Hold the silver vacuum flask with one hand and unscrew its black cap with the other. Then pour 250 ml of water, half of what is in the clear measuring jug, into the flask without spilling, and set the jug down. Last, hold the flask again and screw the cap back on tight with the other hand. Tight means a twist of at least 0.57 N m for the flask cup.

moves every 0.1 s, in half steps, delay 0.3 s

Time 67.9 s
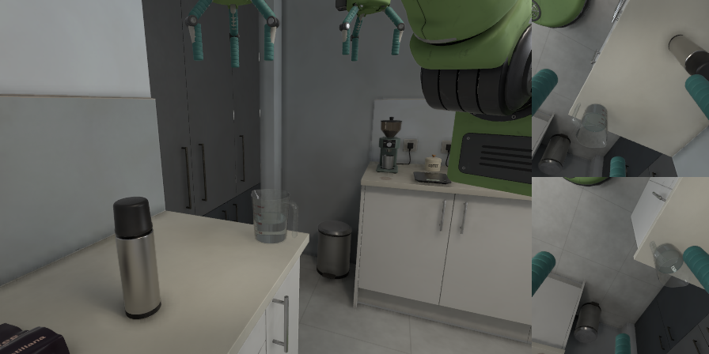C514 R550476416500600500418500443102e615433438 L487484372500600500417500444102e507444307

hold
R500506500 L500504500
R500518500e500518500 L500518500e500518500
R500536500e500536500 L500536500e500536500
R500554500e501552502 L500554500e499554498
R498568501e501560504 L498568501e498562497
R498566501e501560504 L498566501e499562498
R500564500e500560503 L500564500e499560498
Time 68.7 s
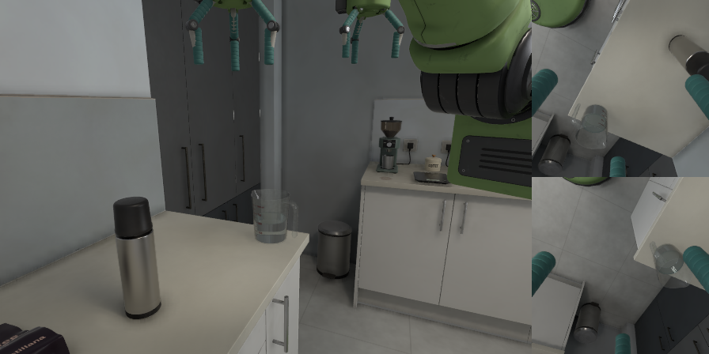C514 R550478416500600500418500443102e615435438 L487486372500600500417500444102e507446307

R500558500e500558500 L500558500e500558500
R502558499e500558500 L502558499e500558500
R500554500e502558499 L502554499e501556502
R500544500e501554494 L500544500e504552502
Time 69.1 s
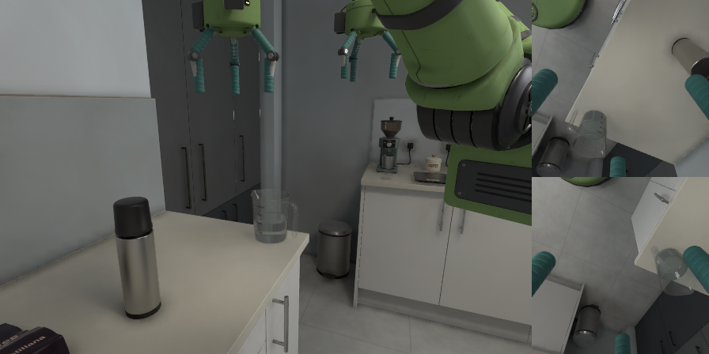C514 R550487416500600500418500443102e615444439 L487495372500600500417500444102e507455307

R500528500e501538494 L500528500
hold
hold
hold
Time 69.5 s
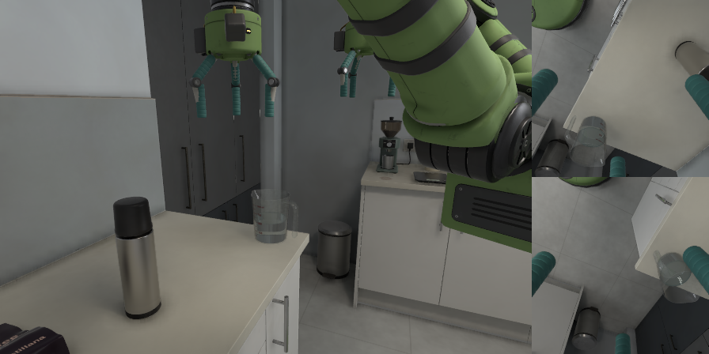C514 R550497416500600500418500443102e615453438 L487505372500600500417500444102e507464307

hold
hold
hold
R496510501497504502500 L491502502500510500500
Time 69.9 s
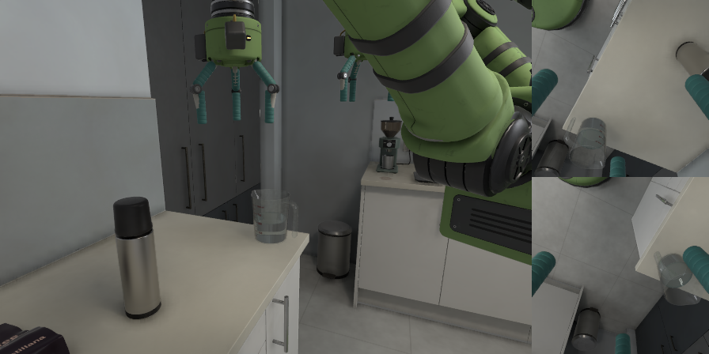C514 R550498416500600500418500443102e615456438 L487506372500600500417500444102e507466307

R489524499493510508500 L484502505500522500500
R473554501486526518500 L465506510500546500500
R454586500478540530500 L448512515500566500500
R440616501468554540500e533538566 L435518520500582500500
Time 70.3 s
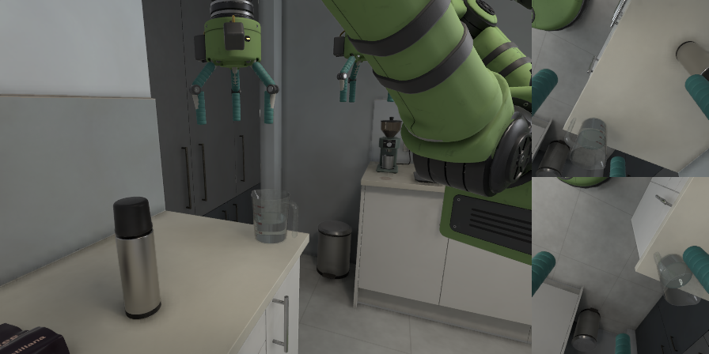C514 R550499416499600499417499444102e615456438 L486506372500600500416500445102e507466307

R430634501457562546500e535546572 L427524521500590500500
R427642501448568548500 L427528521500592500500
R427640501441568548500 L426530519500594500500
R429636499434566546500 L426534519500594500500
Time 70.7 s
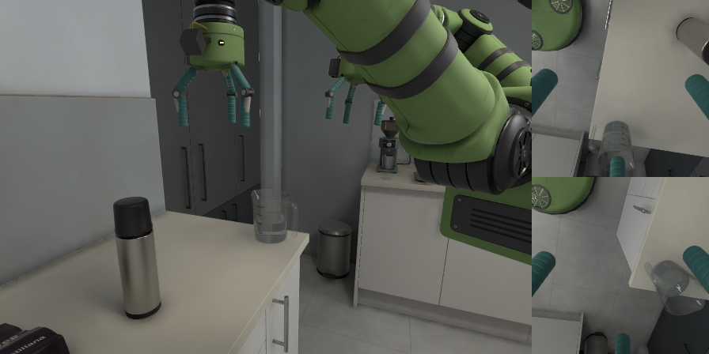C514 R543512416483598490409481464102e618459444 L479508374500600500403500476102e503468310

R432632500430564544500 L426538519501596502500
R436626502423560541500 L426542519501596502500
R440622504418556538500 L426546519501596502500
R445614507413548534500 L426548519501594502500
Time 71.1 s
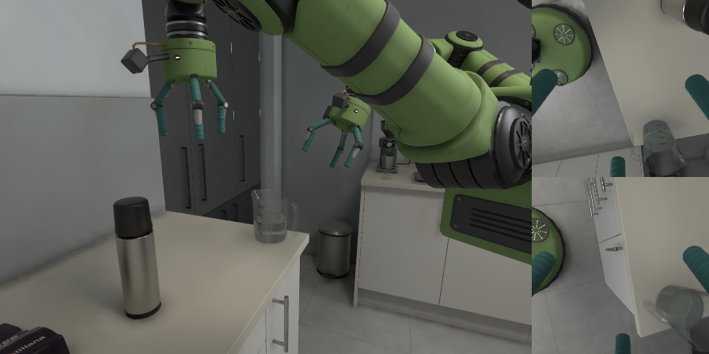C514 R532533416454584474412454507102e622468455 L468512377501600500403501526102e498472316

R452608509413542532500 L429548519501592502500
R464588512428532525500 L442542517501576502500
R474566512445522520500 L457532513498556501500
R483546511460516513500 L471524508500542503500
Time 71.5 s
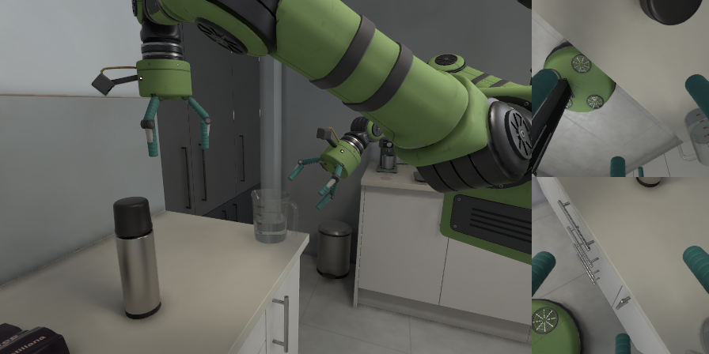C514 R522552416430558459430451552102e619481462 L456519380501600500428500569102e494475322

R487536503466510511500 L476518506501534502500
R488534507470510510500 L478516504501530502500
R489536511471510508500 L478518504500528500500
R489540521469510509500 L473520508500532500500
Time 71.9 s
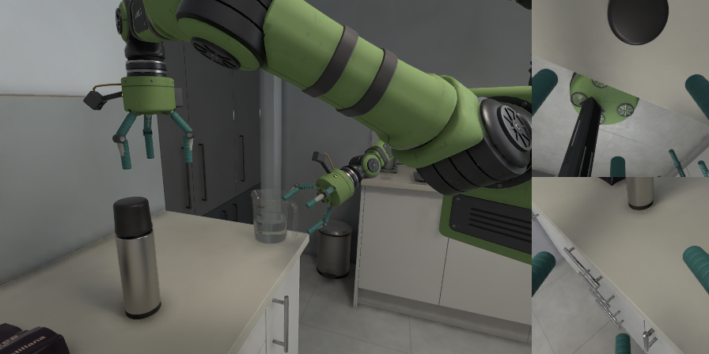C514 R518562418419537454442464573102e621508470 L449524382500600500453500588102e492478328

R489546519460510511500 L469526509500540500500
R487552515453508511500e535680405 L465530510500546500500
R484552512450508513500e519656394 L459534509500552500500
R472548506453508514500e495624392 L453540511500558500500
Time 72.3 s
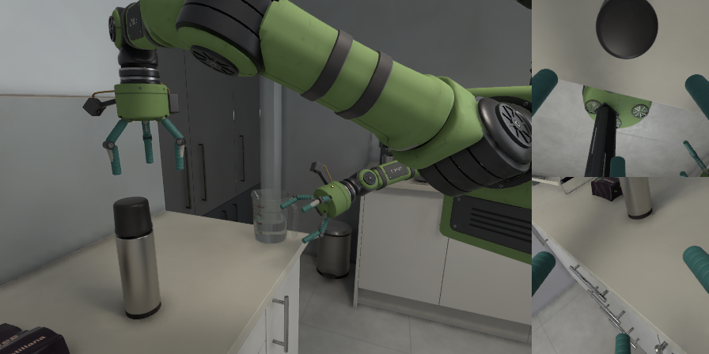C514 R515567419416526452447474581102e629538468 L446527383500600500468500595102e491479330

R464542500457508513500e477596399 L451544512500562500500
R464530492470506510500 L459538512501554502500
R470518490 L469530509501540502500
R481506492492502503500 L481516505501524502500
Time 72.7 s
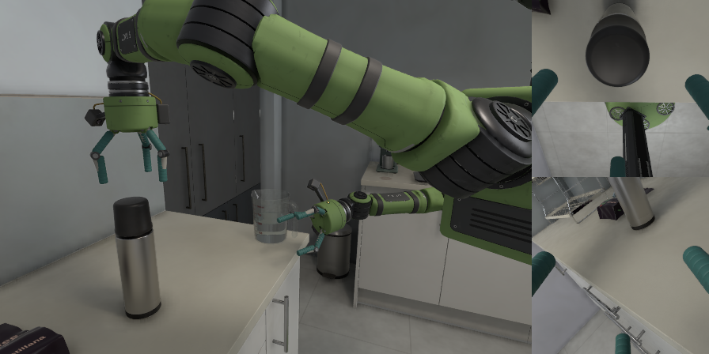C514 R512575421413508451451492587102e632563453 L439532385501600500496500600102e489482335

hold
hold
hold
hold
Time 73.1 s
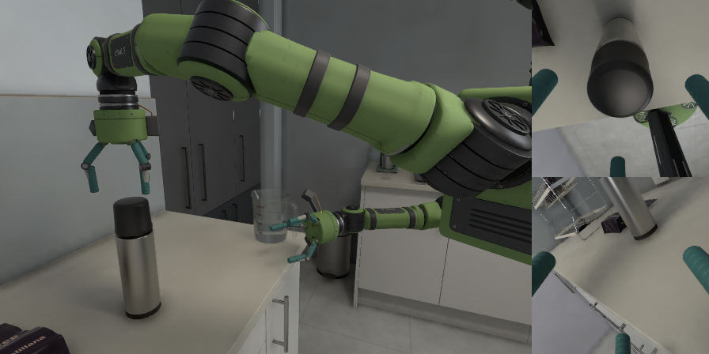C514 R508578420412500453453500588102e628571443 L434537386500600500517500599102e488485341

hold
L500508500500500500482
L500518500
L500538500
L500554500
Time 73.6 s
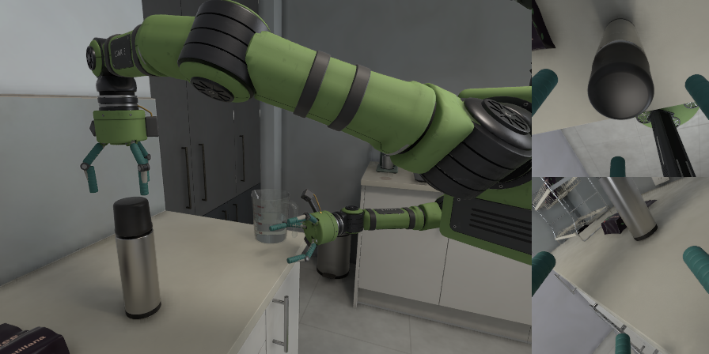C514 R508578419412500453453500588102e628571443 L434537386500600500518500598102e488485341

L500566500
L500570500
L500560500
L500544500
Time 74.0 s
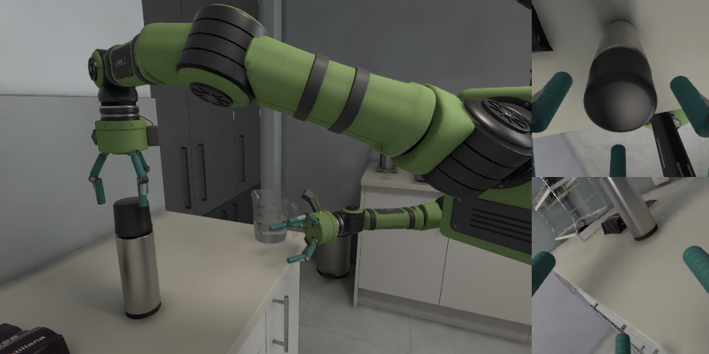C514 R508578419412500453453500588102e628571443 L434543386500600500518500598084e487487340

L500526500
hold
hold
L500502500500500500460
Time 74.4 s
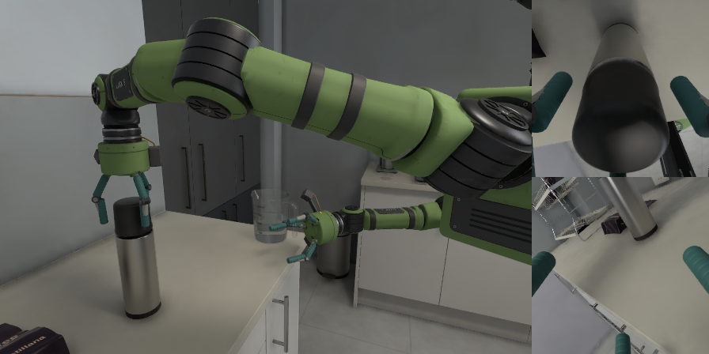C514 R508578419412500453453500588102e628571443 L434552386500600500518500598084e486490339

L500502500500500500460
L500500500500500500460
L500500500500500500460
L500500500500500500490
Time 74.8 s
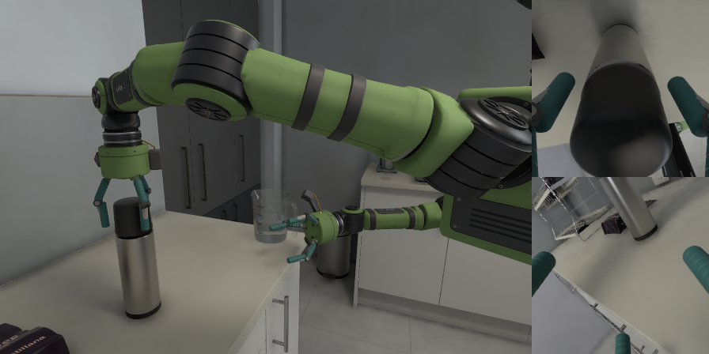C514 R508578419412500453453500588102e628571443 L434553386500600500518500598080e486491339

L500500500500500500490
L500500500500500500490
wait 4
L500498500
L501492502
L508478504500506500500
L516464508500512500500
L535452516500524500500
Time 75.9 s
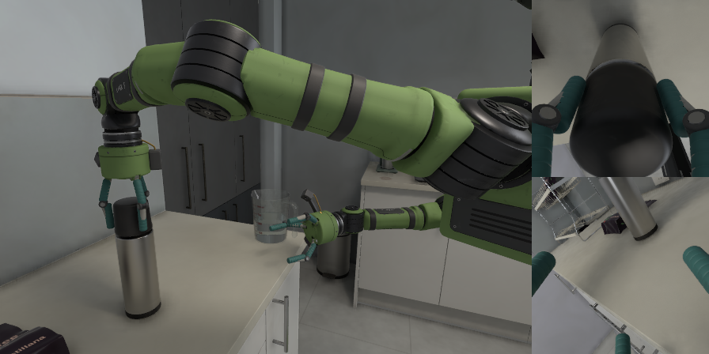C514 R508578419412500453453500588102e628571443 L434553386500600500518500598063e486491339

L552448525500534500500
L568456533500544500500
L577470537500550500500
L579482540500554500500
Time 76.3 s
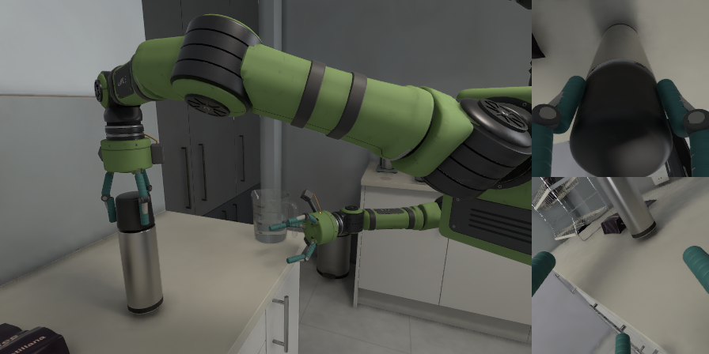C514 R507578419412500453453500588102e628571443 L435550387500600500522500598063e486489338

L581492539500556500500
L581496539500556500500
L581498539500556500500
R499500498 L581498539500556497500
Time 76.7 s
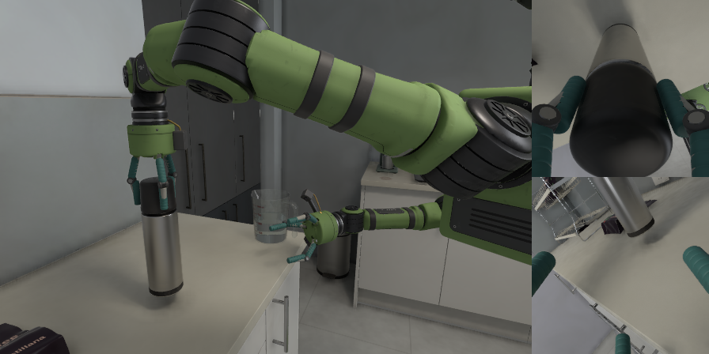C514 R508578419412500453453500588102e628571443 L447544392500600500547500589063e488485335

R495500496 L582496540500556497500
R485500491 L582496540499556498500
R477500487 L582498538500554500500
R469500483 L582500538500554500500
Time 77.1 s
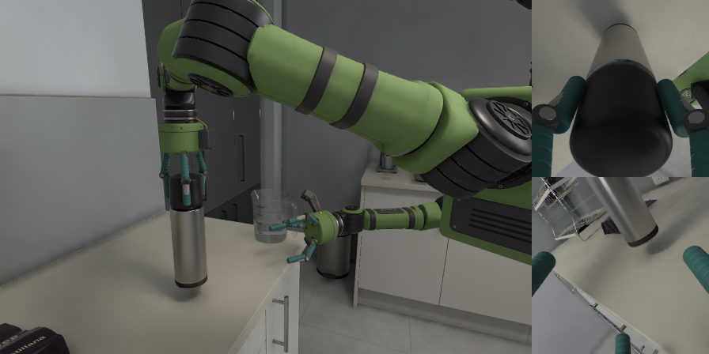C514 R508578419412500453453500588102e628571443 L459543399499600500571501571063e488484335

R463500481 L581504539502554499500
R461500479 L577508537502552499500
R464500480 L571514533500548500500
R473500485 L555514526500538500500
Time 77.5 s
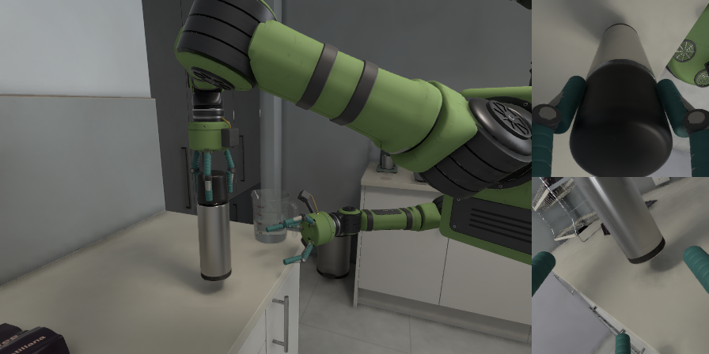C514 R505578418412500453453500588102e625571442 L472543405500600500588501547063e489482337

R481500489 L539510518500526500500
hold
L511500504
hold
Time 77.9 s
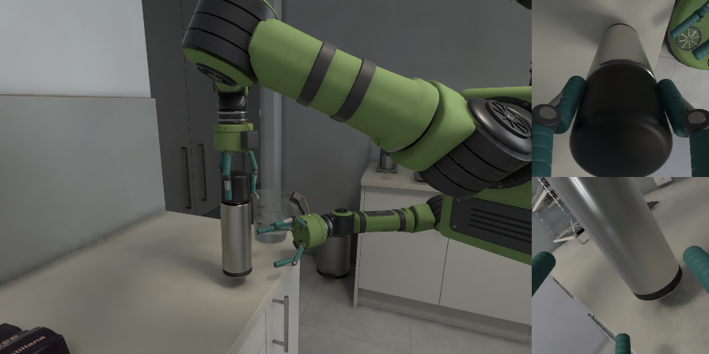C514 R499578415412500453453500588102e619570439 L483545410500600500597500522063e489481341

L503498500500502500500
L500498500
hold
hold
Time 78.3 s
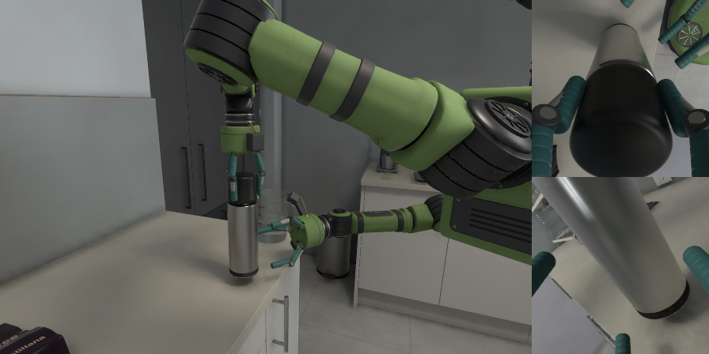C514 R498578414412500453453500588102e618570438 L485546411500600500599500516063e490481342

R491498495 L500506500
R477498487 L500516500
R456498476 L500528500
R436500466 L499536498
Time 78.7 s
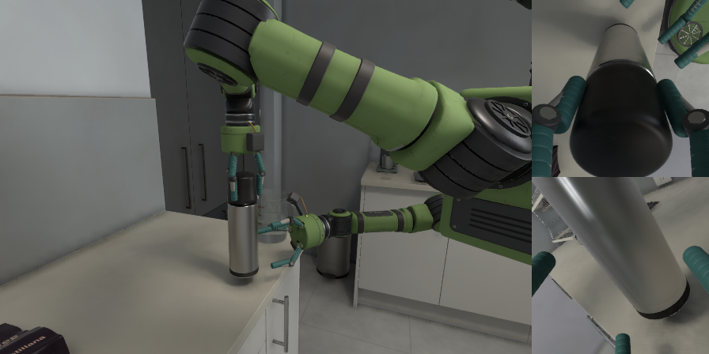C514 R498578414412500453453500588102e618570438 L485546411500600500599500516063e490481342

R428500462 L499532498
R431500463 L502524499
R447500470
R464500480500500500460 L503504500
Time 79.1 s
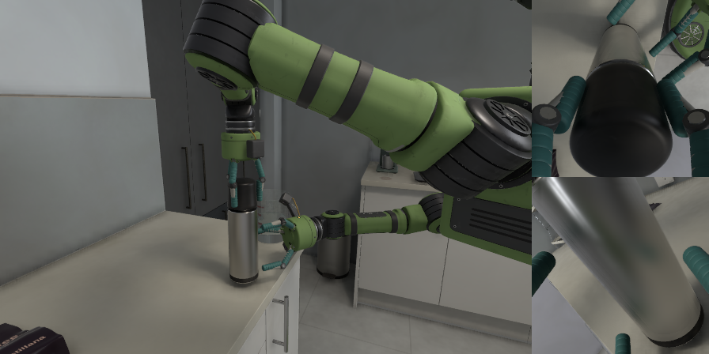C514 R491578411412500453453500588102e612569435 L485550411500600500599500516063e489482342

R480500490500500500460
R489500496500500500460
R493500498502500499490
R495500496502500499490
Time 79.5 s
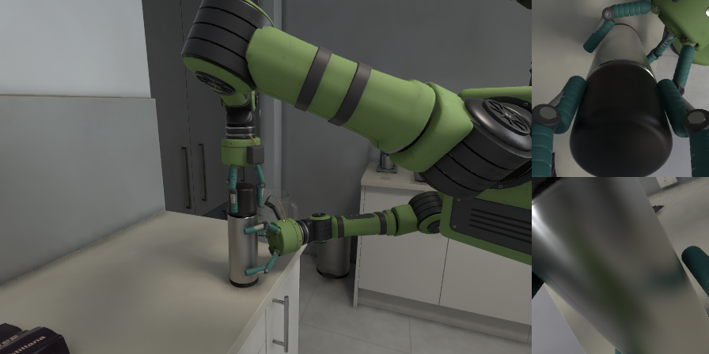C514 R483578406412500453453500588101e603566429 L485553411500600500599500516063e489483343

R496500498502500499490
hold
hold
hold
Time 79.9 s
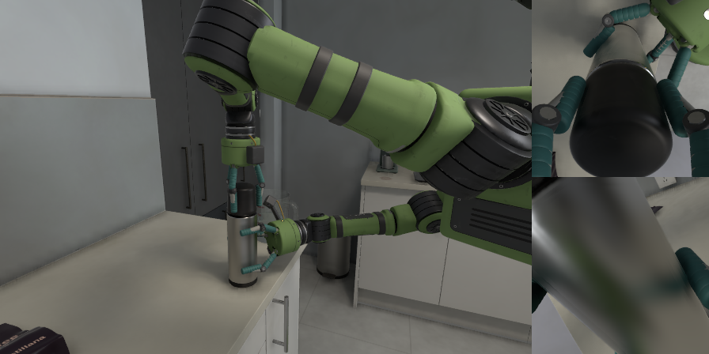C514 R482578406412500453453500588091e601566428 L485552411499600500599501516063e489483343

hold
L503500500500484497500
R496500498500500500500 L503500500500464497500
R496500498500504500500 L503498500500424497500
R494500499500512500500 L503498500500384497500
R493500500501516502500 L503498500502354499500
R493500500501518502500 L503498500502342499500
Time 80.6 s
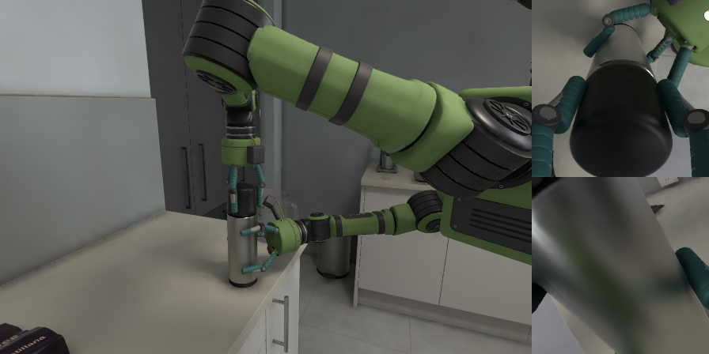C514 R482578406412500452452500588091e601565428 L485552411499600500598501518063e489483343

R496500501501514502500 L503498500503340498500
R497500500500512500500 L504498499502342496500
R497500500500510500500 L503498500502342496500
R497500500500510500500 L503498500500340497500
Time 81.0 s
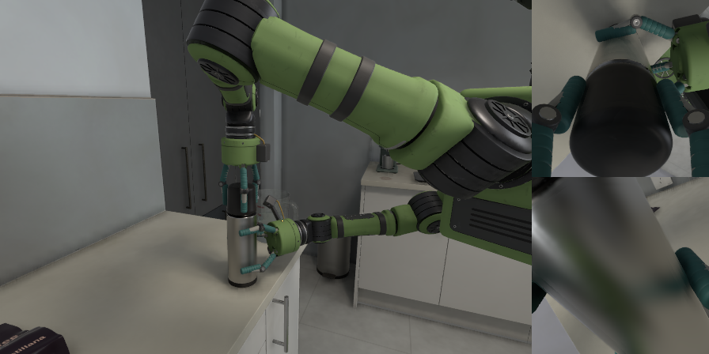C514 R482578406410500456456500590091e602566428 L485552411498600500567501575063e490480343

R499500498500510500500 L506498501500340497500
R499500498500510500500 L504498499500340497500e508486507
R499500498500510500500 L504498499502342496500
R497500500501510502500 L504498499502342496500e500500500
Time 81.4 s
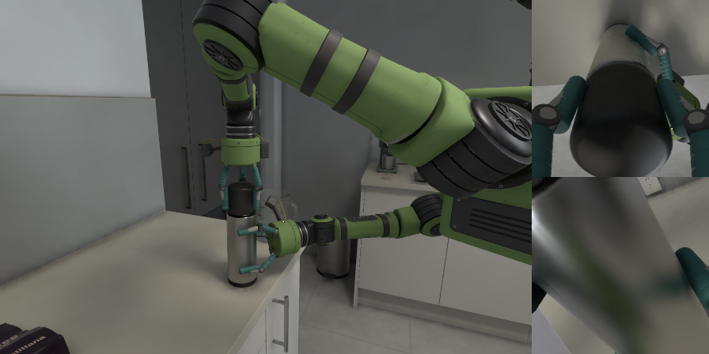C514 R481578407408500461461500592091e603568427 L485552411498600500490500600063e492476344

R497500500501510502500 L504498499500342497500
R497500500500510503500 L503496500500340497500e497506500
R497500500498510501500 L503496500500340497500
R497500500500510500500 L503496500502340496500e496506498
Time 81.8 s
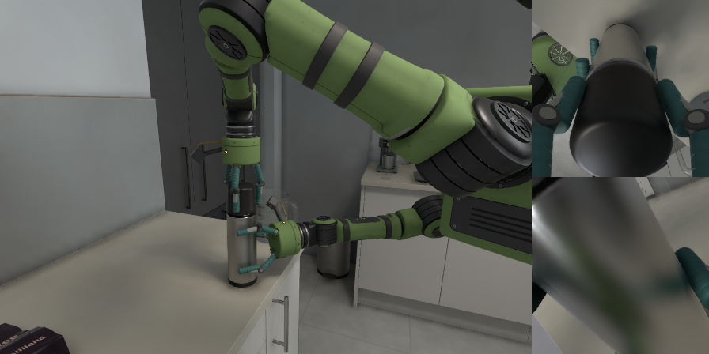C514 R481578407406501466466500594091e604569427 L485552411498600500420499560063e494473345

R497500500500510500500 L503496500502342496500
R499500498500510500500 L504496499502342496500e496506498
R499500498500510500500 L504496499500342497500
R498500501501510502500 L504496499500342497500e496508498
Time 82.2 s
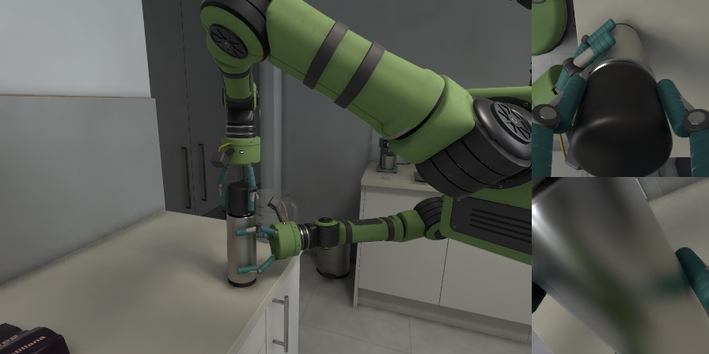C514 R481578407404500471471500596091e605570426 L485552411498600500402498480063e494473345

R498500501501510502500 L503496500502342496500e496504498
R498500501501510502500 L503496500502342496500e493510498
R498500501500510500500 L503496500502342496500e497504500
R498500501500510500500 L504496499500342497500e497506500
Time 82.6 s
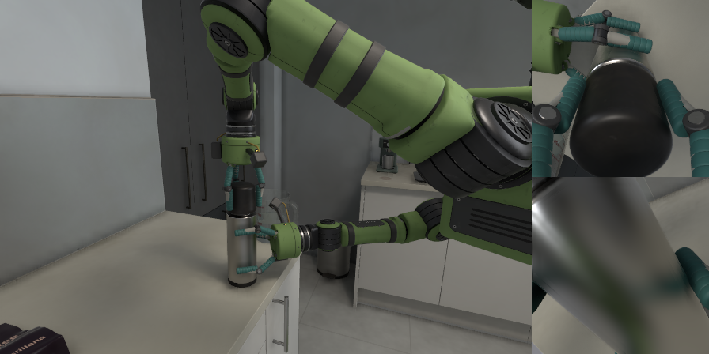C514 R481578407403500476476500597091e606570426 L485552411498600500449499414063e494473345

R498500501500510500500 L504496499500342497500
R498500501500510500500 L504496499500342497500
R498500501500510500500 L503496498500342497500
R498500501500510500500 L502496499500348497500
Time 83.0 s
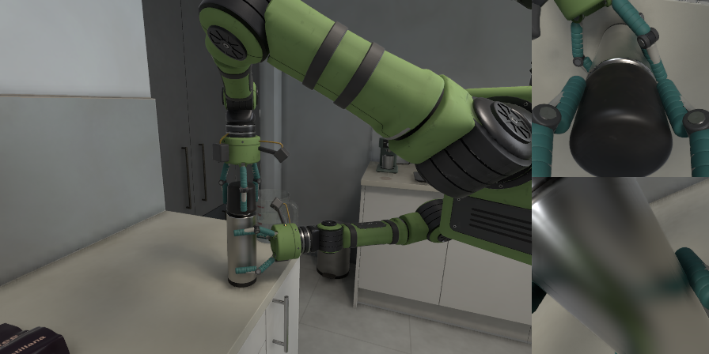C514 R480578407402500481481500598091e606571425 L485552411498600500519501402063e494473345

R498500501500508500500 L503496500500374497500
R498500501501506502500 L503496500500406497500
L503496500500442497500
hold
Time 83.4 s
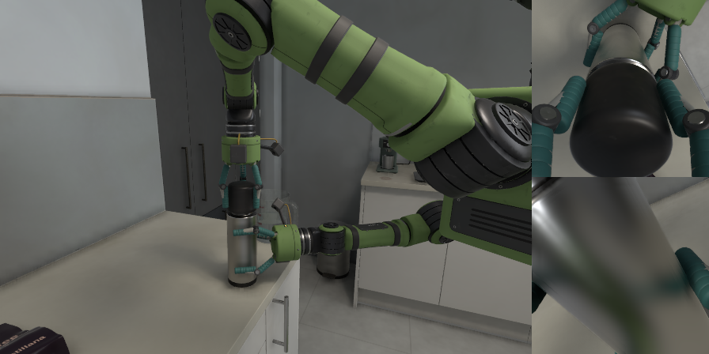C514 R480578407401500486486500599091e606571424 L485551411498600500590502457063e496470346

hold
hold
hold
hold
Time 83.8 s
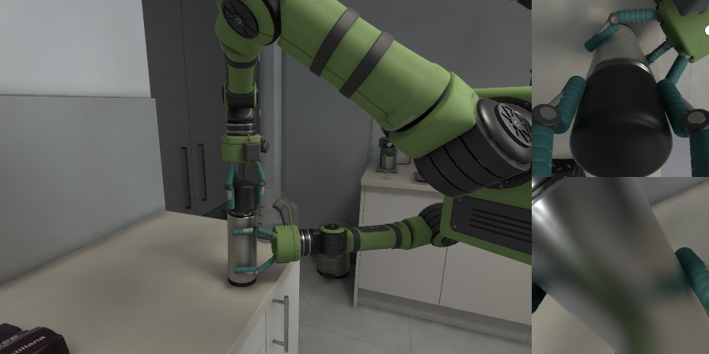C514 R480578408401499489489500599091e606572422 L485551411499600500600501496063e498468348

R499500498500500500511 L502492499
L502482499
R499500498 L499458498
R502500499 L498434497e507488482
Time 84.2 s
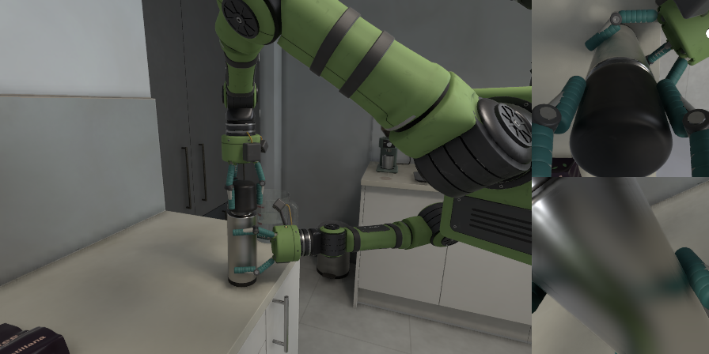C514 R480578408401500489489500599091e606572423 L485551412499600500600501498063e498468348

R509500498 L493418488500502500500e501494469
R520500500 L488416471499506498500
R544500504 L472434441499514498500
R572498508500502500500 L457454412500520500500
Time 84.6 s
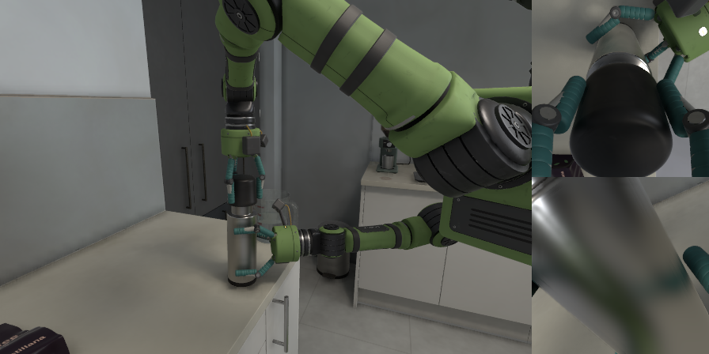C514 R480578407401500489489500599102e606572422 L485548411500600500600500498063e499466346

R597490514500504500500 L446472388500524500500e492520395
R610478518500510500500 L442480376500526500500
R616452529500520500500e591492576 L442486376497528500500
R619432540500532500500 L445488383497526500500
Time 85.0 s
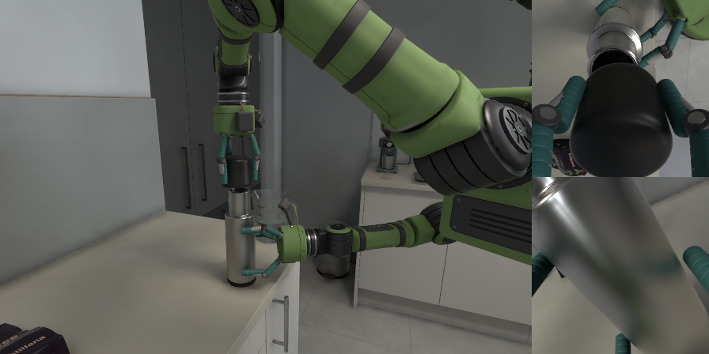C514 R484578408401500489489500599102e611573428 L483536406500600500600500494063e498466337

R618422548500542500500 L458494409497522500500
R614424556500548500460 L471496436
R608442561500556500460 L485500464498508501500
R602464570500562500460
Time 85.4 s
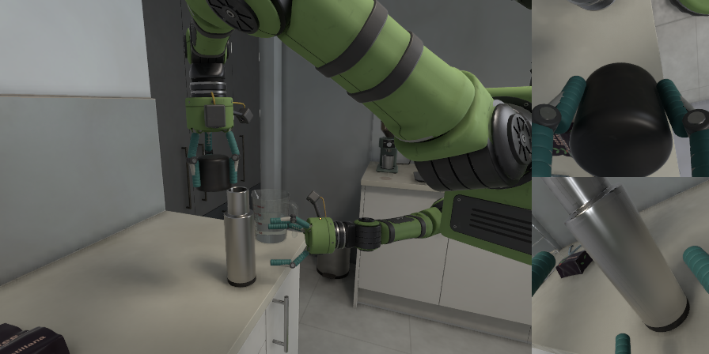C514 R502572412400500498498500600102e624572440 L473532386500600501598500479063e497472320

R593494578500566500473
R580524584500568500500
R561556592498564501500
R542580594498560501500
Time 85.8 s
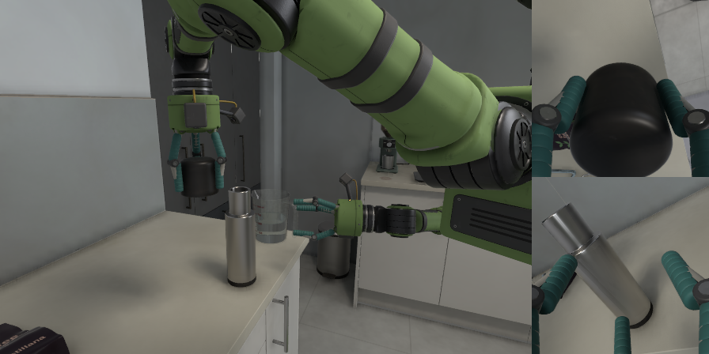C514 R517563419402500521521500598075e634574441 L469531378500600500596500473063e497476314

R516588586501546502500
R498584572501532502500
R486564551
R486542531
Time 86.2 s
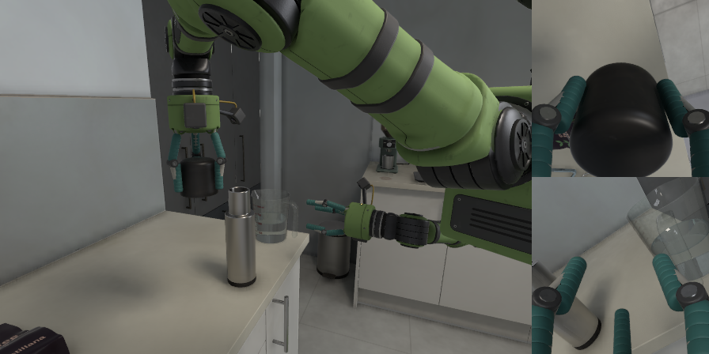C514 R530568434417501556556500583060e639579433 L469532377500600500596500472063e497476313

R489522516
hold
hold
hold
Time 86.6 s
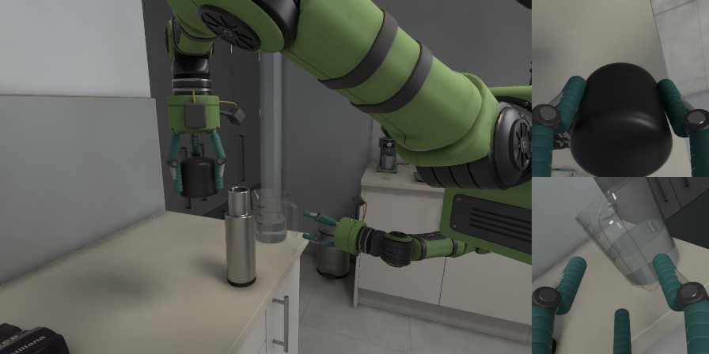C514 R529580444425500566566500575060e637581429 L469532378500600500596500472063e497476313

hold
R491500507e490496510
R481500517
R462500532
R447502546
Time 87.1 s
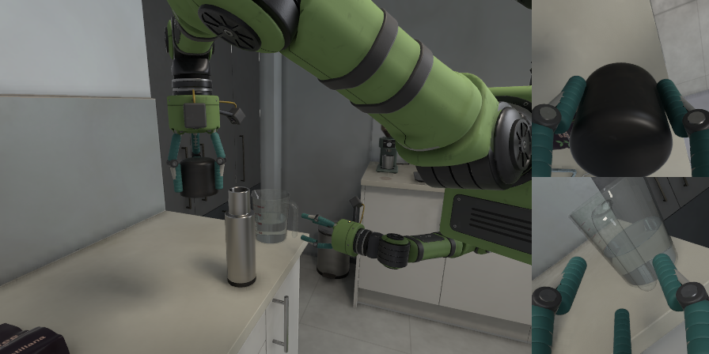C514 R528581444425500567567500575060e637581429 L469532378500600500596500472063e497476313

R440500554
R442502552
R455500543
R468500530499500498460
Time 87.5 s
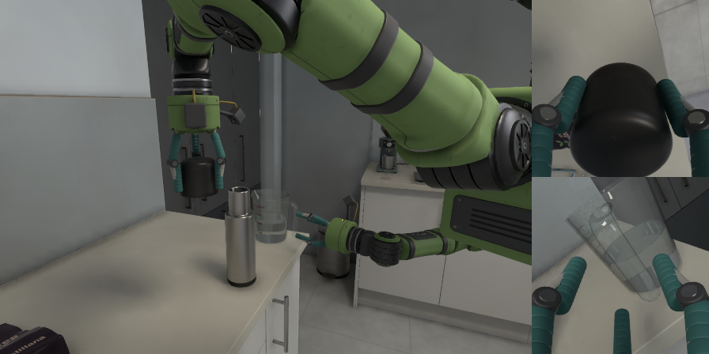C514 R524581448426500567567500574060e633579431 L469532378500600500596500472063e497476313

R483500518499500498460
R493498510500500500460
R499500506500500500460
R501500502500500500468
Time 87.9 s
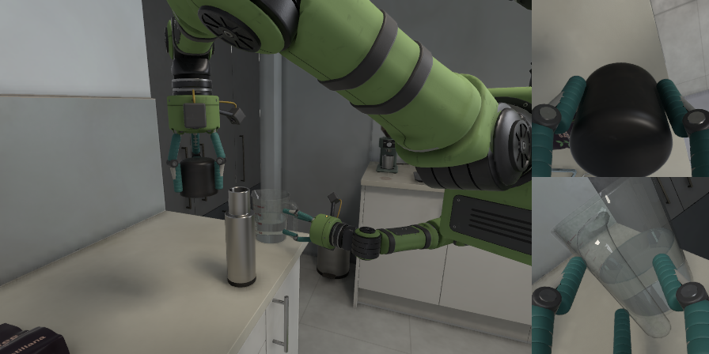C514 R516581455426500567567500574060e626577433 L469532378500600500596500472063e497476313

hold
hold
hold
hold
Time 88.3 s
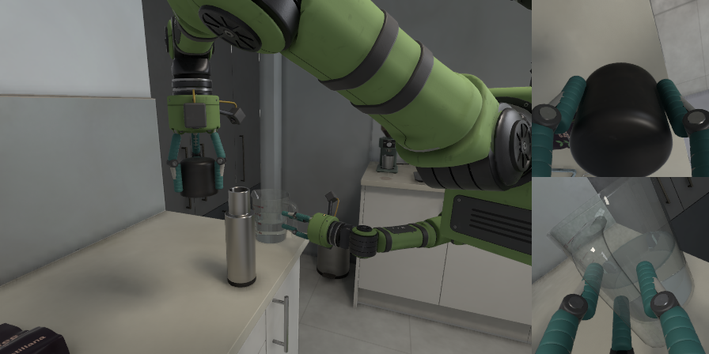C514 R515581456425500567567500575032e626577433 L469532377500600500596500472063e497476313

hold
R501498502
R501492502
R501484502501500502500
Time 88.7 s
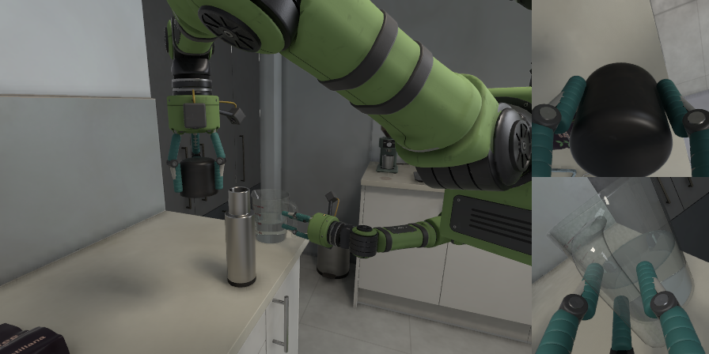C514 R515581456425500567567500575032e626577434 L469532378500600500596500472063e497476313

R506470501501498502500
R509458498504494502500
R519450495505486504500 L502498499
R532450493505478504500
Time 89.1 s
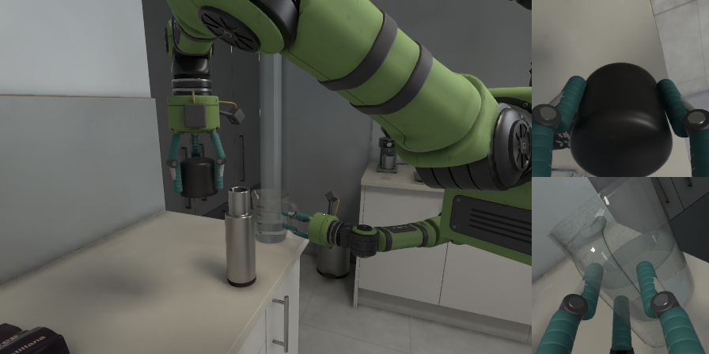C514 R515581457425500566566500575032e626576434 L469532378500600500596500472063e497476313

R547458492504468502500
R558466490503460500500
R563474490504456499500
R567480489503452500500
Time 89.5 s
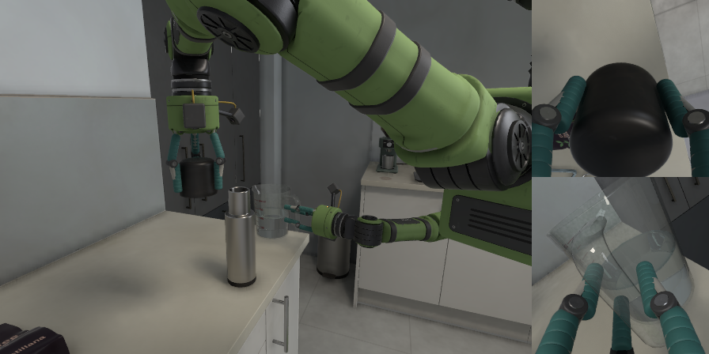C514 R517576456423502563563500577032e630575438 L469532378500600500596500472063e497476313

R567482489503452500500
R565484490503450500500
R564484491503450500500
R561484491503450500500
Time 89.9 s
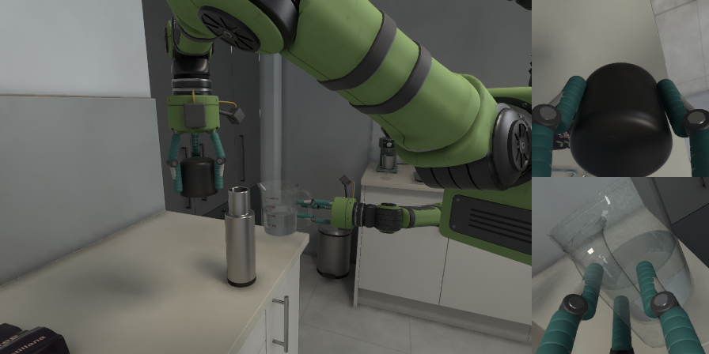C514 R526571455410503543543499590032e646569449 L469532378500600500596500472063e497476313

R559486492502450499500
R557486492503452498500
R554484491502452496500
R547480489502452499500
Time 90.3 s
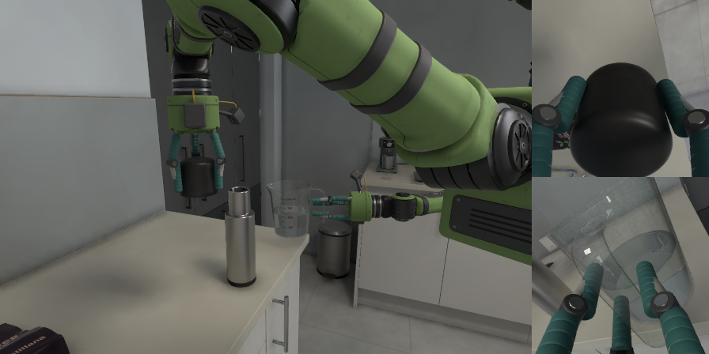C514 R536569454401504516516498599032e661560456 L469532378500600500596500472063e497476313

R533470484500452497500
R517456479500454497500
R494434472501456494500
R473418465501458492500
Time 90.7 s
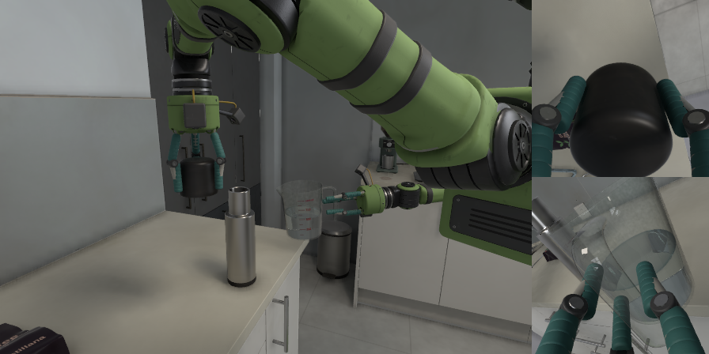C514 R544568453401508493493497600032e671553458 L469532378500600500596500472063e497476313

R457406460503462490500
R447402458503468488500
R447406460506476485500
R449412464509482483500
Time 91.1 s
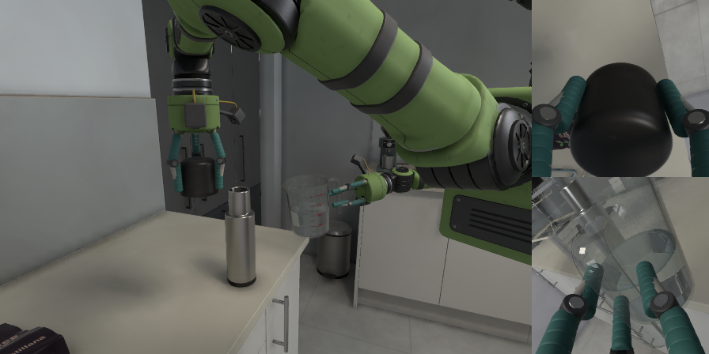C514 R545560449407513465465498594032e668547463 L469532378500600500596500472063e497476313

R453422468511490479500
R457430470514494476500
R458436472516498475500
R459440473518500474500e429392507
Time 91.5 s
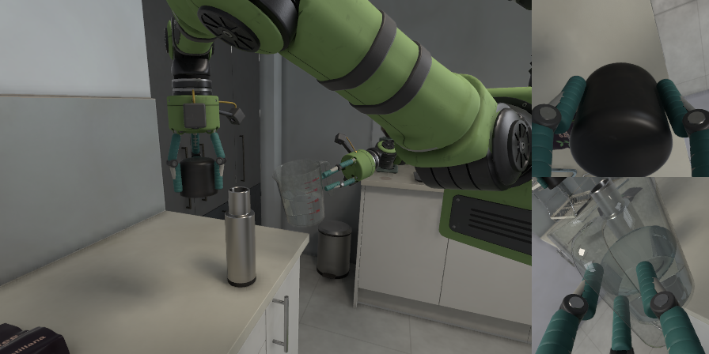C514 R537546443416523452450500587032e656533471 L469532378500600500596500472063e497476313

R460444478518502474500
R464450480516502475500
R471458482514502482500
R477468487510502487500
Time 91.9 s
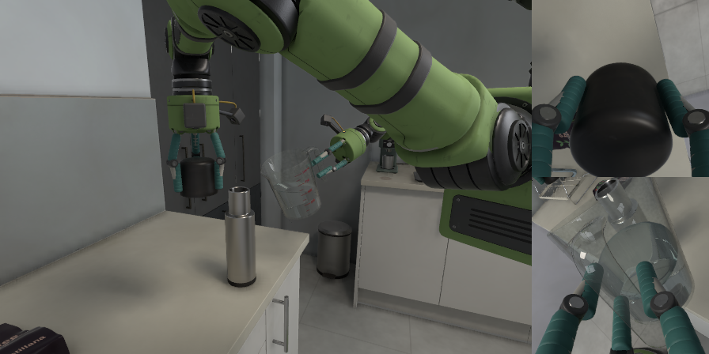C514 R530537438422540452448500585032e645515474 L469532378500600500596500472063e497476313

R485478491505500494500
R492484496
R498490497500500500500
hold
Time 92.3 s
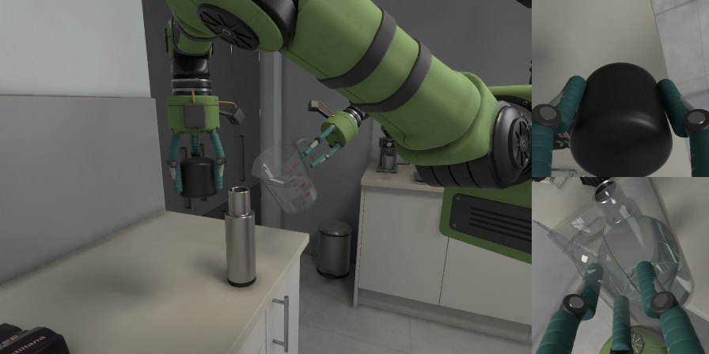C514 R525531436427553456448500586032e635502473 L469532378500600500596500472063e497475313

hold
hold
hold
hold
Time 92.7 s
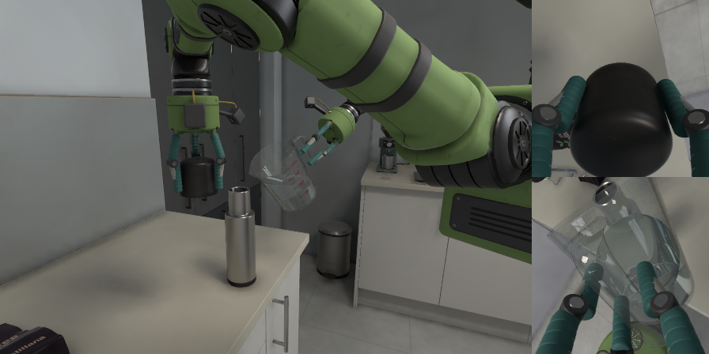C514 R524529435429556457448500586032e633500472 L469532378500600500596500472063e497475313

hold
R502494499
hold
hold
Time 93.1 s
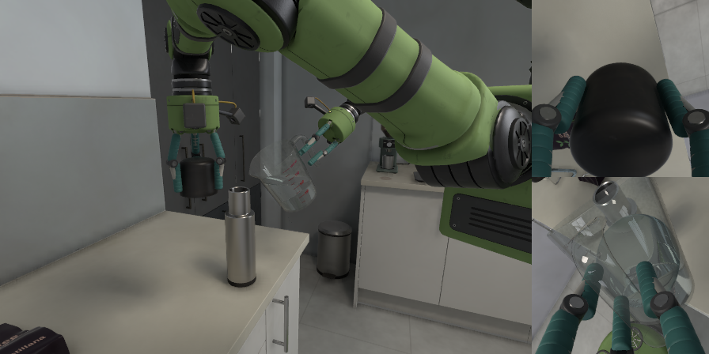C514 R524529435429556457448500586032e633500472 L469532378500600500596500472063e497475313

R500494497500498500500
R498492497502498499500
R488486491504498492500
R479482483507498487500
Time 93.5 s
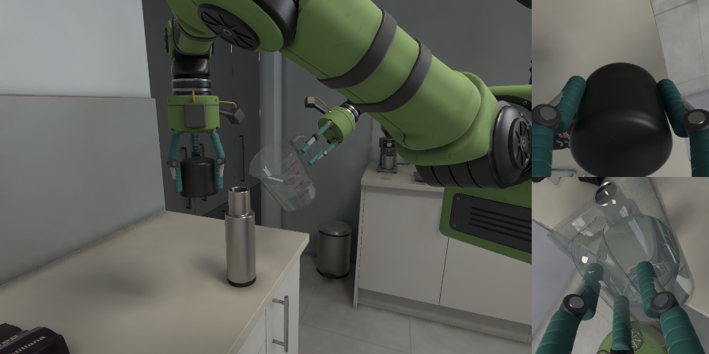C514 R524529435429556457448500586032e633500472 L469532378500600500596500472063e497475313

R470478478509500483500
R463474475513500480500
R463472475513500480500
R464470477513500480500
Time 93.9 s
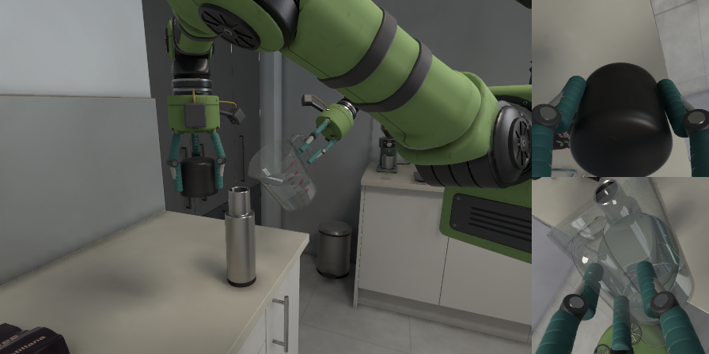C514 R522528434432560458447501585032e630498471 L469532378500600500596500472063e497475313

R473474481512500483500
R479476486511500484500
R485478491509500488500
R491480495507500490500
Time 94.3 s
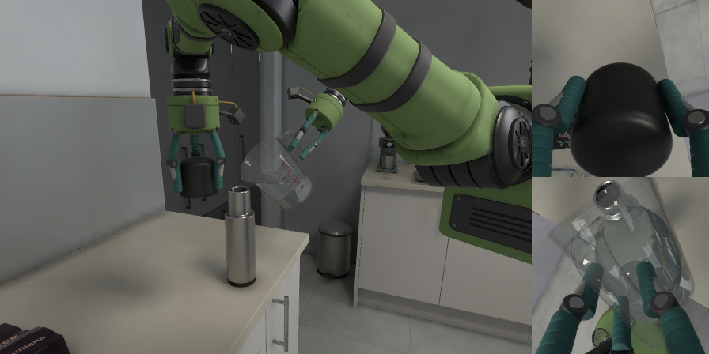C514 R517525430439570461447501585032e619490466 L469532378500600500596500472063e497475313

R494482495507500492500
R495484494507500492500
R495486494505500494500
R495488494504500492500
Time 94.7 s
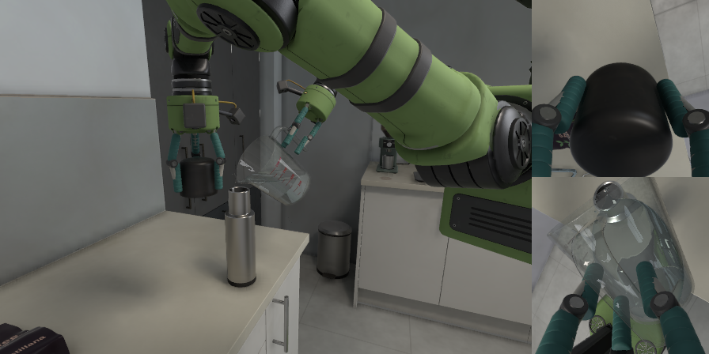C514 R514522428447578466447501585032e612485461 L469532378500600500596500472063e497475313

R495488496504500495500
R496488498504500495500
hold
hold
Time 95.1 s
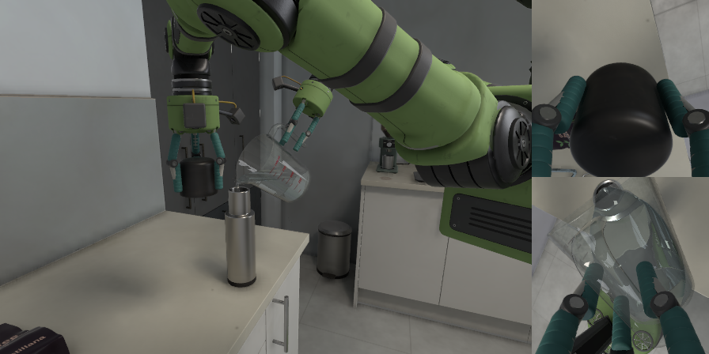C514 R513520427451582469447501585032e609483458 L469532378500600500596500472063e497475313

R500494497
R502494499500500500500
hold
R500494500502500499500
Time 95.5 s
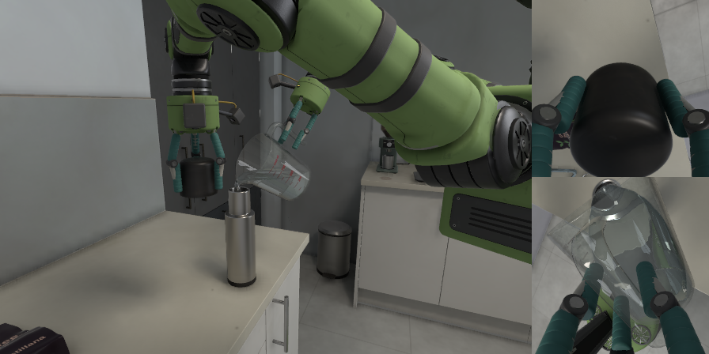C514 R512519427454583470447501585032e607482456 L469532378500600500596500472063e497475313

R499494498
hold
hold
R502494499500500500500
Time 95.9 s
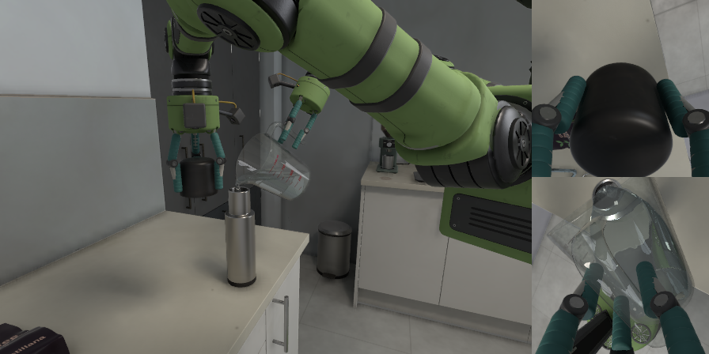C514 R512519427454584470447501585032e606481455 L469532378500600500596500472063e497475313

R502492499502500499500
hold
R499494498
hold
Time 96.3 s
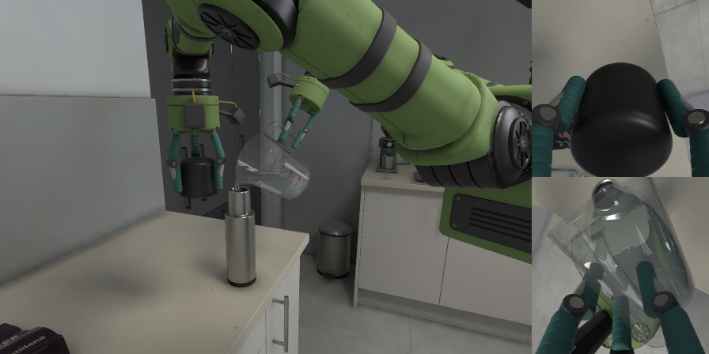C514 R511519427455584471447501585032e606481455 L469532378500600500596500472063e497475313

R499494498500500500500
R500494500502500499500
hold
R500494497
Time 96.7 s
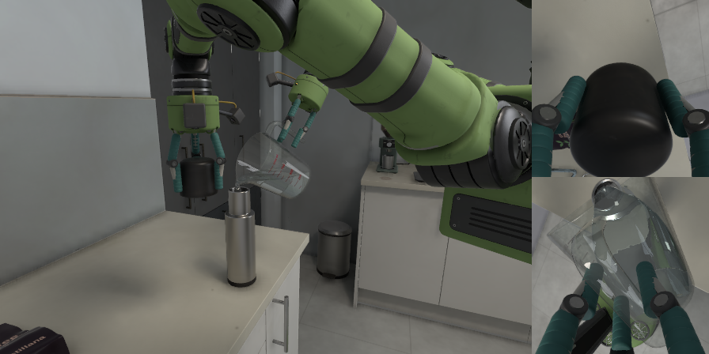C514 R511518427456585471447501585032e605481454 L469532378500600500596500472063e497475313

R500494497
R500494497500500500500
R500494500502500499500
hold
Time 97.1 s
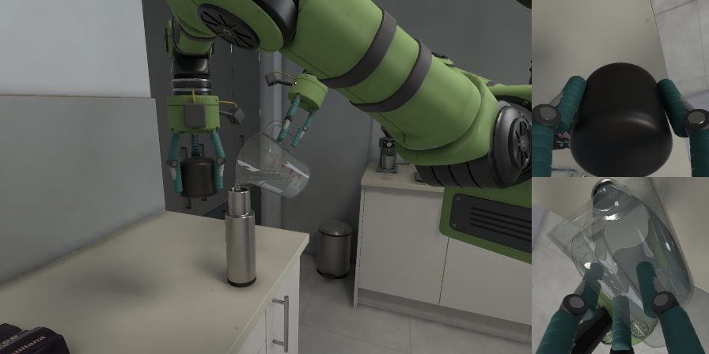C514 R511518427457586472447501585032e604480453 L469532378500600500596500472063e497475313

R499494498502500499500
hold
hold
hold
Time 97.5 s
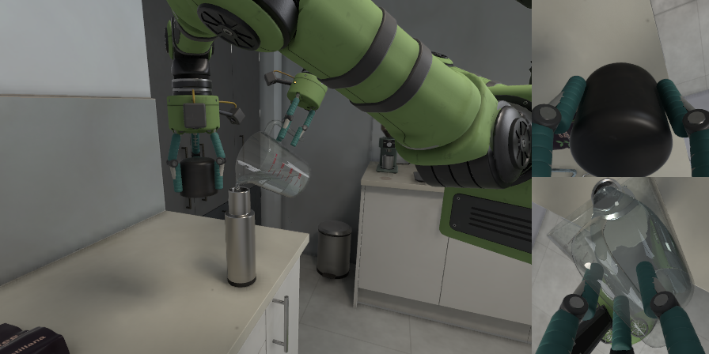C514 R511518426457586472447501585032e604480452 L469532378500600500596500472063e497475313

hold
hold
hold
R502496499500500500500
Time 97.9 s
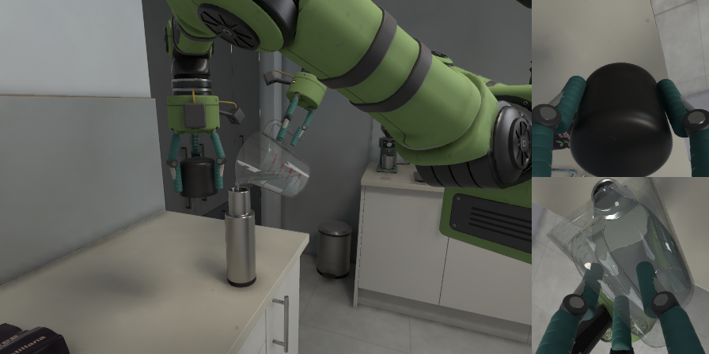C514 R510517426458587473447501585032e603480452 L469532378500600500596500472063e497475313

hold
hold
R499494498502500499500
hold
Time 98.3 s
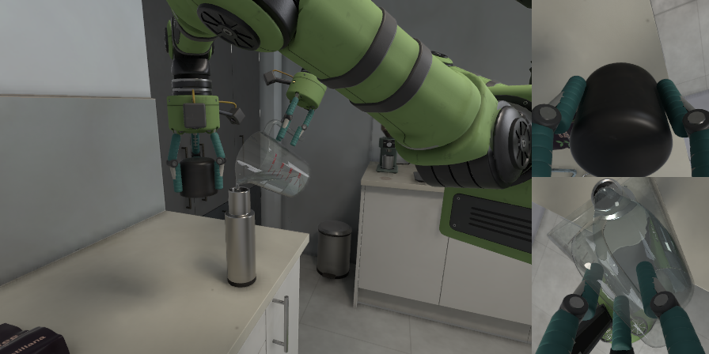C514 R510517426458587473447501585032e603480452 L469532378500600500596500472063e497475313

hold
R500494497502500499500
hold
hold
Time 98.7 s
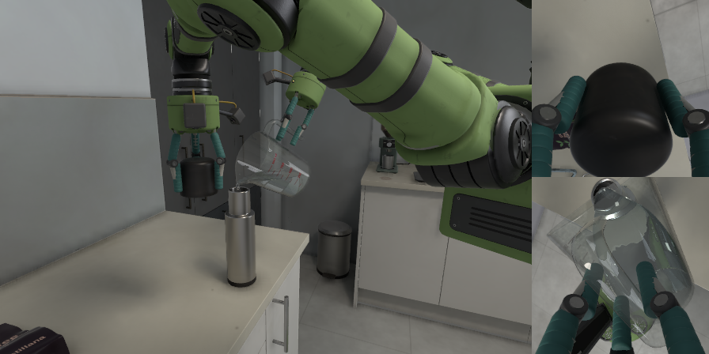C514 R510517426459587473447501585032e602479451 L469532378500600500596500472063e497475313

R500494500
R500494500502500499500
R499494498
R499494498
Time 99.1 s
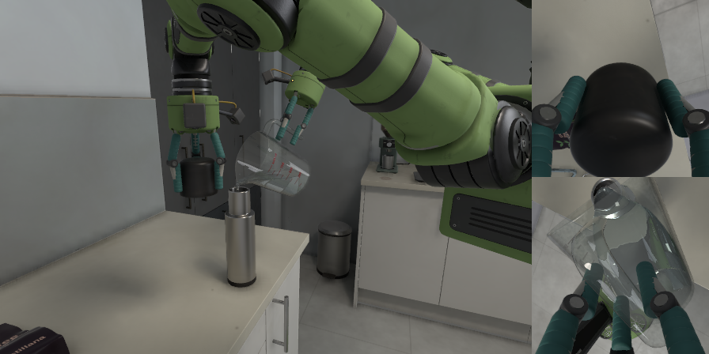C514 R510517426460588474447501585032e602479450 L469532378500600500596500472063e497475313

R499494498
R500494500502500499500
hold
R500494497
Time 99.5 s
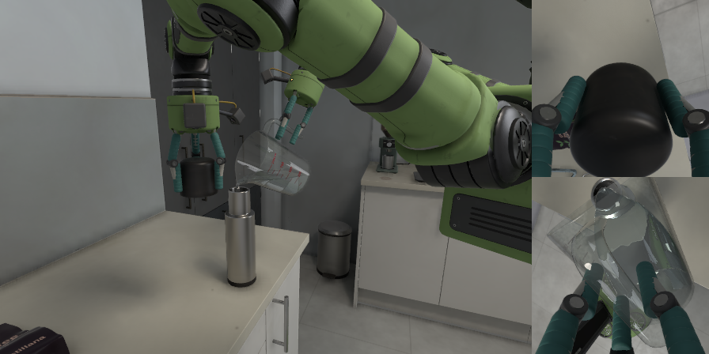C514 R510516426460588474447501585032e601479449 L469532378500600500596500472063e497475313

hold
R499494498499502498500
R499494498500502497500
hold
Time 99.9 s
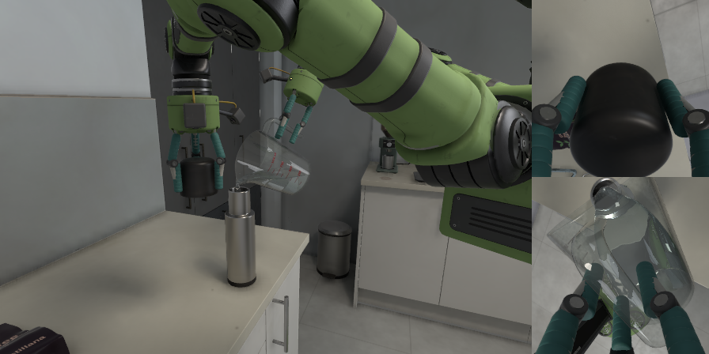C514 R510516426461589475447501585032e600478448 L469532378500600500596500472063e497475313

R499496498502500499500
hold
R499496498
R500494500502500499500
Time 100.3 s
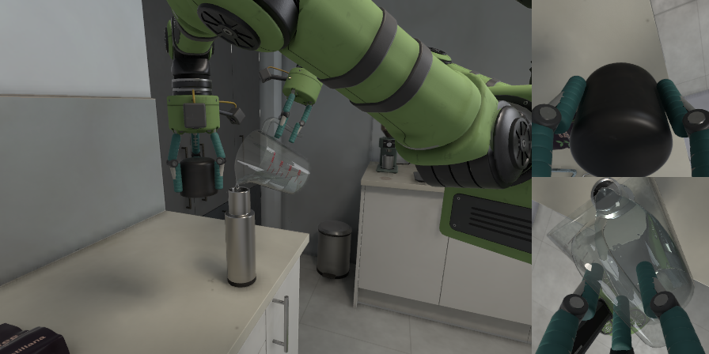C514 R509516425462589475448501585032e599478447 L469532378500600500596500472063e497475313

R499494498
hold
R500494497
R502494499502500499500
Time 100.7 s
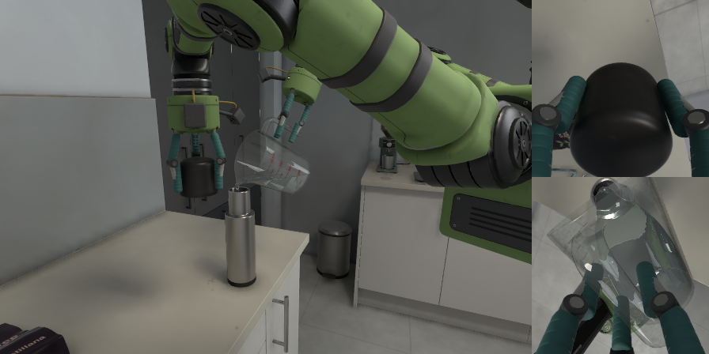C514 R509515425463590476448501585032e599478447 L469532378500600500596500472063e497475313

R500494500
hold
R500498500
R504504502496500505500
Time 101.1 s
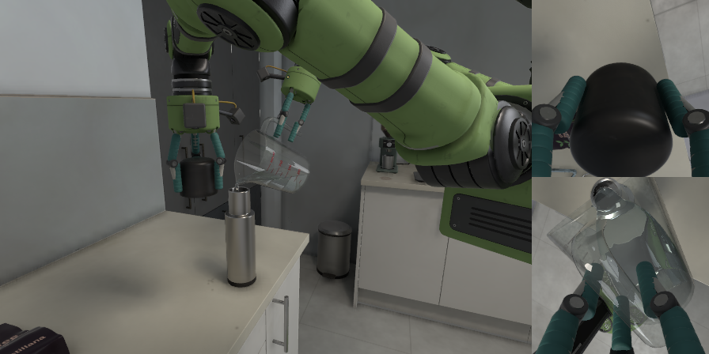C514 R509515425463590476448501585032e598478446 L469532378500600500596500472063e497475313

R512510506493500510500
R520520513487500520500
R527526515484500528500
R531530517480500533500
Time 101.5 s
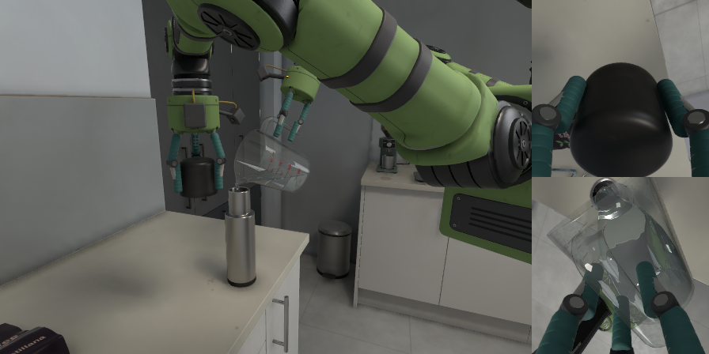C514 R509515425464590477448501585032e598478446 L469532378500600500596500472063e497475313

R531532514479500531500
R528528514482498529500
R523522510486498524500e555532541
R516514508e534520524
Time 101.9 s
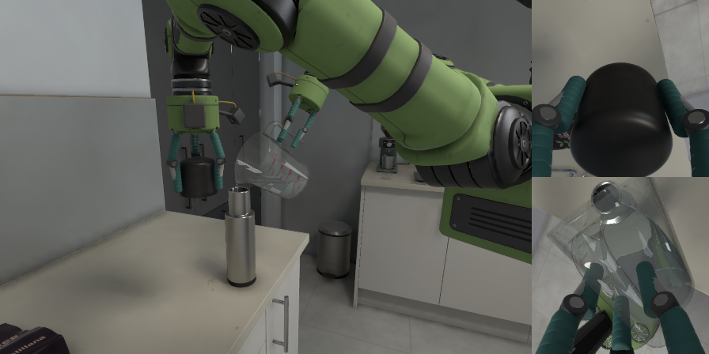C514 R511518427454584472448500585032e607482456 L469532378500600500596500472063e497475313

hold
hold
hold
hold
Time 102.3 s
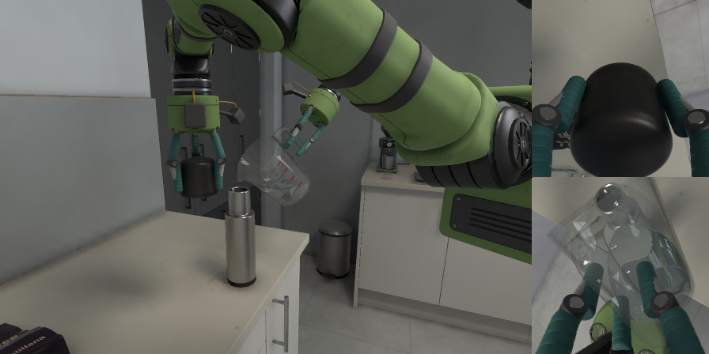C514 R515523429442573463447500585032e617488464 L469532378500600500596500472063e497476313

hold
hold
hold
hold
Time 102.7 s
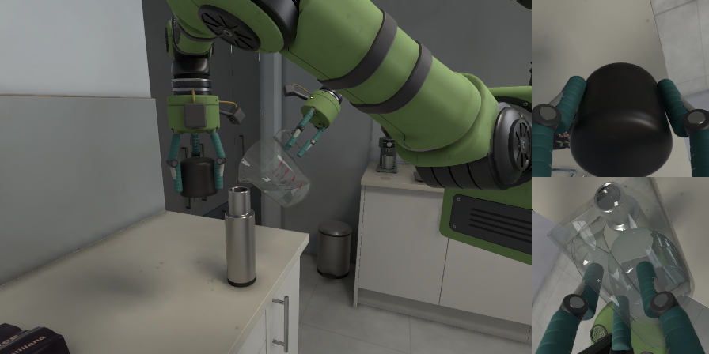C514 R516524429442572463447501585032e618488464 L469532378500600500596500472063e497476313

hold
hold
hold
hold
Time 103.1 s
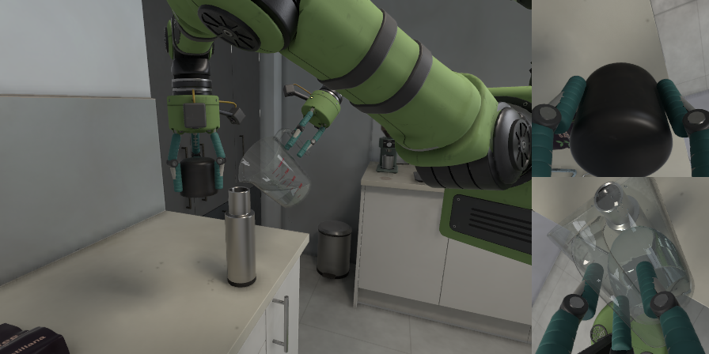C514 R516524429442572463447501585032e618488464 L469532378500600500596500472063e497476313

hold
R506498501498500504500
R510500503496500505500
R519506508493500510500
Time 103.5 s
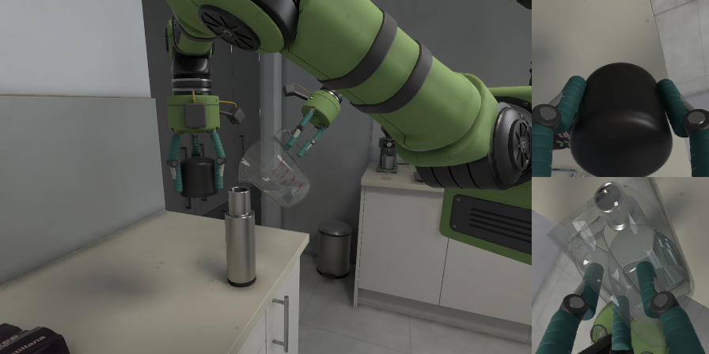C514 R516524429442572463447501585032e618488464 L469532378500600500596500472063e497476313

R528514516488500517500
R540522525484502525500
R552530531482502532500
R558538533477500536500
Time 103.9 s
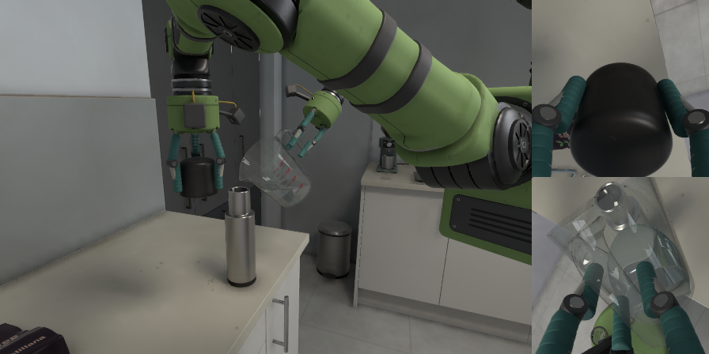C514 R517524430440571462447501585032e619489466 L469532378500600500596500472063e497476313

R562544535477500538500
R560552535475500540500
R558560533476500541500
R554566531476502541500
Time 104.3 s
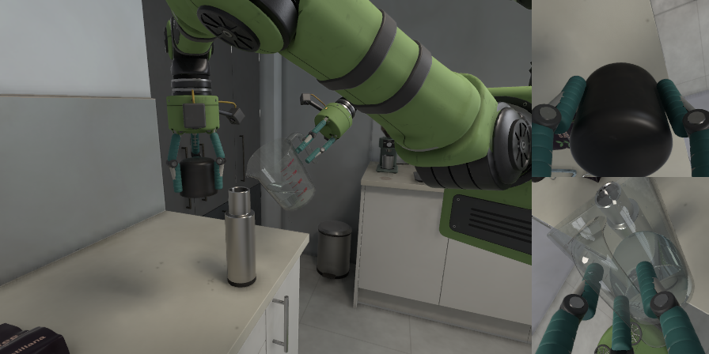C514 R523528434430557457448500585032e632499472 L469532378500600500596500472063e497476313

R553570532478504540500
R546572533483514536500
R540570532488522530500
R532568531493532523500
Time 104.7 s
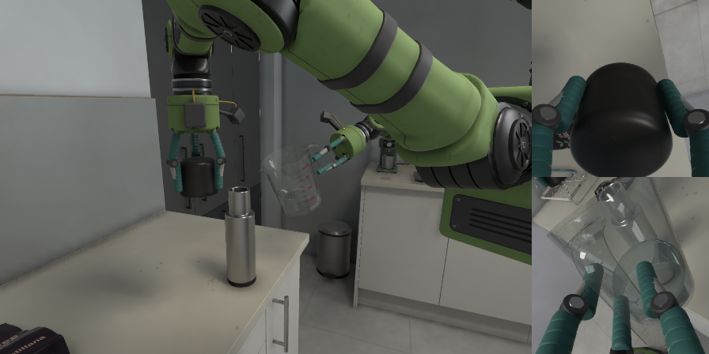C514 R531536439421538451447501585032e647521474 L469532378500600500596500472063e497476313

R526566530496540518500
R519562528497546515500
R514560527497548512500
R501552524499550511500
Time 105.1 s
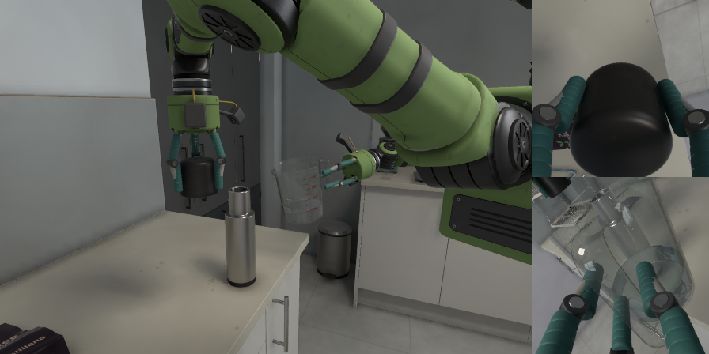C514 R538548445411516457456499590032e659539468 L469532378500600500596500472063e497476313

R490544520499550511500
R477532516500550510500
R467526513499550508500
R459522512500552507500
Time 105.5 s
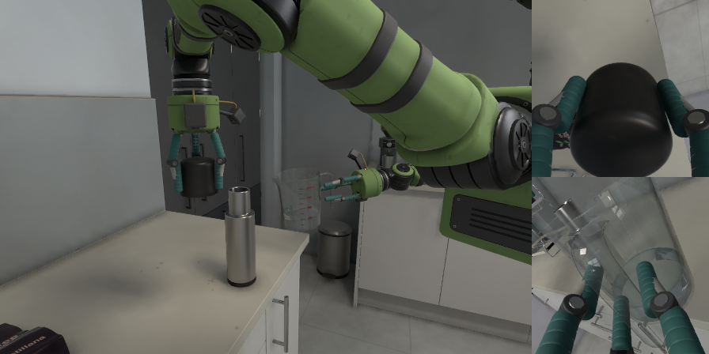C514 R541558449402510481480498598032e666544465 L469532378500600500596500472063e497476313

R454522513500552507500
R450520511499552506500e405542488
R449520512499552506500e399550477
R446518512500552507500e395554465
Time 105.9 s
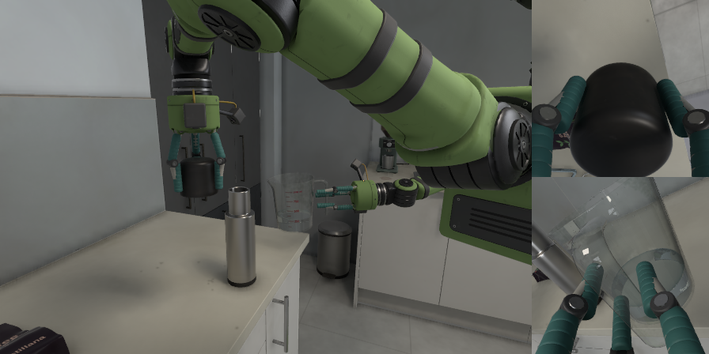C514 R536563451400506508508498600032e658543467 L469532378500600500596500472063e497476313

R443518511500550507500e393558453
R441520512500550507500e393558443
R443522514500548507500e397554435
R450530511500542507500
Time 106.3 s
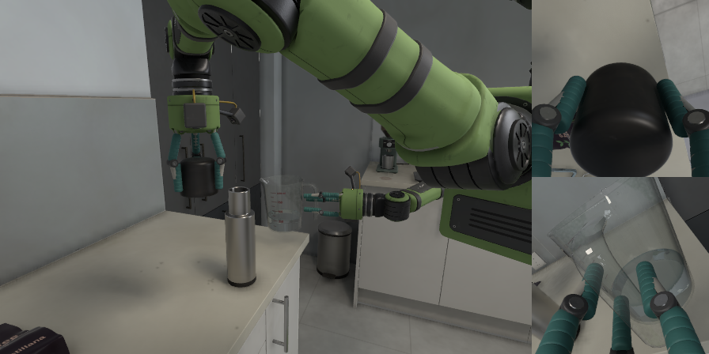C514 R528567453407504535535499594032e643551464 L469532378500600500596500472063e497476313

R459538509500532507500
R474546505501522504500
R485550504
R496544501
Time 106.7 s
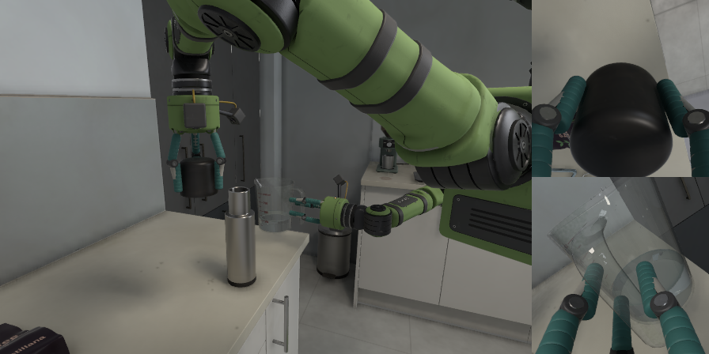C514 R519571456419501558558500581032e627559455 L469532378500600500596500472063e497476313

R500532500
R502520499
hold
hold
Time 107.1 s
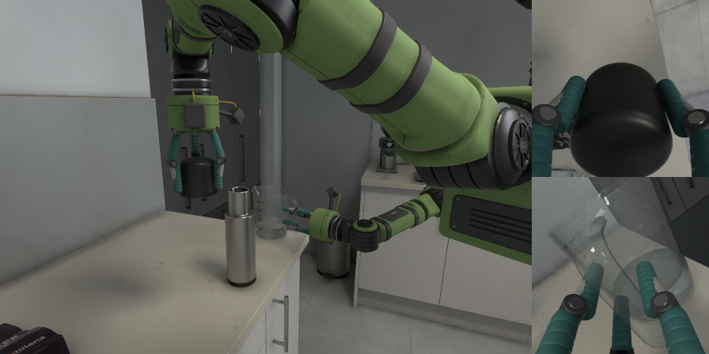C514 R515578457425500566566501575032e620564448 L469532378500600500596500472063e497476313

R500502500
hold
hold
hold
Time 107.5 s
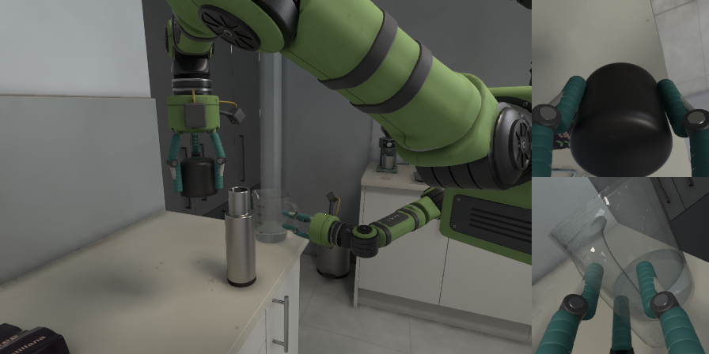C514 R515581456425500566566501575032e620565447 L469532378500600500596500472063e497476313

R500504500502500499528
hold
hold
R500502500
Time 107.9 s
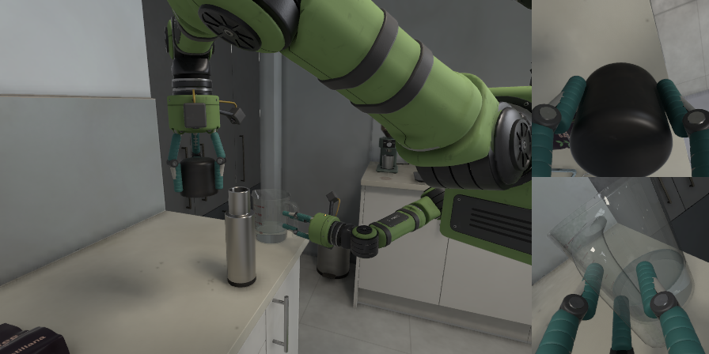C514 R515581456425500566566501575032e620565447 L469532378500600500596500472063e497476313

hold
hold
R499500498
R498500497
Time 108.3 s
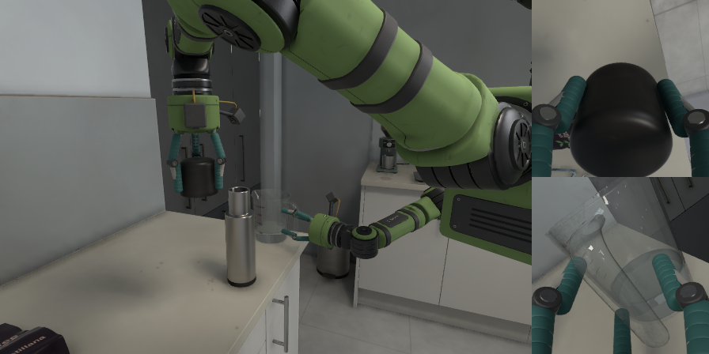C514 R515581456425500566566500575060e620565447 L469532378500600500596500472063e497476313

R501500494
R507500490
R521500479
R542500460
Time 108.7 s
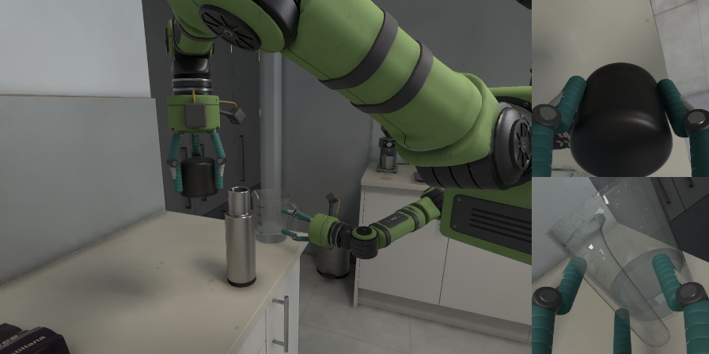C514 R515581456425500566566500575060e620565447 L469532378500600500596500472063e497476313

R549498439500496500500 L502500503
R542498417500490500500e522516493 L506500511500498500500
R512494397500482500500 L513500530500496500500
R474492381500470500500 L524504557500492500500
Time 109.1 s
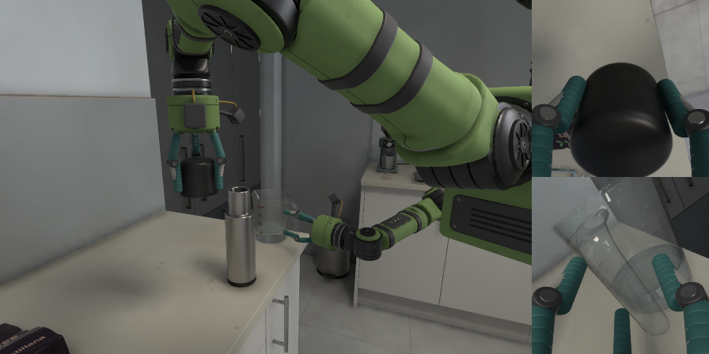C514 R517581454425500566566500575060e622566446 L469532378500600500596500472063e497476313

R441490368500462500500 L535506584500488500500
R422488360499456498500 L543510605500484500500
R414486359499454498540e434488470 L548510617500484500500
R412486360499452498540e430484468 L550512621502482499500
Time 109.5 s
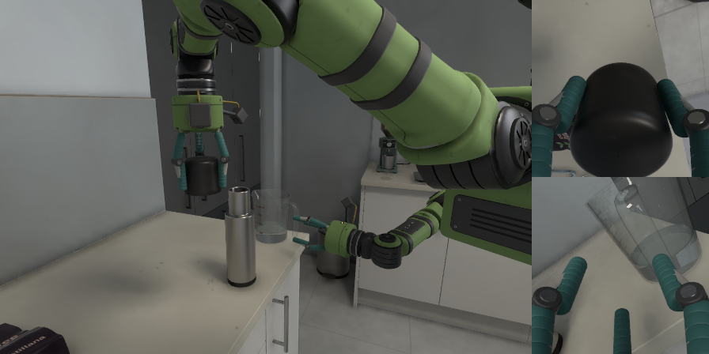C514 R521581439420500560560500580060e623568445 L471532381500600500597500474063e497474317

R412488376500458500540e430480468 L548514615503484500500
R414490405500466500500 L543520598503486500500
R425494439500476500500 L533520573502490499500
R443496468 L520518545
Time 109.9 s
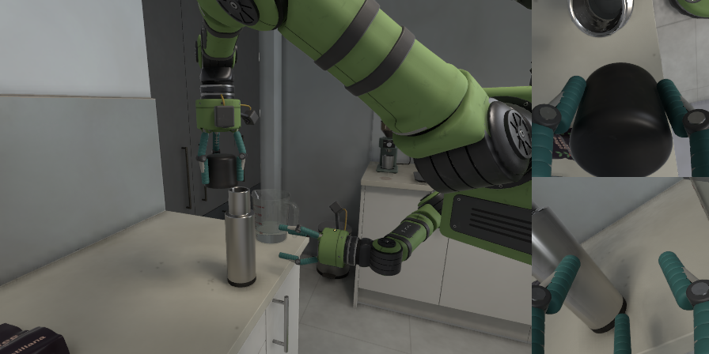C514 R509579418408500540540500592080e614567440 L477533398500600499598500482063e498467332

R464498490 L510512523502496499500
hold
L501502502
hold
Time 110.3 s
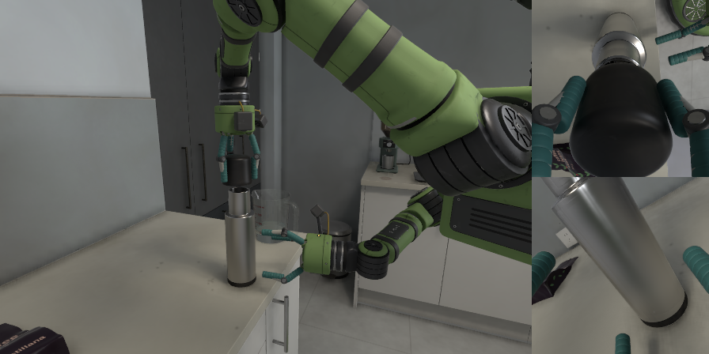C514 R497578406403500525525500597102e605565435 L483536411500600499599500489063e500465344

hold
hold
hold
R500502500
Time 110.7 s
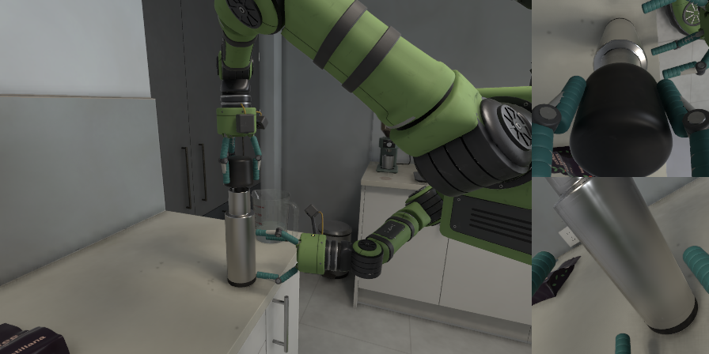C514 R495577405403500524524500597102e604564434 L483537412500600500599500490063e500465345

hold
hold
R500502500
hold
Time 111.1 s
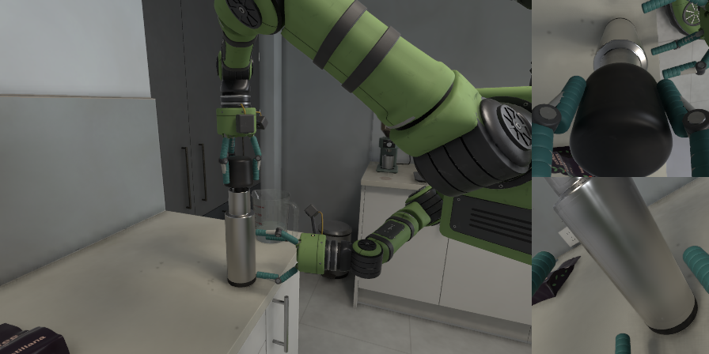C514 R495577405403500524524500597102e604564434 L483537412500600500599500490063e499465345

hold
R488500504500494500500
R476500508500488500500
R451498515500484500500
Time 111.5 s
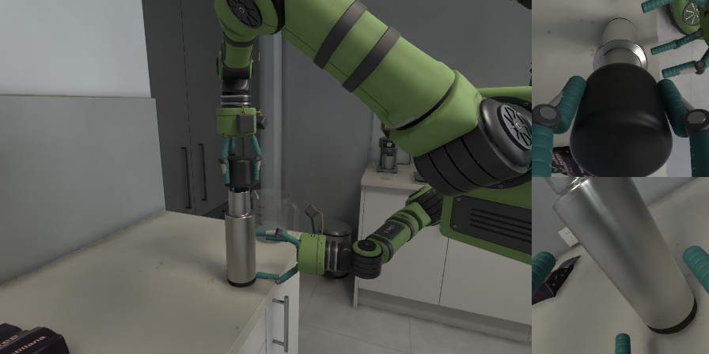C514 R495578405403500524524500597102e604564434 L483537412500600500599500490063e499465345

R433500519500482500500
R422500517500486500500
R427500513
R442500510
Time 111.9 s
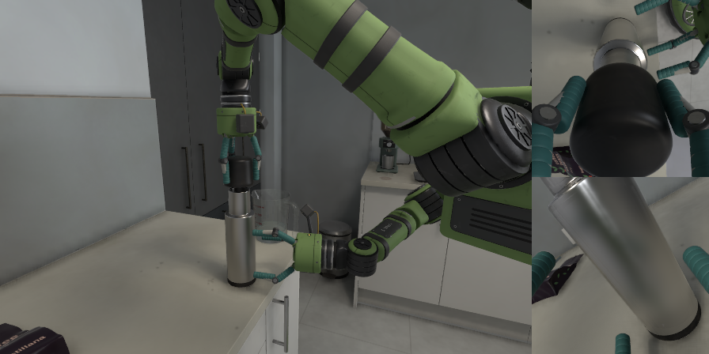C514 R492578406402500520520500598102e603562435 L483537412500600500599500490063e499465345

R459498506500498500460
R476500506500500500460
R488500504500500500460
R495500504500500500460
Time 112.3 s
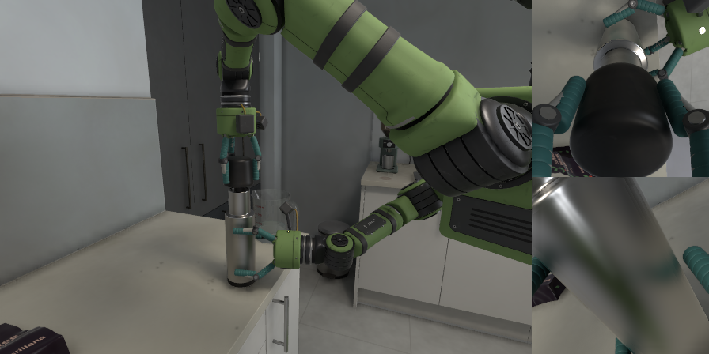C514 R480578409401500514514500599102e597559432 L483537412500600500599500490063e500465345

R497500502500500500490
R497500502500500500490
R497500502500500500490
hold
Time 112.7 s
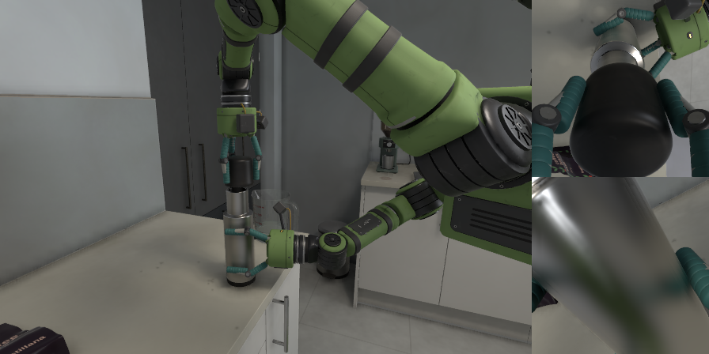C514 R478578409401500514514500599092e595558430 L484537412500600500599500490063e500465345

hold
hold
hold
R498500501501500502500 L498506501
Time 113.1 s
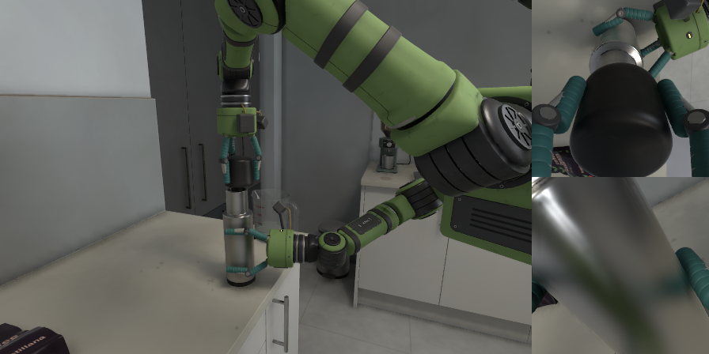C514 R478578409401501514514501599092e595558430 L484537412500600500599500490063e499465345

R501500502502500503500 L497514502
L496524501
R501500502501500504500 L496534501
L498542501
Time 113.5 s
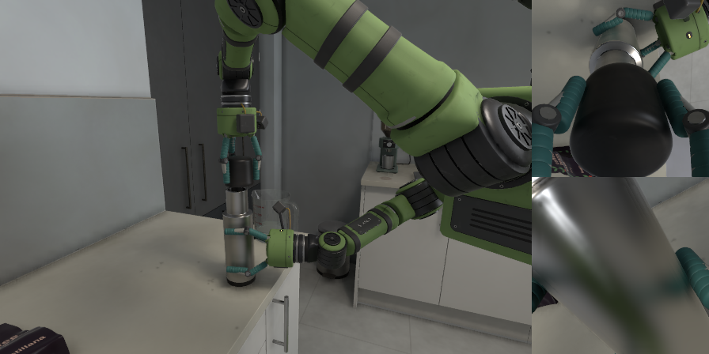C514 R478578409401501513513501599092e595558430 L484537412500600500599500490063e499465345

L498548501
L499558498
L496572498
L497580500
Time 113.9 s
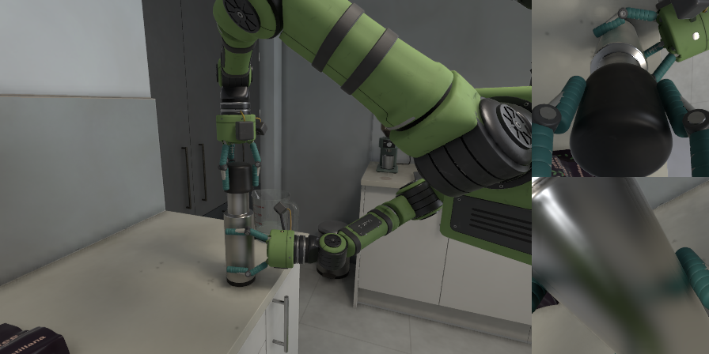C514 R478578409401499513513501599092e595558430 L483540412500600500599500490063e499466346

L496586498
R499500498 L496590498
R492508506500500500500 L489506509499500498500
L487476513
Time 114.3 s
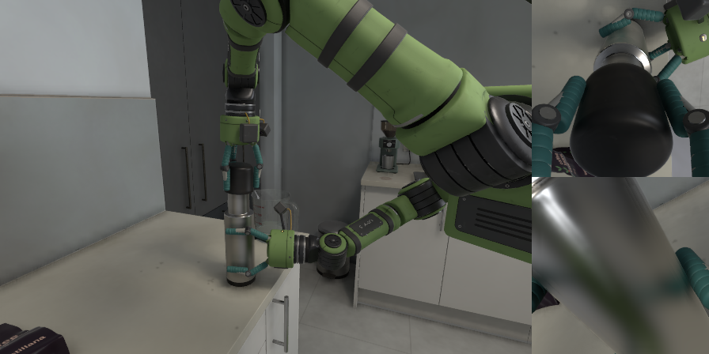C514 R478578409401499513513502599092e595558430 L483541412494600503599506490064e499465346

hold
hold
hold
hold
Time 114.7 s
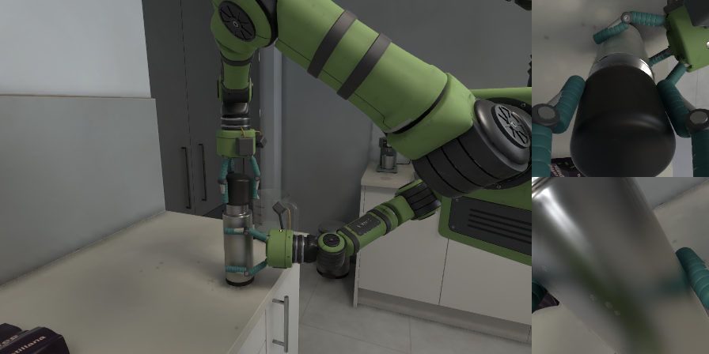C514 R477578410401500513513502599092e595558430 L482546413497600502599503490065e498467347

hold
hold
R500508503499500498500
hold
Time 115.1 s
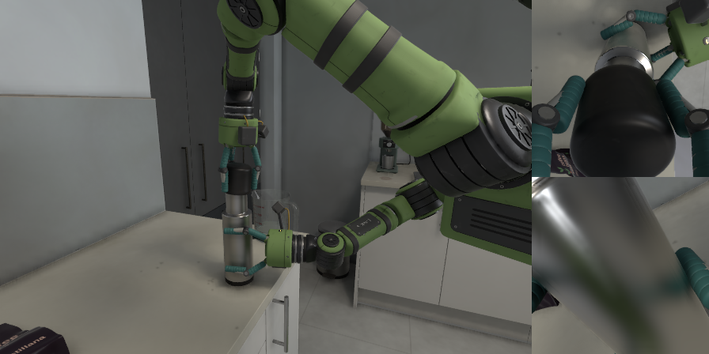C514 R477578410401499513513501599092e595558430 L482542413494600504599506490065e499465346

L497500502499500498500
L500496503496502495500
L498492501495502491500
L497488502492504486500e483522511
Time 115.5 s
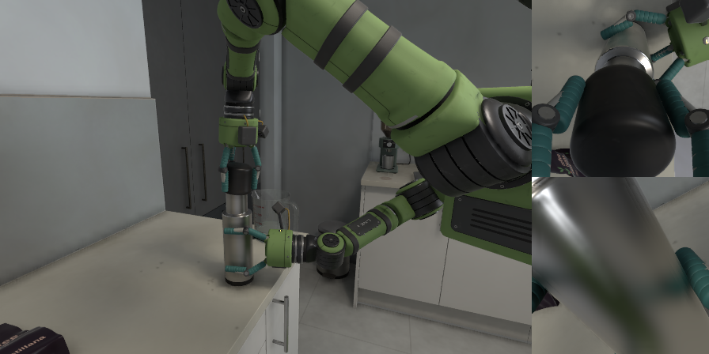C514 R477578410401499513513502599092e594558430 L482542413494600504599506490065e499465346

L496488501491504482500e480528513
L496490501491504485500e481526515
L496496501493502488500
L498498501
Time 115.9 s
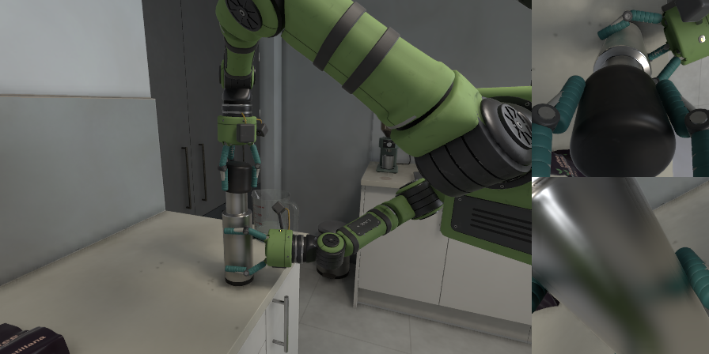C514 R477578410401499513513502599092e595558430 L482541413496600502599504489065e499466347

hold
hold
hold
hold
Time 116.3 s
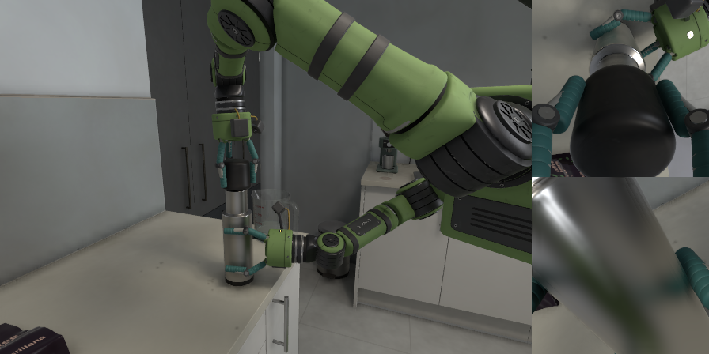C514 R477578410401499513513502599092e594558430 L482540413505600497599495488065e496470349

hold
L497502502
hold
L496502501
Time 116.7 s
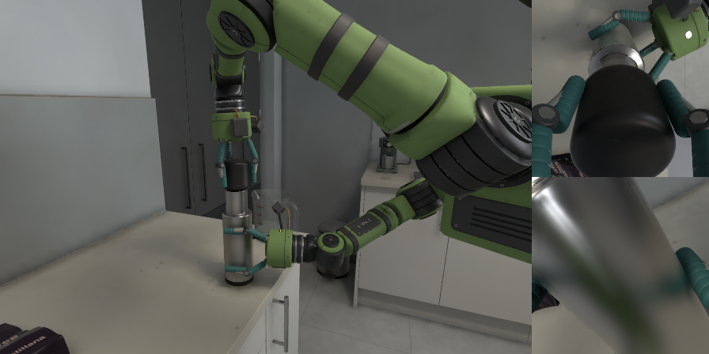C514 R477578410401499513513501599092e594558430 L482539413505600497599494488065e496470349

L497502502
hold
hold
hold
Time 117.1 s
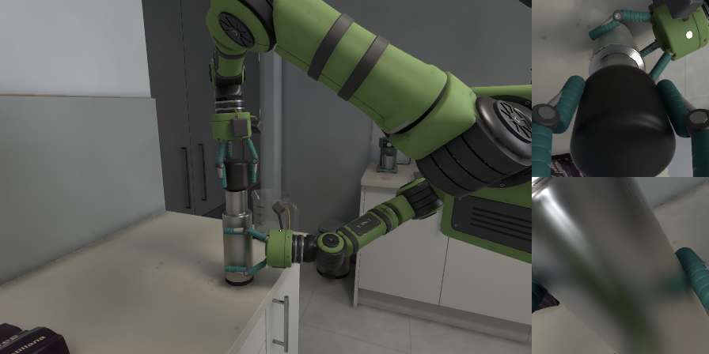C514 R477578410401499513513501599092e594558430 L482540413505600497599494488065e496470349

L497504500
L499506498
L499512498
L499518498
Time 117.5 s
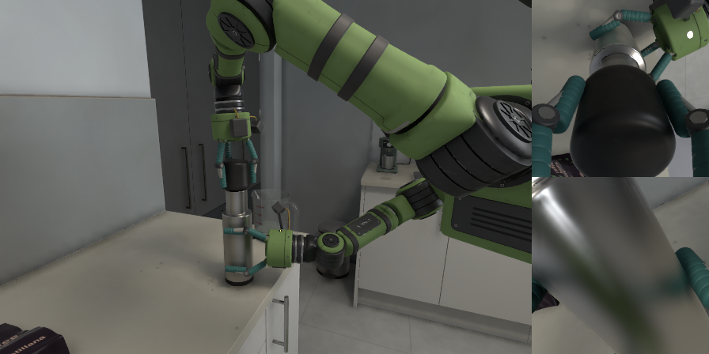C514 R477578410401499513513501599092e594558430 L482540414505600497599494488065e496470349

L497526500
L498530501
L498534501
L498534501
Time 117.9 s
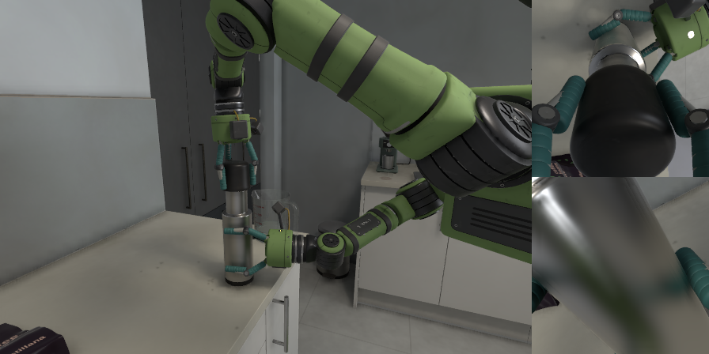C514 R477578410401499513513501599092e594558430 L482541413505600497599495488065e496470349

L498532501
L498530501
L498528501
L500526500
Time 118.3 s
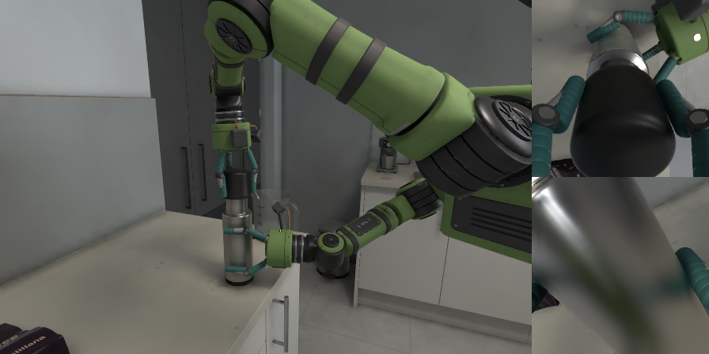C514 R477578410401499513513501599092e594558430 L482545413505600497599494488064e495472349

L500522500
L498518501
L498514501
L498510501
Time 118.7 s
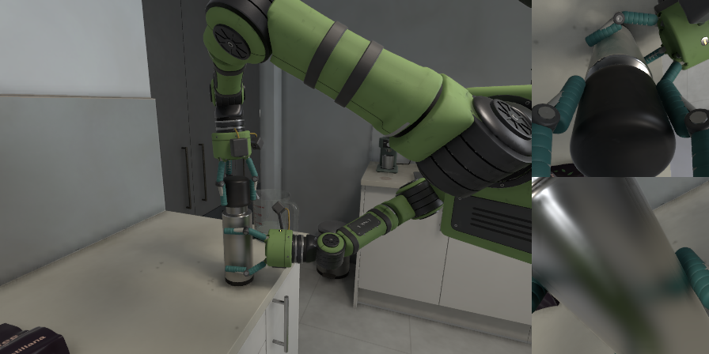C514 R477578410401499513513501599092e594558430 L482549413505600497599494488064e494473350

hold
L497504500499500498500
hold
hold
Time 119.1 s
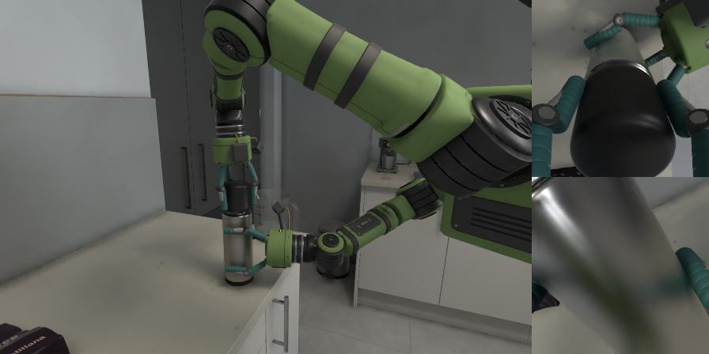C514 R477578410401499513513502599092e594558430 L482552413505600497599495488065e494474350

hold
L498504501497500500510
L498502501498500501508
L498500501500500503500
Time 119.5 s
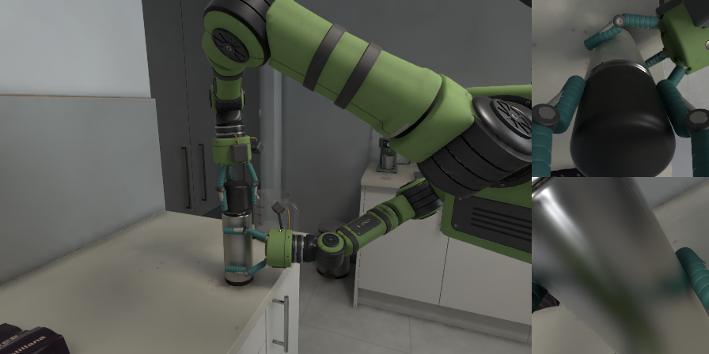C514 R477578410401499513513502599092e594557430 L482552413506600498599494488064e494474350

L498496501502500506500
L498496501505498509500
L498496501505498509500
hold
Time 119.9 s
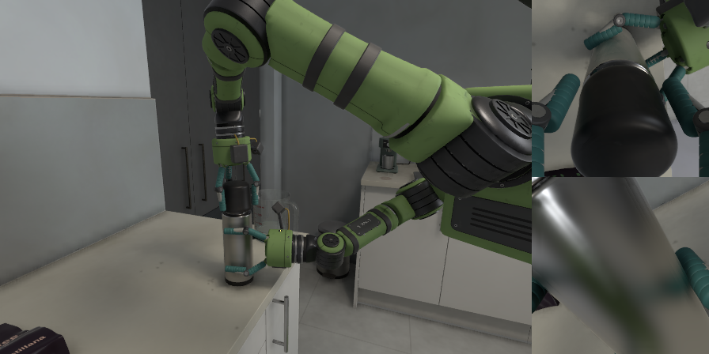C514 R477578410401499513513502599092e594558430 L482552413505600497599495488073e494474350

hold
hold
L497500502500500500460
L497500502500500500460
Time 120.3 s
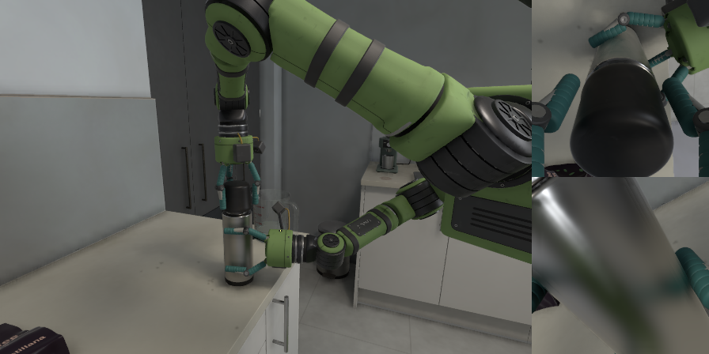C514 R477578410401499513513502599092e594558430 L482552413501600500599499488073e495472349

L497500502500500500460
L498502501500500500490
L498502501500500500490
L498502501500500500490
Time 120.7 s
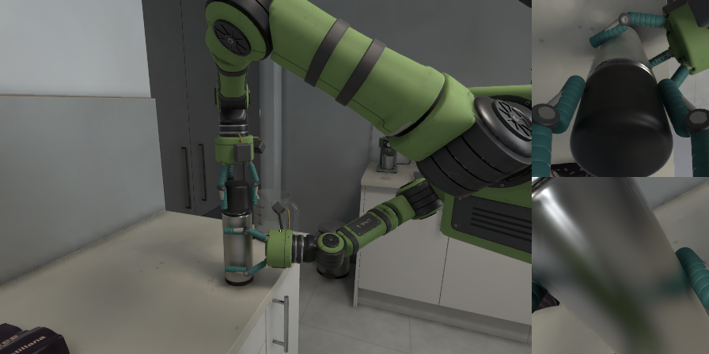C514 R477578410401499513513502599092e594558430 L482552413500600500599500489064e495472348

hold
L498504501
L498506501
L498508501
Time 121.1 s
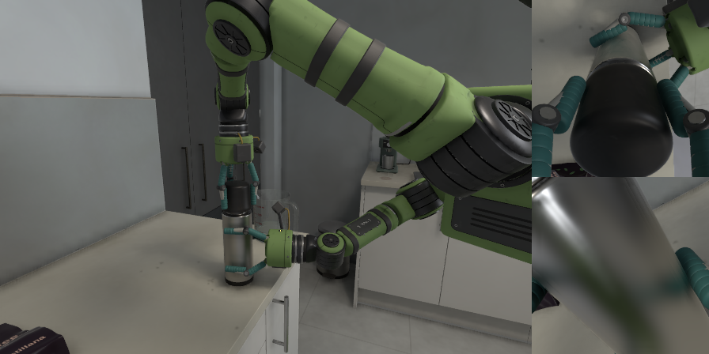C514 R477578410401499513513502599092e594558430 L482552413500600500599500489064e495472348

hold
hold
L497508502
hold
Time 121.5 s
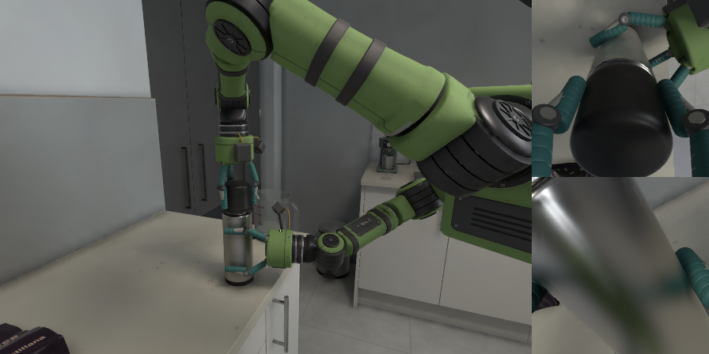C514 R477578410401499513513502599092e594558430 L482552413500600500599500489064e495472348

hold
R501508504499500498500 L497508502500516500500
R501508504499498498500 L497508502500534500500
R501508504499494498500 L497508502500572500500
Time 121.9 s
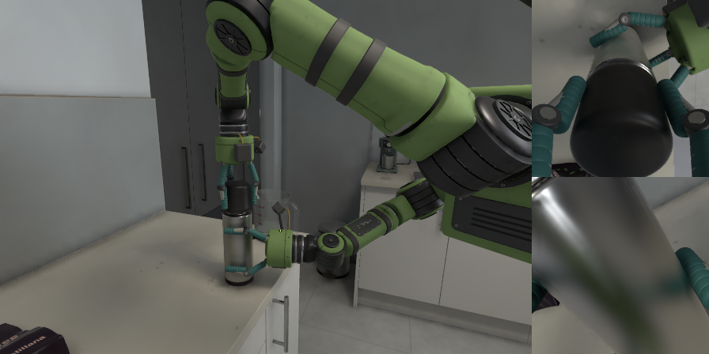C514 R477578410401499513513502599092e594557430 L482552413500600500599500489064e495472349

R502508503499492498500 L497508502500606500500
R501508502499490498500 L497508502500632500500
R501508502499488498500 L496508501500644500500
R501508502499488498500 L496508501500648500500
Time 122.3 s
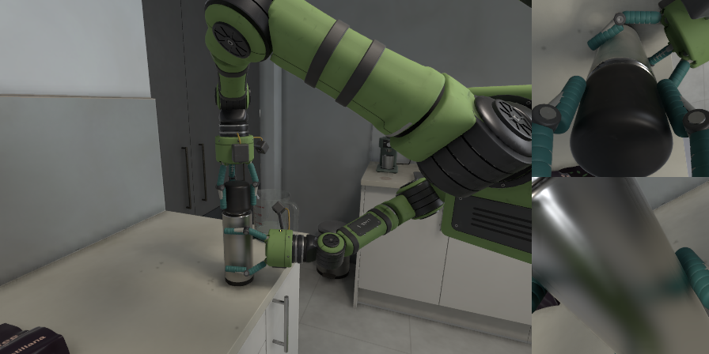C514 R477578410401499512512502599092e595557430 L482552413500600500597500474063e494473348

R501508502499488498500 L496508501500650500500
R498508501499488498500 L494508502500652500500
R498508501499488498500 L493508500500652500500
R500508500497486500500 L493508500501652502500
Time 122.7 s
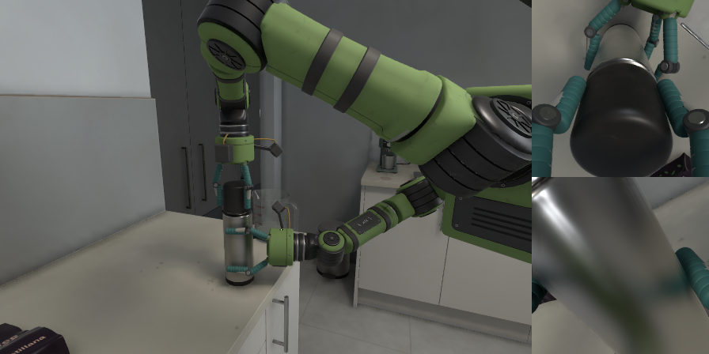C514 R477578410400499506506501600092e595557432 L482552413501600500557499418063e492477347

R500508500497486500500 L493508500501652502500e488526494
R499508498497486500500 L494508499501652502500e488526491
R499508498497486500500 L493508500501652502500e490524493
R499508498497486500500 L492508499501652502500e491522495
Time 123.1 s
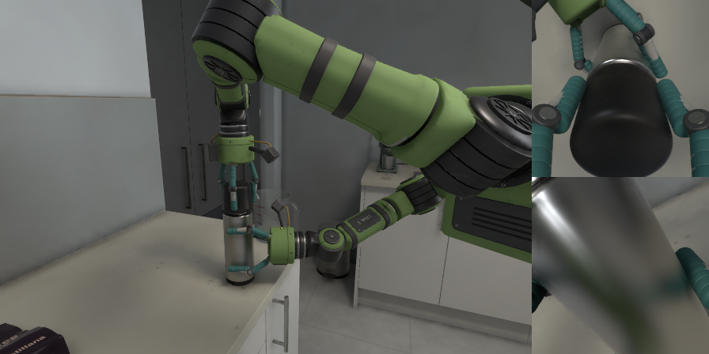C514 R478578410400499500500501600092e596556434 L482552413501600500481500402063e490480346

R499508498497488500500 L492508499501652502500e496510498
R499508496497488500500 L493508498500652500500e499504498
R499508496497488500500 L493508498500652500500
R499508496497486500500 L493508498500652500500
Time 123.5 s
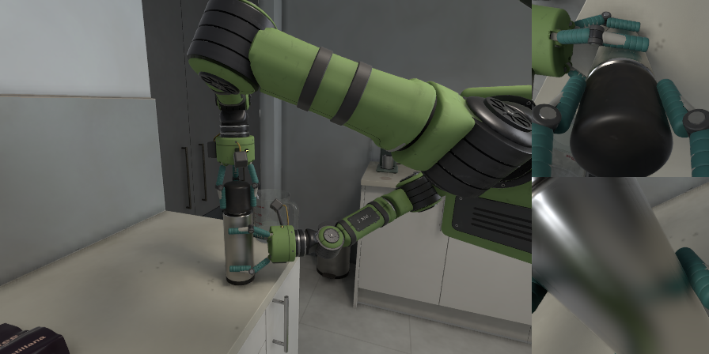C514 R478578410400499493493501600092e596555436 L482552413501600500416501445063e488484345

R501508494496486498500 L493508498500652500500e500500500
R501508494496486498500 L493508498500652500500
R502508493496486498500 L495506496500652500500
R502508493496486498500 L495506496500652500500e500498500
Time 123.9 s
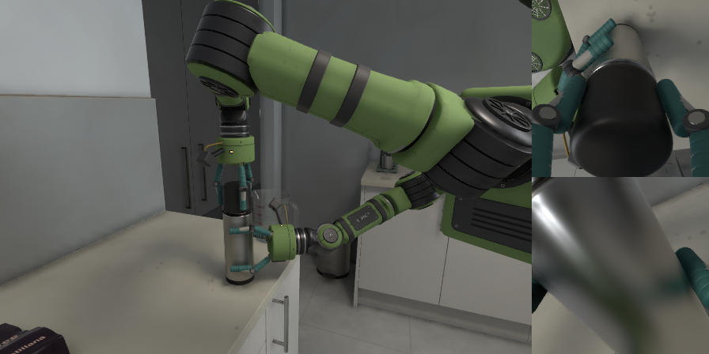C514 R478578410401499487487501599092e596554438 L482552414500600500402500522063e488484345

R502508493496486498500 L496506495500652500500
R504508492496486498500 L496506495499650498500
R504508492496486498500 L496506495497650500500e500502503
R504508492496486498500 L496506495497652500500e501498502
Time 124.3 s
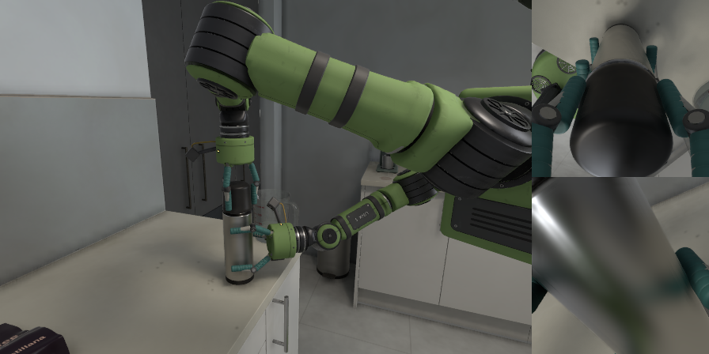C514 R478578410402499481481501598092e596551439 L482552414500600500439500579063e488485345

R505508494496486498500 L498506494497652500500
R505508494496486498500 L498506494499648498500
R505508494498488497500 L498506494499640498500
R506508495498490497500 L499506496499622498500
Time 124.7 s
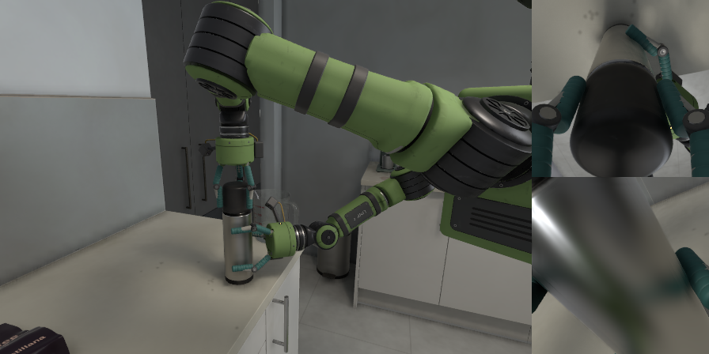C514 R478578410403499475475501597092e594548440 L482552414500600500514500599063e488484345

R506508495496492498500 L499506496497602500500
R506508495496492498500 L500506497497578500500
L499506496497554500500
L499506496497534500500
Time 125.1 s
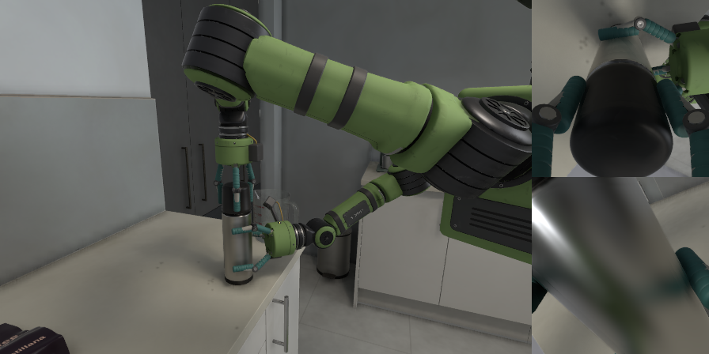C514 R478578409405498468468501595092e592545440 L481553414500600501583500556063e488485344

hold
hold
hold
hold
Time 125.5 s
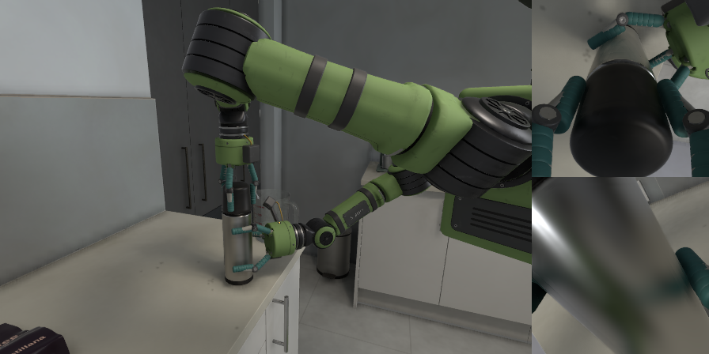C514 R478578409405498469469501595092e592545440 L482553414500600501596500529063e487486344

hold
R508506501497494500511
hold
hold
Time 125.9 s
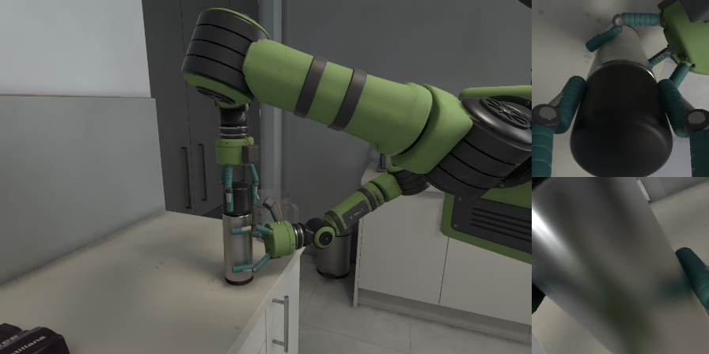C514 R478578408405499468468501595091e592545440 L482553414500600501597500525063e487486344

hold
R500500497 L499504498497498500500
L499504498497494500500
R507502500 L500502500497492500500
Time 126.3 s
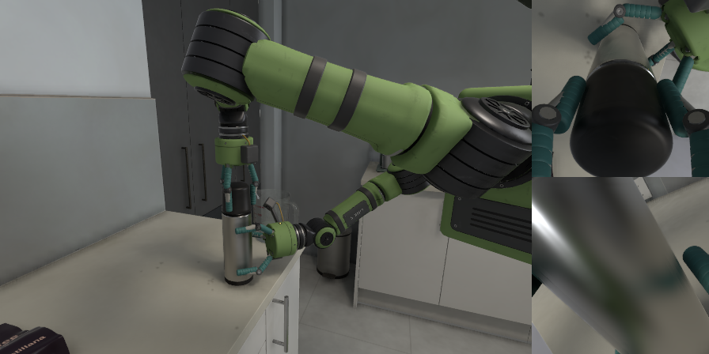C514 R479579409406499466466502594102e592544440 L481553413500600500598500521063e487486344

R522502506
R549502518 L499500498
R582502530 L500498497
R609502540 L498488497498498501500
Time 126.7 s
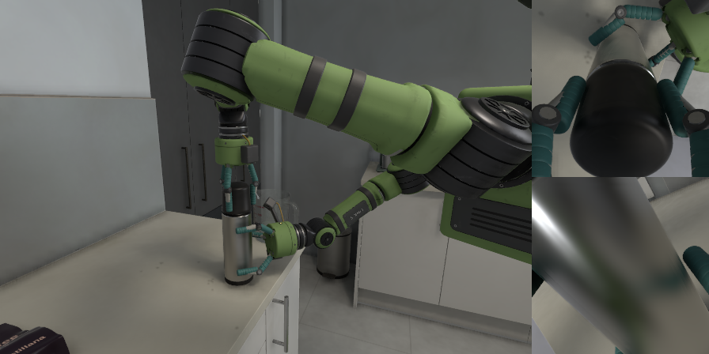C514 R479578408406499465465502594102e592544441 L481553413500600500597500523063e487486344

R624500546 L492474493498494501500
R617498541 L480458487498486501500
R597496534 L465446481500474500500
R567498521500498500500 L450448471500464500500
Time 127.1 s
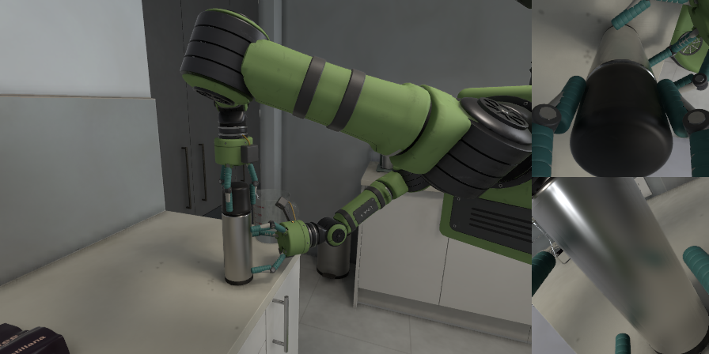C514 R489579412406499465465503594102e601545450 L481553413500600500597500525063e487486344

L435460462500456500500
R515500503 L427474458501452502500
L424486457501450502500
L424492457501448502500
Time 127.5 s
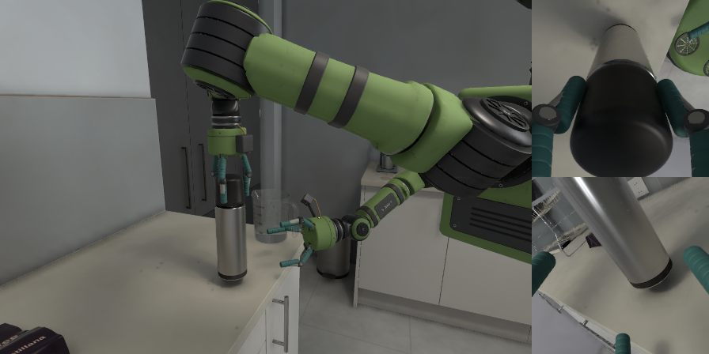C514 R504579418406499466466502594102e616545460 L478547411500600499595500533063e488484342

L427494458500448500500
L427496458500448500500
L426496456500450500500
L426498456498450501500
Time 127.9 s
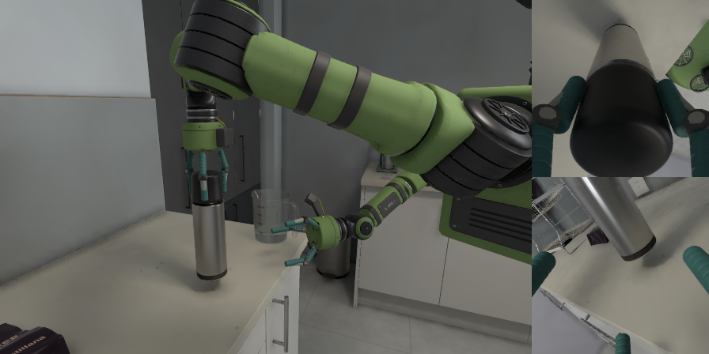C514 R507579419406499465465503594102e617544461 L465543405500600500581500558063e488485338

L426498456498450501500
L427496458500448503500
L427498458500448503500
L427502458500450503500
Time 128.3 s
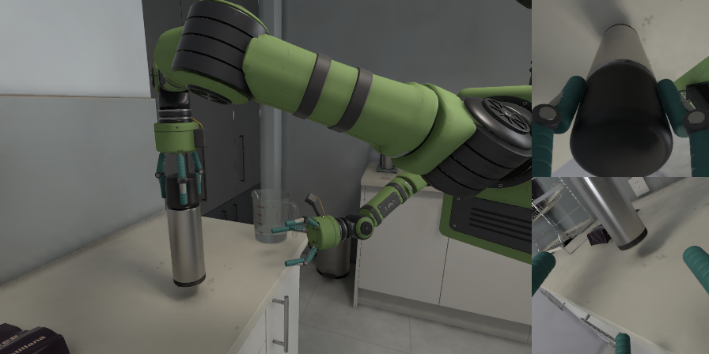C514 R507579419406499465465503594102e617544461 L454543398501600500562500578063e487486337

L431508460500452500500
L442512467500460500500
L459510476500470500500
L475506484
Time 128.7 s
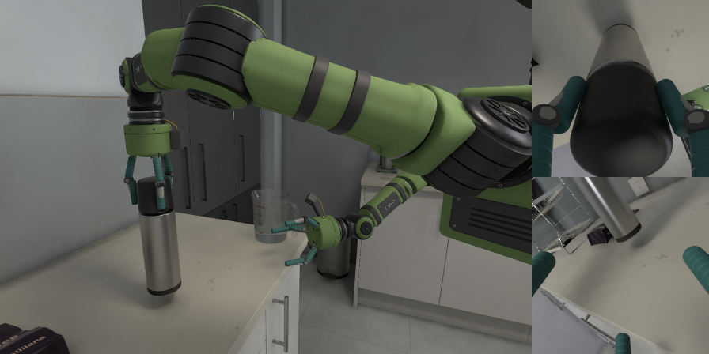C514 R507579419406499465465502594102e617544461 L442544391500600500539500592063e487488337

hold
hold
hold
hold
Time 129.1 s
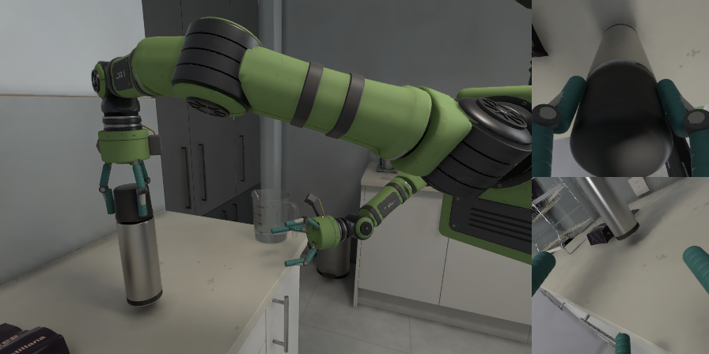C514 R507579419406499465465503594102e617544461 L434546387501600500521500598063e486490340

hold
hold
L504494499
R504498499 L507492500
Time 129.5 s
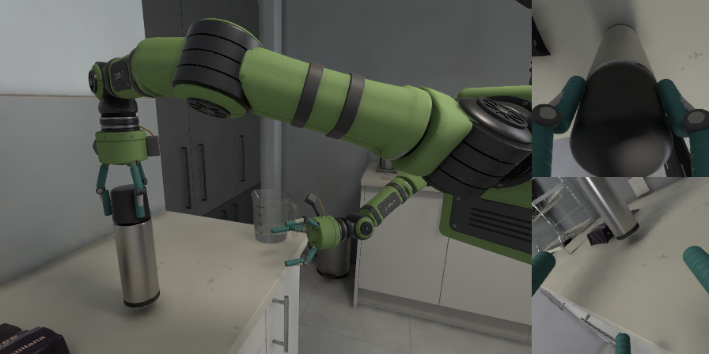C514 R507579419406499465465503594102e617544461 L434546386500600500520500598063e486490340

hold
L504494499500498500500
hold
hold
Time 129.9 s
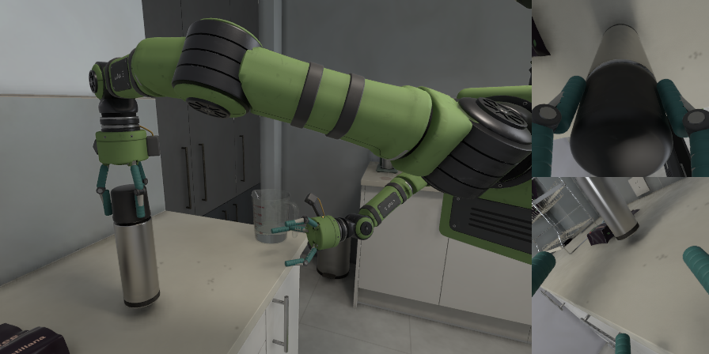C514 R507579419406499465465503594102e617544461 L434546387500600500520500598063e486490340

hold
L502504499
L502514499
L502526499501500502500
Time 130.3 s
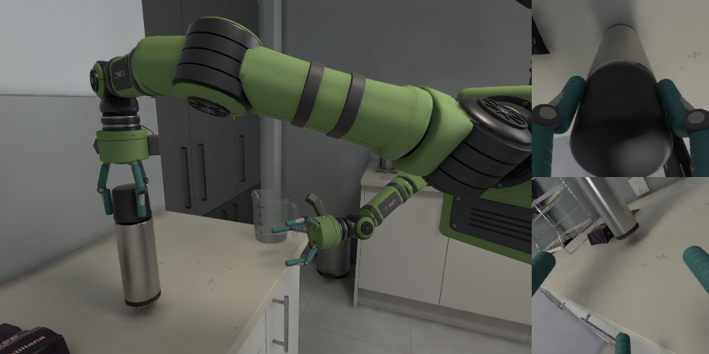C514 R507579419406499465465502594102e617544461 L434546386501600500519500598063e486490340

L502534499
L502530499
L503520500
L503510500
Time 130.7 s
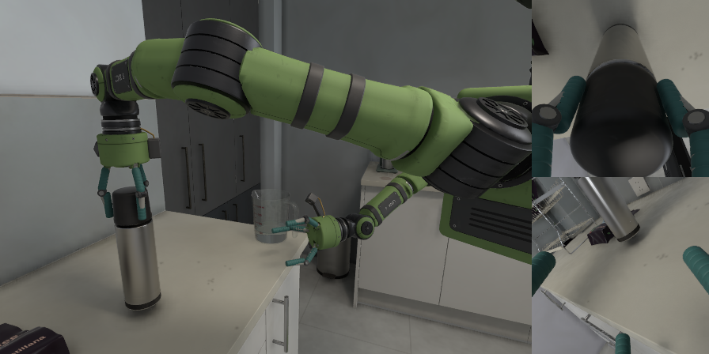C514 R507579419406499465465503594102e617544461 L434547386500600500519500598063e486490339

hold
hold
hold
L500498500
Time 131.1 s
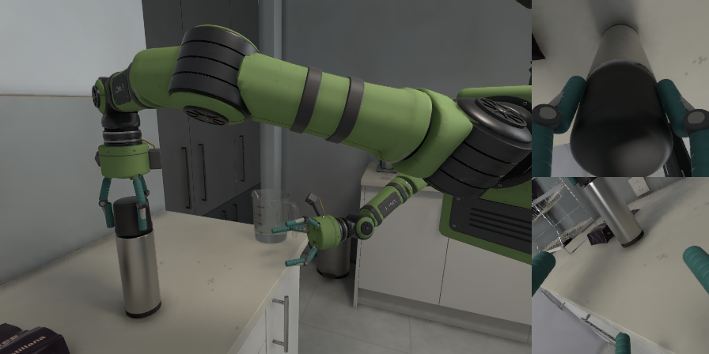C514 R507579419406499465465503594102e617544461 L434552386500600500519500598063e485492338

hold
L501500502500500500526
hold
hold
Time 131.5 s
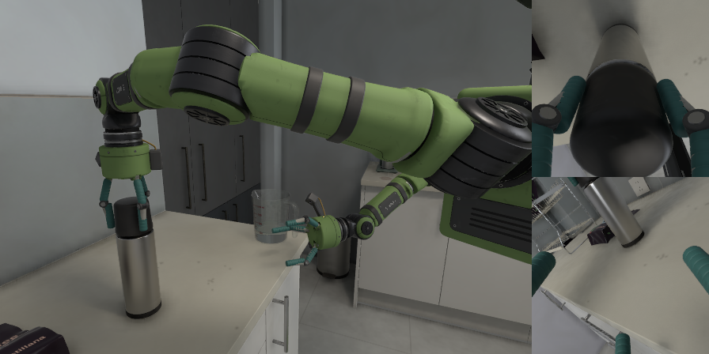C514 R507579419406499465465502594102e617544461 L434553386500600500519500598063e485492338

hold
hold
hold
L499500498
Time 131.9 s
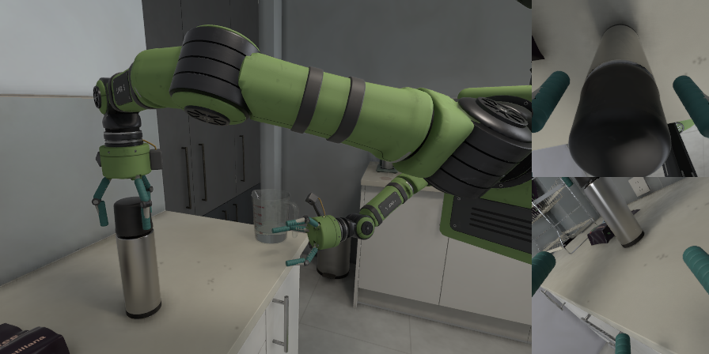C514 R507579419406499465465502594102e617544461 L434552386500600500519500598090e485492338

L500490500
L500476500
L500450500
L500426500
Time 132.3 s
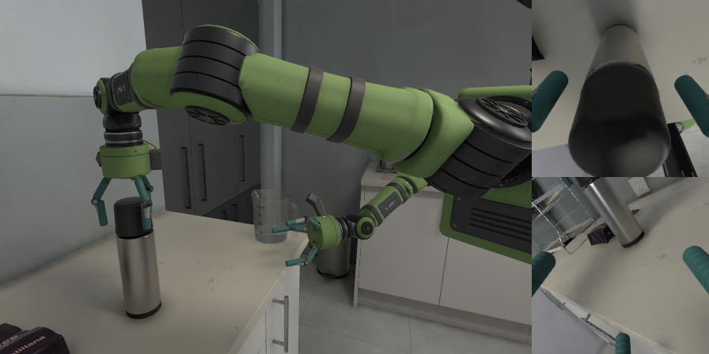C514 R507579419406499465465502594102e617544461 L434553386500600500519500598090e485492338

L500408500
L500406500
L500420500
L500440500
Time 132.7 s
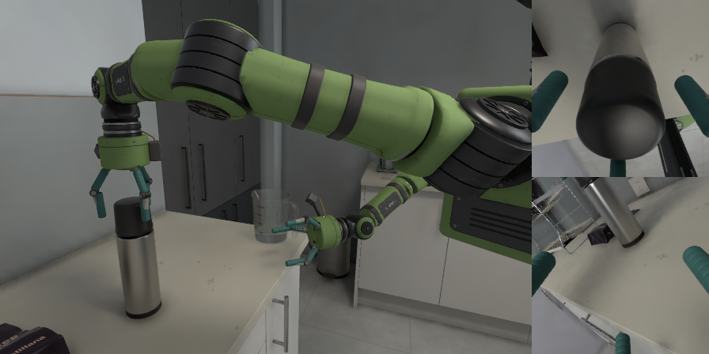C514 R507579419406499465465502594102e617544461 L434547386500600500519500598090e486490339

L500464500
hold
hold
L500498500
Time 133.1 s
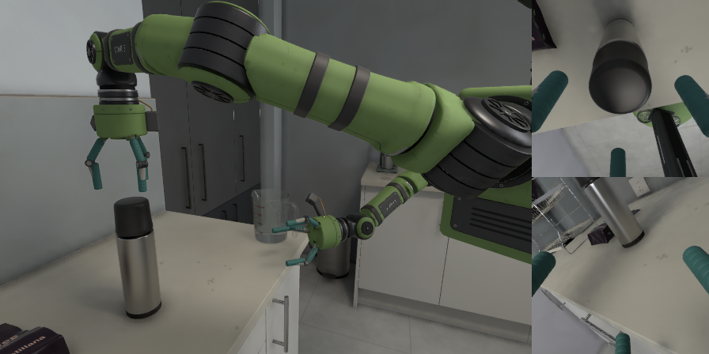C514 R508579419406499465465502594102e617544461 L434534386500600500519500598089e487485341

hold
hold
hold
hold
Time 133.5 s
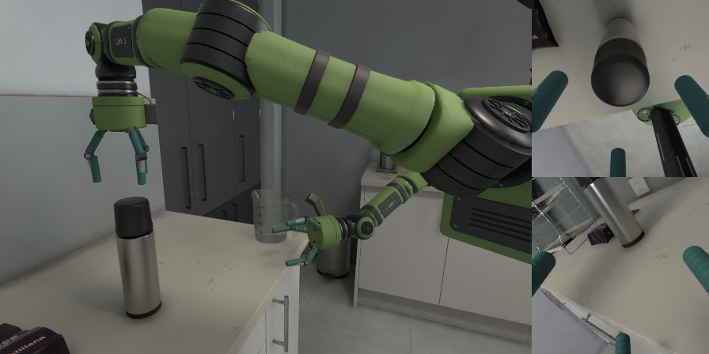C514 R507579419406499465465502594102e617544461 L434532386500600500519500598089e488484342

L497500500
hold
hold
hold
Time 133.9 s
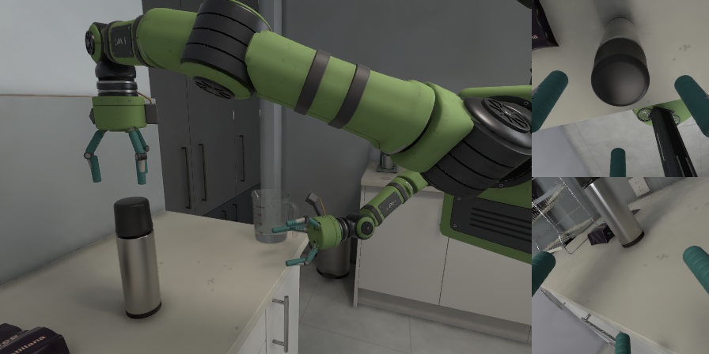C514 R507579419406499465465502594102e617544461 L434531386500600500519500598089e488484342

hold
hold
hold
hold
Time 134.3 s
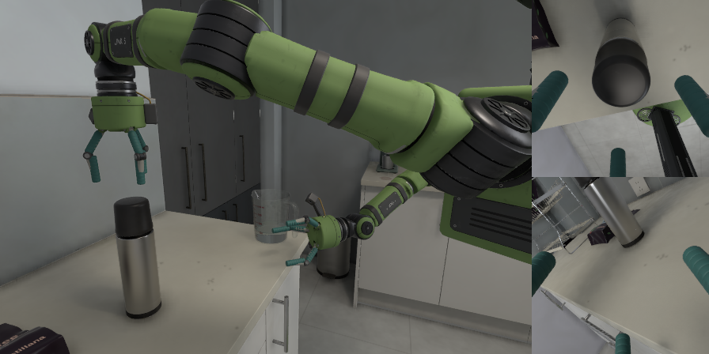C514 R507579419406499465465502594102e617544461 L434531386500600500519500598090e488485343

hold
hold
hold
hold
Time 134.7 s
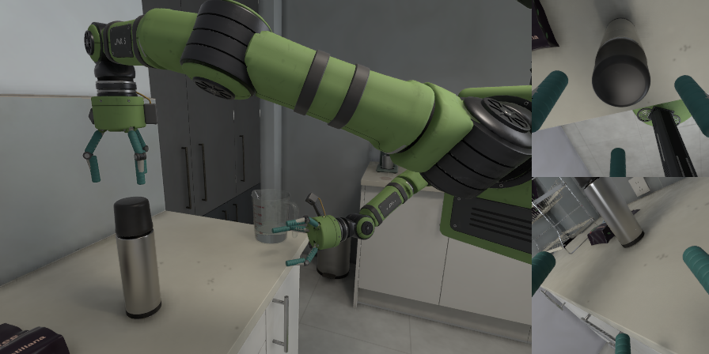C514 R507579419406499465465502594102e617544461 L434531386500600500519500598090e488485343

hold
hold
hold
hold
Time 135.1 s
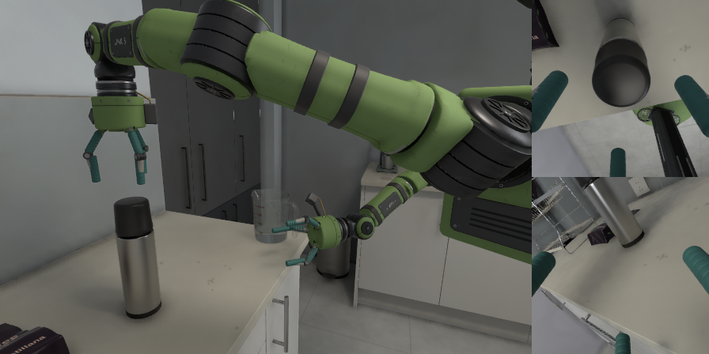C514 R507579419406499465465502594102e617544461 L434531386500600500519500598090e488485343

hold
hold
hold
hold
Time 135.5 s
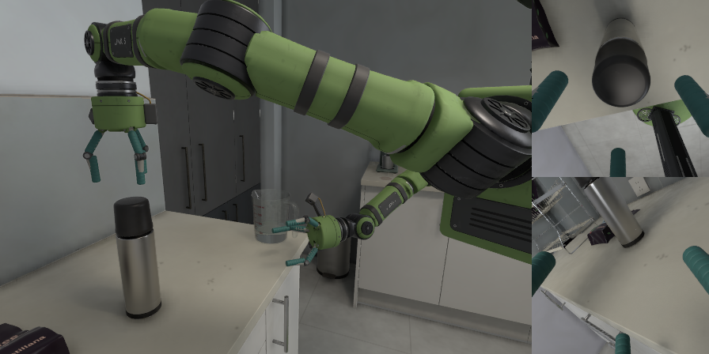C514 R507579419406499465465502594102e617544461 L434531386500600500519500598090e488485343

done
